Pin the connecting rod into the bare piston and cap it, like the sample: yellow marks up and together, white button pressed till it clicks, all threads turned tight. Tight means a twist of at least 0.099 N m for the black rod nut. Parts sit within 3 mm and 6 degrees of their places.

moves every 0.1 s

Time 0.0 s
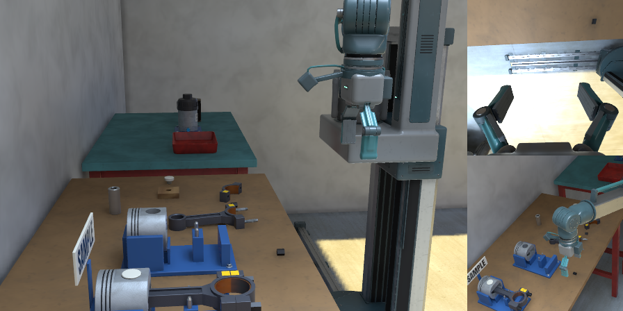C515 R555560470500600500490500600096e561509493

R500500500500500500460
R497502504500500500460
R492506510500500500460
R485512519
R479517528500499500460
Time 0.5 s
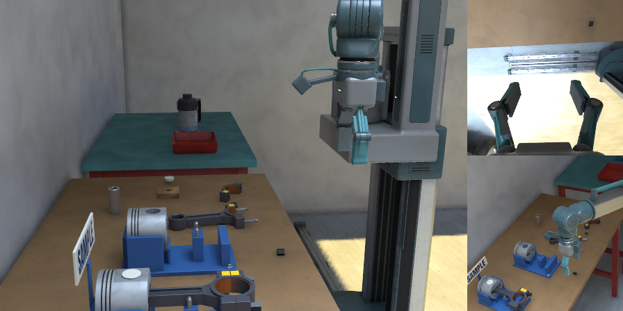C515 R552562473500600500490500600070e559510496

R473522537500498500471
R467528546500498500500
R460532554500497500500
R456535559500496500500
R454536561500495500500
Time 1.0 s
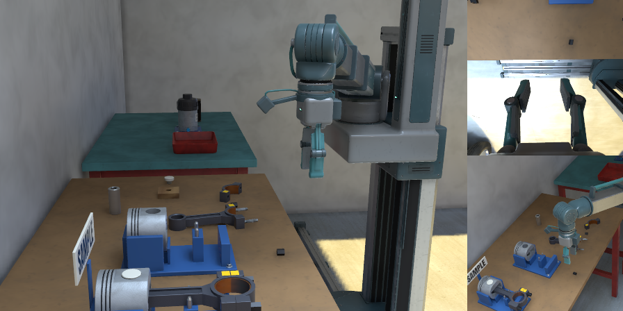C515 R538574493500600500486500599048e547520514

R455537561500495500500
R455537562500495500500
R454537562500495500500
R454537563500495501500
R453537562501495501500
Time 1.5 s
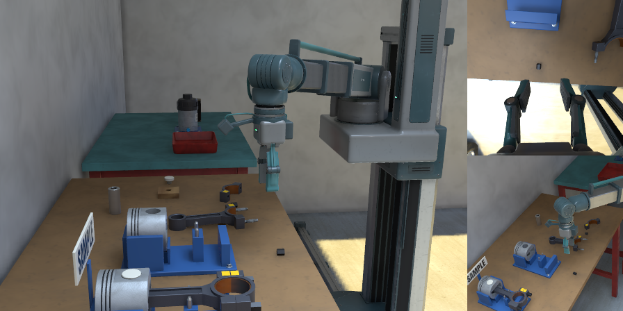C515 R519589518500600499479501598048e532534538

R454537562501495501500
R454537562501495500500
R455536561500496500500
R456535559500496500500
R461531553
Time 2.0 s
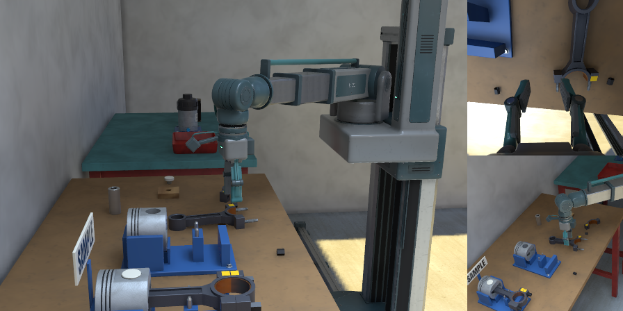C515 R500604542500600500473500596048e516547560

R467527545
R474521535500499501500
R480516527
R487510518
R493505510
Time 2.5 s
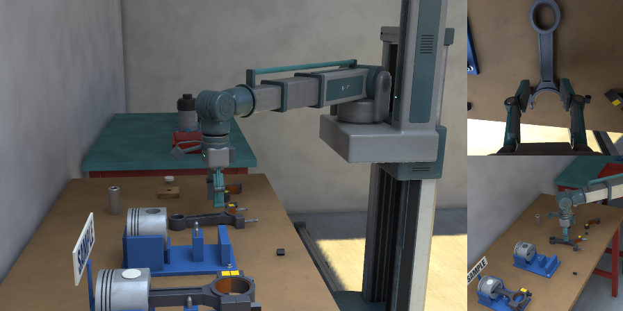C515 R491611555500600500471500596048e508555573

hold
R499501501
hold
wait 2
R501508499
R501515499
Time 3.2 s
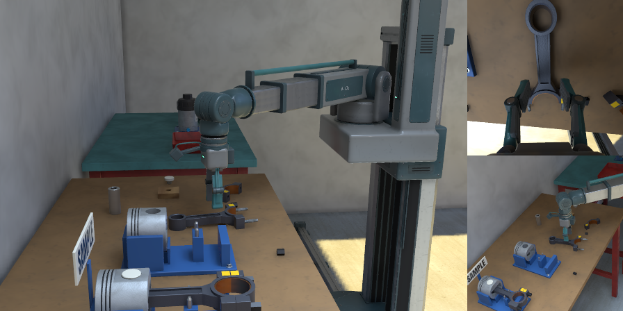C515 R490613555500600500471500596048e507555574

R501522499
R501524499
R500523499
R500519500
R500513500
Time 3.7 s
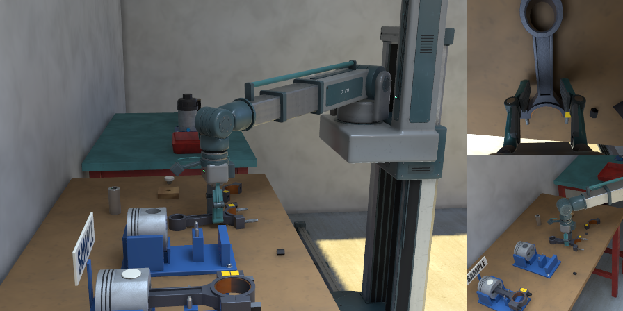C515 R491622555500600500471500596048e507563574

hold
hold
hold
hold
R500500500500500500460
R500500500500500500460
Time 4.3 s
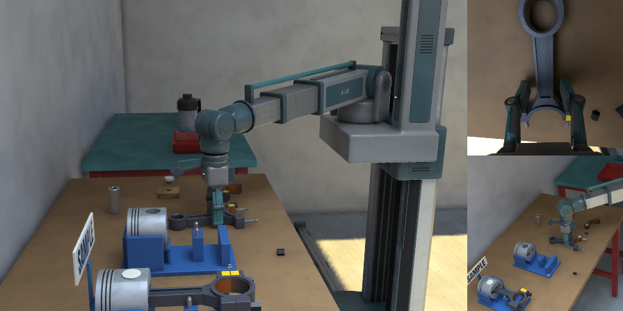C515 R491623555500600500471500596044e507564574

R500500500500500500460
R500500500500500500460
hold
hold
R500499500
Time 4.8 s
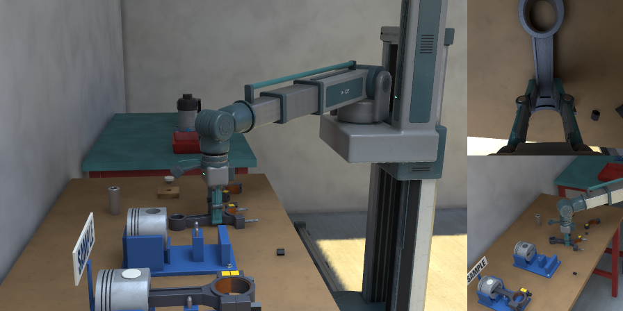C515 R491623555500600500471500596024e507564574

R501492499
R501483497
R502472491
R503464483500501500500
R506458471500502500500
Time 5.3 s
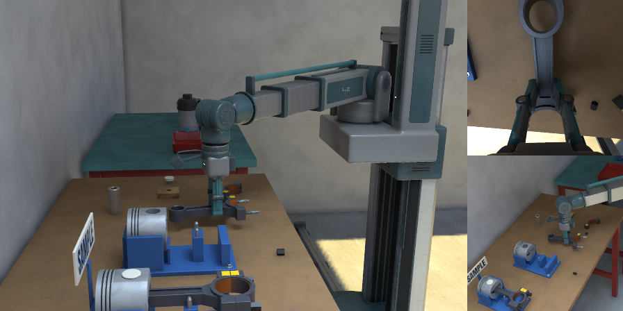C515 R491615551500600500472500596024e508559572

R508455460500504500500
R511452449500506500500
R512452442500507500500
R513453438500508500500
R513457436500508500500
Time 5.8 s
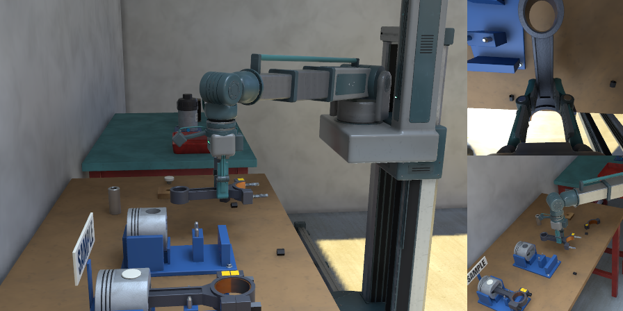C515 R496597530500600500481500598024e510543553

R513473438500508500500
R512491442500507500500
R511508451499505500500
R509516461499503500500
R507518472499502500500
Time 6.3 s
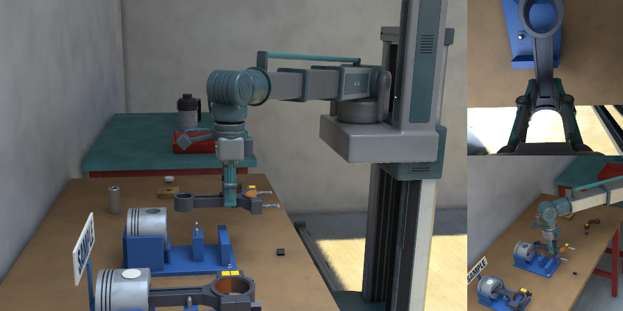C515 R500596509500600500489500599024e513540532

R504515480
R503509488
hold
R501500498
hold
hold
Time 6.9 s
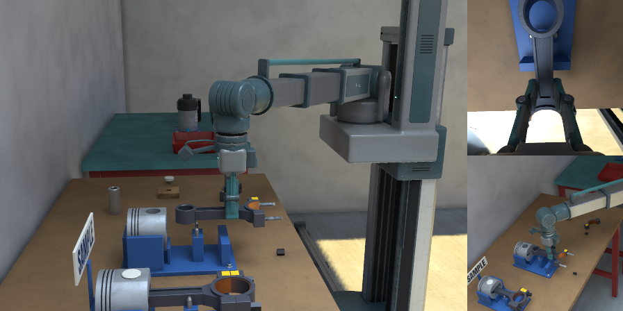C515 R501600505500600500489500599024e514544527

R499499500
R497500500
R495501500
R494501500
R494501500
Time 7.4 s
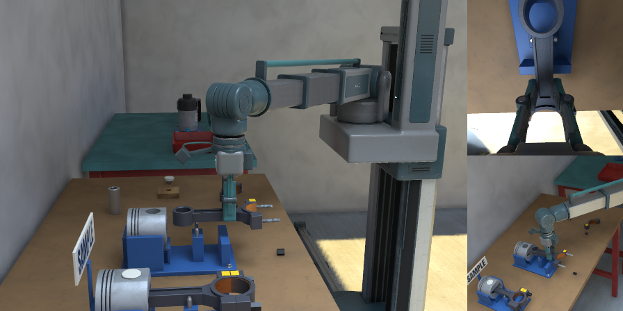C515 R500601505500600500489500599024e513545527

R494501500
R494502500
R496503500
R498504500
R500504500
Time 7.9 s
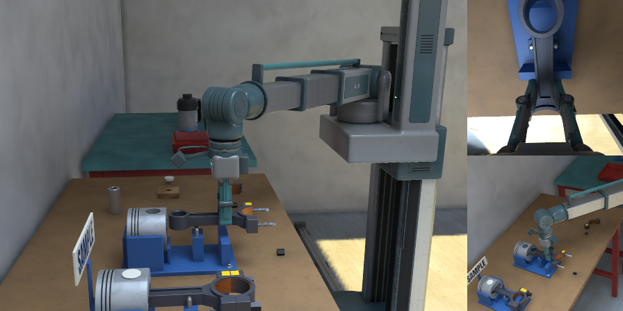C515 R498603505500600500489500599024e511547526

R500504500
R500505500
R500505500
R500505500
R500505501
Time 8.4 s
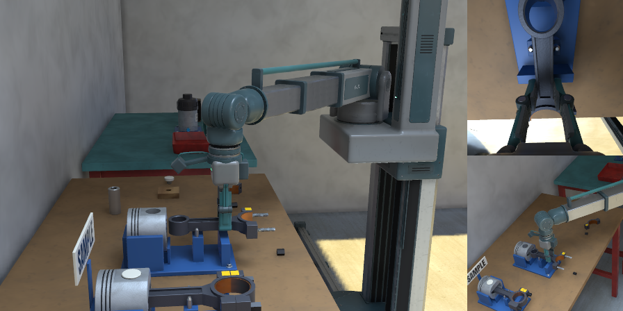C515 R498606504500600500489500599024e511550526

R499505501
R497503500
R495500500
R494498499
R493498500
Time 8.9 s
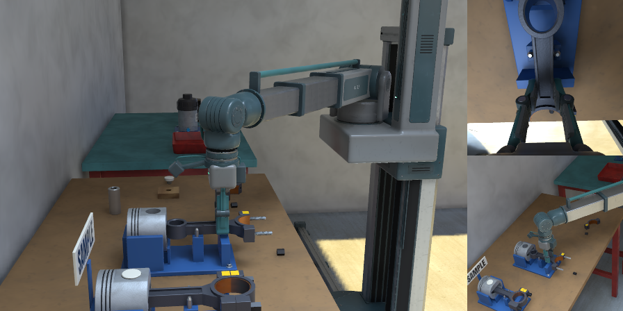C515 R496608504500600500489500599024e510551526

R493498500
R492498500
R492497500
R492497499
R492497499
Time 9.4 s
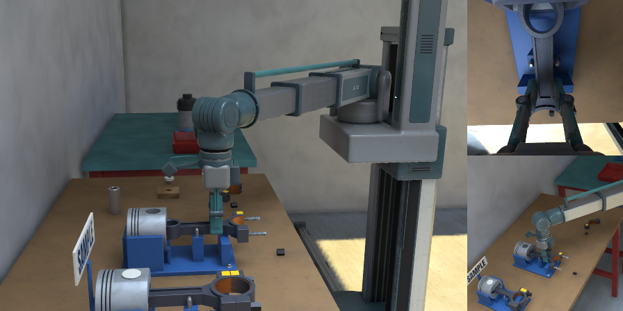C515 R493608504500600500489500599024e507551526

R493497499
R493497500
R493498500
R493498500
R493498499
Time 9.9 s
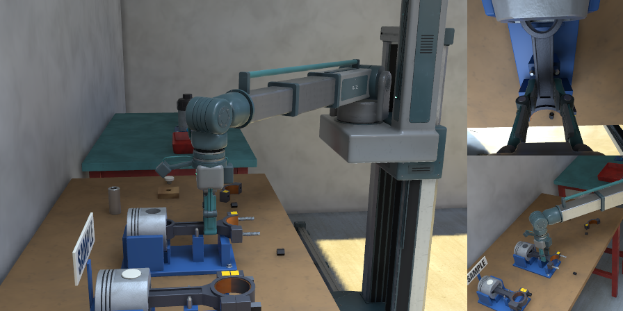C515 R490608504500600500489500599024e504551525

R493497499
R493498499
R495499500
hold
hold
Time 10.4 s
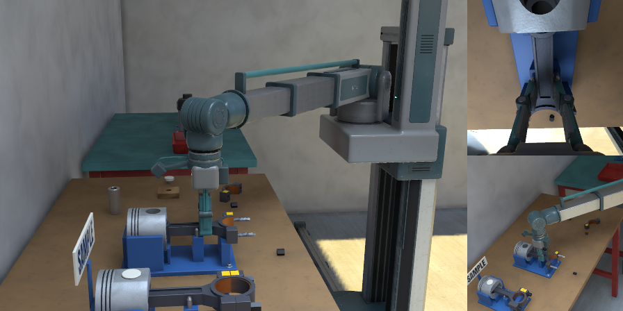C515 R488608503500600500489500599024e502552525

R499498500500500500540
R499501500500500500540
R500501500500500500540
R500502500500500500534
R500501500
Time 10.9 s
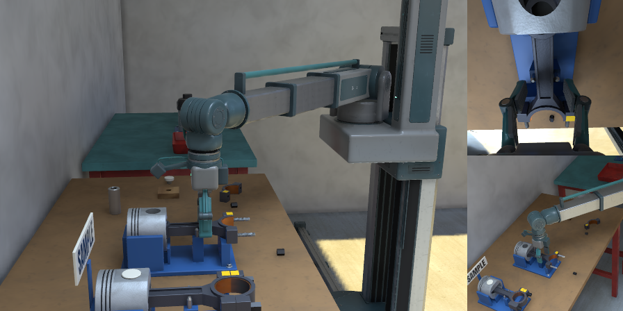C515 R488608503500600500489500599065e501552525

hold
hold
R500495500
R500488500
R505481501
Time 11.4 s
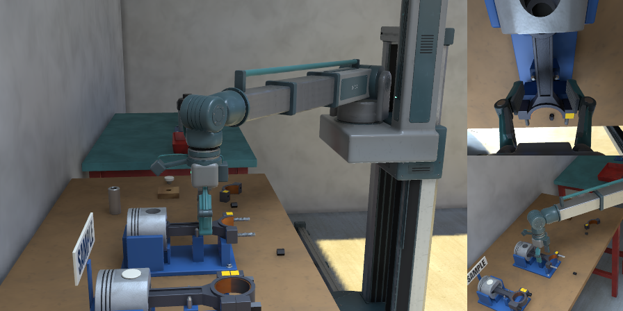C515 R488606503500600500489500599066e501550525

R512477501
R522481502
R531488503
R538494504
R541498504
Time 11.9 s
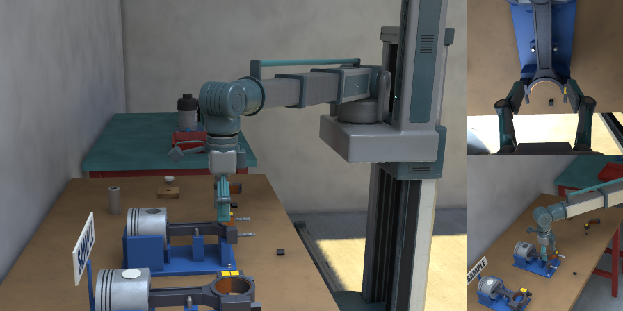C515 R498600505499600500489500599066e510545526

R538502504
R532508503
R521513502
R511516501
R504513500
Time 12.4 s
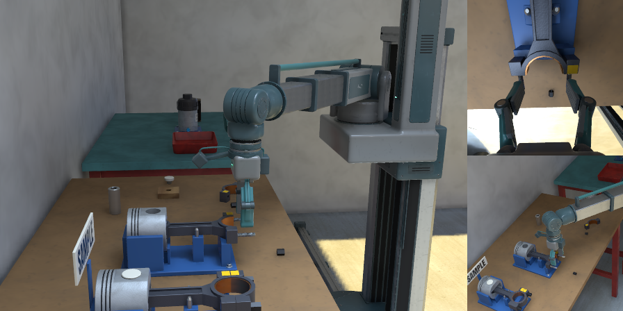C515 R508603506499600500489500599066e520548528

hold
hold
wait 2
R499500500
R497500500
R495500500
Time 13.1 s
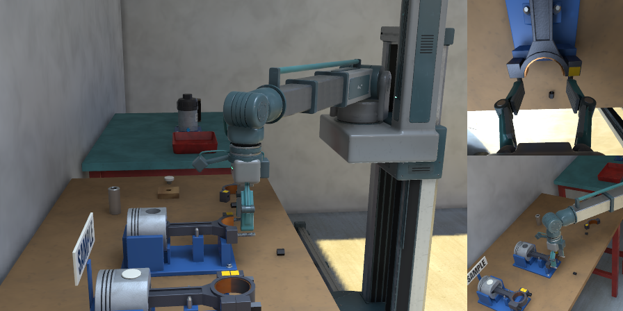C515 R508605506500600500489500599066e520549528

R493500499
R492500499
R492500499
R492500499
R492500499
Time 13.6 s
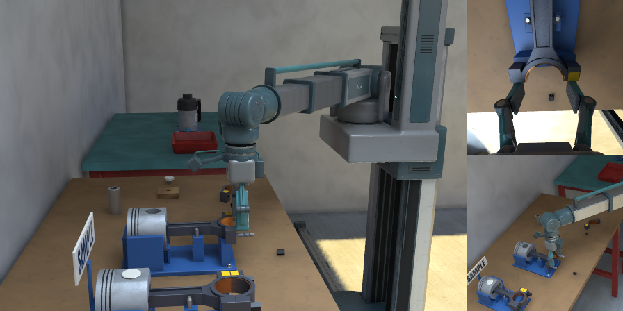C515 R505605505500600500489500599066e518549527

R491501499
R492500499
R493501500
hold
hold
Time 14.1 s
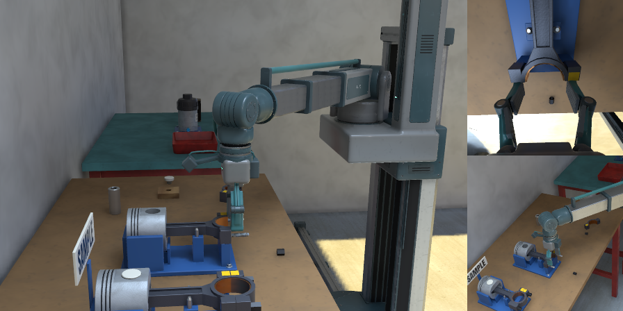C515 R503605505500600500489500599067e515549527

R499499500500500500486
R501493500
R503486502
R497480508
R488477516
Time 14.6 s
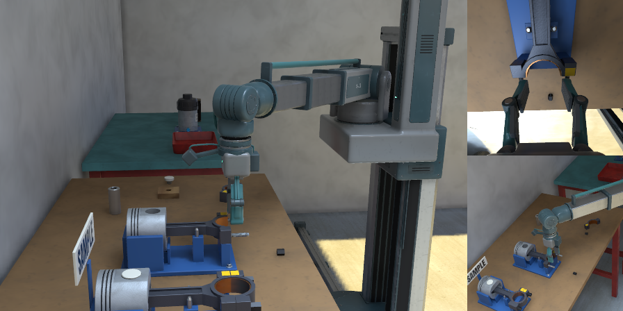C515 R503601506500600500489500599053e516546528

R472480527
R459485537
R449489545
R443492549
R440495552
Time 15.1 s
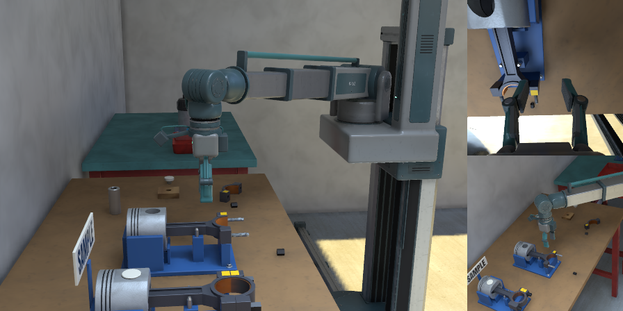C515 R485595522500600499489501599053e502541541

R439497553
R438499553
R438499553
R438500553
R438500553
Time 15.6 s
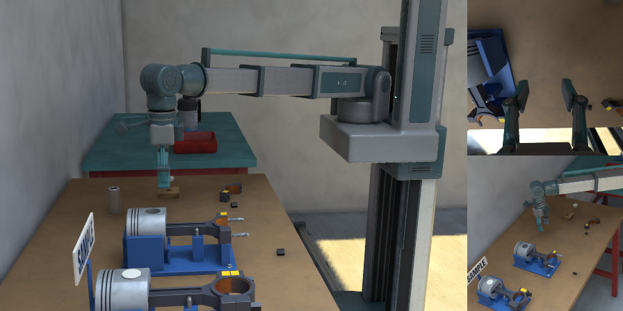C515 R462595541500600499489501599053e480540559

R438500553
R439501553
R441502551
R445503547
R453505540
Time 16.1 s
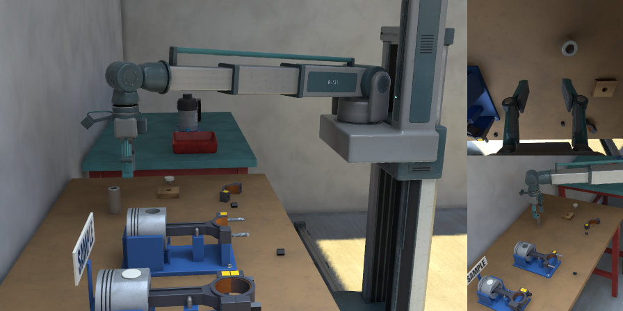C515 R436595563500600499489501599053e458541577

R462506533
R471506525
R479506519
R487504511
R493503506
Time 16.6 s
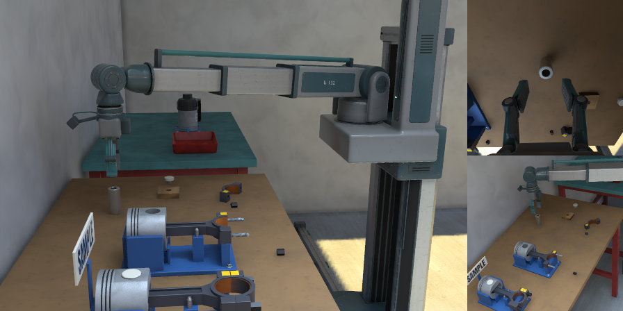C515 R425598572500600500489500599053e447543586

hold
hold
R500500500
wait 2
R501508500
R501516500
R501523499
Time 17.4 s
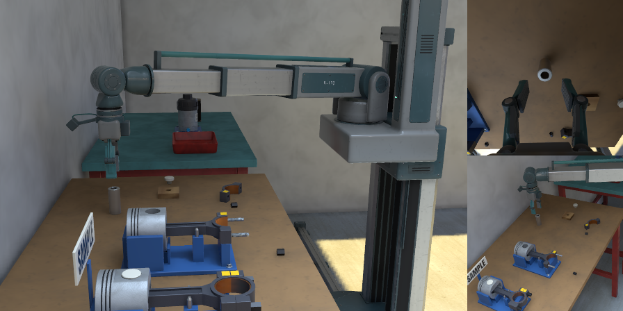C515 R425600572500600500489500599053e446544586

R501525499
R500523500
R500519500
R500513500
hold
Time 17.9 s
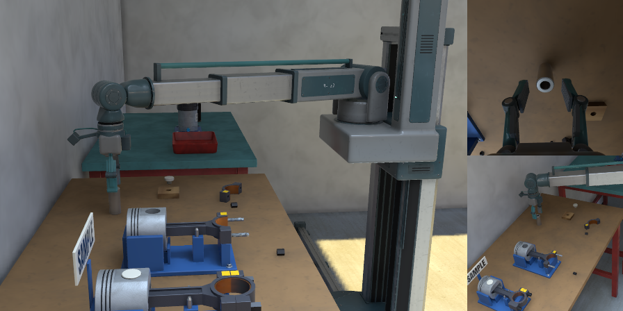C515 R425608572500600500489500599053e446552586

hold
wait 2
R500500500500500500460
R500500500500500500460
R500500500500500500460
R500500500500500500460
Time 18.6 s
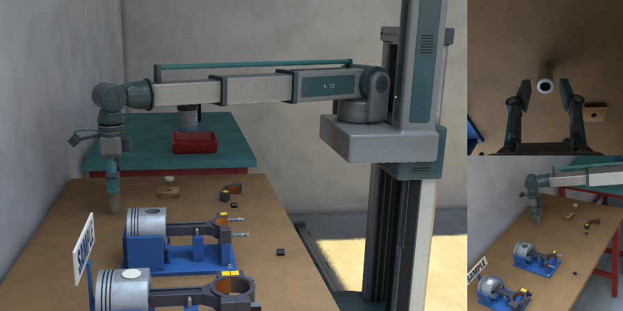C515 R425609572500600500489500599040e447553586

R500500500500500500460
hold
hold
hold
R500496499
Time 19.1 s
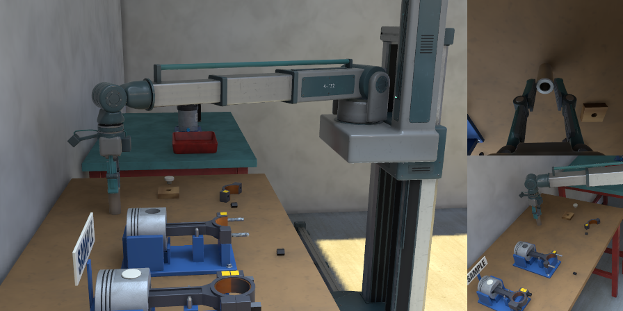C515 R425609572500600500489500599029e447553586

R501488498
R503479494
R507472488
R512468477
R517466465
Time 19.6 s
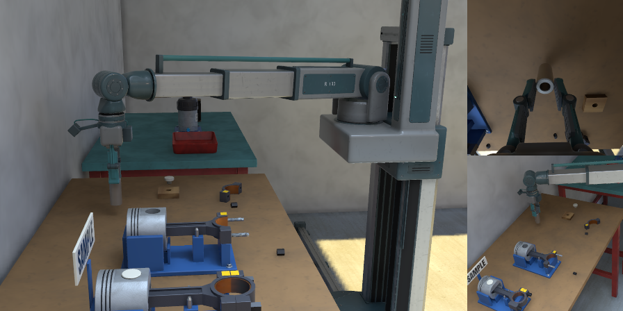C515 R428600567500600500489500599029e448546583

R523465454
R528467445
R531468440
R532468437
R533468436
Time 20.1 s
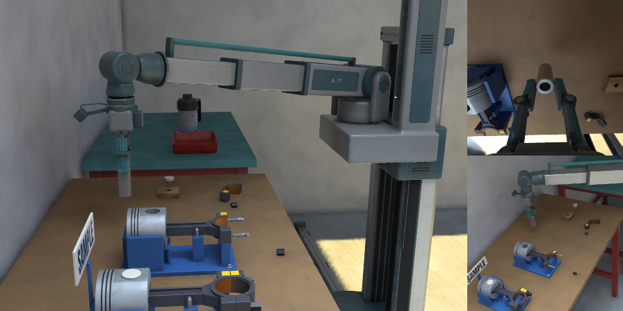C515 R439587545500600500489500599029e457534563

R532468436
R533469436
R533470435
R532475436
R531483438
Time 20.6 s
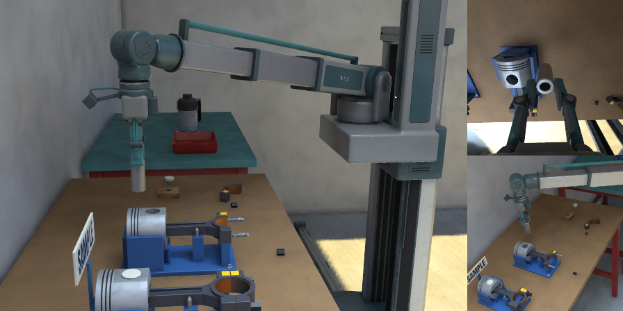C515 R451576521500600500489500599029e468523539

R528493445
R524500454
R519505464
R514508474
R509508482
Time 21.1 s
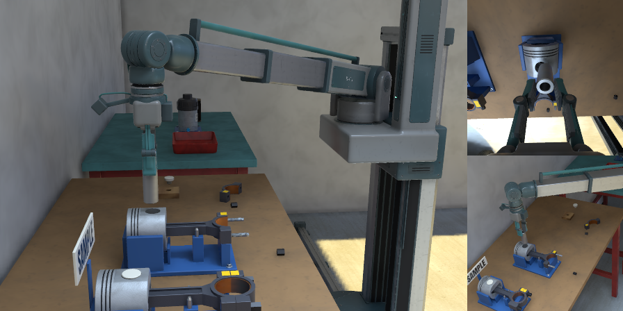C515 R461576502500600500489500599029e476523523

hold
hold
hold
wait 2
R500500500
R500501500
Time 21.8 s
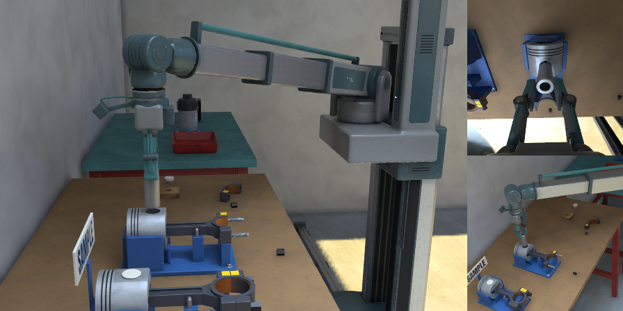C515 R462578501500600500489500599029e477524520

R500502500
hold
R500502500
R500502500
R500503500
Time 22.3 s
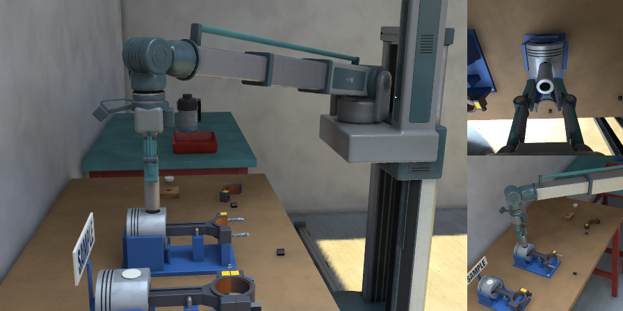C515 R462579501500600500489500599029e477525520

R500504500
R500504501
R500504501
R500505500
R500506500
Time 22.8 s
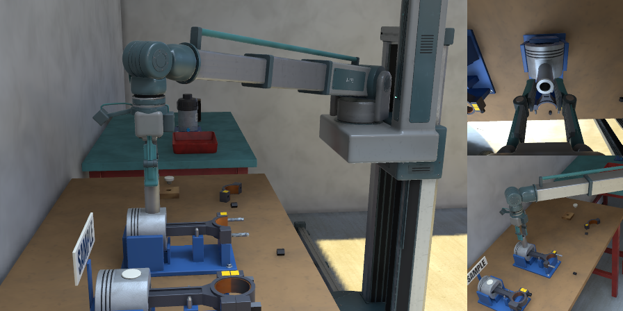C515 R462581501500600500489500599029e477527521

R501506500
R501507500
R501507500
R500507500
R500507500
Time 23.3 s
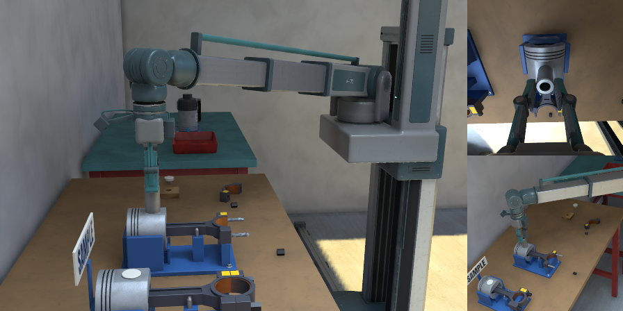C515 R462584501500600500489500599029e477530521

R500506500
R500506500
R500506500
R500507500
R500507500
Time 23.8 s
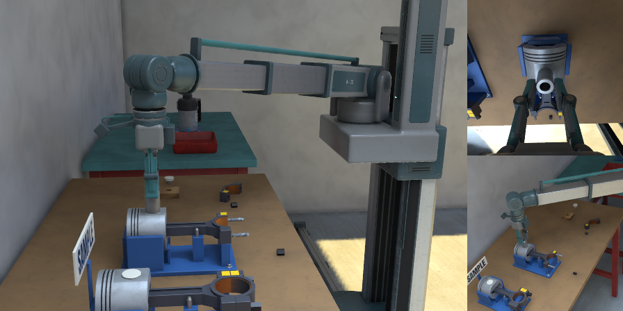C515 R462587501500600500489500599029e477533521

R500507500
R500506501
R500507501
R500507500
R500507500
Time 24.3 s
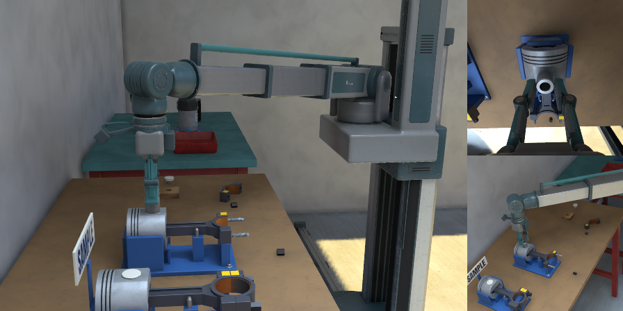C515 R462590501500600499489500599029e477536521

R501507500
R501506500
R501506500
R500506500
R500507500
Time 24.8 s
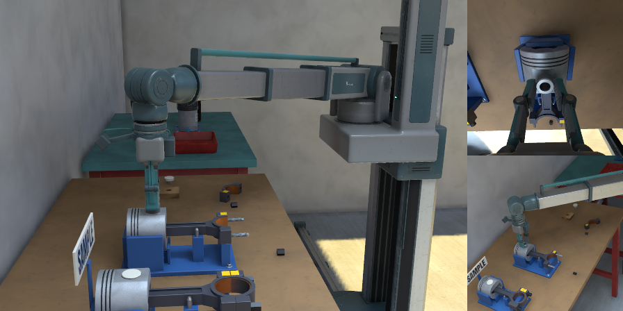C515 R462593501500600500489500599029e477538521

R500507500
hold
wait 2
R500500500
hold
hold
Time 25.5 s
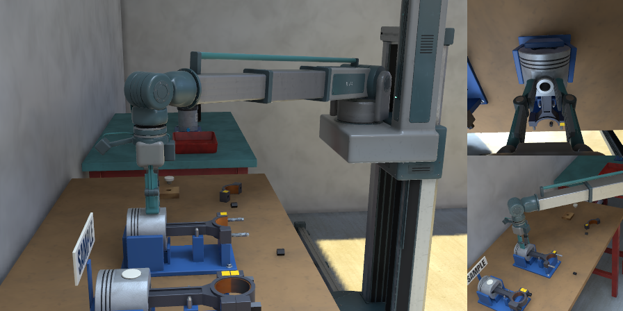C515 R462595501500600500489500599029e477540521

R500500500500500500524
hold
hold
hold
hold
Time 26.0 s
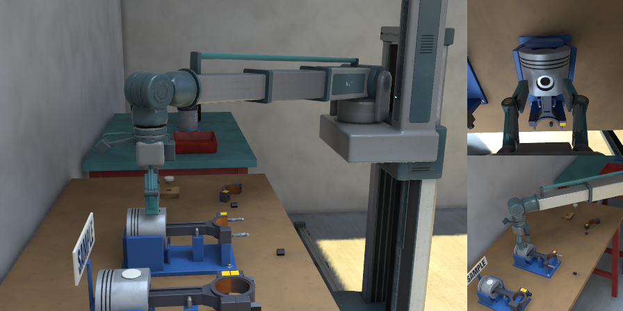C515 R462595501500600500489500599053e477540521

hold
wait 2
R500493504
R500486509
R499483521
R498486533
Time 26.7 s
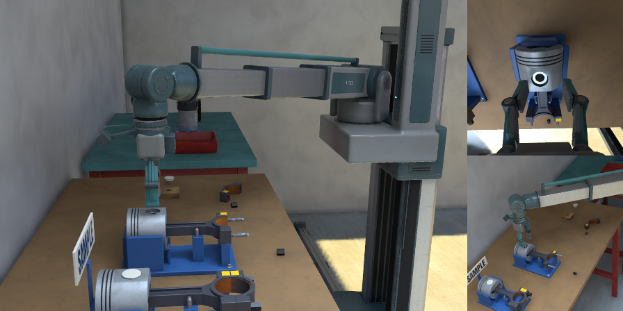C515 R462591504500600500489500599053e477537523

R497494549
R496501561
R496506571
R496509577
R495511580
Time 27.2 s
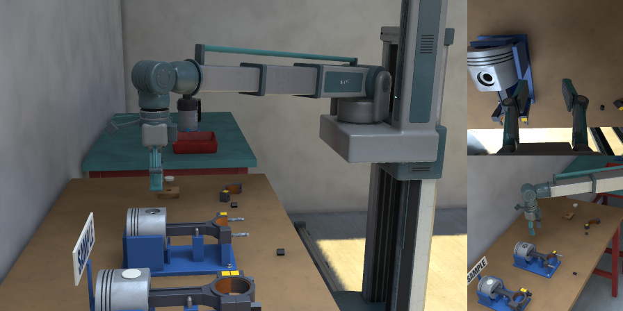C515 R460592530500600499489501599053e477537546

R495512581
R495512581
R495512582
R495512582
R495512581
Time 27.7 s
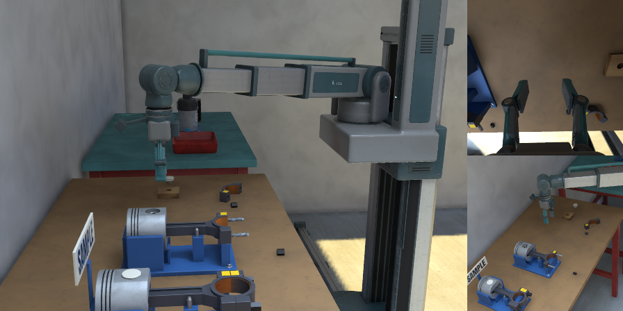C515 R458597560500600499489501599053e477542577

R495512581
R495512581
R495512581
R496512581
R496513581
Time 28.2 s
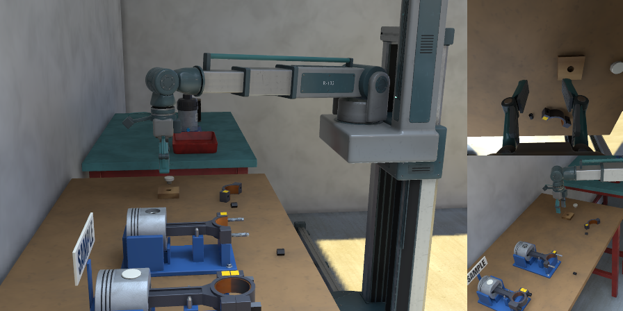C515 R455602596500600499489501599053e477546607

R496513581
R496513578
R496512573
R496511562
R497510551501500500500
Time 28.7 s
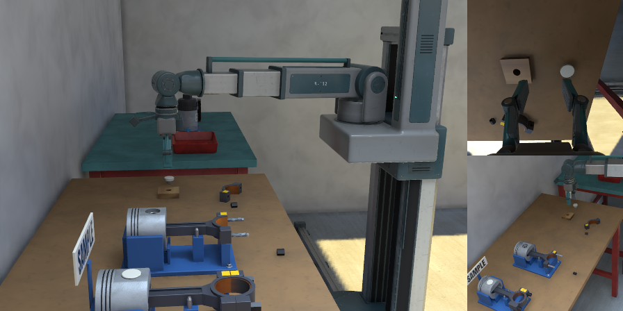C515 R453607626500600499489501599053e477551634

R498509538
R499507529
R499505518
hold
hold
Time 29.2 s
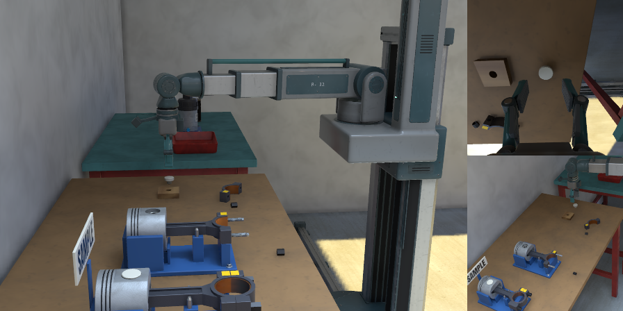C515 R453610635500600500489500599053e476553643

hold
hold
R500507500
R500515501
R501523501
R501525501
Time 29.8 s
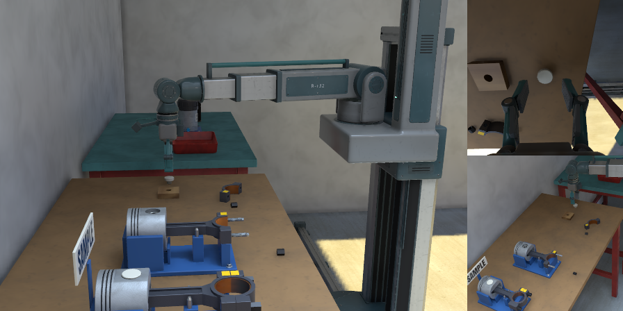C515 R453614636500600500489500599053e476556644

R501524500
R500519500
R500513500
hold
hold
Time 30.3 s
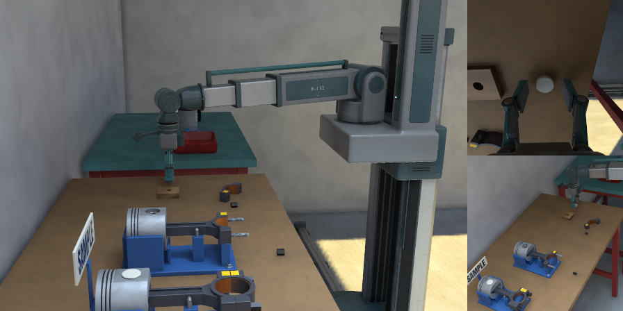C515 R453621636500600500489500599053e477563644

hold
hold
R500500500500500500460
R500500500500500500460
R500500500500500500460
R500500500500500500460
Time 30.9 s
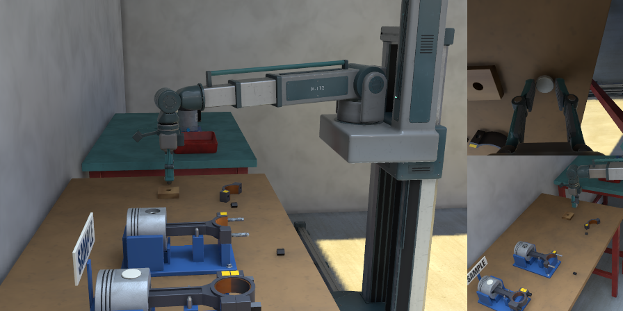C515 R453621636500600500489500599033e477563644

R500500500500500500467
hold
hold
hold
R500495499
R500488497
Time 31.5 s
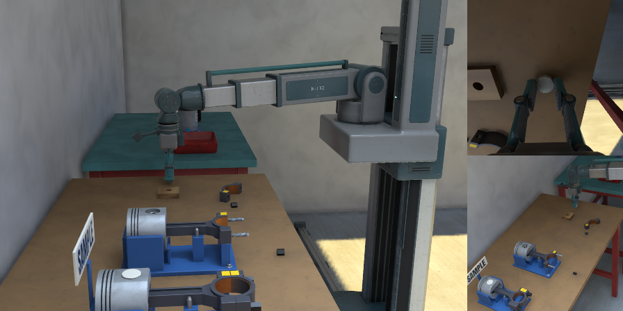C515 R453620636500600500489500599028e477562644

R500479490
R501474480
R502473465
R503475448
R504478435
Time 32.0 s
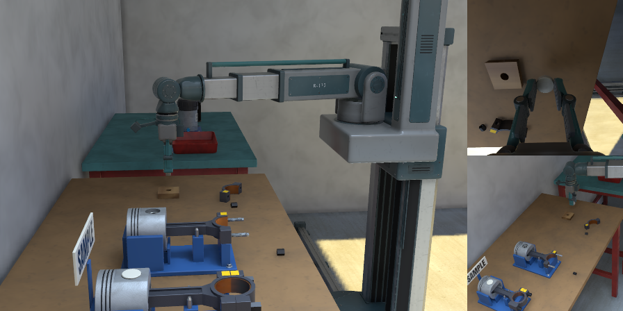C515 R453611626500600500489500599028e477554635

R504480425
R505481421
R505483418
R505483418
R505483417
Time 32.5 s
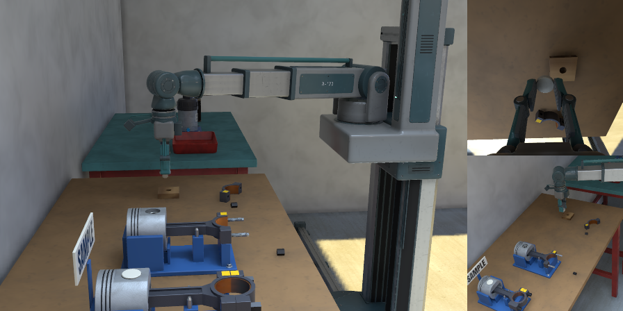C515 R455603594500600501489499599028e477548607

R506483417
R506483417
R506483418
R505483418
R505483418
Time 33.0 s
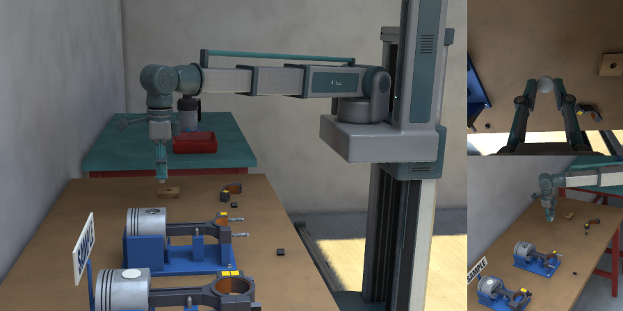C515 R458596561500600500489500599028e477542577

R505483417
R505483417
R506483417
R505484419
R505485422
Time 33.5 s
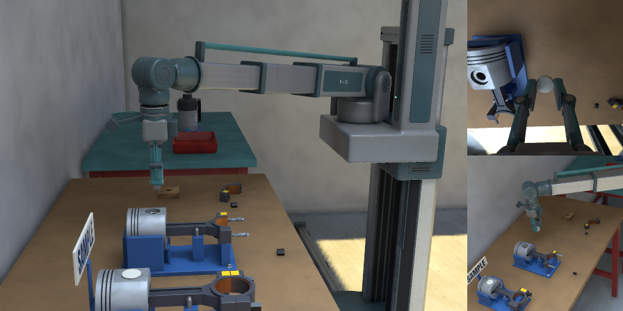C515 R460589528500600500489500599028e477535546

R505490430
R504496440
R503502453
R503506464
R502507476
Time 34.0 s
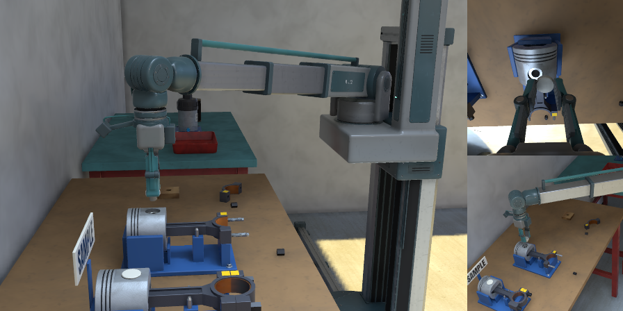C515 R462588504500600500489500599028e477534523

hold
hold
hold
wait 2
R500501500
R500502500
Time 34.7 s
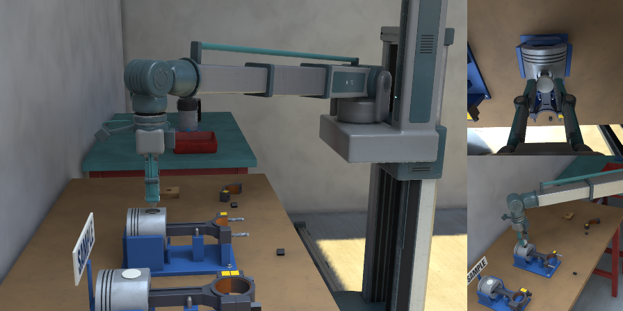C515 R462589501500600500489500599028e477535521

R500503500
hold
R500503500
R500503500
R500505500
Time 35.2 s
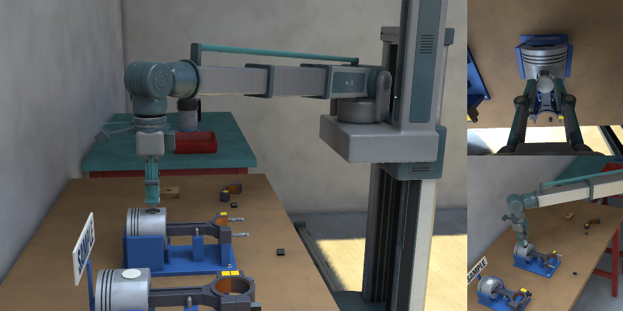C515 R462590501500600500489500599028e477536521

R500505500
R500505500
R500505500
R500506500
R500507500
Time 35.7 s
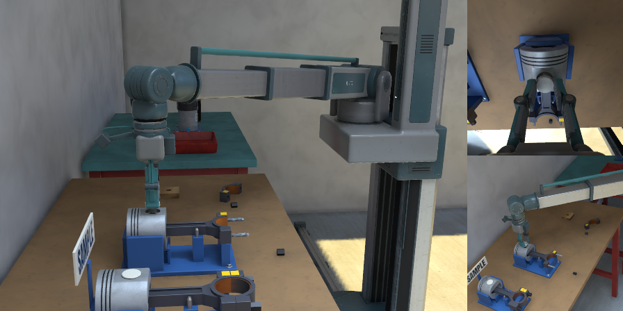C515 R462592501500600500489500599028e477538521

R500507500
R500507500
R500506500
hold
hold
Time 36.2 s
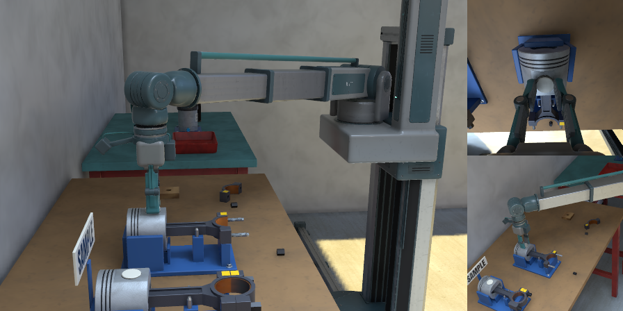C515 R462595501500600500489500599028e477540521

hold
hold
R500500500500500500510
R500500500500500500508
hold
hold
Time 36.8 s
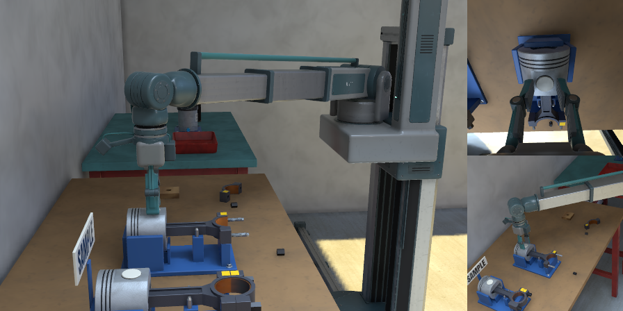C515 R462595501500600500489500599036e477540521

R500498500
R500494500
R499492500
R499493500
hold
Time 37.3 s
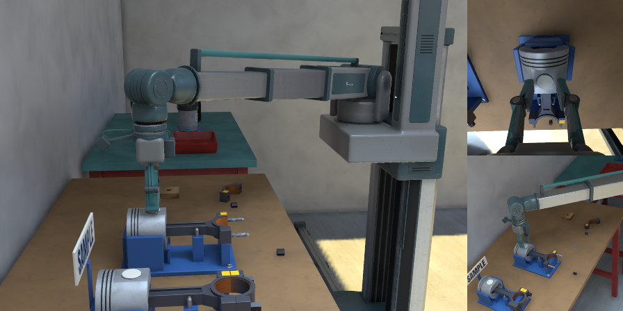C515 R462593501500600500489500599036e477539521

R500499500
hold
hold
R500500500500500500464
hold
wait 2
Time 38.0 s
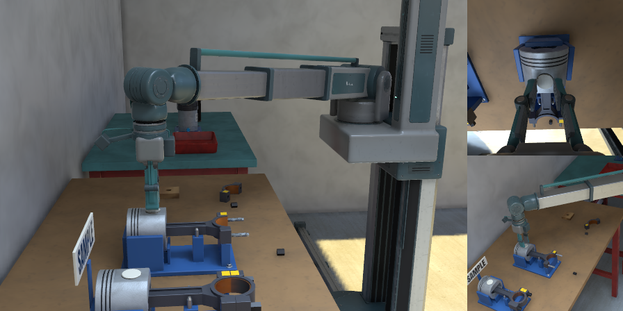C515 R462593501500600500489500599021e477538521

hold
hold
hold
hold
R500501500
R500504500
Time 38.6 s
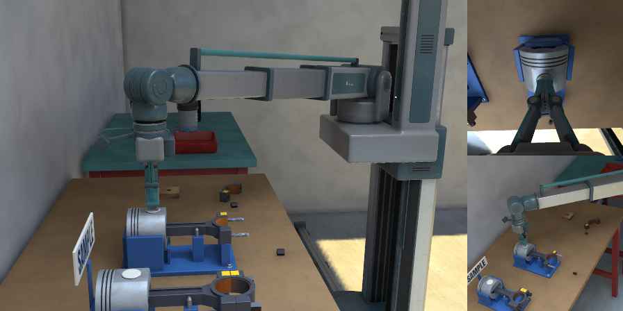C515 R462593501500600500489500599000e477538521

R500506500
R500507500
R500507500
R500508500
R500508500
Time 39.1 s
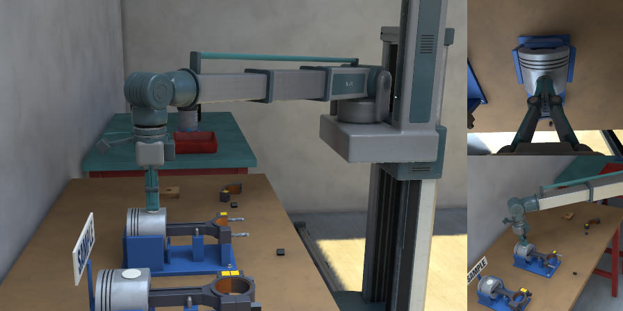C515 R462595501500600500489500599000e477540521

hold
R500508500
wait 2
R501500501500500499526
R501492503
R504483512
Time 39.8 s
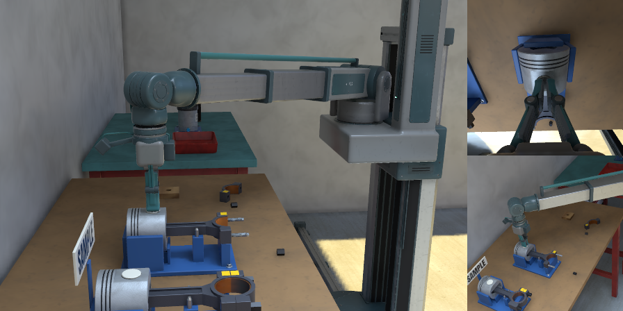C515 R462595501500600500489500599011e477540521

R507477523500499500500
R513482538500496500500
R517493551500493500500
R520504563500487500500
R522509570500482500500
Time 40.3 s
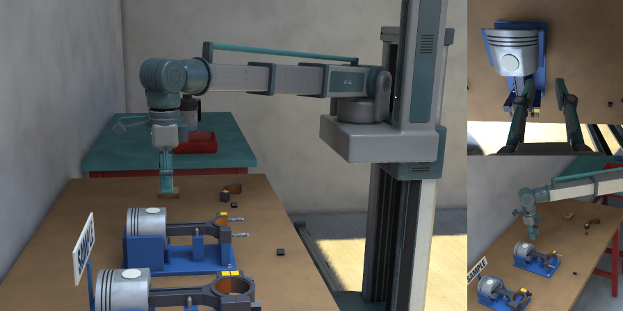C515 R468590519500600499480501598032e482536536

R523513573500478500500
R524515573501476500500
R524517574501475500500
R524517574501475500500
R524517574500475500500
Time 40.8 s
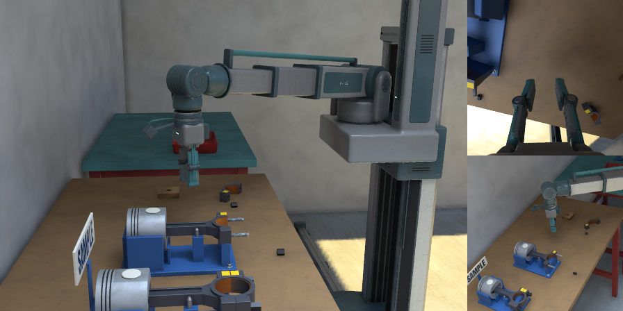C515 R477596549500600500449500586032e493541565

R524517573500475500500
R524517573500475500500
R524517573500475500500
R524517574501474500500
R524517573501475500500
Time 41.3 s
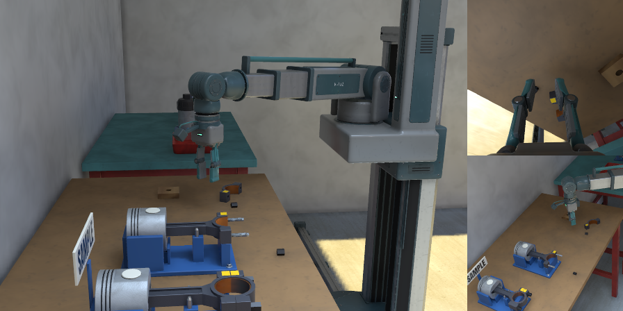C515 R486603579500600499422501562032e504547593

R523517570501478500500
R522516564500482500500
R518514555500487500500
R515512544500492500500
R511510534
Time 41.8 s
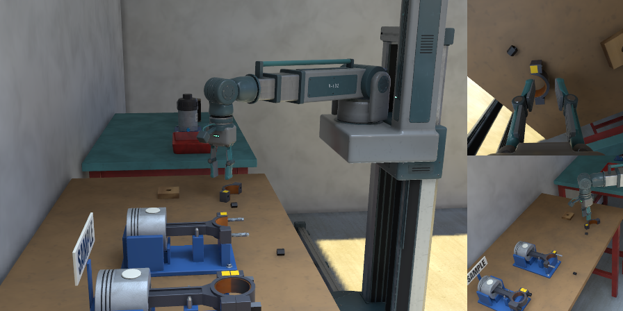C515 R494609603500600499410501544032e513553617

R508508525501498500500
R505505516
hold
R501501503
hold
hold
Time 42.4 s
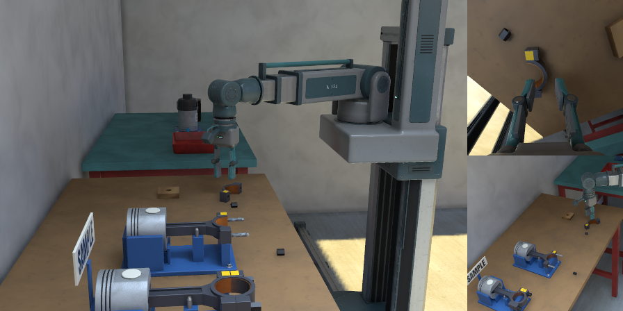C515 R496611608500600500410500543032e516555622

hold
R500508499
R500516499500499500500
R500523499
R500525499
R500523500500499500500
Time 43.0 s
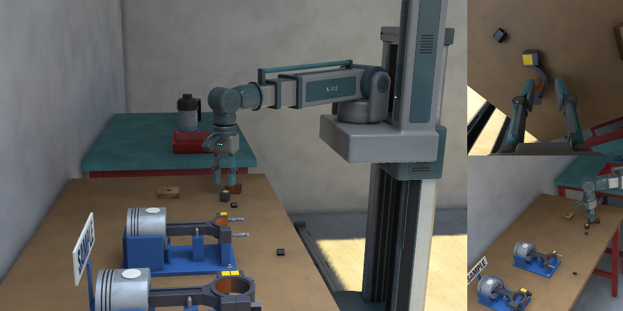C515 R496617608500600500410500543032e516560622

R500519500
R500513500
hold
hold
hold
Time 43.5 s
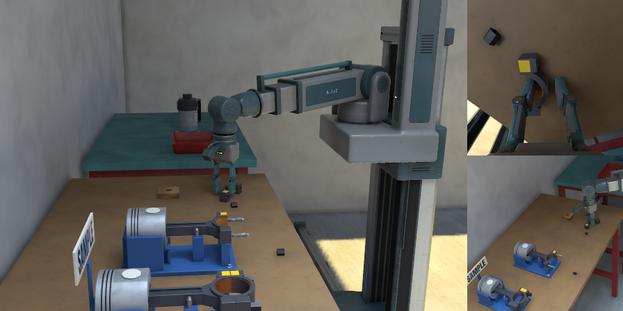C515 R496622608500600500409500542032e516564622

hold
R500500500500500500468
hold
hold
hold
hold
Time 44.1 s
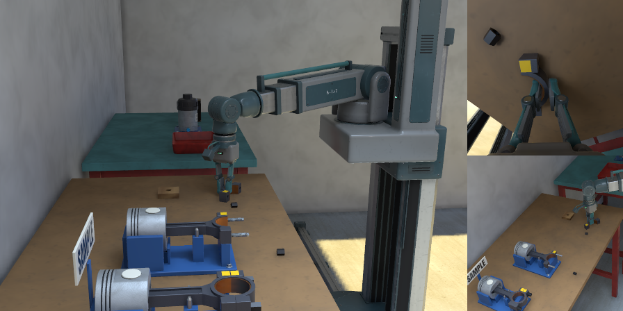C515 R496622608500600500409500542012e516564622

hold
R500498500
R501491498
R502483495
R504476486500501500500
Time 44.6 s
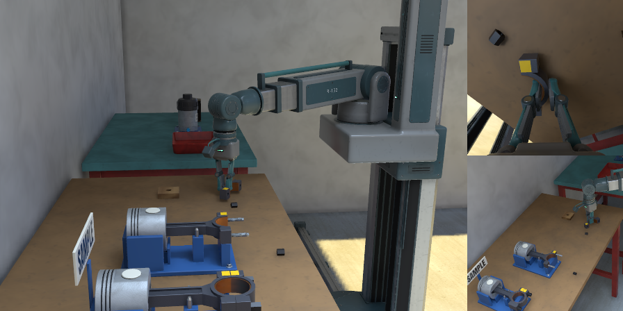C515 R496619607500600500409500542011e516562622

R507472475500505500500
R511472458500514500500
R514475444500526500500
R516479435500540500500
R517483432499551500500
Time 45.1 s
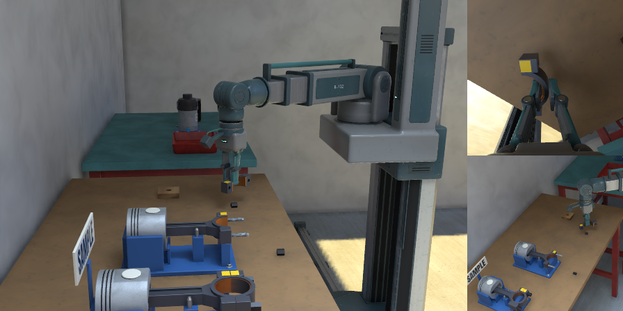C515 R501609588500600501427499568011e519554607

R518484431499558500500
R518485432499561500500
R518486432499562499500
R518486432499562499500
R518485432499562499500
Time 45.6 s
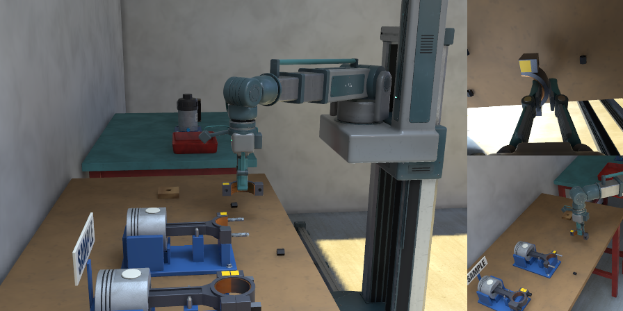C515 R508604560500600500503500600011e523549582

R518485432500563500500
R518485432500563500500
R518486432500563500500
R518489432499563500500
R518493431499561500500
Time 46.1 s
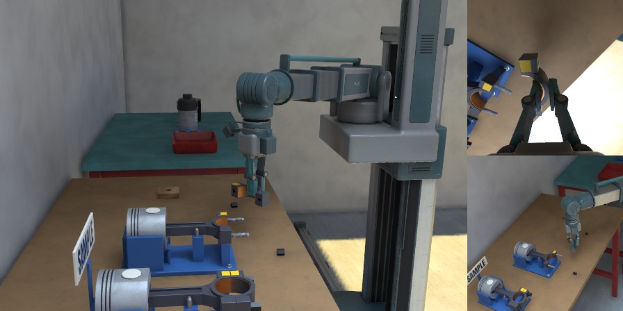C515 R515599535500600500573500569011e528544556

R518498430499555500500
R518504432499547500500
R513513444500534500500
R506521459500521500500
R498524475
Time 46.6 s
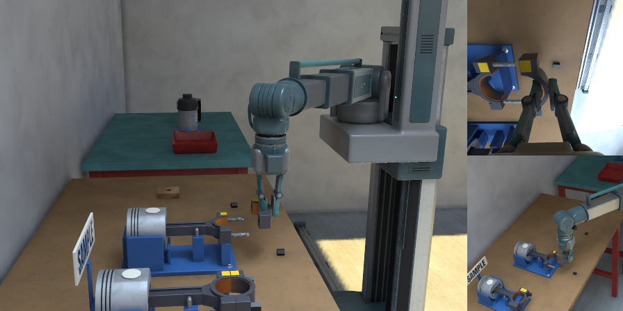C515 R521603509500600500599500513011e532546533

R492521487499504500500
R493513495
hold
R498502500
hold
hold
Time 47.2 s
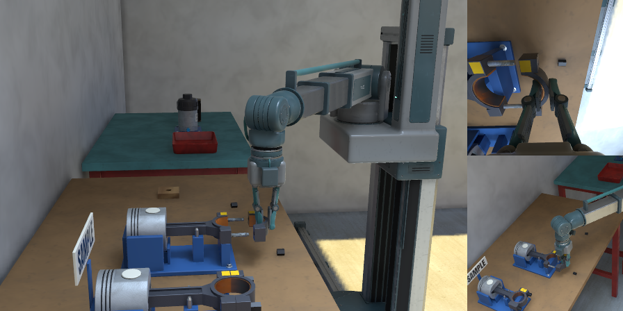C515 R519607507500600499599500511011e530551530

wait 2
R499500500
R498500500
R497500500
R497500500
R497500500
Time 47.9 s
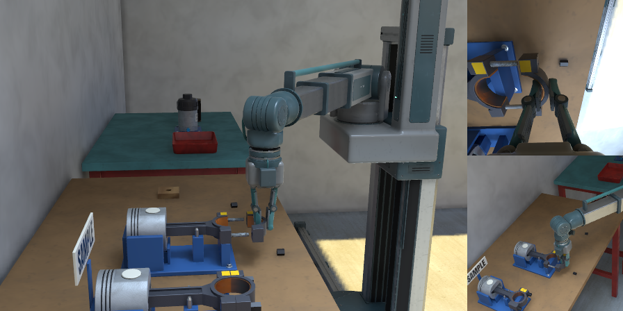C515 R518608507500600499599500511011e529551530

R497500499
R496499499
R495499499
R495499500
R495499500
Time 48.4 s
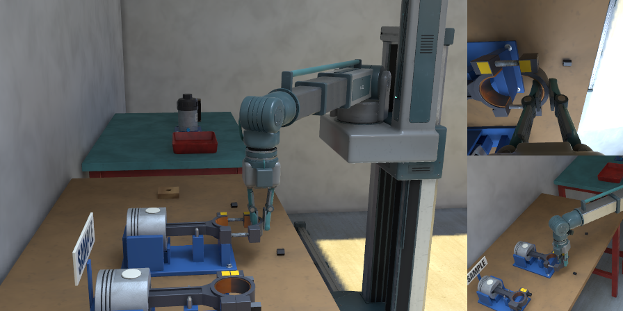C515 R516608507500600499599500511011e527551529

R495499500
R494499499
R493500499
R492500499
R492500499
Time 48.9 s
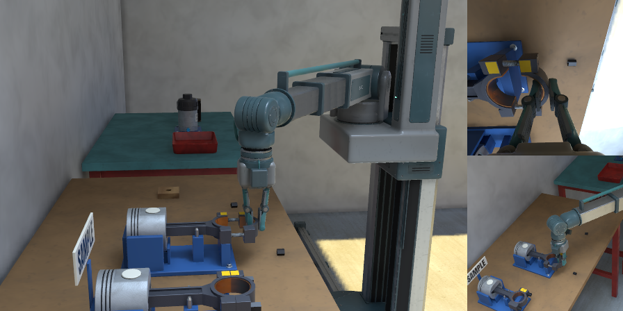C515 R513608506500600500599500511011e525551529

R492499499
R493499499
R493499500
R492499500
R492499500
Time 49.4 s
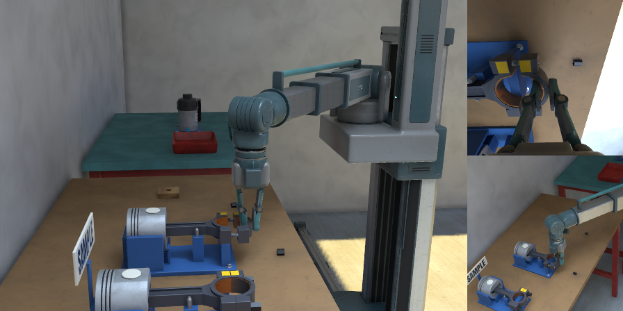C515 R510608506500600499599500511011e522551529

R492499499
R492499499
R493499499
R493500499
hold
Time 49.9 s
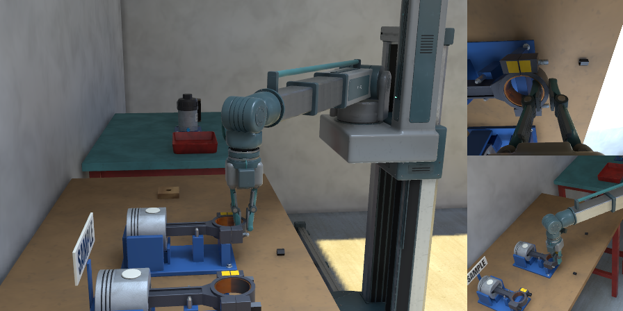C515 R508608506500600499599500511011e520551528

hold
R499500500500500500516
hold
hold
hold
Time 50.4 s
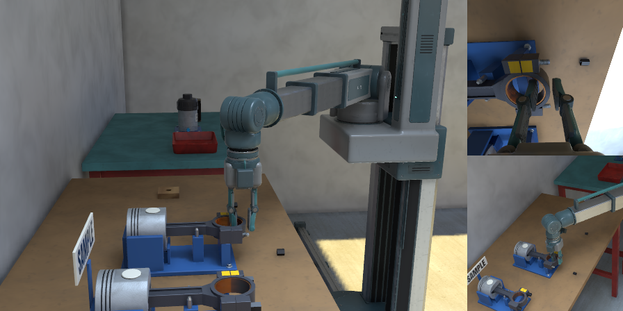C515 R507608506500600500599500511028e519551528

R500500500
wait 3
R500491500
R501482500500499500500
R505472501500493500500
R511469503500484500500
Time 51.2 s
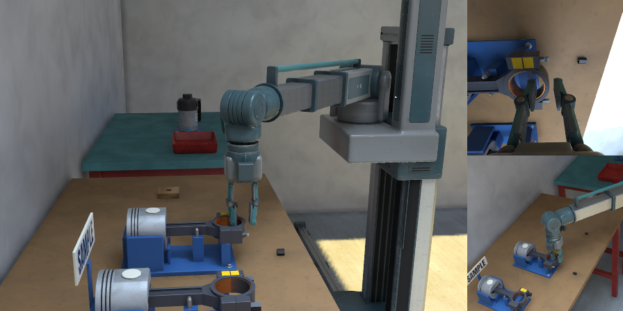C515 R507604506500600500599500512028e519547528

R520476505500469500500
R529488507500455500500
R533501508500445500500
R533510508500440500500
R530518507500438500500
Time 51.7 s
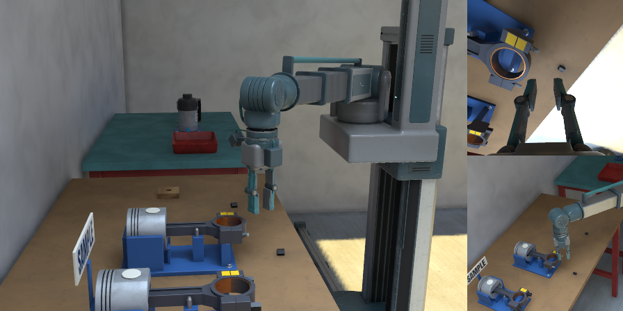C515 R518598508500600500575500566027e529543531

R526524506500438500500
R523528505500440500500
R521529505500445500500
R519527504500459500500
R515523504500473500500
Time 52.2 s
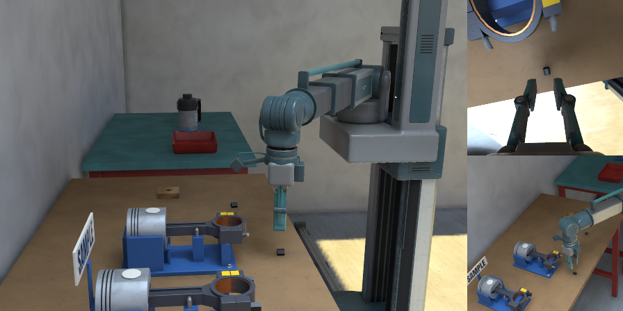C515 R528609511500600500505500600027e538553534

R510515503500486500500
hold
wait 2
R500500500
hold
hold
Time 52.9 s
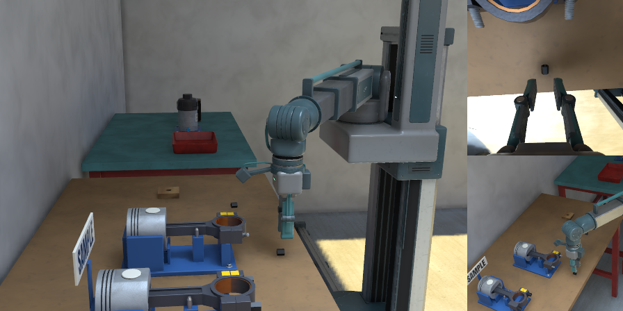C515 R530613511500600500493500600027e540556534

R500508500
R500516500500501500500
R500523500
R500525500500501500500
R500523500
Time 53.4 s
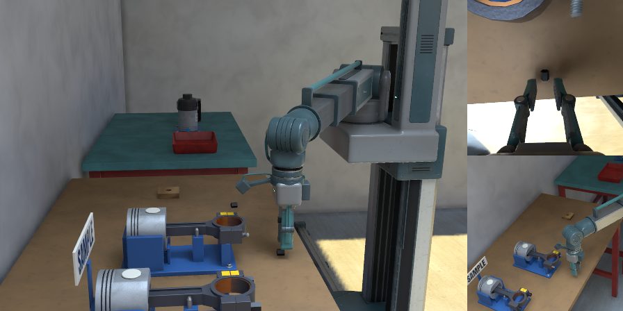C515 R530620511500600500494500600027e540561534

R500519500
R500512500
R500506500
hold
hold
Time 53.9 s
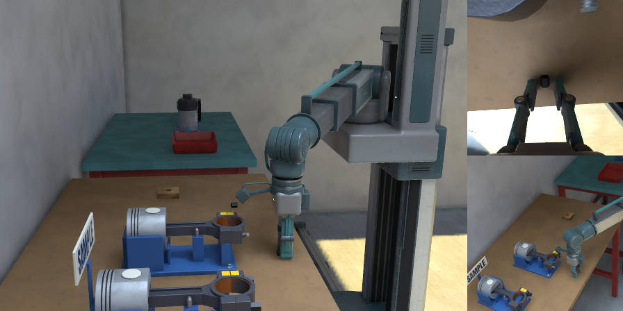C515 R530624511500600500494500600028e540566534

hold
R500500500500500500473
hold
hold
hold
hold
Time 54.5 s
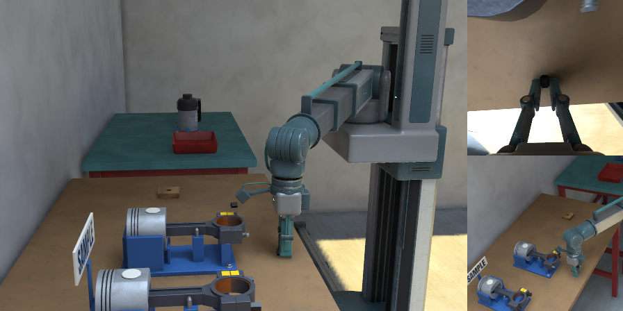C515 R530624511500600500494500600014e540566534

hold
R500499500
R499492499
R498484498
R495474493
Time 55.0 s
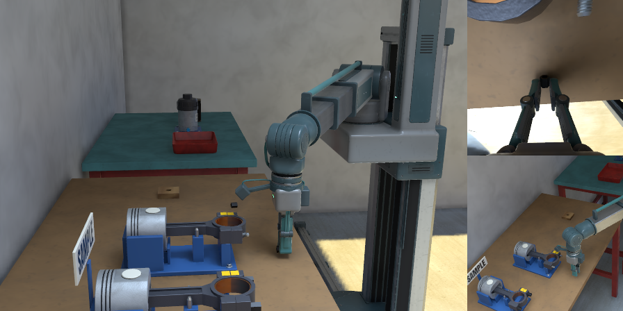C515 R530621511500600500494500600014e540564534

R491468488500499500500
R484465479500497500500
R478467471500496500500
R475472469500496500500
R475480471500496500500
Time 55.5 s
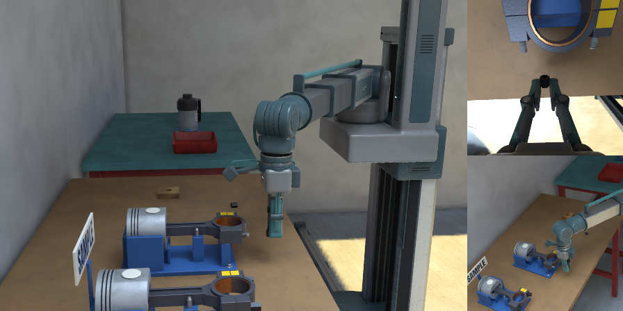C515 R524609503500600500490500600014e534553526

R477490478
R481498485
R487502492
hold
hold
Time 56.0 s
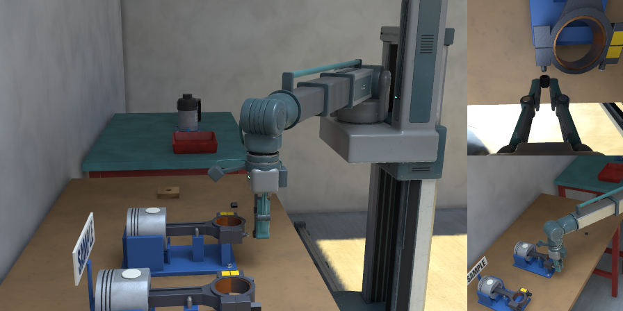C515 R516607497500600500488500599014e527551519

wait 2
R499500499
R498500499
R497500499
R497500500
R497500500
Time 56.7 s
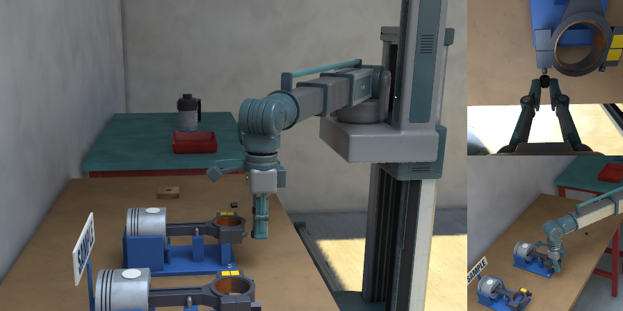C515 R516607496500600500488500599014e526551519

R496500500
R496500500
R495500500
R495500499
R494500499
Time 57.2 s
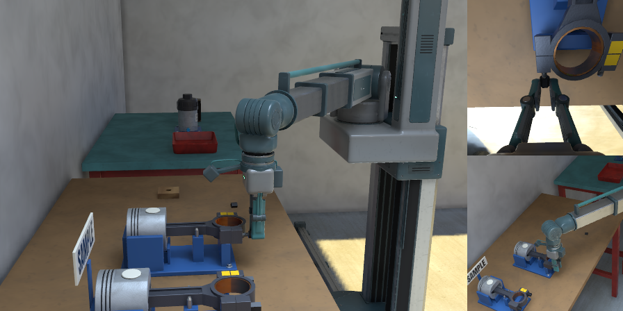C515 R514607496500600500488500599014e525551519

R495500499
R495500500
hold
R498500500
R499500500
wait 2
R499500500500500500510
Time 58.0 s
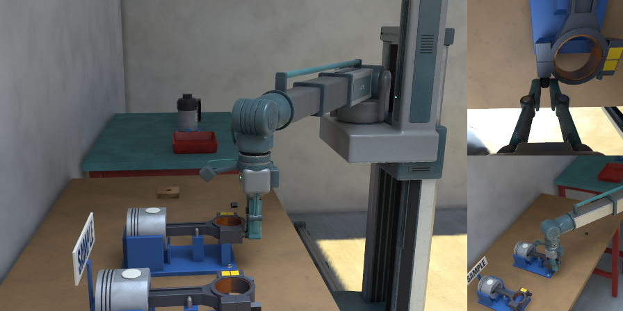C515 R512607496500600500488500599014e523551519

R499500500500500500506
hold
hold
hold
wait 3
R503492501500500500507
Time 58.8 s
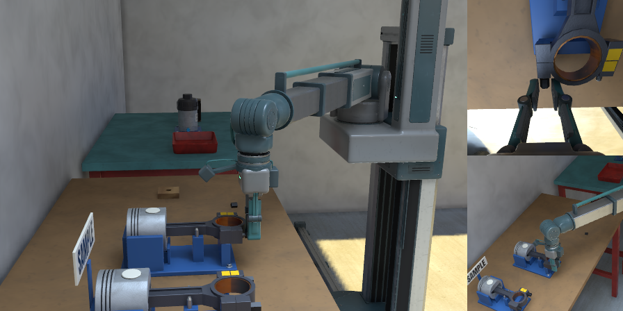C515 R512607496500600500488500599020e523551519

R506483502
R507475509
R506472519
R500478537500499500500
R494487554500498500500
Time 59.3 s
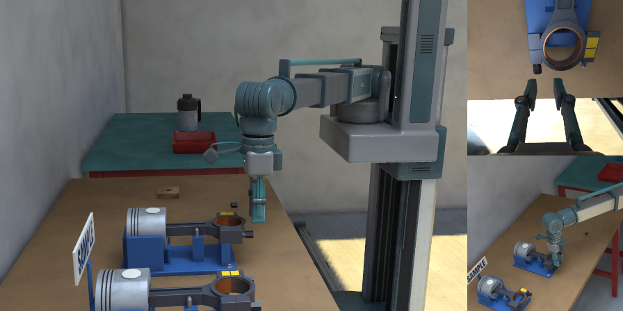C515 R514598501500600500488500599027e525543524

R490496568500496500500
R488502575500495500500
R488507578500494500500
R488512578501494500500
R487516578501494500500
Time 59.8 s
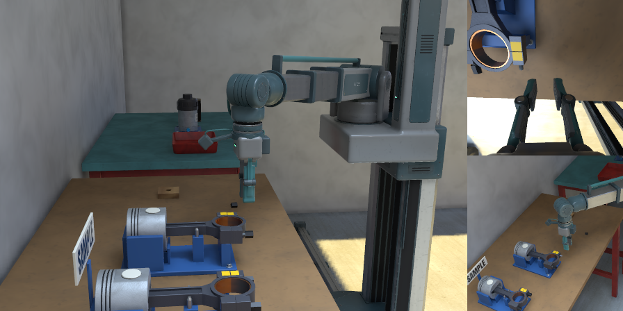C515 R509599531500600499481501598027e522544552

R487518579501495500500
R487518579500495500500
R488518578500494500500
R488517575500495500500
R489517570501495500500
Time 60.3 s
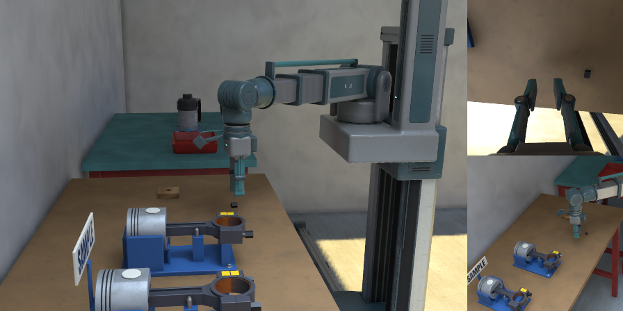C515 R504607562500600499474501597027e519551582

R491516560
R493514549
R494511537
R496509527
R497506517500499501500
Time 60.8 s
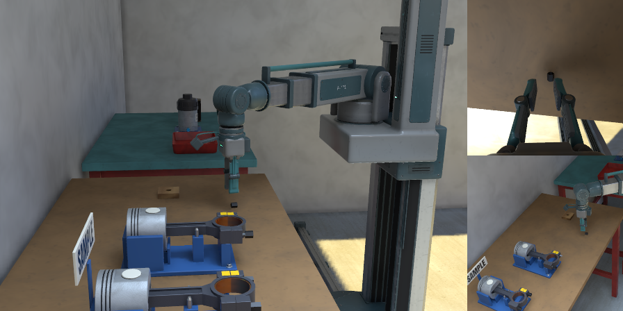C515 R501612582501600500471500596027e518555599

hold
hold
hold
hold
R500508500500501500500
R501516500500502500500
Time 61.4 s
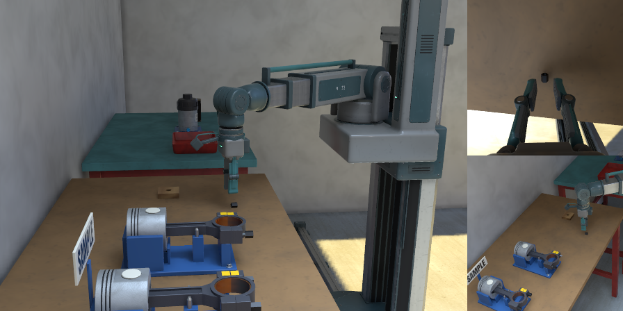C515 R500613584500600500471500596027e518556601

R501523500
R500525500
R500523500500501500500
R500519500
R500512500
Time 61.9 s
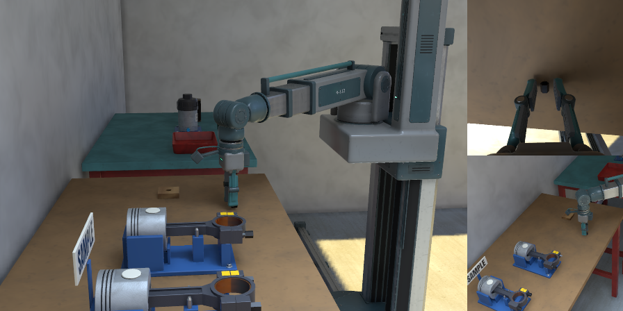C515 R500622584500600500472500596027e518564601

hold
hold
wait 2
R500500500500500500473
hold
hold
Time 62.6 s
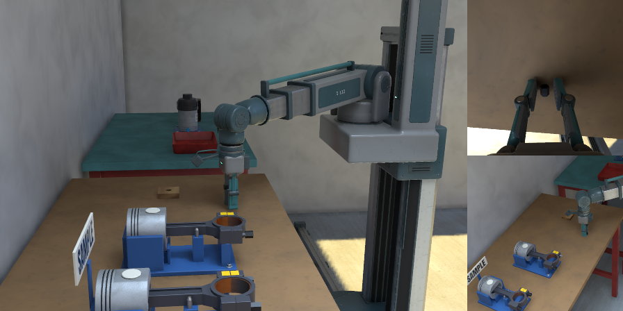C515 R500624584500600500473500596026e518565601

hold
hold
hold
hold
hold
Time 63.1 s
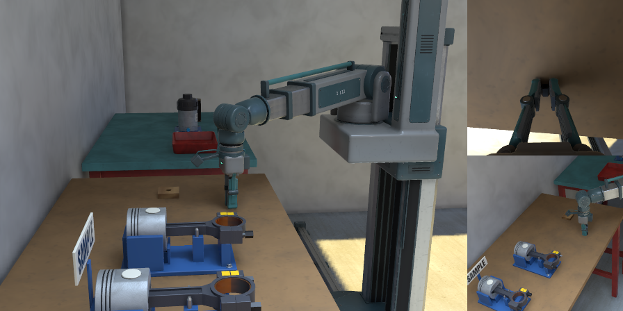C515 R500624584500600500473500596014e518565601

R500496498
R501488497
R502479490500498500500
R505473481500494500500
R507472470500483500500
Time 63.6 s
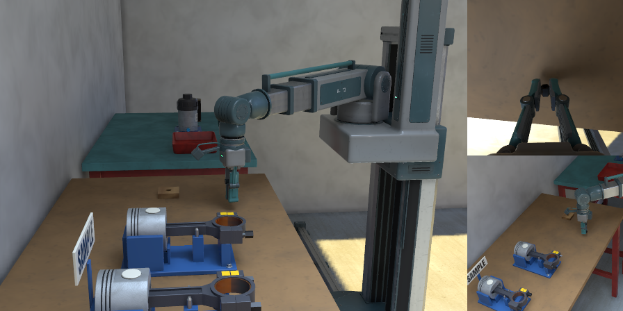C515 R501617580500600500469500595014e519561599

R509475461500466500500
R510480457500452499500
R511484456500443499500
R510487458500440500500
R510489460500438500500
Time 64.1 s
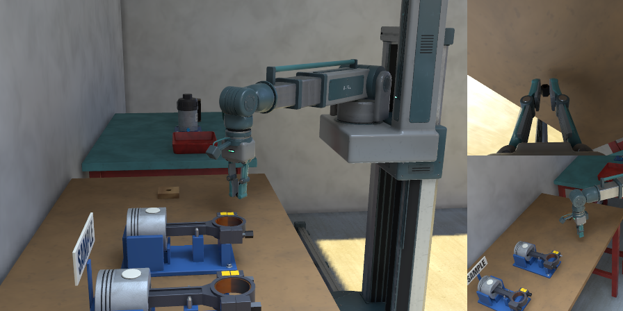C515 R505610563500600500416500554014e521554584

R510489461500437500500
R509490461500437500500
R509490460499437500500
R509490460499437499500
R510490460500437499500
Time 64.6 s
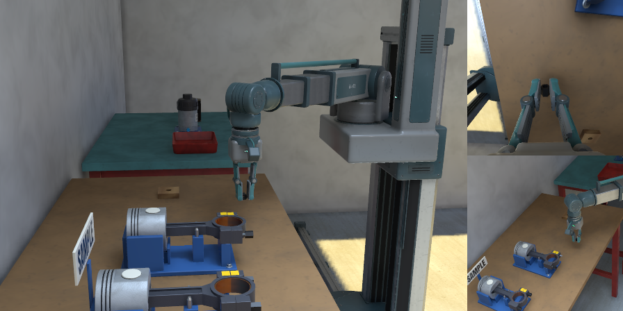C515 R509606549500600500403500477014e523550569

R510489461500438500500
R510489461500438500500
R510489461499438500500
R510490459499437500500
R510491456499437500500
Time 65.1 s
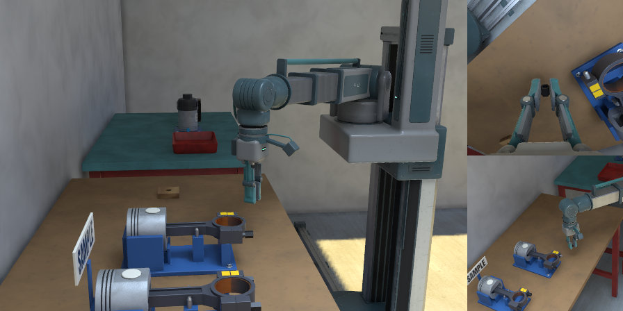C515 R513601531500600500463500407014e526546554

R509498457500445500500
R508508460500458500500
R503517468500473500500
R497520479
R493516488499494500500
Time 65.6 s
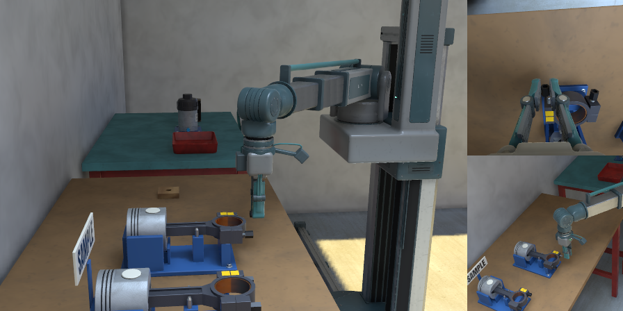C515 R515605518500600500510500401014e527549540

R494510495
R497505498500499500500
hold
hold
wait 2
R498499500
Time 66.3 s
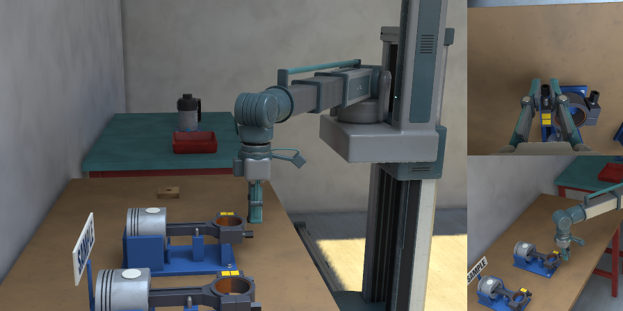C515 R514607517500600500511500401014e526551539

R497499499
hold
R497500499
R497500499
R496500500
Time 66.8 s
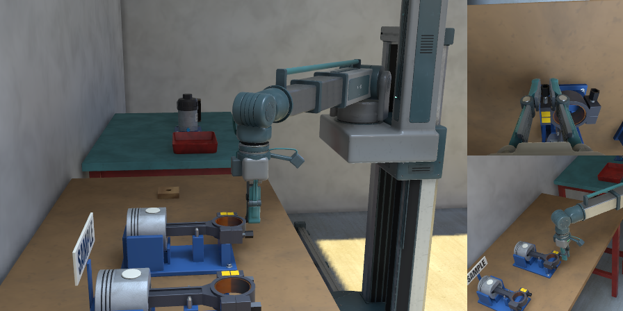C515 R513607516500600500511500401014e525551538

R495500500
R495500500
R495500499
R495500499
R495500499
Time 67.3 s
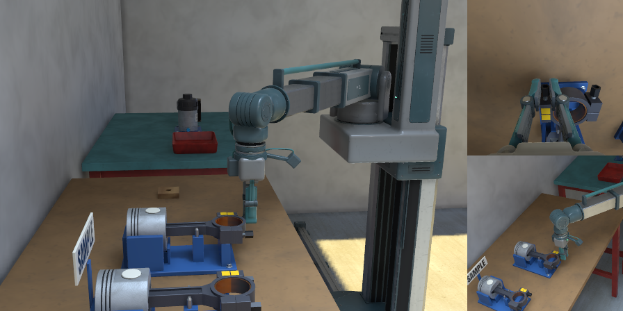C515 R511607516500600500511500401014e523551538

R495500499
hold
hold
R498500500500500500510
R498500500500500500506
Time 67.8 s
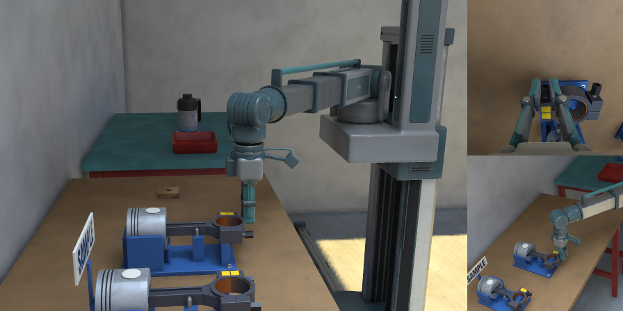C515 R510607516500600500511500401014e522551538

hold
hold
R500500500
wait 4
R508498501501499501500
R515497501503496504500
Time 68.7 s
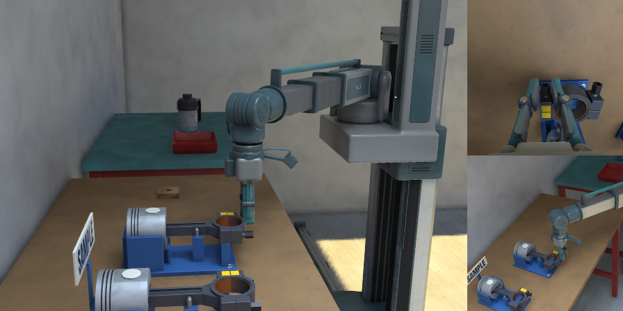C515 R510607516500600500511500401020e522551538

R519496500511487513500
R517498499520477523500
R515499498527470531500
R513500498530467534500
R512500498531466536500
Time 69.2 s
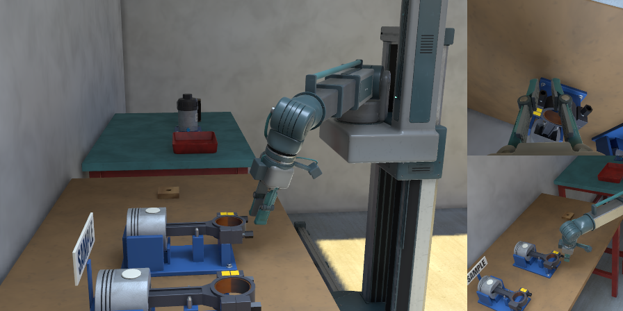C515 R517607516467592520535532412020e544554528

R511500499531465536500
R507502499532465537500
R503503500532465537500
R500505500531465537500
R499505501531465536500
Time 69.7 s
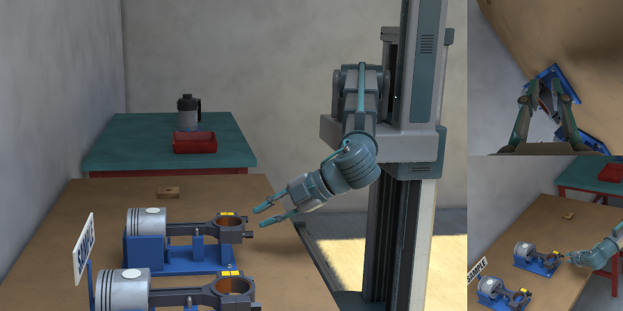C515 R519608516417551524538582457020e571576527

R497504502531465536500
R496504502530466535500
R492504501525472529500
R489503500519479521500
R486502499511488513500
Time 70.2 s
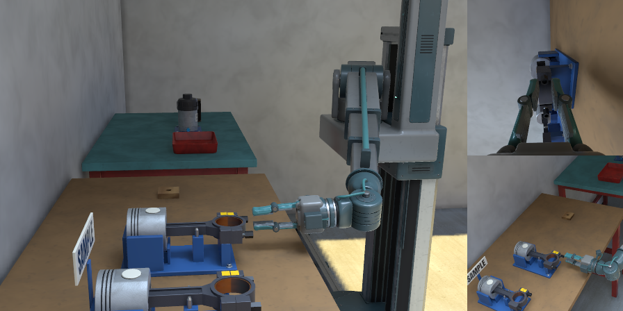C515 R516609517400505494505600503020e578599544

R486501499
R488500499
R491500499
R494500499
hold
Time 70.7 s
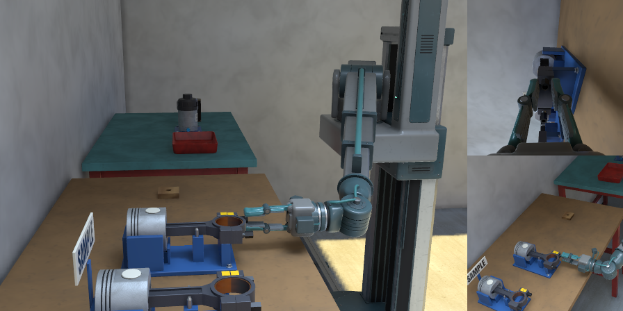C515 R512610516401500489499600507020e574602546

hold
hold
hold
R500500501494500499480
R500500501484500498500
R500500501466500496500
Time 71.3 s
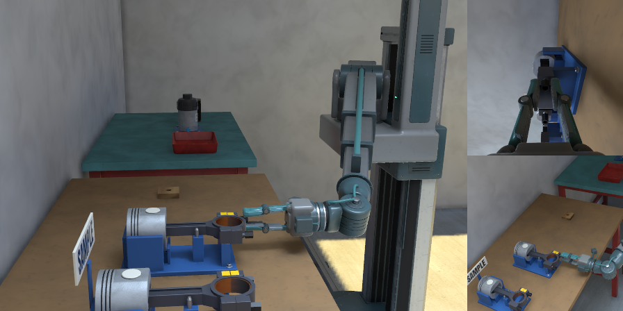C515 R511610516401500489500600501015e573602546

R500500501448500495500
R500500501436500494500
R500500501430500493500
R500500501428500493500
R500500501428500493500
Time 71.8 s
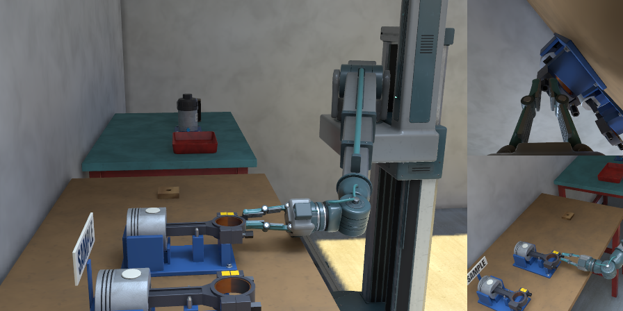C515 R511610516401500489508568427012e573602546

R500500500428500493500
R500500500427500492500
R500500500427500492500
R500500500427500492500
R500500500428501492500
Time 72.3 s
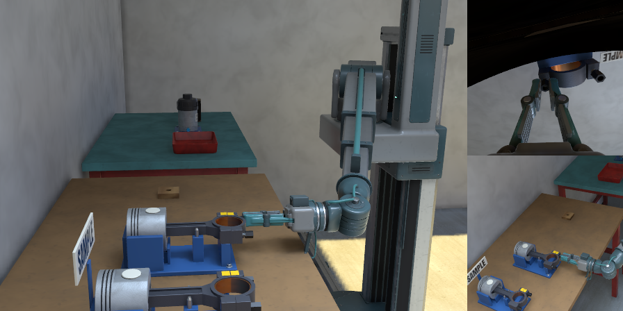C515 R511610516401500489511473404012e573602546

R500500500428501492500
R500500500427500492500
R500500500427500492500
R500500500427500492500
R500500500427500492500
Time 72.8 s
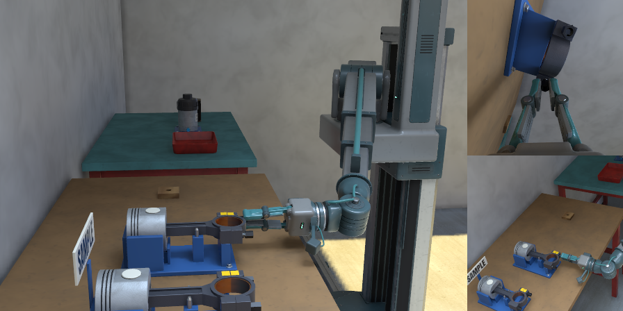C515 R511610516401500489503404473012e573602546

R500500500428500492500
R500500500431500493500
R500500500450500495500
hold
R500500500488500498500
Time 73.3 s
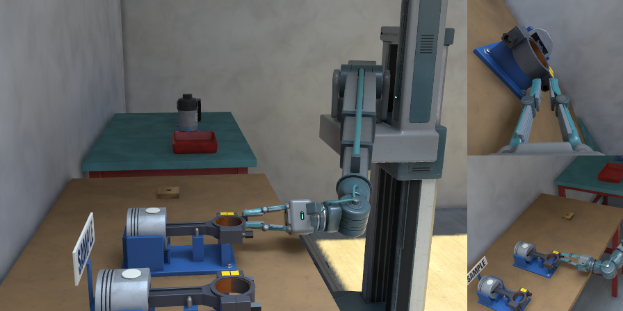C515 R511610516401500489494414551012e573602546

hold
hold
hold
hold
R500500500507500500510
R500500500516500502509
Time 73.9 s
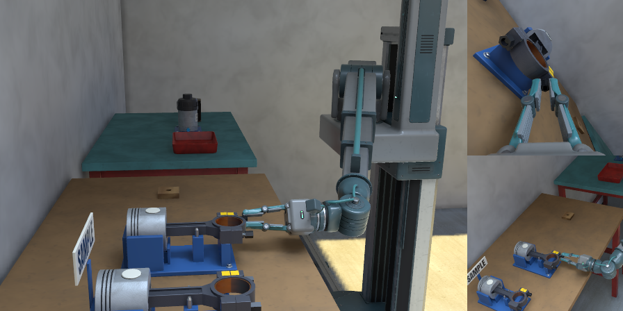C515 R511610516401500489494416553013e573602546

R500500500535500504500
R500500501553500505500
R500500501565500506500
R500500500571500507500
R500500500573500508500
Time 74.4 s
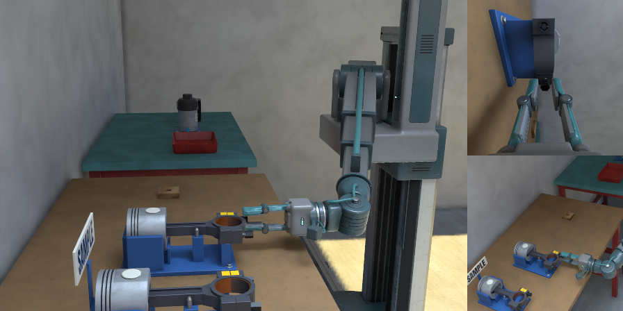C515 R511610517401500489500400497022e573602546

R500500500574500508500
R500500500574500508500
R500500500574500508500
R500500500574500507500
R500500500574500507500
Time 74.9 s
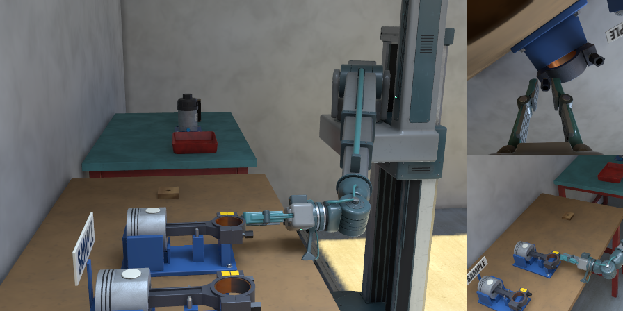C515 R511610516401500489510461409022e573602546

R500500500574500507500
R500500500573499508500
R500500500573499508500
R500500500574500508500
R500500500574500508500
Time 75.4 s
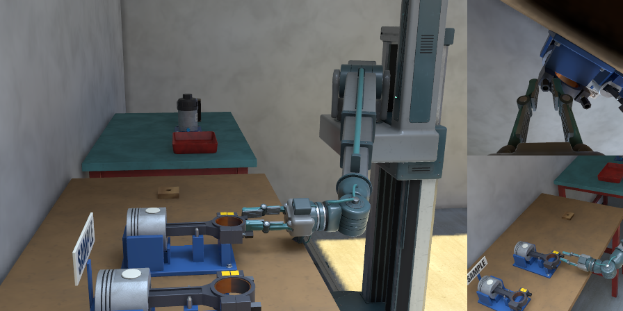C515 R511610516401500489509559420022e573602546

R501500500574500508500
R501500500574500507500
R500500500570500507500
R500500500551500505500
R500500500529500503500
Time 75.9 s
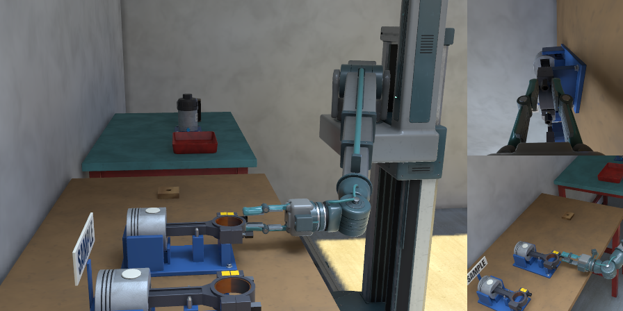C515 R511610516401500489500600503022e573602546

hold
hold
hold
hold
R500499500493500499479
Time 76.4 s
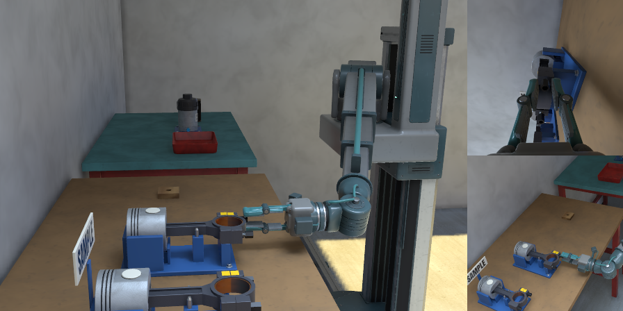C515 R511610516401500489499599513022e573602546

R500499500484500498500
R500500500465500496500
R500500500448500495500
R500500500435500494500
R500499500429500493500
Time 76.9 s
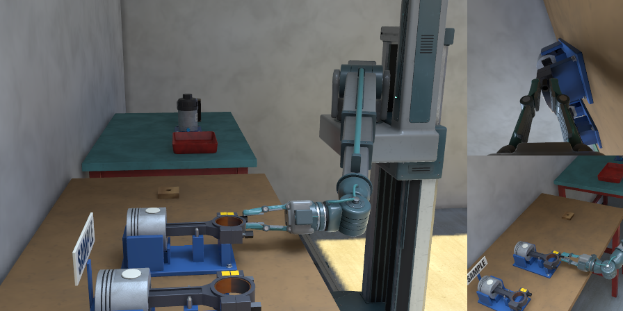C515 R511610516401500489505589455014e573602546

R500499500427500493500
R500499500426500493500
R500499500426500493500
R500499500426500493500
R500499500426501492500
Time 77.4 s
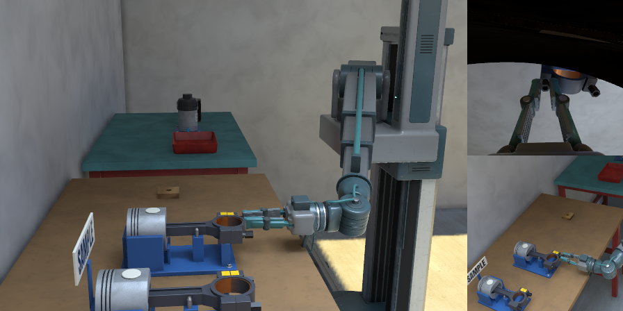C515 R511610516401500489511507401014e573602546

R500499500426501492500
R500499500426501492500
R499499501429500493500
R499499501442500494500
R500499501456500496500
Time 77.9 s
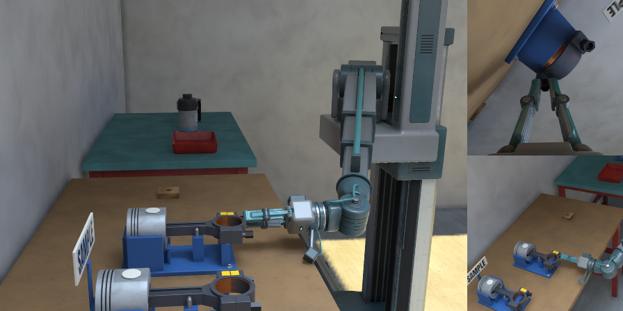C515 R511610516401500488507423437014e573602546

R500499500467501497500
R500499500473501497500
R500499500475501497500
R500499500473500497500
R500499500460500496500
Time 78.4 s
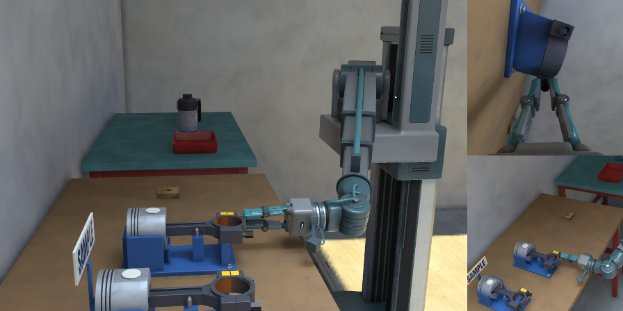C515 R511610516401500489503404472014e573602546

R500499500446500495500
R500499500434500493500
R500499500433500493500
R500499500450500495500
R500500500471500497500
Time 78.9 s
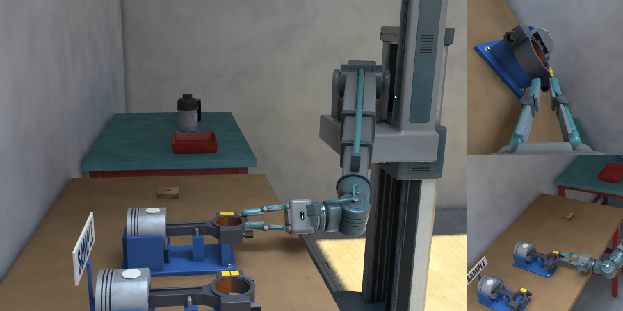C515 R511610516401500489495411545014e573602546

hold
hold
hold
hold
hold
R500500500507500501510
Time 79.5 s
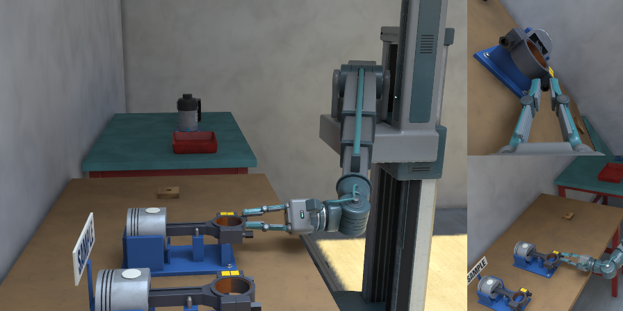C515 R511610516401500489494416554014e573602546

R500500500516500502507
R500500500535500504500
R500500500552500505500
R500500500565500507500
R500500500571500507500
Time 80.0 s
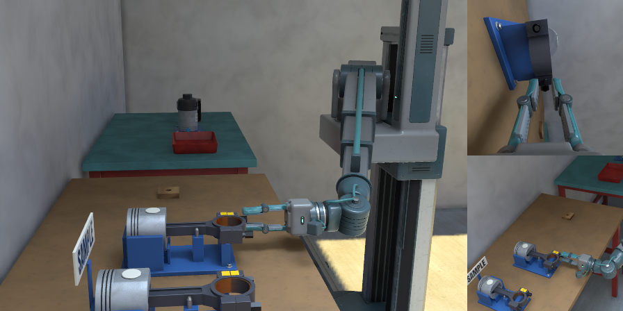C515 R511610516401500489500400497021e573602546

R500500500573500508500
R500500500574500508500
R500500500574500508500
R500500500574500508500
R500500500574500508500
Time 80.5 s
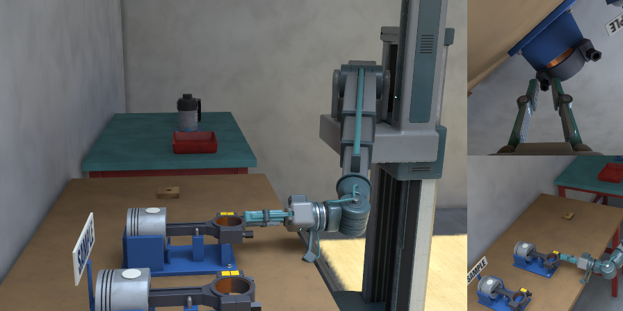C515 R511610516401500489509442419021e573602546

R500500500574500508500
R500500500573500508500
R500500500573500507500
R500500500574500507500
R500500500574500507500
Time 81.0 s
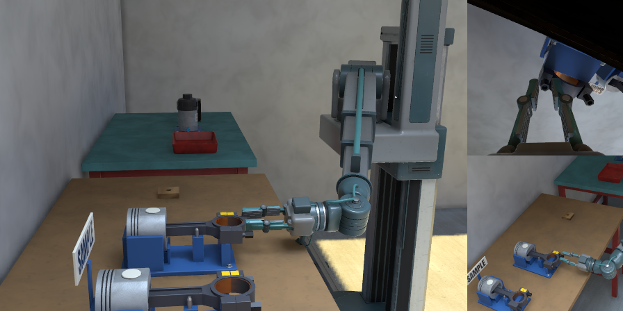C515 R511610516401500489510550414021e573602546

R500500500574500508500
R501500500574500508500
R501500501574500508500
R500500500570500507500
R500500500551500505500
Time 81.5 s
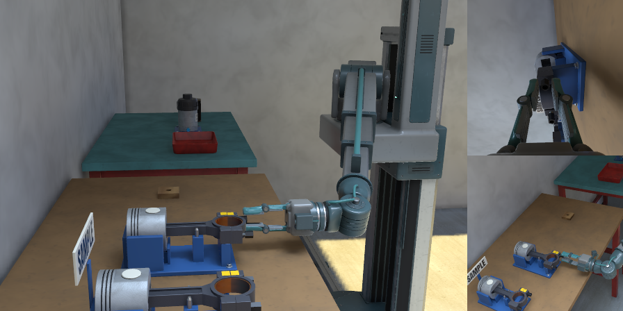C515 R511610516401500489501599488021e573602546

hold
hold
hold
R500499500501500500500
hold
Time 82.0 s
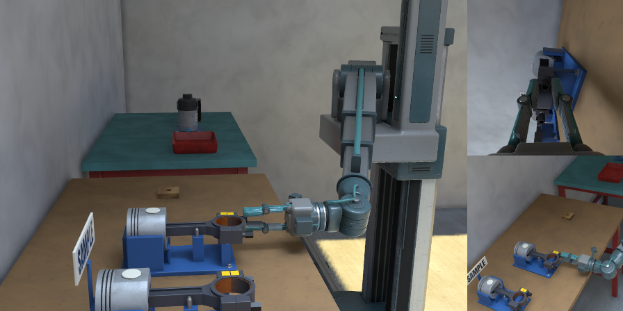C515 R511610516401500489499599513021e573602546

hold
hold
R500501500493500499479
R500501500484500498500
R500501500465500496500
R500500500448500495500
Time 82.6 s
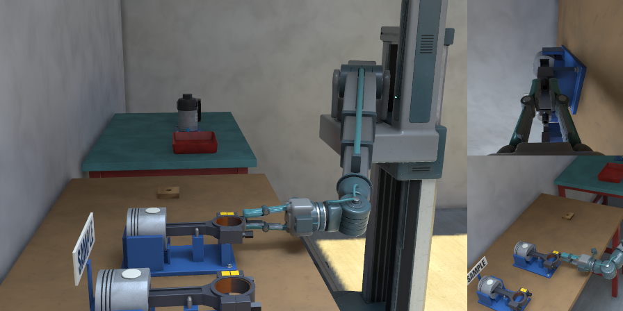C515 R511610516401500489500600503013e573602546

R500500500435500494500
R500500500430500493500
R500500500427500493500
R500500500426500493500
R500500500426500493500
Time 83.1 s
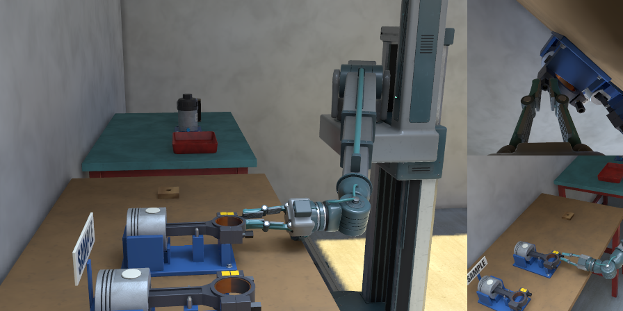C515 R511610516401500489509555417012e573602546

R500500500426500492500
R500500500426500492500
R500500500426500492500
R500500500427501492500
R500500500429500493500
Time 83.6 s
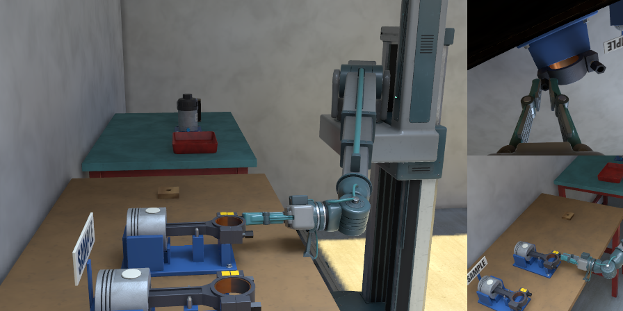C515 R511610516401500489511466407012e573602546

R500500500442500494500
R500500500456500495500
R500500500467500496500
R500500500473500497500
R500500500475500497500
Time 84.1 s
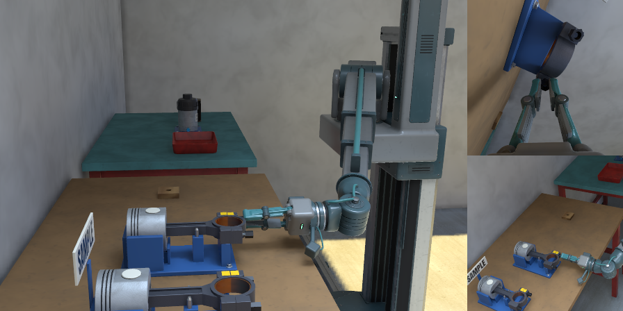C515 R511610517401500489505411455012e573602546

R500500500473500497500
R500500500460500496500
R500500500446501494500
R500500500435501493500
R500500500433500493500
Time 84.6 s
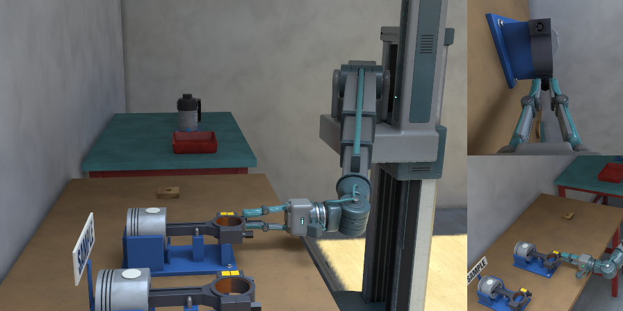C515 R511610517401500489498401513012e573602546

R500500500450500495500
R500499500471500497500
hold
hold
hold
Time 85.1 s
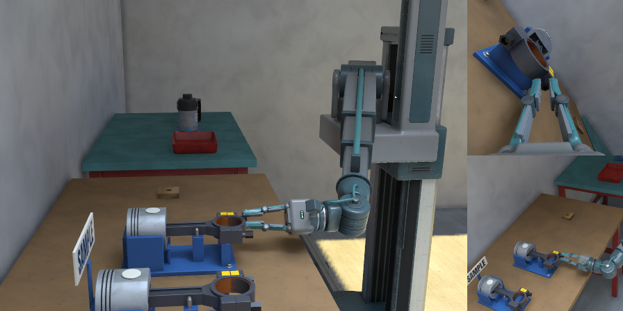C515 R511610516401500489494416554012e573602546

hold
R500499500507500501510
R500499500516500502509
R500500500535500504500
R500500500552500505500
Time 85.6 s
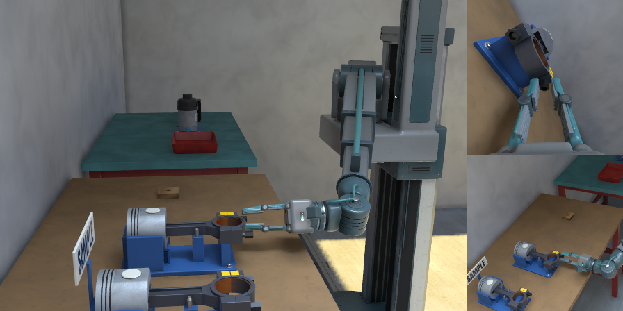C515 R511609516401500489496406533022e573602546

R500501500565500507500
R500500500570500507500
R500500500573500508500
R500500500574500508500
R500500500574500508500
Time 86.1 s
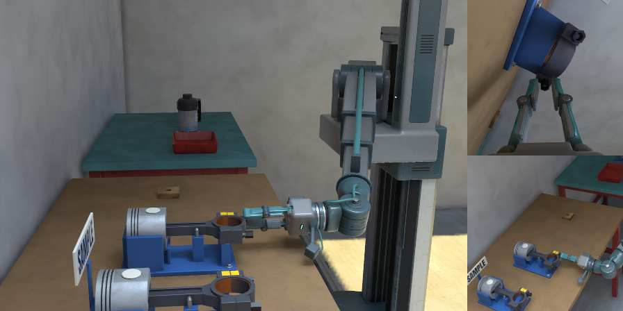C515 R511610516401500489507420440022e573602546

R500500500574500507500
R500500500574500507500
R500500500574500507500
R500500500573500508500
R500500500573500508500
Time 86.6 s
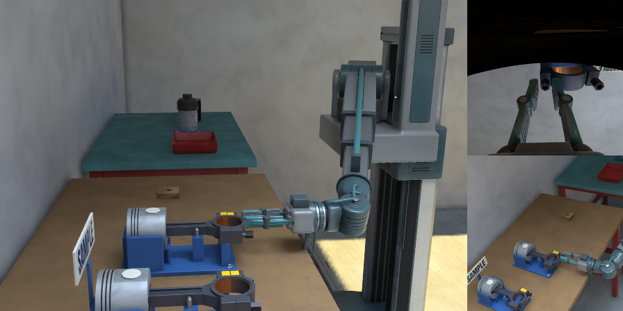C515 R511610516401500489511511401022e573602546

R500500500574500508500
R500500500574500507500
R501500500574500507500
R501500500574500507500
R500500500574499507500
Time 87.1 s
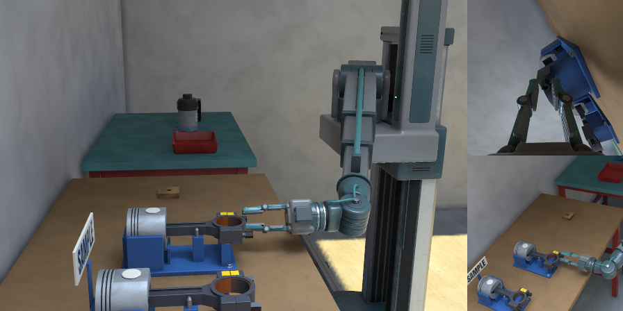C515 R511610516401500489505591459022e573602546

R500500500570499507500
R500500500551499505500
R500500500529500503500
hold
hold
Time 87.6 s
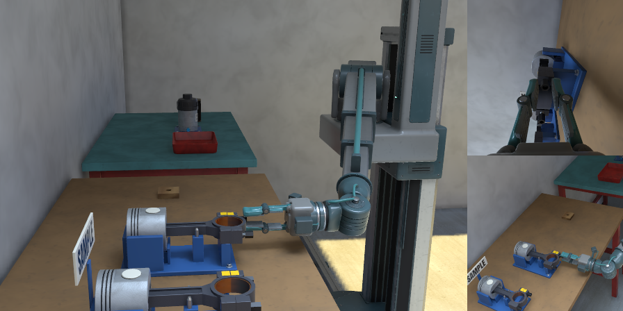C515 R511610516401500489499599513022e573602546

hold
hold
R500500500493500500479
R500500500484500499500
R500500500465500497500
R500500500448500494500
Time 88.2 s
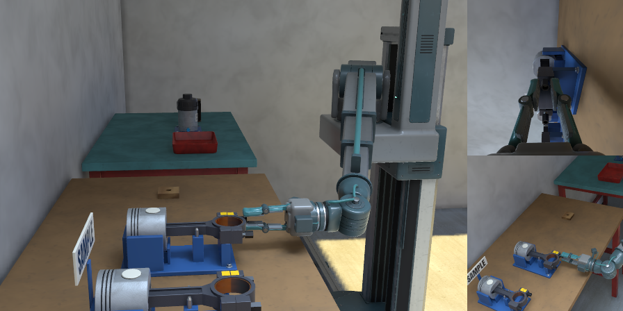C515 R511610516401500489500600498015e573602546

R500500500435500493500
R500500500429500493500
R500500500427500493500
R500499500426500493500
R500499500426500492500
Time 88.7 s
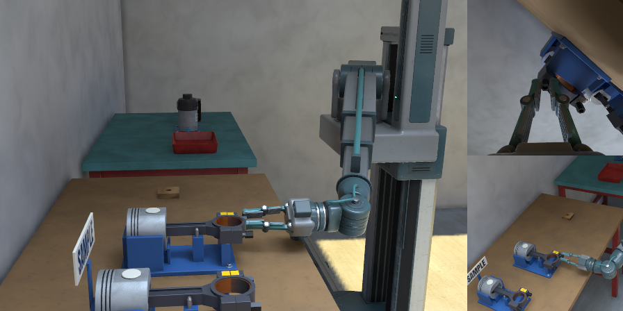C515 R511610516401500489509555417014e573602546

R500499500426500492500
R500499500426500492500
R500499500426500493500
R500499500426501493500
R500499500426501493500
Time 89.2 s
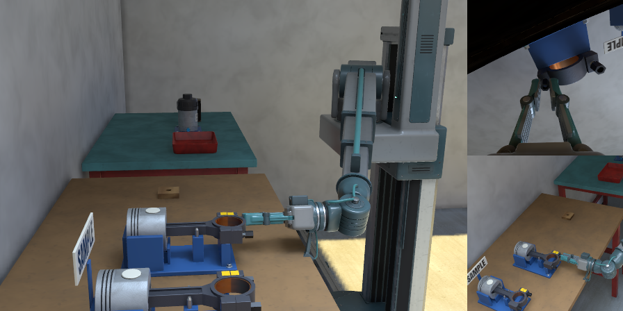C515 R511610516401500489510456411014e573602546

R500499500427501492500
R500499500427500492500
R500499500426500492500
R500500501426500492500
R500500501426500492500
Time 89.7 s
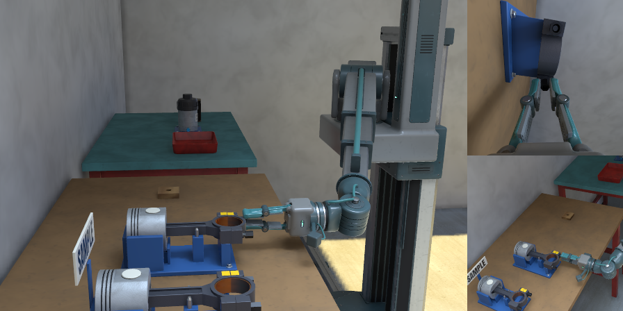C515 R511610516401500489501400491014e573602546

R500500500430500493500
R500500500449501495500
R500500500471501497500
hold
hold
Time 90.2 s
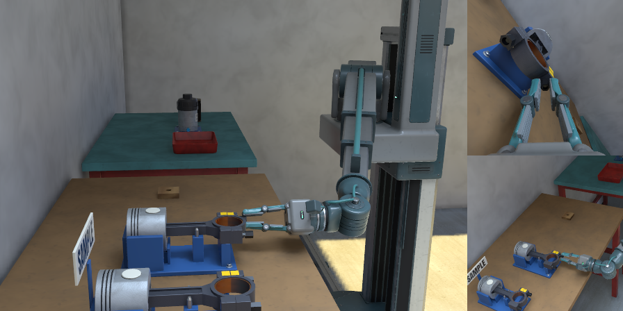C515 R511610516401500489494416553014e573602546

hold
hold
R500500500507500500510
R500500500516500501507
R500500500535500503500
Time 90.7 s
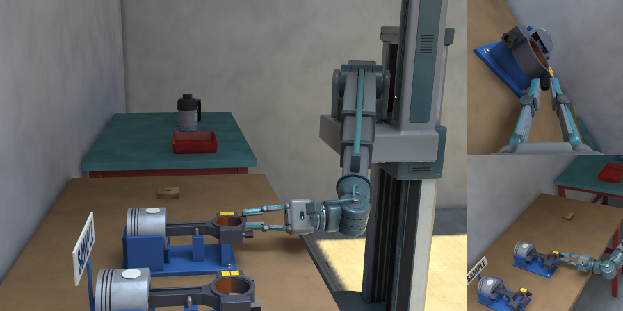C515 R511610516401500489495411545020e573602546

R500500500552500506500
R500500500565500507500
R500500500570500507500
R500500500573500507500
R500500500574500507500
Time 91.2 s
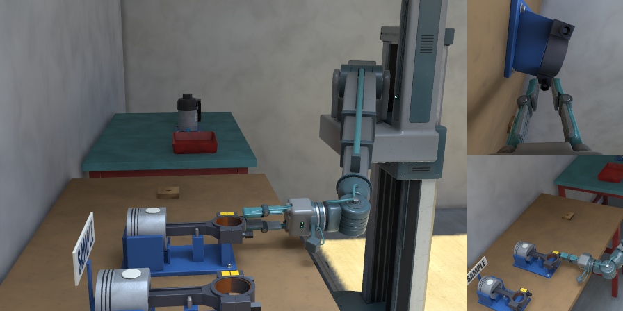C515 R511610516401500489504409458021e573602546

R500500500574499508500
R500500500574499508500
R500500500574500508500
R500500500574500508500
R500500500574500508500
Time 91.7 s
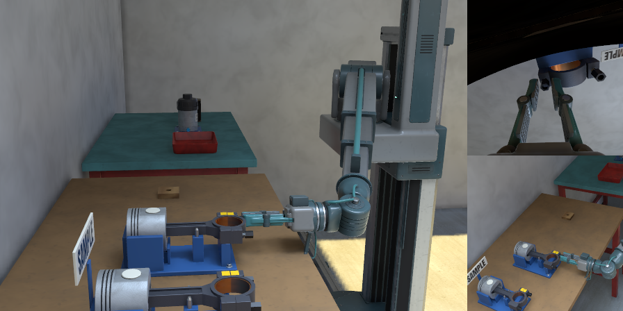C515 R511610516401500489511491401021e573602546

R501500500573500507500
R501500500573500507500
R500500500574500507500
R500500500574500508500
R500500500574500508500
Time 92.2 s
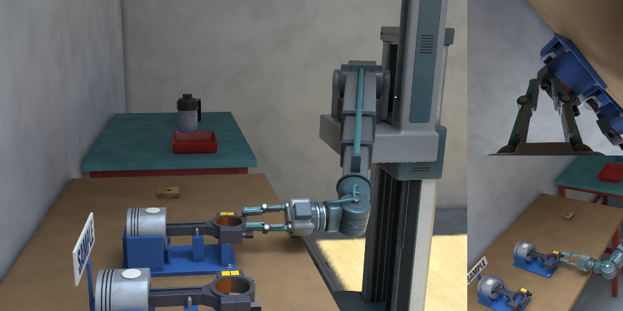C515 R511610516401500489506581441021e573602546

R500500500574500508500
R500500500570500507500
R500500500551500505500
hold
R500500500512500501500
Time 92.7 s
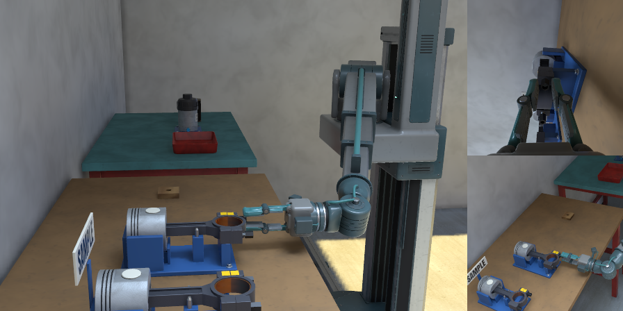C515 R511610516401500489499599511021e573602546

hold
hold
hold
hold
R500499500493500499479
R500499501484500498500
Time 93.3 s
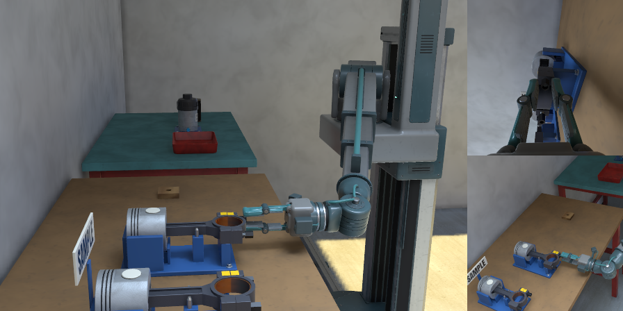C515 R511610516401500489499599510020e573602546

R500499501465500496500
R500500500447500495500
R500499500435500494500
R500499500429500493500
R500499500427500493500
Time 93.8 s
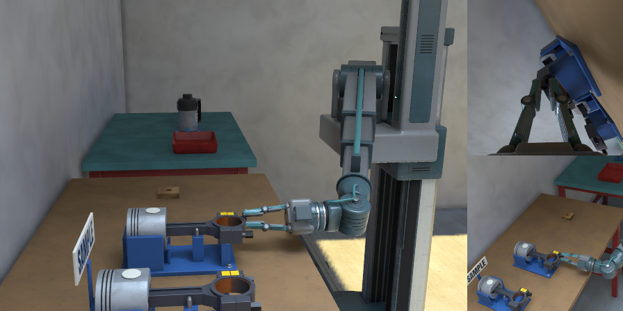C515 R511610516401501489507578438012e573602546

R500499500426500493500
R500499500426500493500
R500499500426500493500
R500499500426501493500
R500499500426501493500
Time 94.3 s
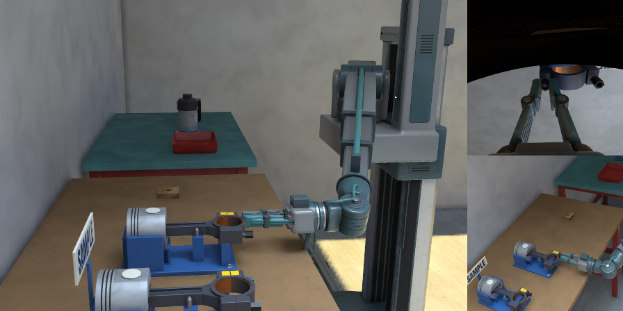C515 R511610516401500489511486402012e573602546

R500499500426501493500
R500499501426500492500
R500499501427500492500
R500499501426500492500
R500499500426501492500
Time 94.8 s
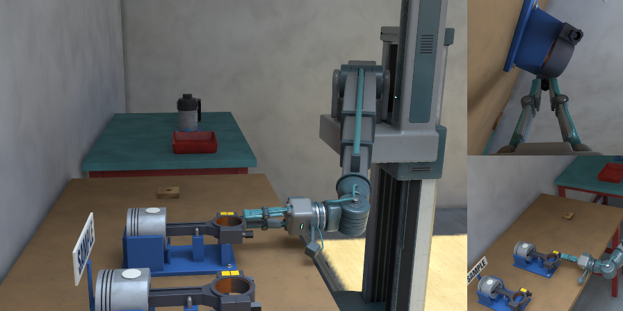C515 R511610516401500488504408462012e573602546

R500499500426501492500
R500499500426501492500
R500499500430500493500
R500499500449500495500
hold
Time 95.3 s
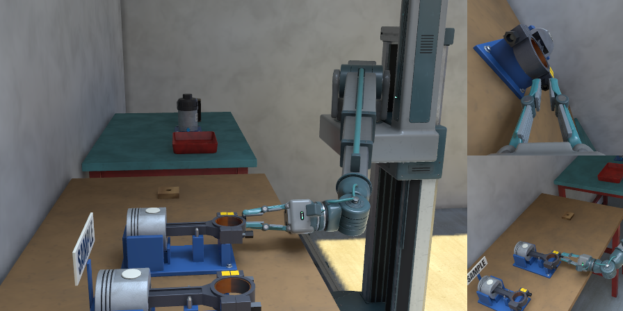C515 R511610516401500489494413549012e573602546

R500499500488500499500
hold
hold
hold
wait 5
R500499500507500501510
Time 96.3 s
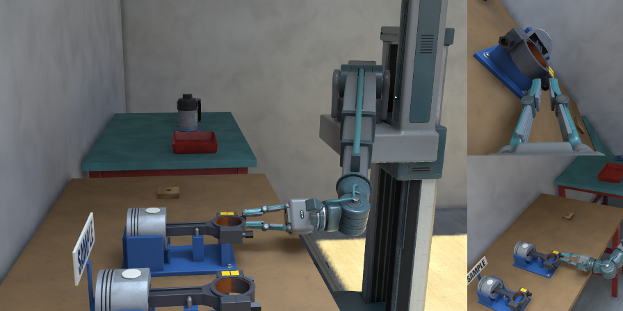C515 R511610516401500489493416554012e573602546

R500499500516500502509
R500499500535500504500
R500499501552500506500
R500500500565500507500
R500500500571500507500
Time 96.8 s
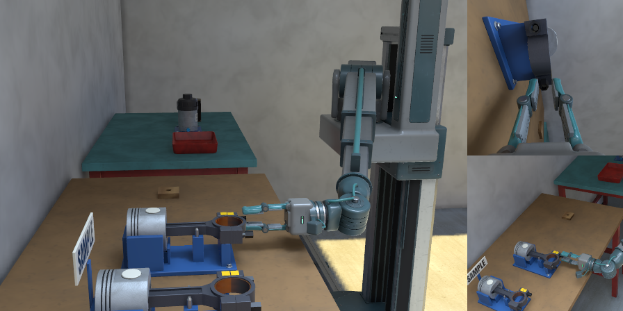C515 R511609516401500489500400497022e573602546

R500500500573500508500
R500500500573500508500
R500500500574500508500
R500500500574500508500
R501500500574500507500
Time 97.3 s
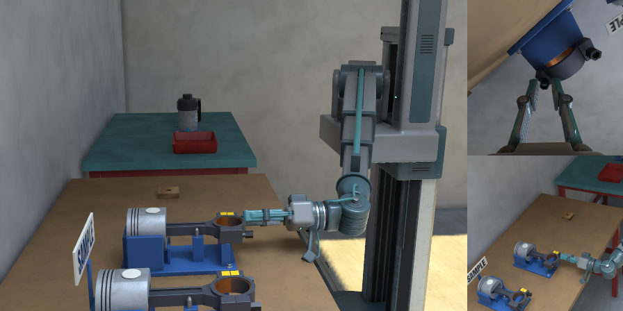C515 R511609516401500489510451413022e573602546

R501500500574500507500
R500500500574500507500
R500500500574500508500
R500500500573500508500
R500500500573499508500
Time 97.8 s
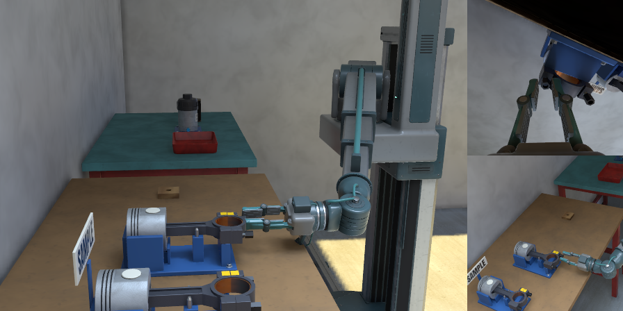C515 R511609516401500489509550414022e573602546

R500500500574500507500
R500500500574500507500
R500500500574500508500
R500500500570500507500
R500500500551500505500
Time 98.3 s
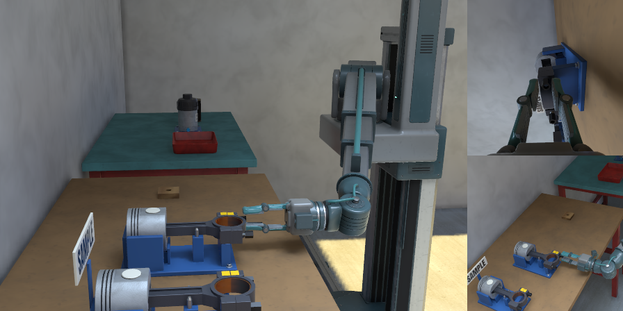C515 R511609516401500489500600496022e573602546

R500500500529500503500
hold
hold
hold
hold
R500500500493500499479
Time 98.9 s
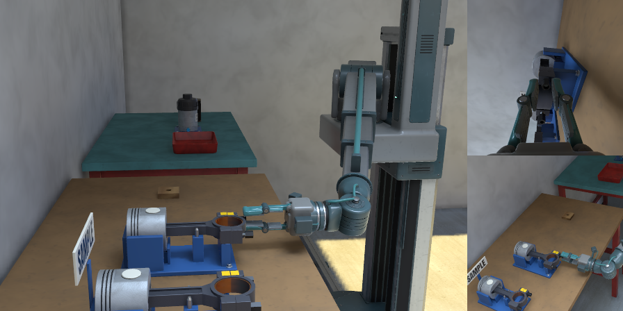C515 R511609516401500489499599513022e573602546

R500501500484500498500
R500501500465500496500
R500501500448500495500
R500499500435500494500
R500499500429500493500
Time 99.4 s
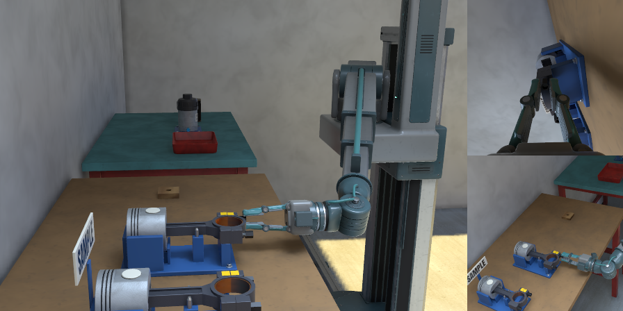C515 R511610516401500489504593464014e573602546

R500499500427500493500
R500499500426500493500
R500499500426500493500
R500499500426500493500
R500499500426500493500
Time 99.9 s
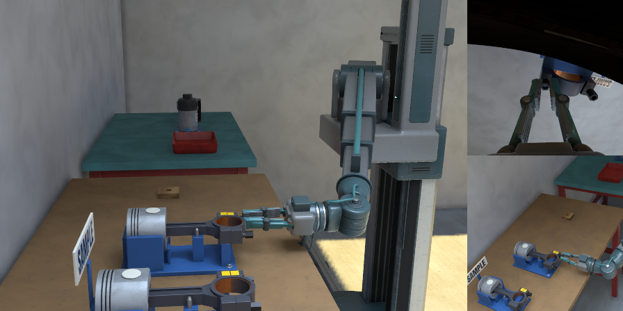C515 R511610516401500489511527404014e573602546

R500499500426500492500
R500499501426500492500
R500499501426501492500
R500499501427501492500
R500499500427501492500
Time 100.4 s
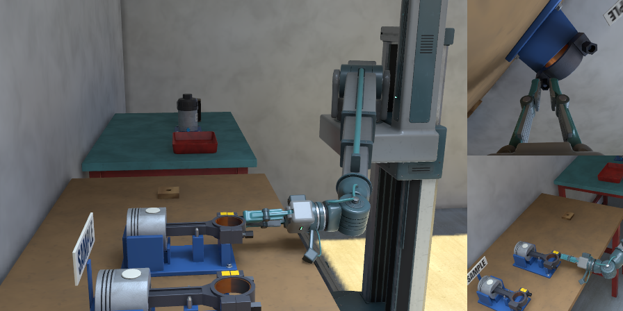C515 R511610516401500489508431428014e573602546

R500499500426501493500
R500499500426501493500
R500499500426500493500
R500499501430500493500
R500499501449500495500
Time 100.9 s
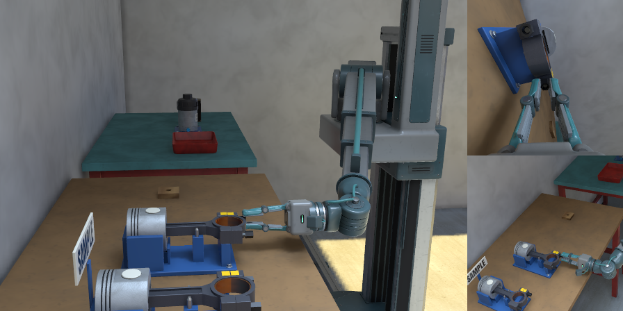C515 R511610516401500489497402522014e573602546

R500499500471500497500
hold
hold
hold
hold
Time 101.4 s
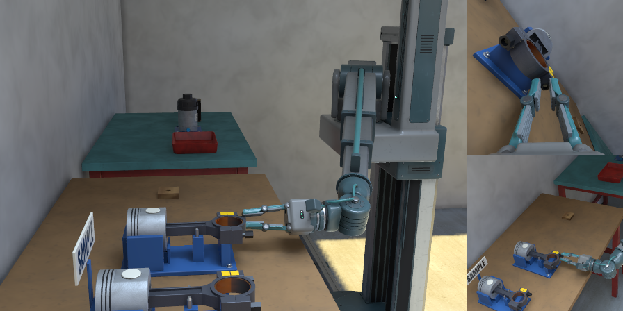C515 R511610516401500489494416554014e573602546

R500499500506500501510
R500499500516500502507
R500499500535500504500
R500500501552500506500
R500501500565500507500
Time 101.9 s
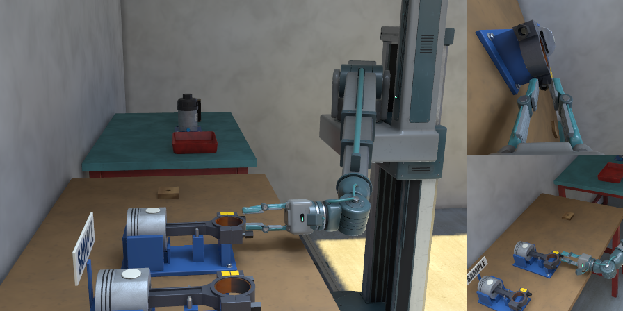C515 R511609516401500489498401517021e573602546

R500501500571500507500
R500500500573500507500
R500500500573500507500
R500500500574500508500
R500500500574500508500
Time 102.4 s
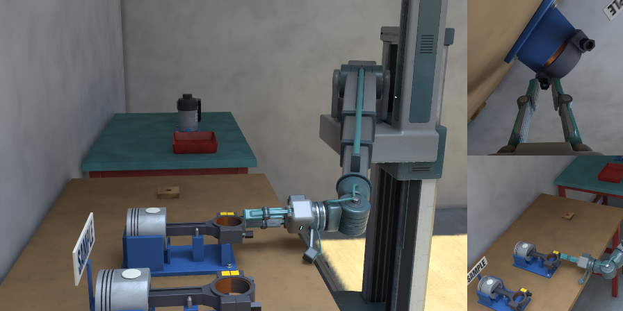C515 R511609516401500489508434425021e573602546

R501500500574500508500
R501500500574500507500
R500500500574500507500
R500500500574500507500
R500500500573499508500
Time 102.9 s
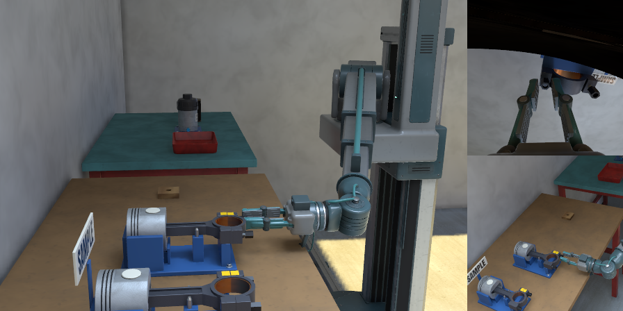C515 R511610516401500489510531406021e573602546

R500500500573499508500
R500500500574500508500
R500500500574500508500
R500500500574500507500
R500500500570500507500
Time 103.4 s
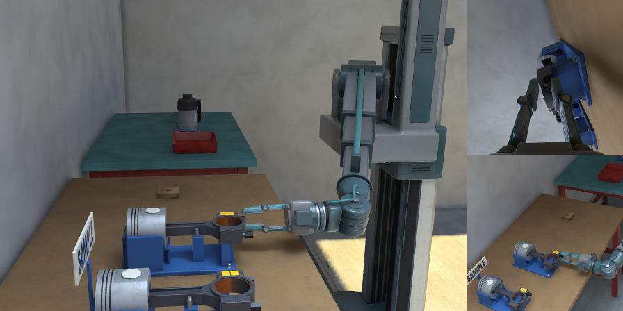C515 R511610516401500489503598478021e573602546

R500500500551500505500
R500500500529500503500
hold
hold
hold
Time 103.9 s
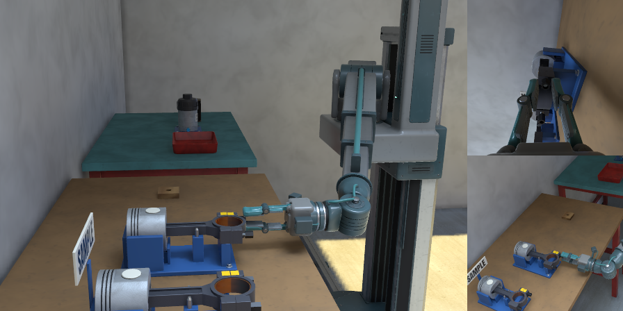C515 R511610516401500489499599513021e573602546

hold
R500500500493500499479
R500500500484500498500
R500500500465500496500
R500500500448500495500
R500499500435500494500
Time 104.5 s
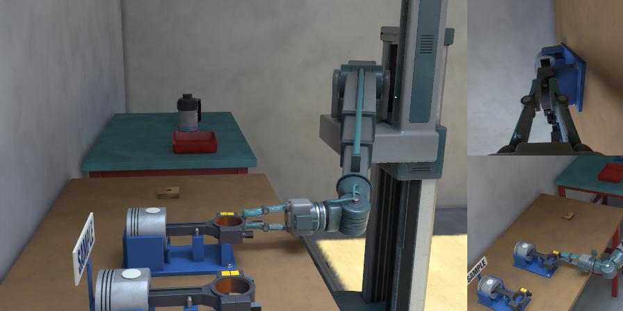C515 R511610516401501489503598482013e573602546

R500499500429500493500
R500499500427500493500
R500499500426500493500
R500499500426501492500
R500499500426501492500
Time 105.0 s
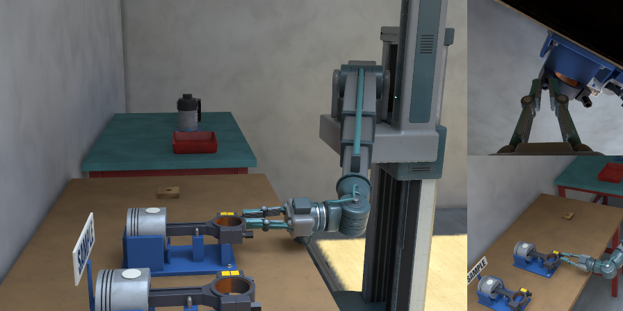C515 R511610516401500489511537408012e573602546

R500499500426501492500
R500499500426500493500
R500499501426500493500
R500499501426500493500
R500499501427501493500
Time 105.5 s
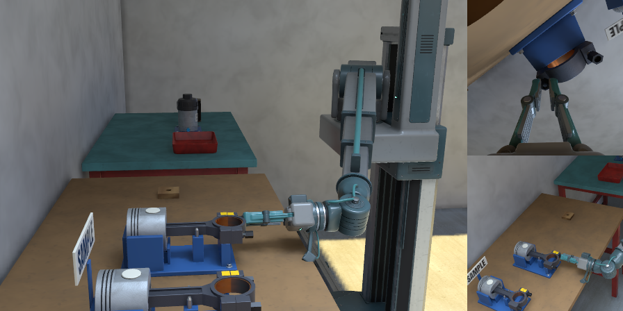C515 R511610516401500489509439421012e573602546

R500499500427501492500
R500499500426501492500
R500499500426500492500
R500500500426500492500
R500500500430500493500
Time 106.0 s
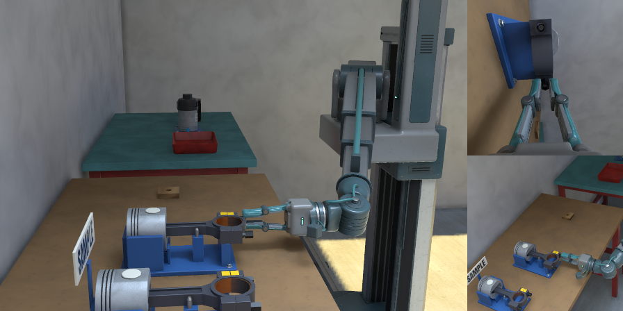C515 R511610516401500489498401512012e573602546

R500499500449500495500
R500499500471500497500
hold
hold
hold
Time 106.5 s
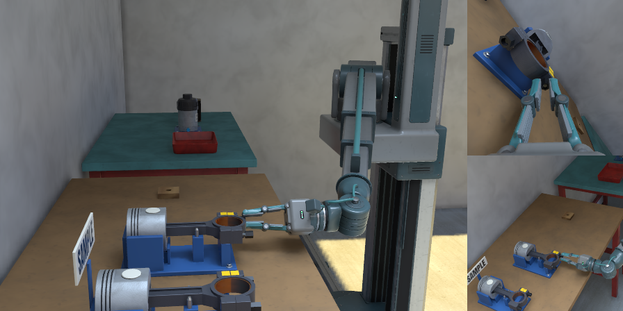C515 R511610516401500489494416554012e573602546

hold
R500500500507500501510
R500500500516500502509
R500499500535500504500
R500500501552500505500
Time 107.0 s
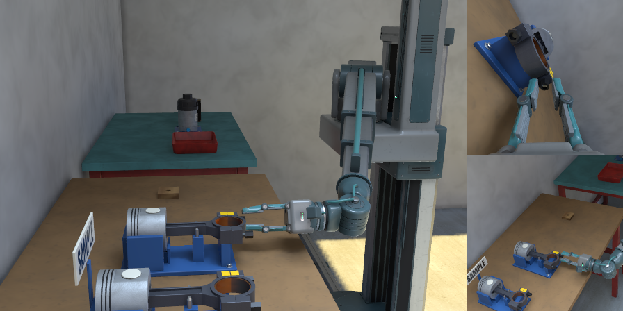C515 R511609516401500489496406533021e573602546

R500500500565500506500
R500500500570500507500
R500500500573500508500
R500500500573500508500
R500500500574500508500
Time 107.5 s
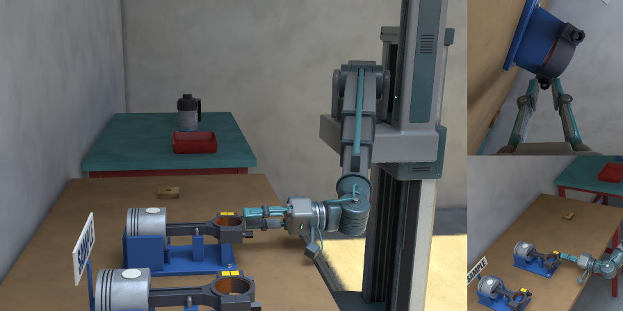C515 R511609516401500489506420440021e573602546

R500500500574500508500
R501500500574500508500
R501500500574500507500
R500500500574500507500
R500500500574500507500
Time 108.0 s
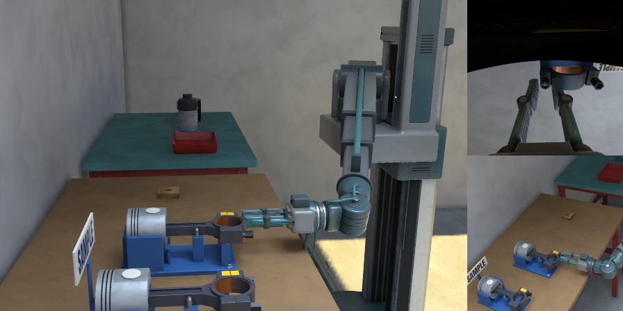C515 R511609516401500489511501401021e573602546

R500500500574500508500
R500500500573499508500
R500500500573499508500
R500500500574500507500
R500500500574500508500
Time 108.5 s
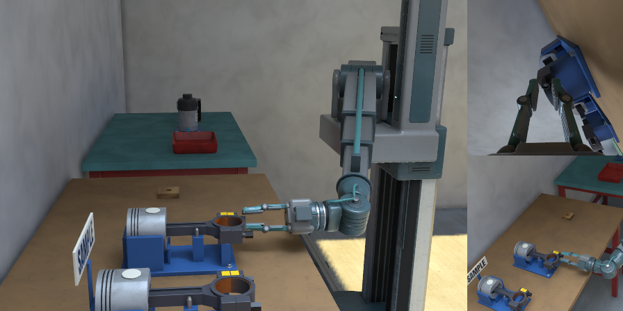C515 R511610516401500489506586450021e573602546

R500500500570500507500
R500500500551500505500
R500500500529500503500
hold
hold
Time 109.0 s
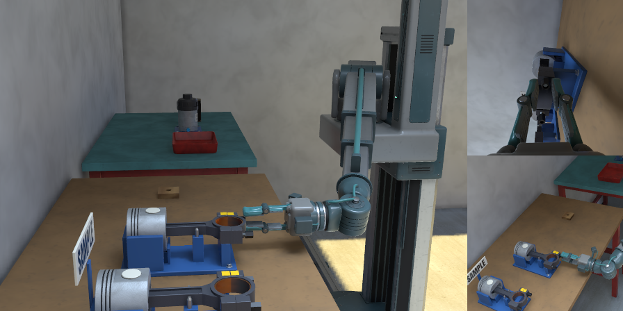C515 R511610516401500489499599513021e573602546

hold
hold
R500500501493500499479
R500500501484500498500
R500500500465500496500
R500500500448500495500
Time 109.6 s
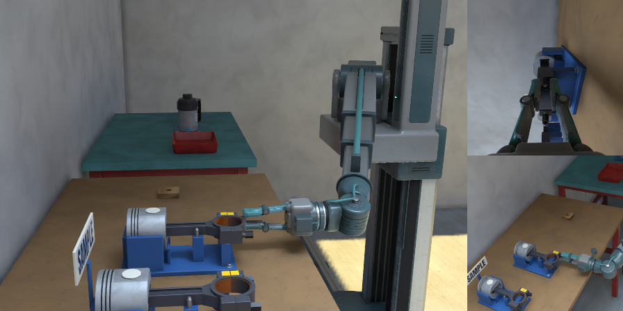C515 R511610517401500489501600497015e573602546

R500500500435500494500
R500499500429500493500
R500499500427500493500
R500499500426500493500
R500499500426500492500
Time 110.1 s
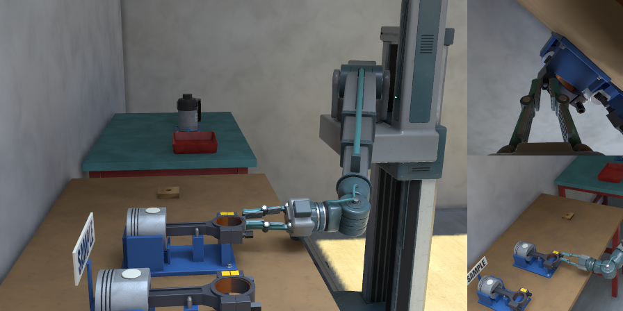C515 R511610516401500489509564423014e573602546

R500499500426500492500
R500499500426501492500
R500499500426501492500
R500499500426501493500
R500499501426501493500
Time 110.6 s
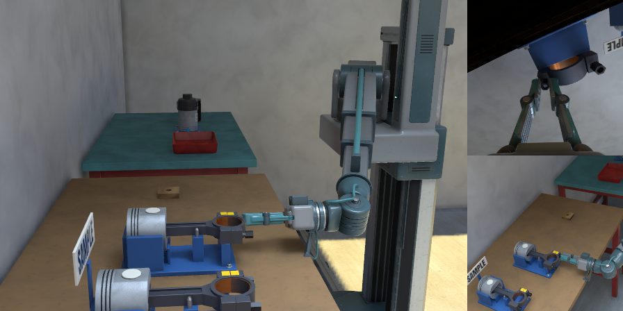C515 R511610516401501489510456411014e573602546

R500499501427501493500
R500499501427501492500
R500499501426500492500
R500499500426500492500
R500499500426500492500
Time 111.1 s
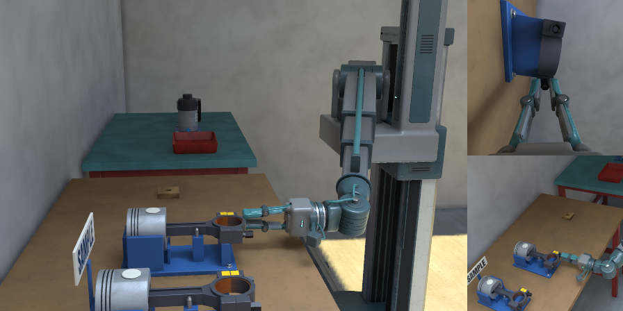C515 R511610516401500489501400492014e573602546

R500499500430501493500
R500500500449501495500
R500500500471500497500
R500500500488500499500
hold
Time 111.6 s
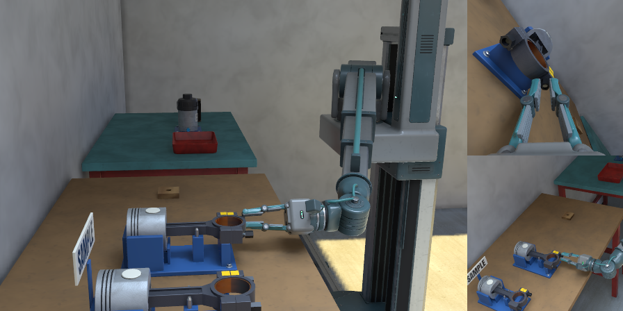C515 R511610516401500489494416553014e573602546

hold
hold
R500500500507500501510
R500500500516500502507
R500500500535500504500
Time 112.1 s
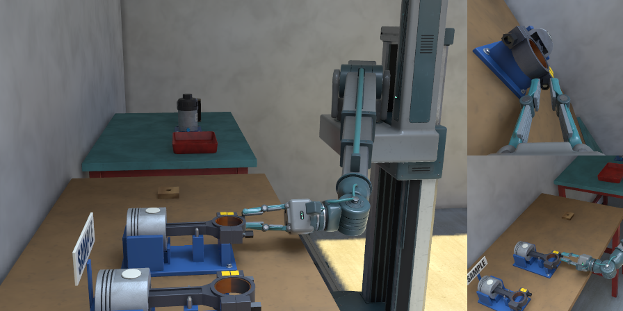C515 R511610516401500489494413549016e573602546

R500500500552500506500
R500500500565500507500
R500500500571500507500
R501500500573500507500
R501500500573500508500
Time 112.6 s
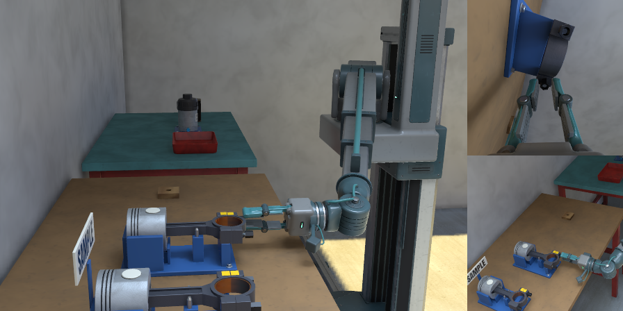C515 R511610516401500489504409458021e573602546

R500500500573500508500
R500500500574500508500
R500500500574500507500
R500500500574500507500
R500500500574500507500
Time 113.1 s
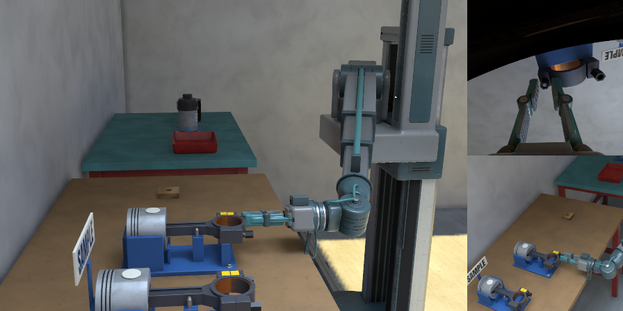C515 R511610516401500489511490401021e573602546

R500500500574500508500
R500500500574499508500
R500500500574499508500
R500500500574500507500
R500500500574500508500
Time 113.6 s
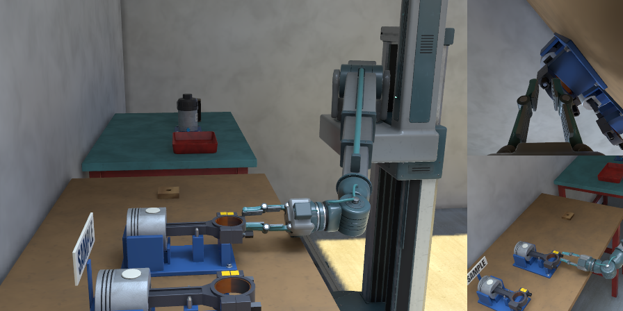C515 R511610516401500489508574434021e573602546

R500500500574500508500
R501500500570500507500
R500500500551500505500
hold
R500500500
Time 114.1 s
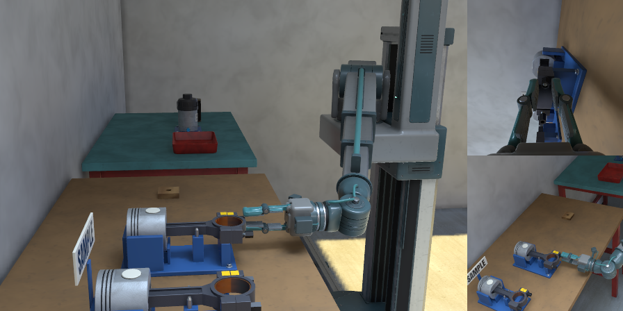C515 R511610516401500489499599512021e573602546

hold
hold
hold
R500500500494500499479
R500500500484500498500
R500500500465500497500
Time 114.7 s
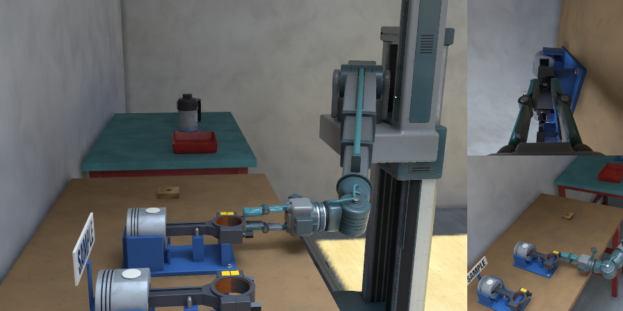C515 R511610516401500489500600507015e573602546

R500500500448500495500
R500499500435500494500
R500500500429500493500
R500500500427500492500
R500500500427500492500
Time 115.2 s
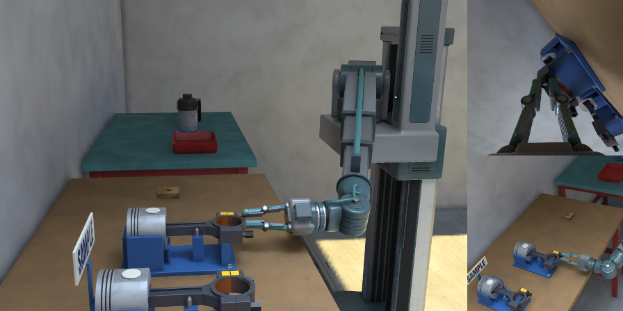C515 R511610516401500489508571430012e573602546

R500500500426500492500
R500500500426500492500
R500500500426500492500
R500500500426500492500
R500500499426501492500
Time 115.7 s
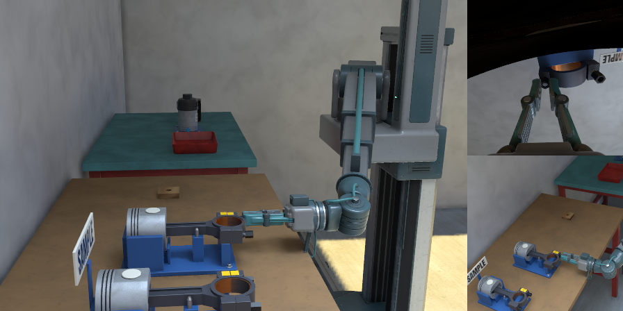C515 R511609517401500489511476404012e573602546

R500500499426501492500
R500500499426500492500
R500500500429500493500
R500500500514500501500
hold
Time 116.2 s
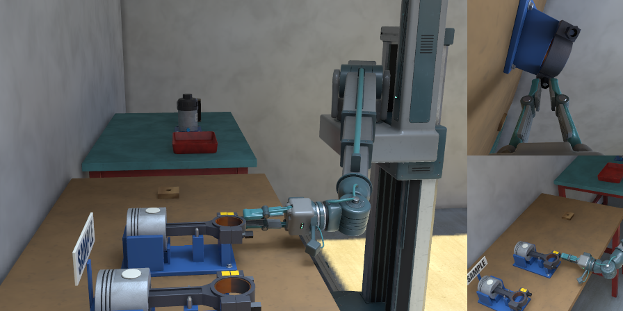C515 R511610516401500489504410458013e573602546

hold
R500500500528500503500
hold
R500500500502500501500
R500500500495500500500
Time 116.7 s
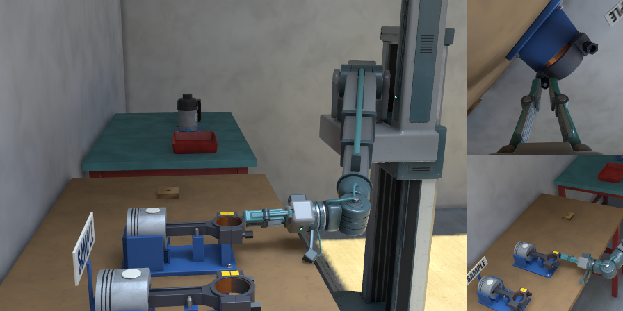C515 R511610516401501489507432427012e573602546

R500500500491500500500
hold
hold
hold
hold
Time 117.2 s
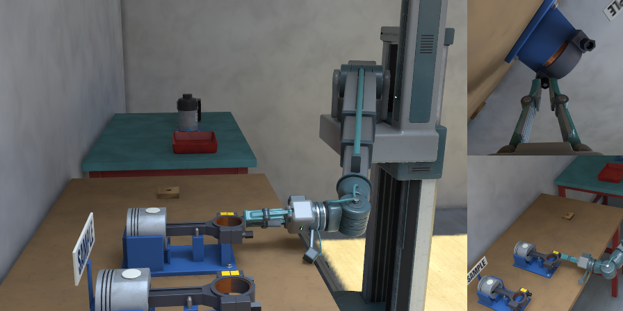C515 R511610516401500489507427432012e573602546

R500500500499500500510
R500500500499500500509
hold
hold
hold
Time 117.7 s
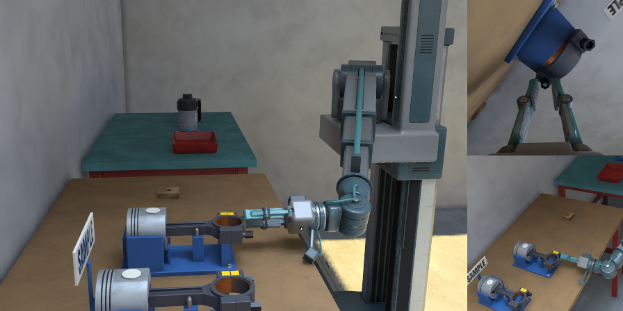C515 R511610516401500489507427433022e573602546

R506500500502500501500
R513500500506500501500
R518500497519500502500
R517500493536500504500
R513500488549500505500
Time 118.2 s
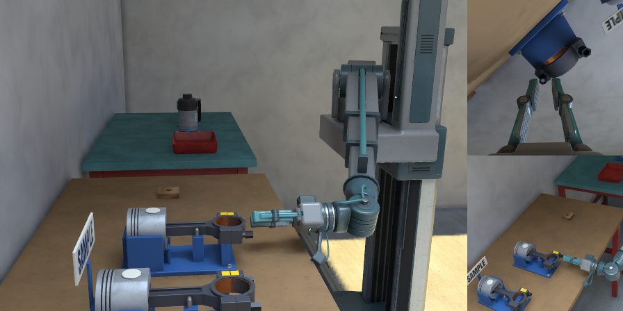C515 R516610516401500489509440421022e577602545

R508500486555500506500
R505500485558500506500
R503500485559500506500
R502500484559500506500
R502500484559500506500
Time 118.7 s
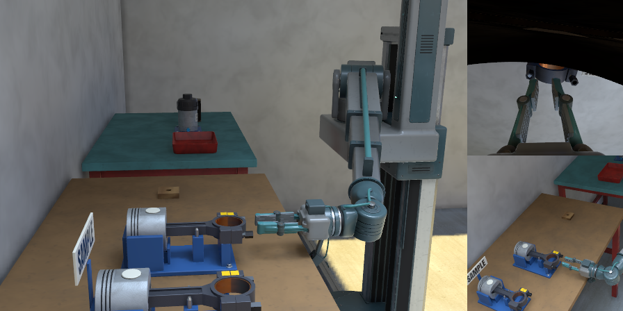C515 R518610509401500489511524403022e579603540

R502500484559500506500
R502500485559500506500
R502500485559500506500
R502500485559500506500
R502500484559500507500
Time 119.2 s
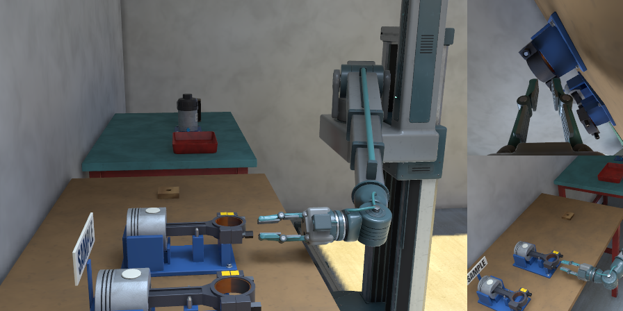C515 R519610503401500489505588452022e580603534

R501500483559500507500
R497500483551500506500
R492500484540500504500
R488500488525500502500
R487500493513500501500
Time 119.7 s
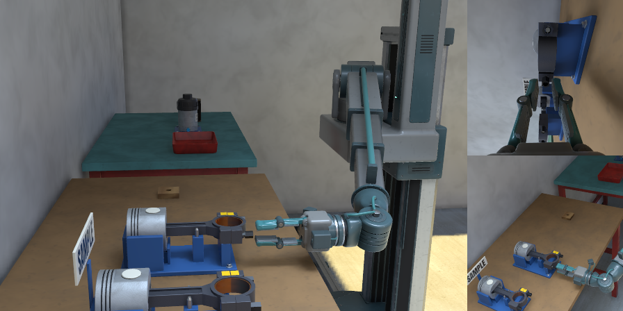C515 R517610497401499489499600507022e578603527

R488500496
R490500498
R493500499
hold
hold
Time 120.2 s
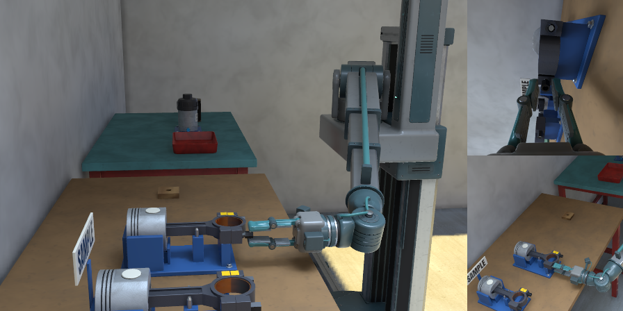C515 R514610496401500489498599512022e575603526

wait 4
R500501500
hold
hold
hold
R500500500494501499479
R500500500484501498500
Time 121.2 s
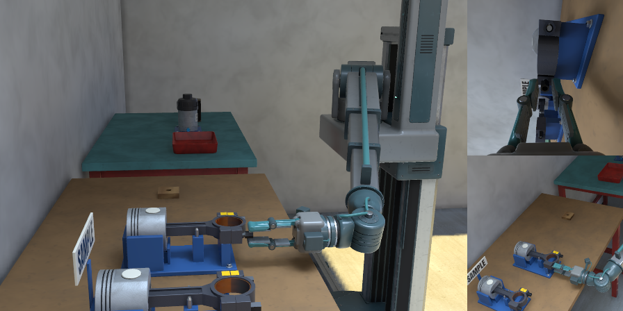C515 R514610496401500489499600508022e575603526

R500500500466500496500
R500500500448500495500
R500500500435500494500
R500500500429500493500
R500500500427500493500
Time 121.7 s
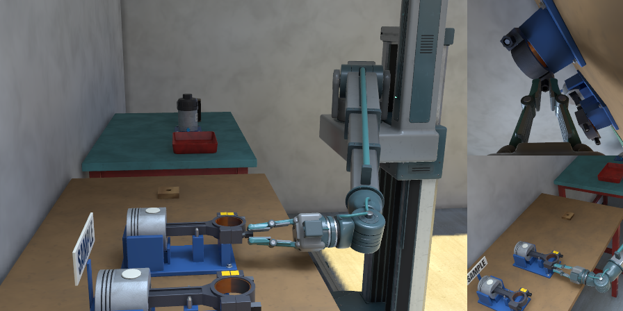C515 R513610496401500489507577437012e575603526

R500500500427500493500
R500500500427500493500
R500499500427500493500
R500499500426500493500
R500499501426500493500
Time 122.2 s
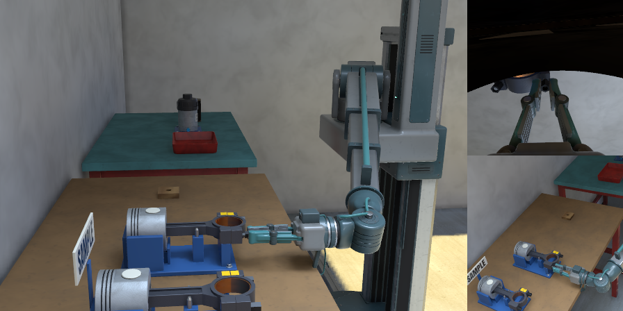C515 R513610496401500490510486402012e575603526

R500499501426500493500
R500499501426500493500
R500499500426500493500
R500500500427500493500
R500500500427500493500
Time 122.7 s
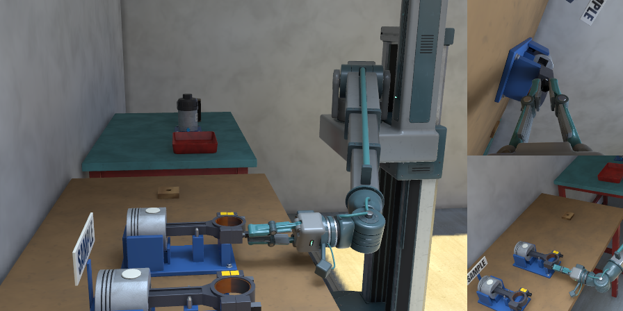C515 R513610496401500489504408462012e575603526

R500500500427500493500
R500500501426500493500
R500500501430500493500
R500500501449500495500
R500500500471500497500
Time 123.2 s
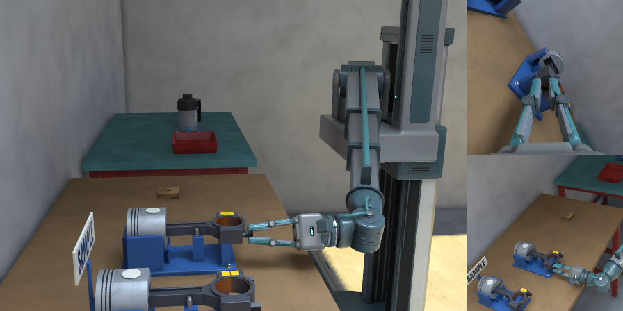C515 R513610496401500489495411545012e575603526

hold
hold
hold
hold
R500501500507500501510
R500501500516500502509
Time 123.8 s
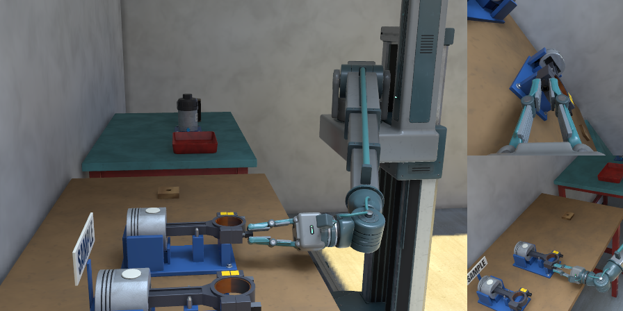C515 R513610496401500489494415553012e575603526

R500501500534500504500
R500500500552500505500
R500500500564500506500
R500499500570500507500
R500500500572500508500
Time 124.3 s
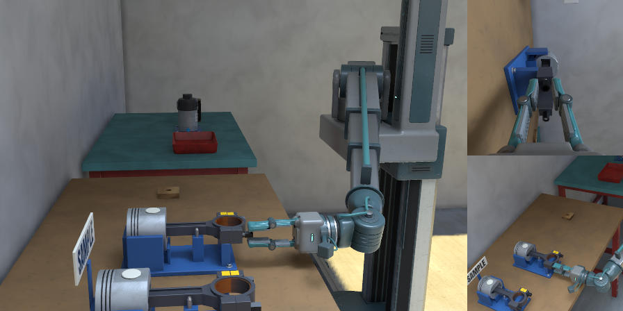C515 R513610496401500489501401488022e575603526

R500500500573500508500
R500500500573500508500
R500500500573501507500
R500500500573501507500
R500500500574500507500
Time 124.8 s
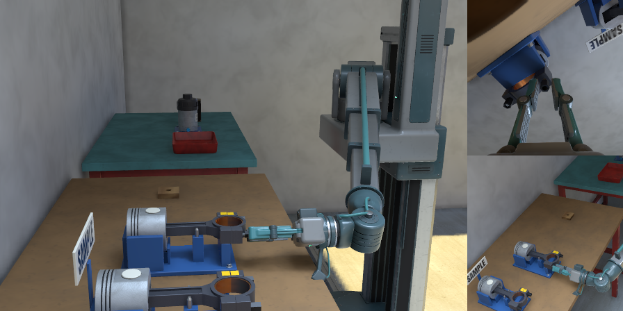C515 R513610496401500490510459409022e575603526

R500500500574500507500
R500500500573500507500
R500500500573500508500
R500500500573500508500
R501500500573500507500
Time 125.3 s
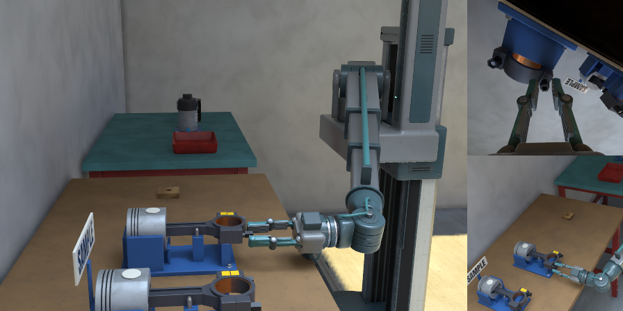C515 R513610496401500489508557418022e575603526

R501500500573500507500
R500500500573500507500
R500500500570500507500
R500500500551500505500
R500500500529500503500
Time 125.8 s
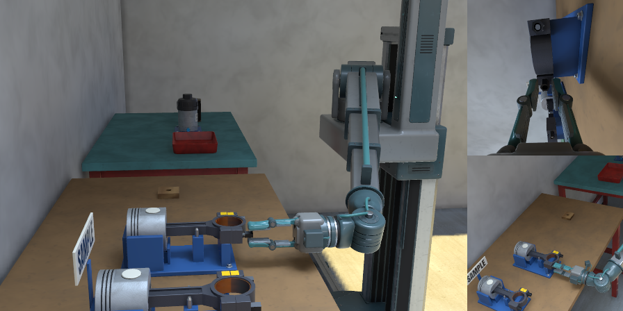C515 R514610496401500489500600500022e575603526

hold
hold
hold
hold
R500500500493500499479
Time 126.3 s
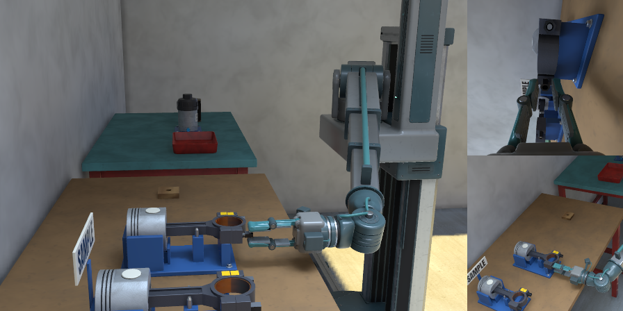C515 R514610496401500489499599510022e575603526

R500500500484500498500
R500500500466500496500
R500500500448500495500
R500500500435500494500
R500500500430500493500
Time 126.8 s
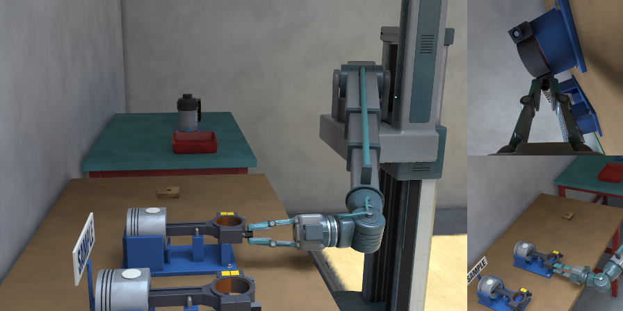C515 R514610496401500489505588453014e575603526

R500500500428500493500
R500500500427500493500
R500500500427500493500
R500500500427500493500
R500500500427500493500
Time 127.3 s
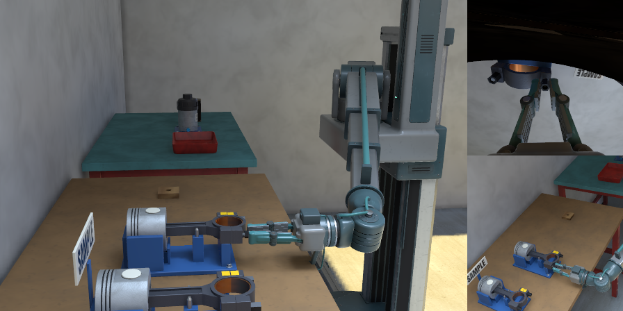C515 R513610496401500489511506401014e575603526

R500500500426500493500
R500500500426500493500
R500500500427500493500
R500500500427500493500
R500500499429500493500
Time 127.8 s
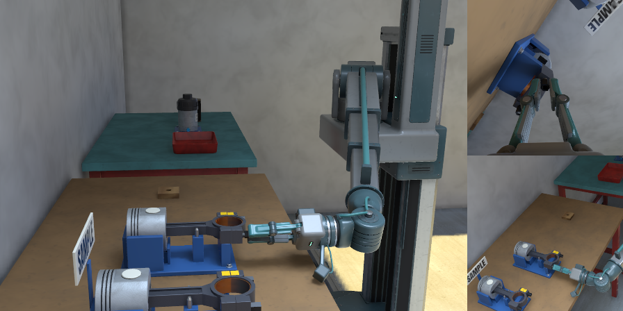C515 R513610496401500489506417444014e575603526

R500500499442500494500
R500500499456500496500
R500500499468500497500
R500500500473499498500
R500500500475499498500
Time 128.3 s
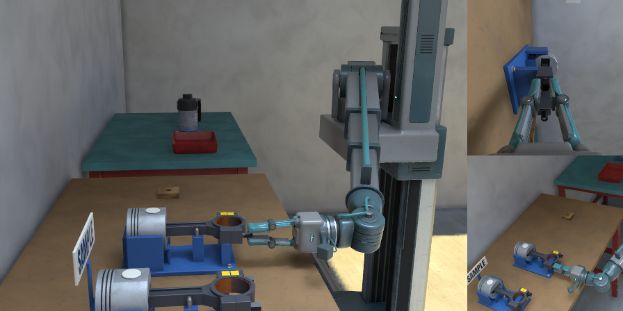C515 R513610496401500490500400498014e575603526

R500500500473499498500
R500500500461500496500
R500500500450500495500
R500500500458500496500
R500500500474500498500
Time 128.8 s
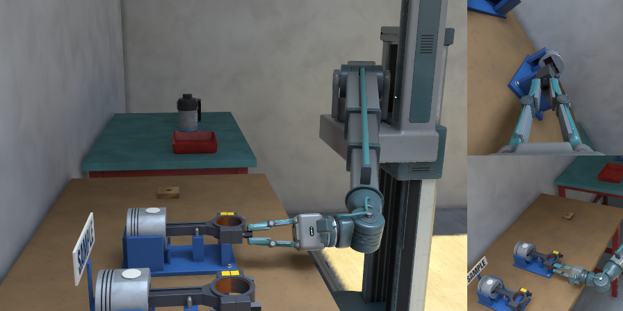C515 R513610496401500489495411546014e575603526

hold
hold
hold
hold
R500499500506500501510
R500499500516500502507
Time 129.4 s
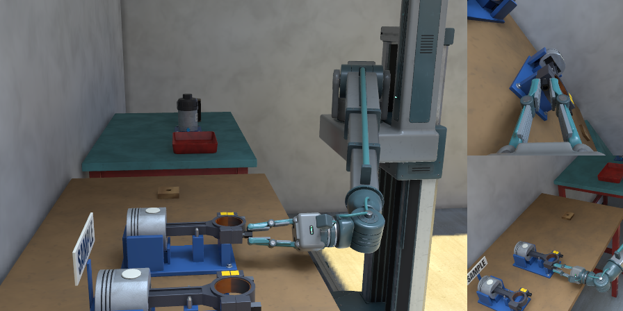C515 R513610496401500489494415553014e575603526

R500500500535500504500
R500500500552500505500
R500501500564500506500
R500500500570500507500
R500500500572500508500
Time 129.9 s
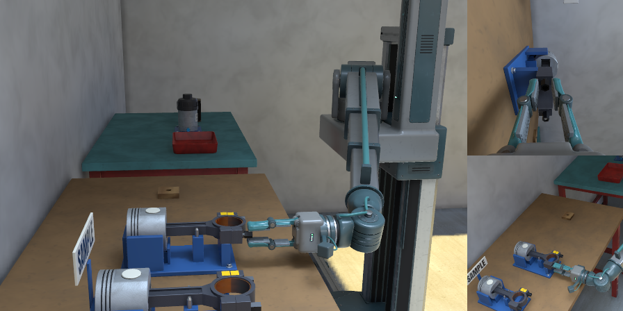C515 R513610496401500489501401488021e575603526

R500500500573500508500
R501500500573500508500
R501500500573501507500
R501500500573501507500
R500500500573500507500
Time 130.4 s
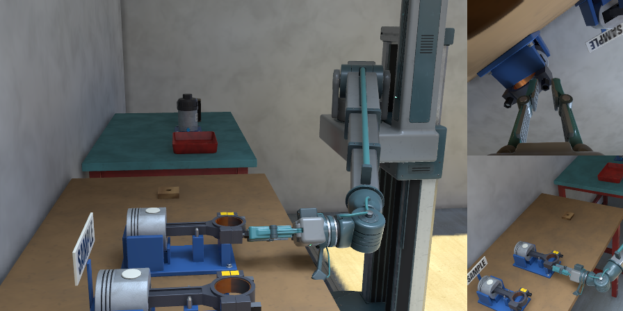C515 R514610496401500490510459409021e575603526

R500500500574500507500
R500500500574500508500
R500500500574500508500
R500500500573500508500
R500500500573500507500
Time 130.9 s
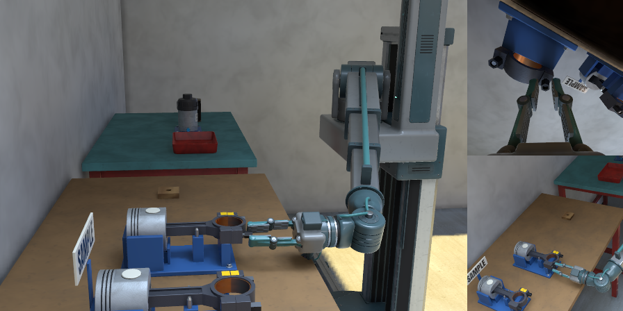C515 R514610496401500489508557418021e575603526

R500500500573500507500
R500500500573500507500
R500500500569500507500
R500500500551500505500
hold
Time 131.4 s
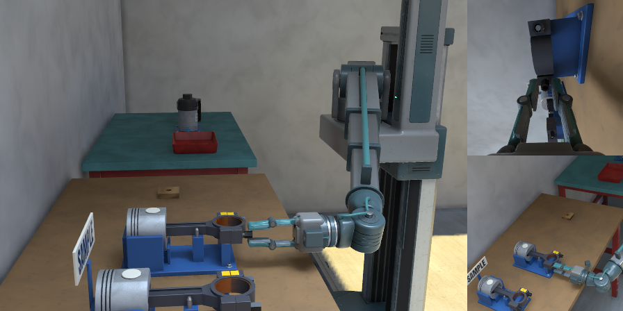C515 R514610496401500489500600500021e575603526

hold
hold
hold
hold
R500500500494500499479
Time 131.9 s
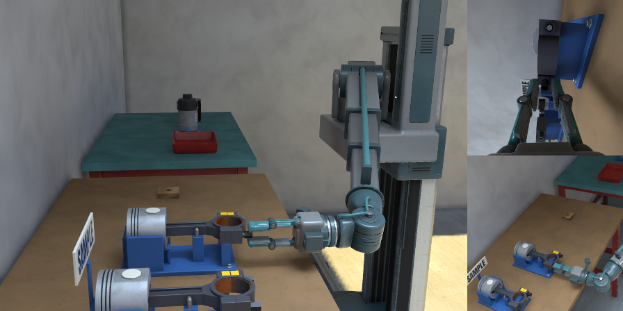C515 R514610496401500489499599510021e575603526

R500500500484500498500
R500500500466500497500
R500500500448500495500
R500500500435500494500
R500500500430500493500
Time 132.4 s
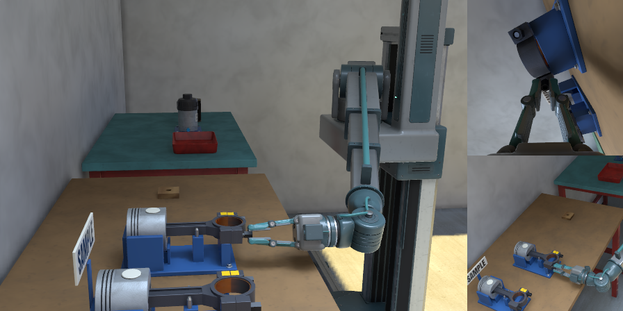C515 R514610496401500489505588453013e575603526

R500500500428500493500
R500499500427500493500
R500499500427500493500
R500499500427500493500
R500499500427500493500
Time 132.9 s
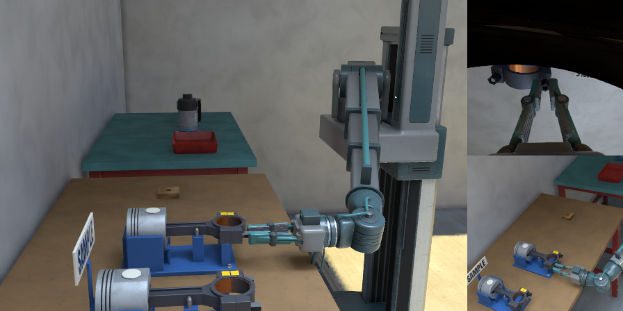C515 R513610496401500489511506401012e575603526

R500499500426500493500
R500499500426500493500
R500499500426500493500
R500499500427500493500
R500499500427500493500
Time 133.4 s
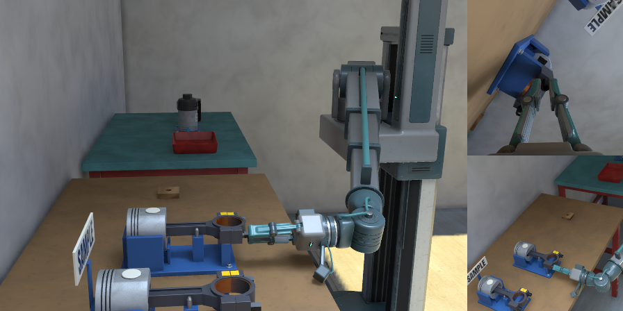C515 R513610496401500489506417444012e575603526

R500499501427500493500
R500500501427500493500
R500500501426500493500
R500500500430500493500
R500500500449500495500
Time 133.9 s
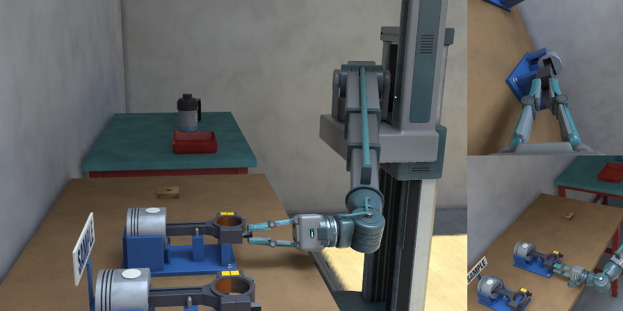C515 R513610496401500489496408540012e575603526

hold
R500500500488500499500
hold
hold
hold
hold
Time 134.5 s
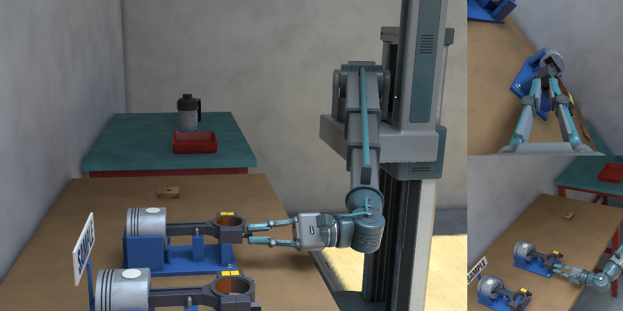C515 R513610496401500489494416554012e575603526

R500500500507500501510
R500500500516500502509
R500500500535500503500
R500500500552500505500
R500500500565500506500
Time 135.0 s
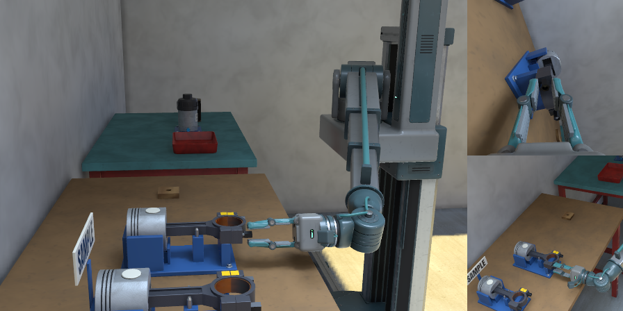C515 R513610496401500489498401517022e575603526

R500500500570500507500
R500500500572500508500
R500500500573500508500
R500500500573500508500
R500500500573500507500
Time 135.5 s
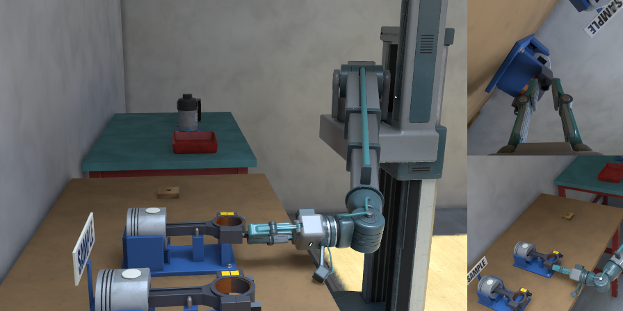C515 R513610496401500489508433426022e575603526

R500500500573500507500
R500500500573500507500
R500500500573500508500
R501500500573500508500
R501500500573500508500
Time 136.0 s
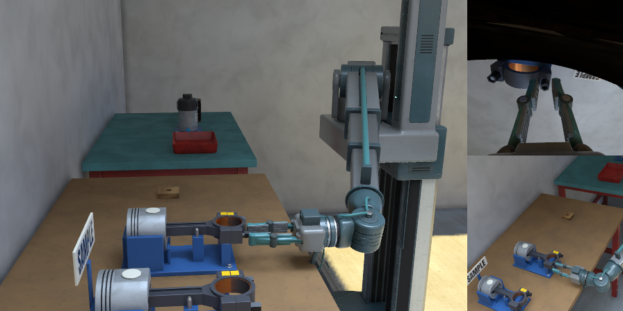C515 R513610496401500489510529405022e575603526

R501500500574500507500
R500500500574500507500
R500500500573500507500
R500500500573500508500
R500500500569500507500
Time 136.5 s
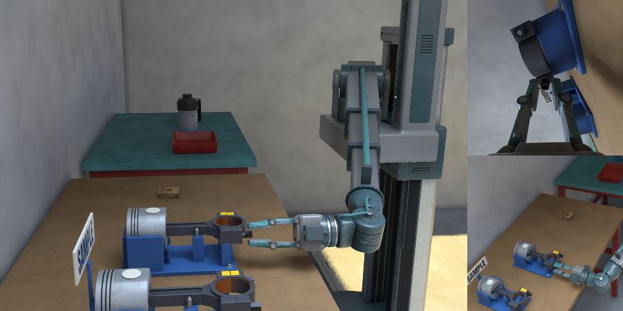C515 R514610496401500489503597476022e575603526

R500500500551500505500
R500500500529500503500
hold
hold
hold
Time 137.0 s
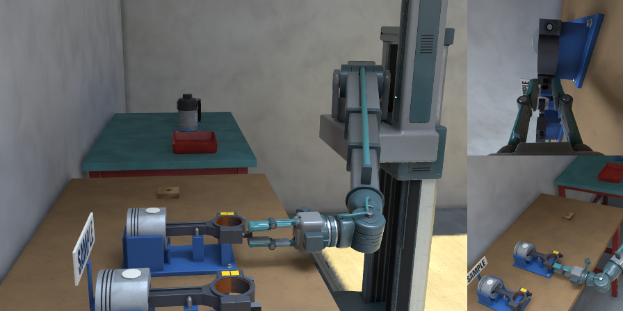C515 R514610496401500489499599510022e575603526

hold
R500500500493500499479
R500500501484500498500
R500500501465500496500
R500499500448500495500
R500499500435500494500
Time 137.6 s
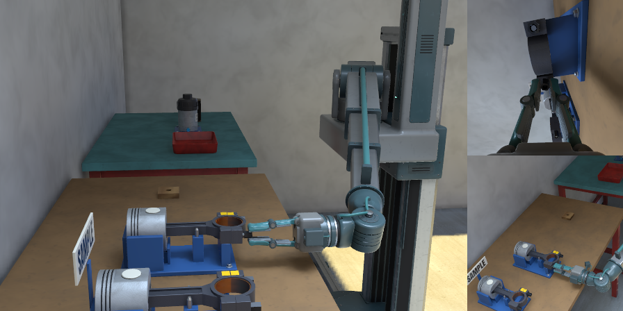C515 R514610496401500489502598479014e575603526

R500500500430500493500
R500500500428500493500
R500500500427500493500
R500500500427500493500
R500500500427500493500
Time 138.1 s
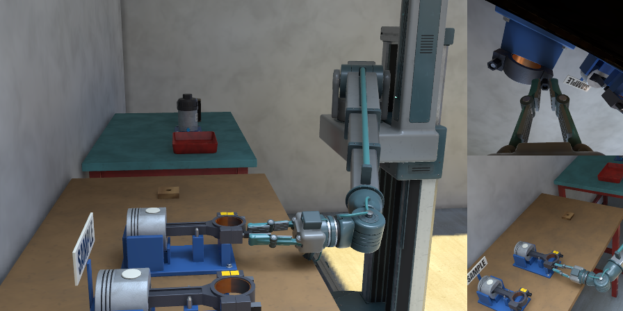C515 R514610496401500489510535407014e575603526

R500500500427500493500
R500500500427500493500
R500500500427500492500
R500500500426500492500
R500500500426500493500
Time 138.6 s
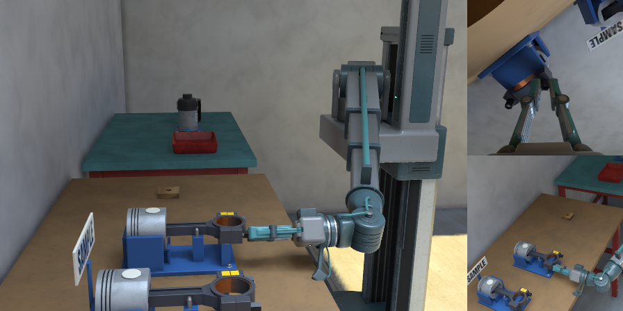C515 R513610496401500489509438422014e575603526

R500500500427500493500
R500500500427500493500
R500500500427500493500
R500499500427500493500
R500499500430500493500
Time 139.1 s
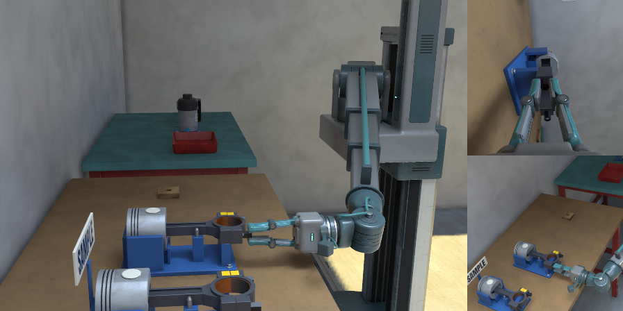C515 R513610496401500490499401512014e575603526

R500499500449500495500
hold
R500499500488500499500
hold
hold
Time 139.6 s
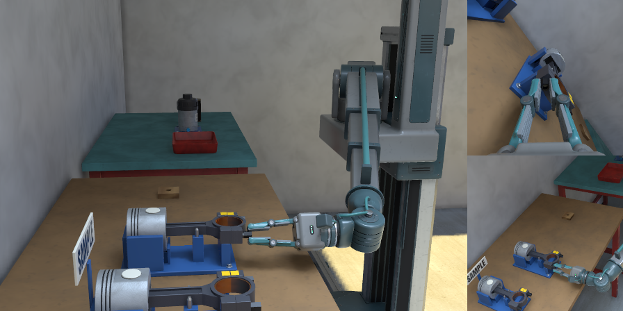C515 R513610496401500490494416554014e575603526

hold
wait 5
R500498500507500501510
R500498500516500502507
R500499500535500504500
R500499500552500506500
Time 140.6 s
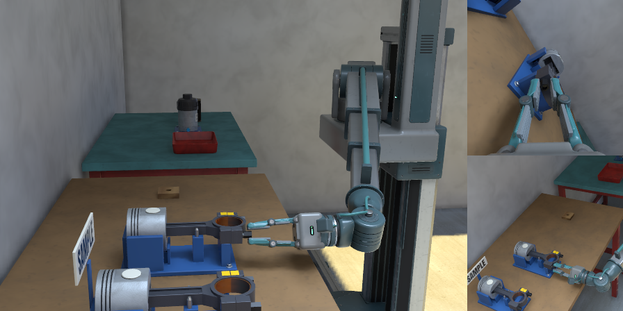C515 R513609496401500490496409540021e575602526

R500501500564500507500
R500501500570500507500
R500500500572500507500
R500500500573500507500
R500500500573500507500
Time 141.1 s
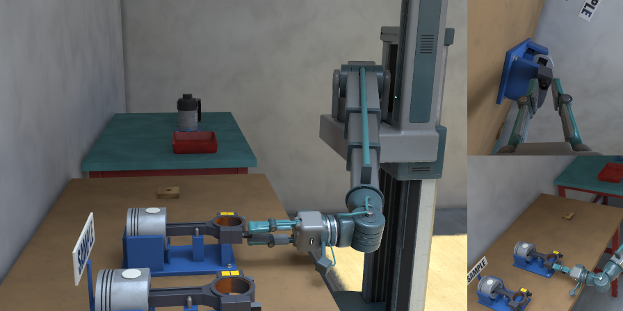C515 R513609496401500489506414450021e575603526

R500500500573500507500
R500500500573500507500
R500500500573500507500
R500500500573500508500
R500500500573500508500
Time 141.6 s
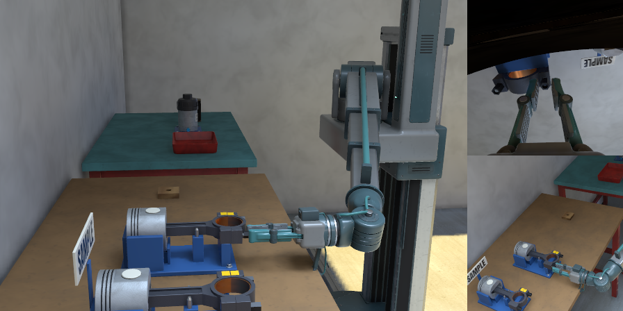C515 R513609496401500489511499401021e575603526

R501500500573500508500
R501500500573500507500
R501500500573500507500
R500500500573500507500
R500500500574500507500
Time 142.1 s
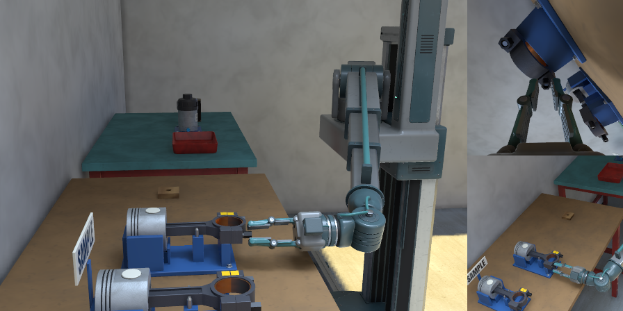C515 R514609496401500489506585447021e575603526

R500500500570500507500
R500500500551500505500
hold
hold
hold
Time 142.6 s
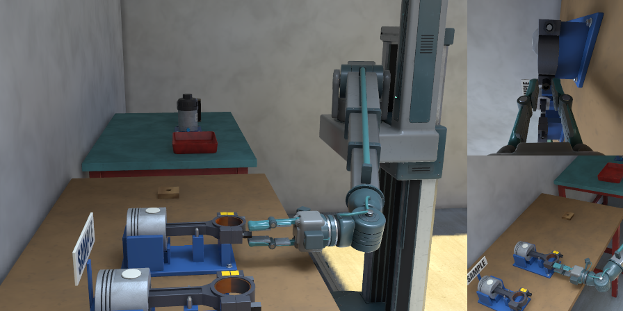C515 R514609496401500489499600509021e575603526

hold
hold
R500500500494500500479
R500501500484500499500
R500501501466500497500
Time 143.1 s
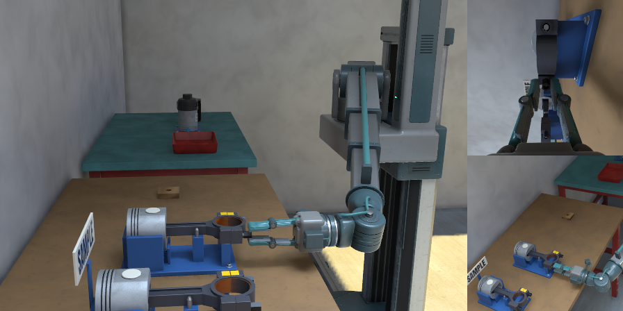C515 R514609496401500489499600504018e575603526

R500501500448500495500
R500499500436500493500
R500499500430500493500
R500499500428500493500
R500499500427500493500
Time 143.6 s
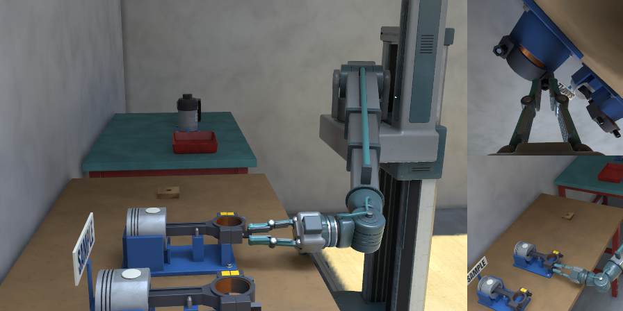C515 R514610496401500489508562422012e575603526

R500499500427500493500
R499499500427500493500
R499499501426500493500
R499499501426500493500
R499499501427500493500
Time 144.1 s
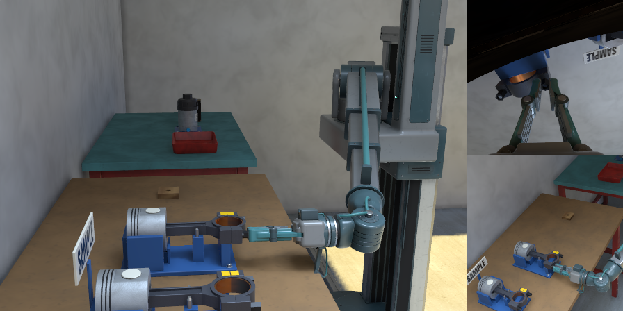C515 R513610496401500489510465407012e575603526

R499499500427500493500
R499499500427500493500
R499499500427500493500
R499499500427500493500
R499499500427500493500
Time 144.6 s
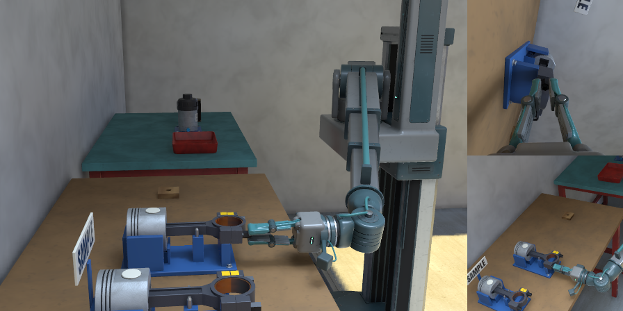C515 R513610496401500489503404472012e575603526

R499499500426500493500
R499499500430500493500
R499499500449500495500
hold
R499499500488500499500
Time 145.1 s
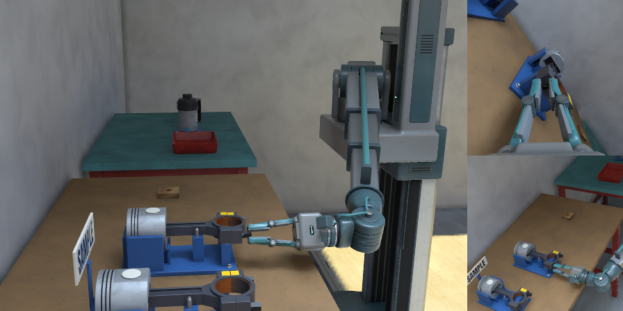C515 R513610496401500489494415552012e575603526

hold
hold
hold
hold
R499499500507500501510
R499499500517500502509
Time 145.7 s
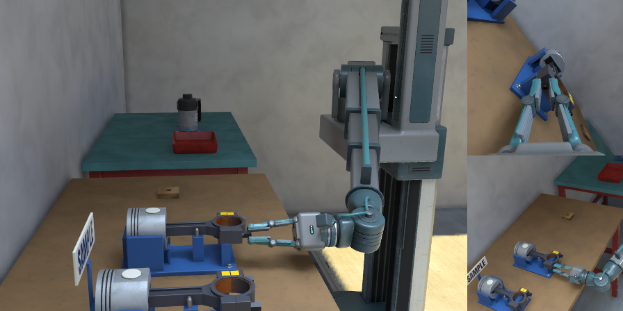C515 R513610496401500489494416554012e575603526

R499499500535500504500
R500501500553500505500
R500501500565500506500
R500501500570500507500
R500500500572500507500
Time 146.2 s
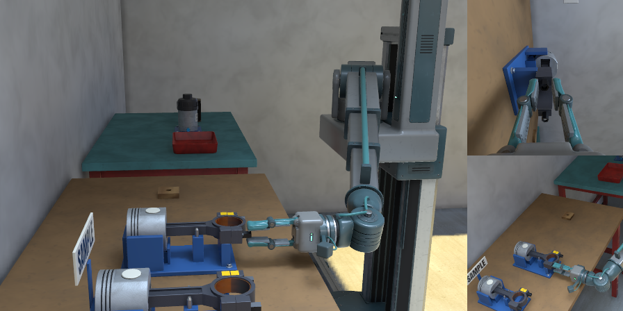C515 R513609496401500489501401488021e574603526

R500500500573500508500
R501500500573500508500
R501500500573500508500
R501500500573500507500
R500500500573500507500
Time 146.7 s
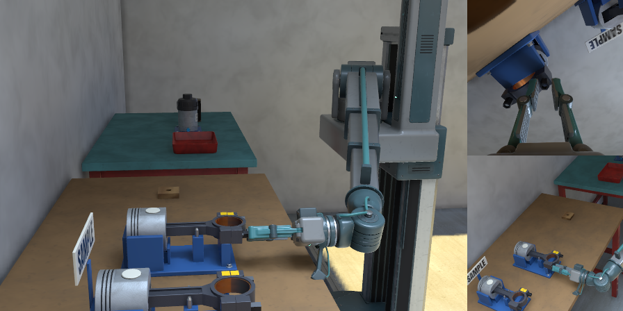C515 R513609496401500489510459409021e575603526

R500500500573500507500
R500500500573500508500
R500500500573500508500
R500500500573500508500
R500500500574500507500
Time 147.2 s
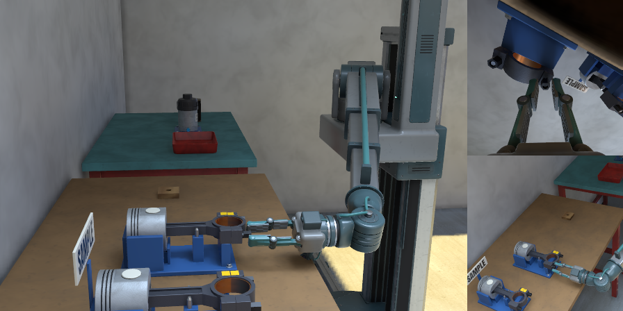C515 R513609496401500489509557418021e575603526

R500500500574500507500
R500500500573500507500
R500500500569500507500
R500500500550500506500
R500500500529500503500
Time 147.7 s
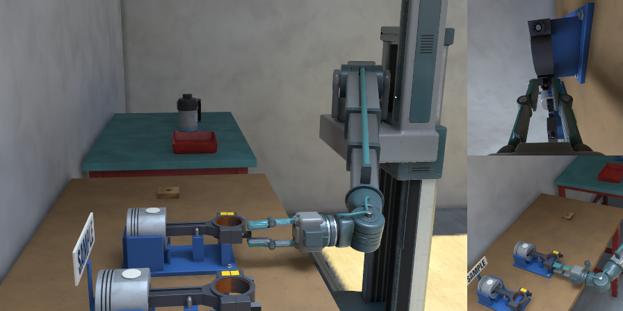C515 R513610496401500489500600500021e575603526

hold
hold
hold
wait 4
R500501500
hold
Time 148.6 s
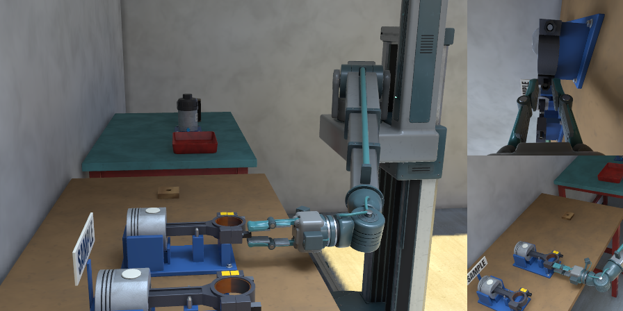C515 R513610496401500489499599510021e575603526

hold
hold
R500500500493500500479
R500500500484500499500
R500500500466500497500
R500500500448500495500
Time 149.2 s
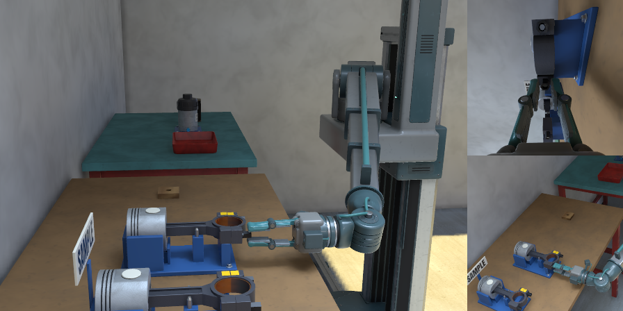C515 R513610496401500489500600500019e575603526

R500500500436500493500
R500500500430500493500
R500500500428500493500
R500500500427500493500
R500500500427500492500
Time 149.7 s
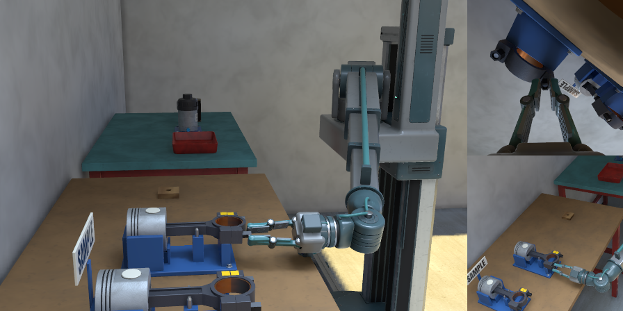C515 R513610496401500489509554416014e575603526

R500500500427500493500
R500500500427500493500
R500500500426500493500
R500500500426500493500
R500500500429500493500
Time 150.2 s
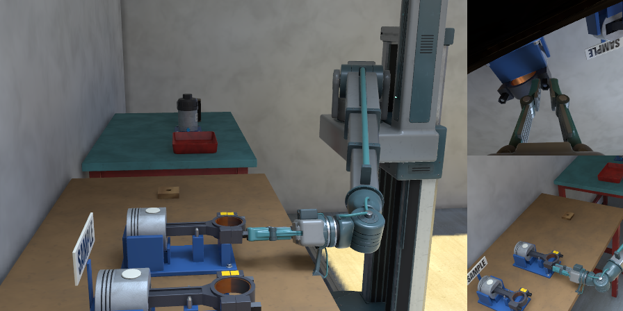C515 R513610496401500490509455411014e574603526

R500500500442500494500
R500500500457500496500
R500500500468500497500
R500500500473500498500
R500500500475500498500
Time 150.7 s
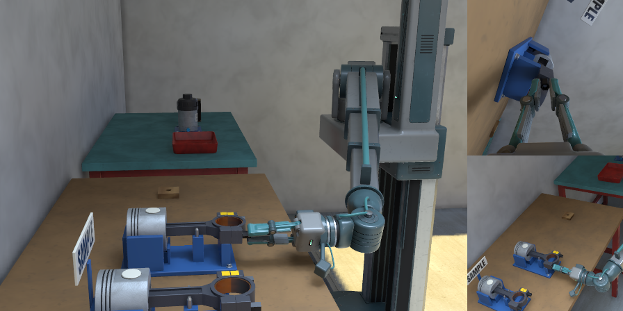C515 R513610496401500490505411455014e574603526

R500500500473499498500
R500500500461499496500
R500500500446500495500
R500500500435500494500
R500500500433500493500
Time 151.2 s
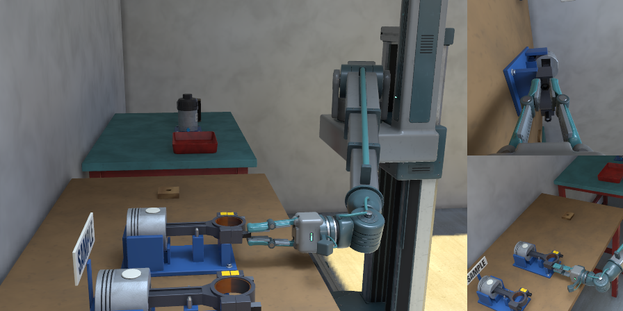C515 R513610496401500489499401513014e574603526

R500500500450500495500
hold
hold
hold
R500500500499500500500
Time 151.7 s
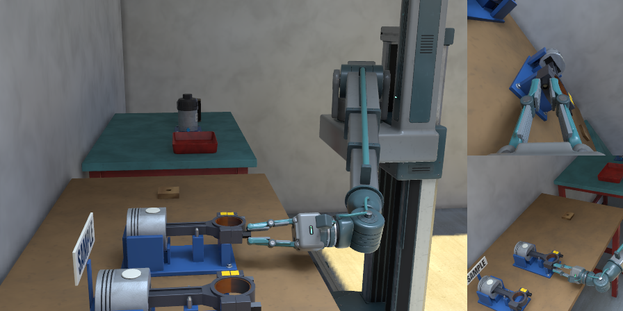C515 R513610496401500489494416554014e574603526

hold
hold
R500500500506500501510
R500500500516500502507
R500500500535500504500
R500500500552500505500
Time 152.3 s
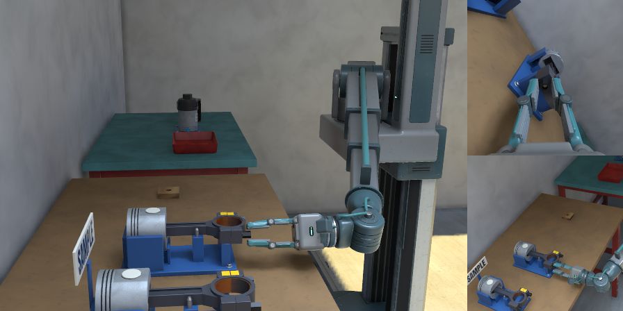C515 R513610496401500489496409540021e574603526

R500500500564500506500
R500500500570500507500
R500500500572500507500
R500500500573500507500
R500500500573500507500
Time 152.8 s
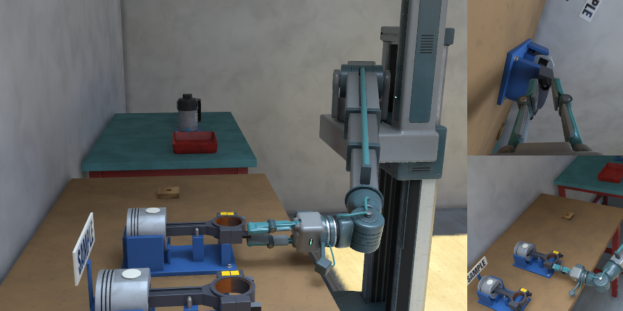C515 R513610496401500489505414450021e574603526

R500500500573500508500
R500500500573500508500
R500500500573500508500
R501500500573500507500
R501500500573500507500
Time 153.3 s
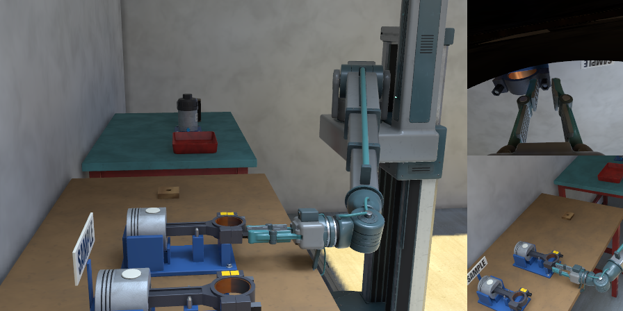C515 R513610496401500489511499401021e574603526

R501500500573500507500
R500500500573500508500
R500500500573500508500
R500500500573500508500
R500500500573500507500
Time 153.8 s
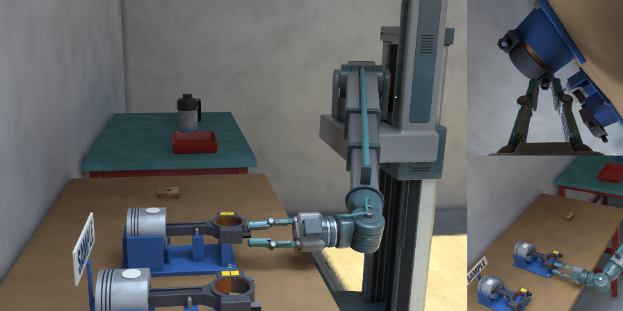C515 R513610496401500489505585447021e575603526

R500500500570500507500
R500500500551500505500
hold
hold
hold
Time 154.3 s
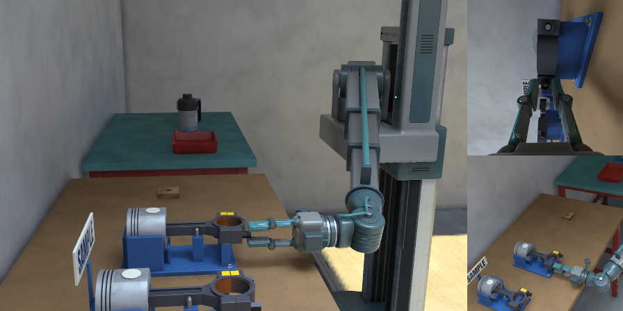C515 R513610496401500489499600509021e575603526

R500500500501500500500
hold
hold
hold
R500500500493500499479
R500499500484500498500
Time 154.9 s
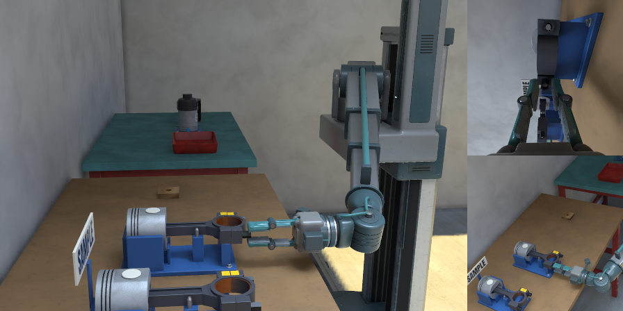C515 R513610496401500489499600508021e575603526

R500499500466500497500
R500499500448500495500
R500499501436500494500
R500499501430500493500
R500499500428500493500
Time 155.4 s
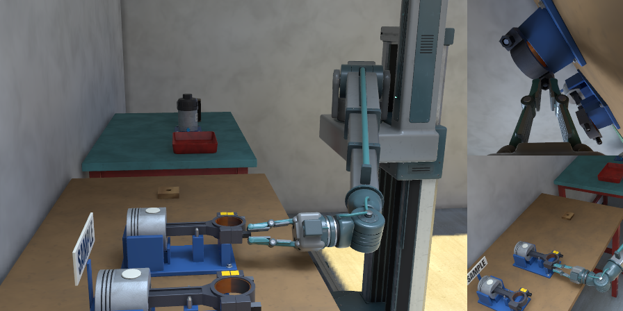C515 R513610496401500489506583444012e575603526

R500500500427500493500
R500500500427500493500
R500500500429500493500
R500500500442500494500
R500500500456500496500
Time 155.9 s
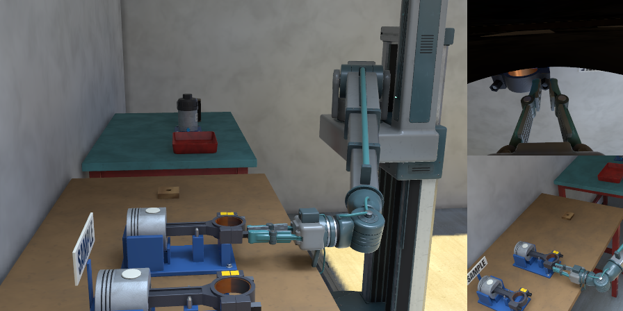C515 R513610496401500489511493401012e575603526

R500500500468500497500
R500500500473500497500
R500500500475500497500
R500500500473500497500
R500500500461500496500
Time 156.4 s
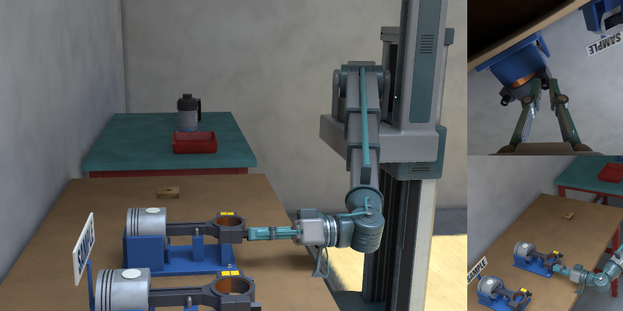C515 R513610496401500489510454412012e575603526

R500500500446500495500
R500500500435500494500
R500499500430500493500
R500499500428500493500
R500499500430500493500
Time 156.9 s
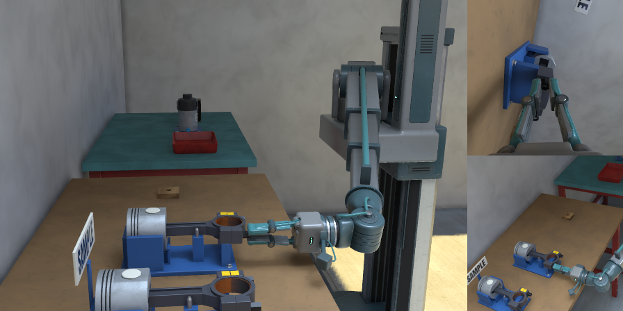C515 R513610496401500489502402482012e574603526

R500499500442500494500
R500499500456500496500
R500499500467500497500
R500499500473500497500
R500499500475500498500
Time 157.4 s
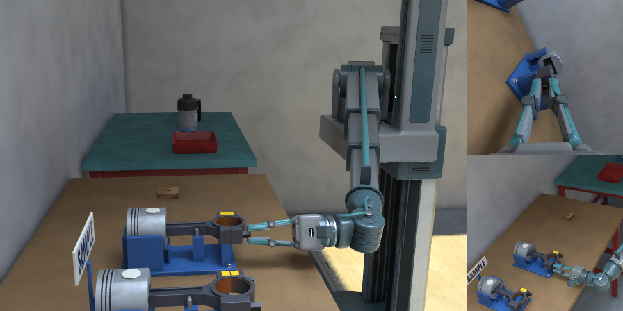C515 R513610496401500489496408538012e574603526

R500499500477500498500
R500499500484500499500
R500499500491500499500
hold
hold
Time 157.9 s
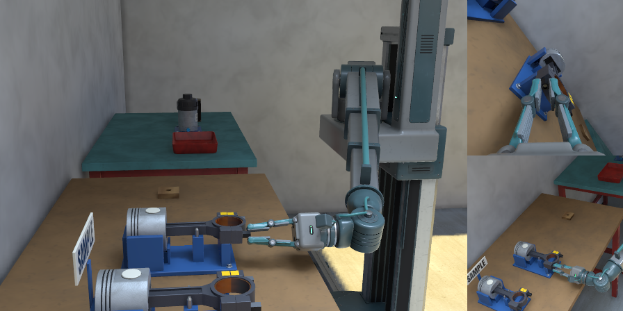C515 R513610496401500490494416554012e574603526

hold
hold
R500500500506500501510
R500500500516500502509
R500499500535500504500
R500499500552500505500
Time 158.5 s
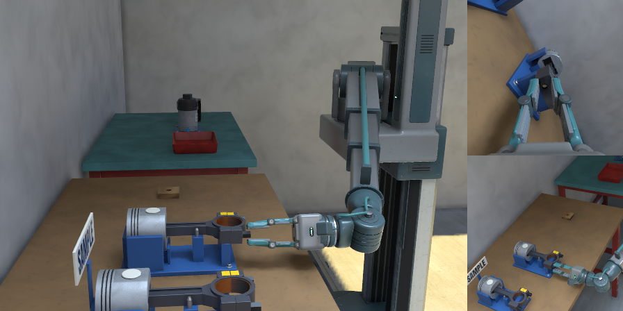C515 R513609496401500490497406533022e574603526

R500500500564500506500
R500501500570500507500
R500501500572500507500
R500500500573500507500
R500500500573500507500
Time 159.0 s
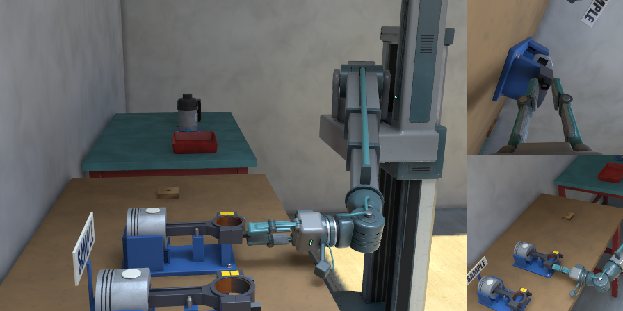C515 R513610496401500489506419441021e574603526

R500500501573500507500
R500500500573500508500
R500500500573500508500
R500500500574500508500
R500500500574500507500
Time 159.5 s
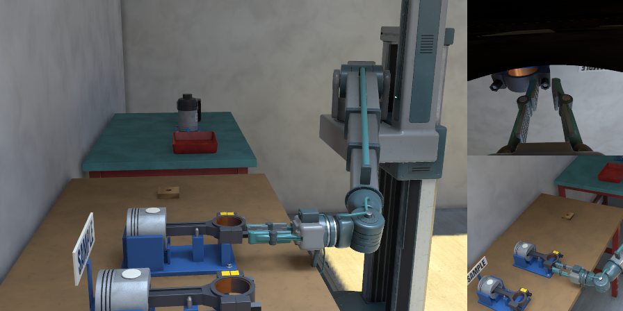C515 R513610496401499489511509401021e574603526

R501500500573500507500
R501500500573500507500
R501500500573500507500
R500500500573500507500
R500500500573500507500
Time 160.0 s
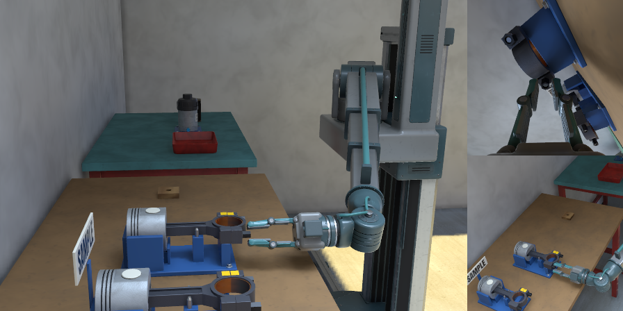C515 R513610496401500489506585448021e575603526

R500500500570500507500
R500500500551500505500
R500500500529500503500
hold
hold
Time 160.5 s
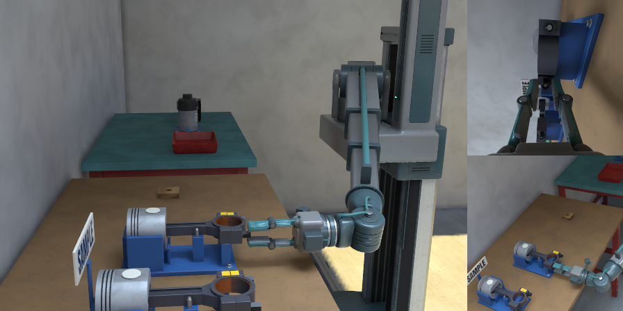C515 R513610496401500489499599510021e575603526

hold
hold
R500500500493500500479
R500500500484500499500
R500500500465500497500
R500500500448500495500
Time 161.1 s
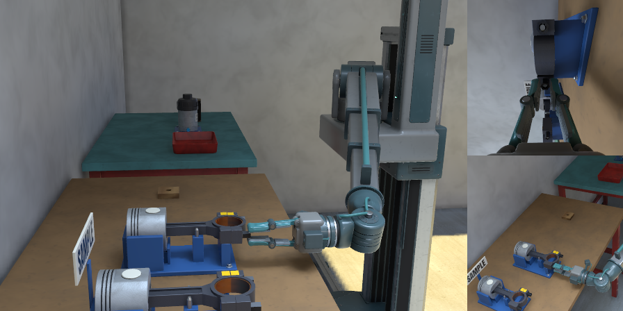C515 R513610496401500489500600495015e575603526

R500499500435500493500
R500499500430500493500
R500499500428500493500
R500499500427500493500
R500499500427500493500
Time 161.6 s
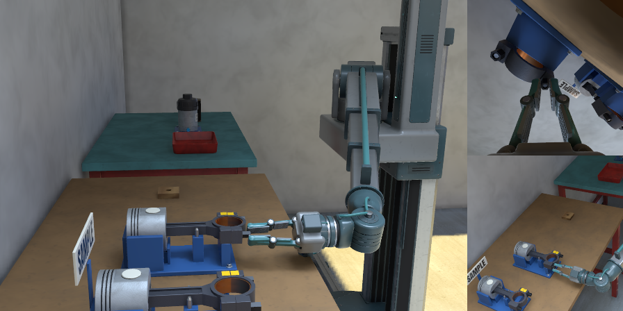C515 R513610496401500490508562422014e575603526

R500499500429500493500
R500499500442500495500
R500499500456500496500
R500499501468500497500
R500499501473500498500
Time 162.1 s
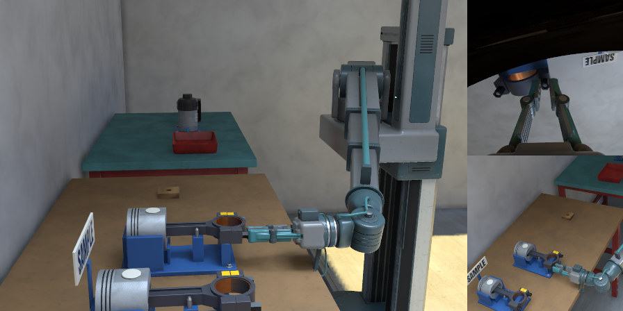C515 R513610496401500489510483402014e575603526

R500499501475500498500
R500499500473500498500
R500499500461500496500
R500499500446500495500
R500499500435500494500
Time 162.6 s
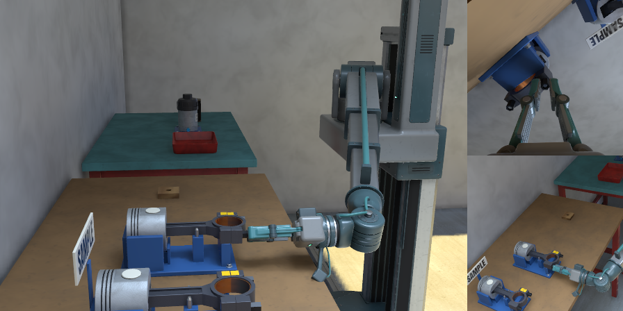C515 R513610496401500489508436423014e575603526

R500500500429500493500
R500499500428500493500
R500499500427500493500
R500499500427500493500
R500500500430500493500
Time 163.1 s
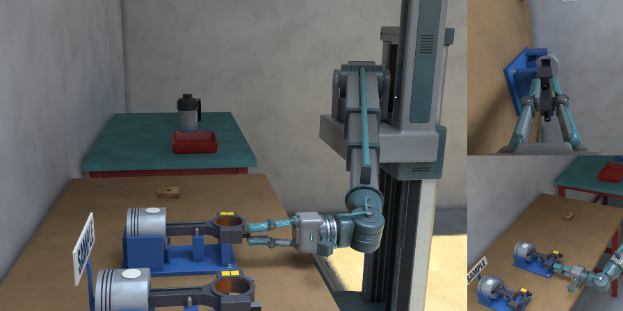C515 R513610496401500489500400502014e574603526

R500500500449500495500
hold
hold
hold
hold
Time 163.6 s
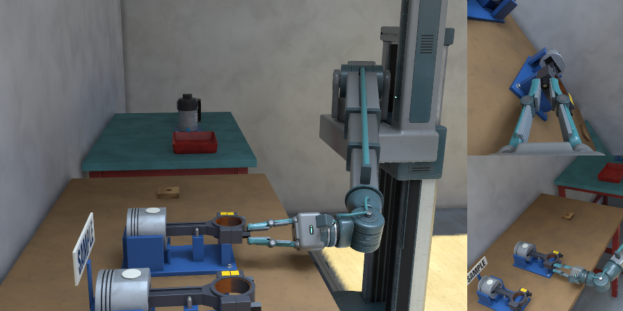C515 R513610496401500489494416554014e574603526

hold
R500500500506500501510
R500500500515500502507
R500500500534500504500
R500500500552500505500
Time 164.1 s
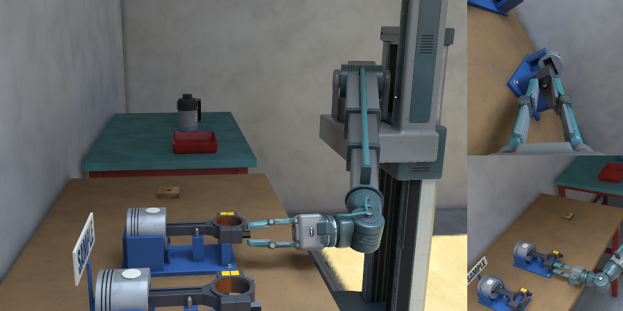C515 R513610496401500489497406534021e574603526

R500500500565500506500
R500500500570500507500
R500500500572500508500
R500500500573500508500
R500500501573500508500
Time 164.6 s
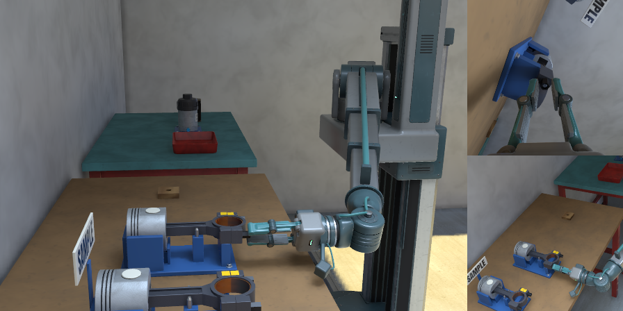C515 R513610496401500489507420441021e574603526

R500500501573501508500
R500500500573500507500
R500500500573500507500
R500500500573500507500
R500500500573500508500
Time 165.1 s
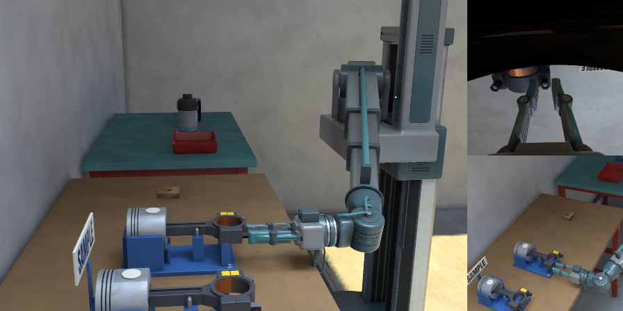C515 R513610496401500489511509401021e574603526

R500500500573500508500
R500500500573500508500
R500500500573500507500
R500500500573500507500
R500500500573500507500
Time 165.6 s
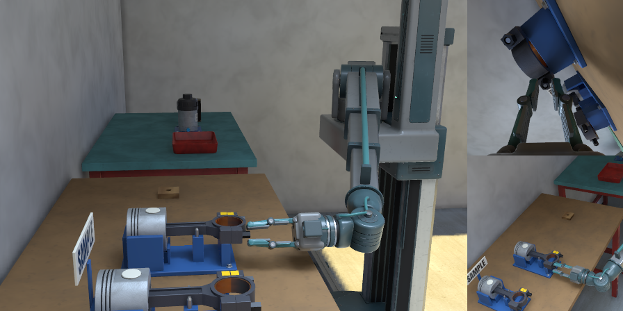C515 R513610496401500489506585447021e574603526

R501500500570500507500
R501500500551500505500
R500500500529500503500
hold
hold
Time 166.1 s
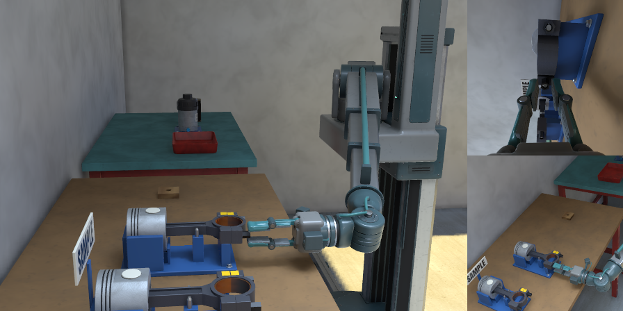C515 R513610496401500489499600510021e575603526

hold
hold
R500499500493500500479
R500499500484500499500
R500500500465500497500
R500500500448500495500
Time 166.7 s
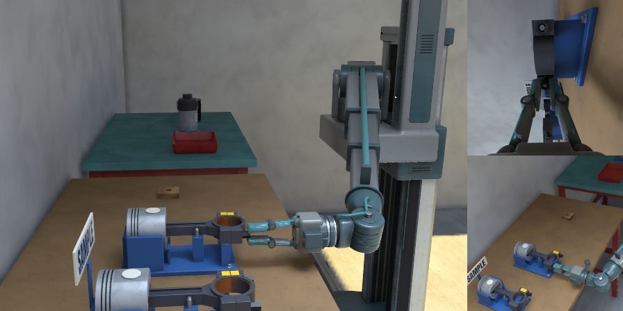C515 R513610496401500489500600494013e574603526

R500499500436500493500
R500499500430500493500
R500499500428500493500
R500499500427500493500
R500499500427500493500
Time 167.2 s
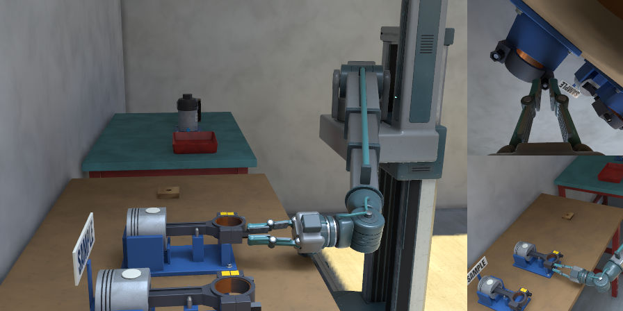C515 R513610496401500489509553416012e574603526

R500499500427500493500
R500499500427500493500
R500499500426500493500
R500499500426500493500
R500499500427500493500
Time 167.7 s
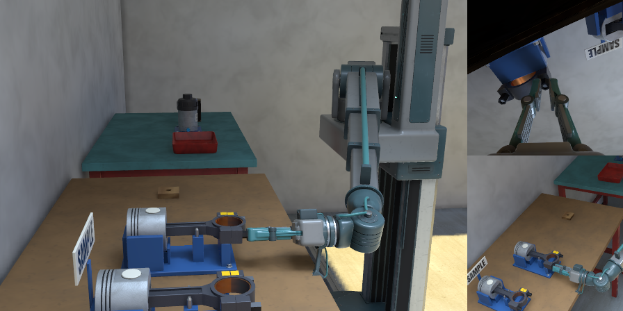C515 R513610496401500489510455411012e574603526

R500499500427500493500
R500499500429500493500
R500500500514500501500
hold
hold
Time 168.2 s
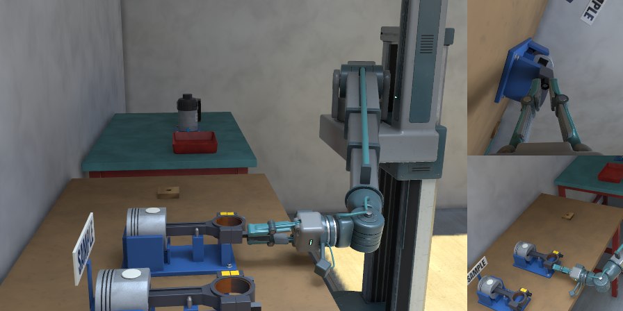C515 R513610496401500489506416446013e574603526

R500500500528500503500
hold
R500500500502500501500
R500500500495500500500
R500500500491500500500
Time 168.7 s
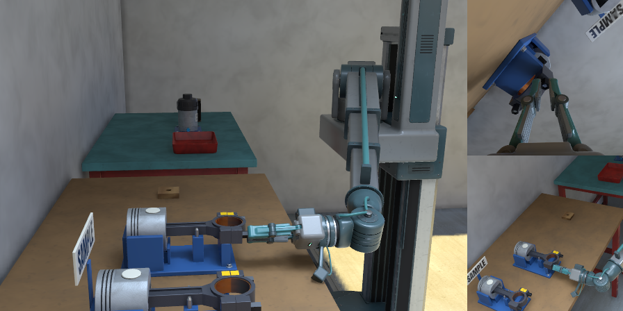C515 R513610496401500489508431428012e574603526

hold
hold
hold
hold
R500500500498500500510
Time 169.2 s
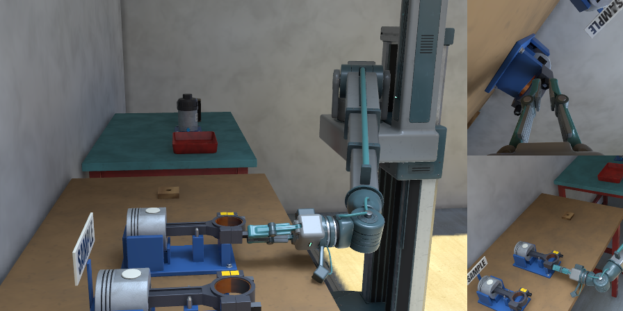C515 R513610496401500489507426433012e574603526

R500500500499500500509
hold
hold
hold
R505500501
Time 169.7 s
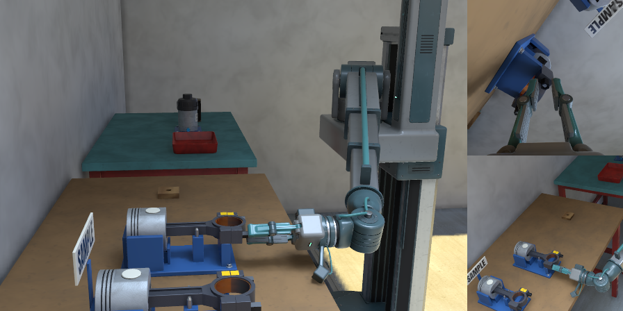C515 R513610496401500489507426433022e574603526

R512500501
R518500502
R522500502
R518500502
hold
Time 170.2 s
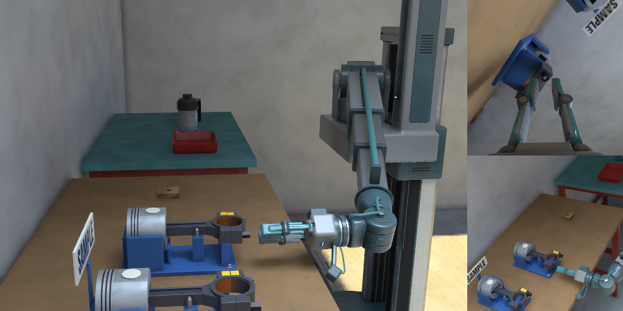C515 R519610497401500489507426433022e580603527

hold
hold
hold
R505494500500500500540
R510487501500500500540
R516479501500500500540
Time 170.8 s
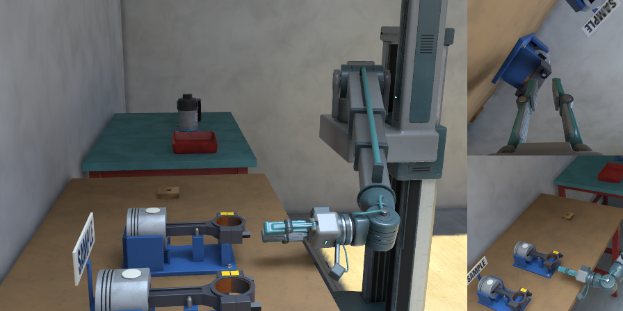C515 R522608497401500489507426433027e582602527

R519474502500500500540
R520472502500500500540
R520473502500500500540
R518477502500500500531
R515480501
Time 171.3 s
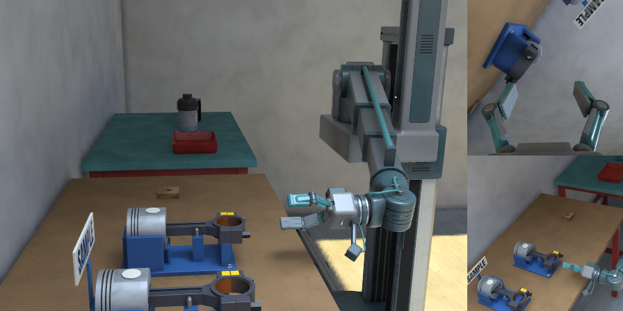C515 R529598498401500489507426433093e589592528

R509487501
hold
hold
hold
hold
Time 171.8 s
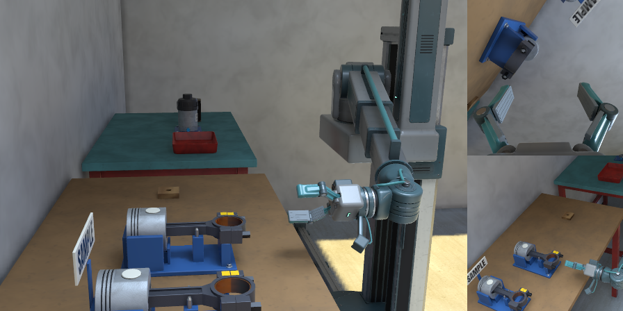C515 R532595498401500489507426433096e591590528

hold
hold
hold
hold
hold
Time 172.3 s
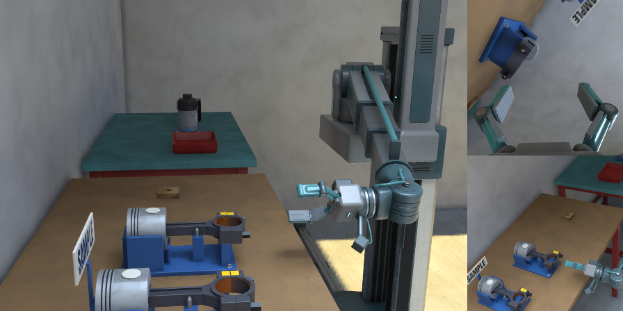C515 R532595498401500489507426433096e591590528

done
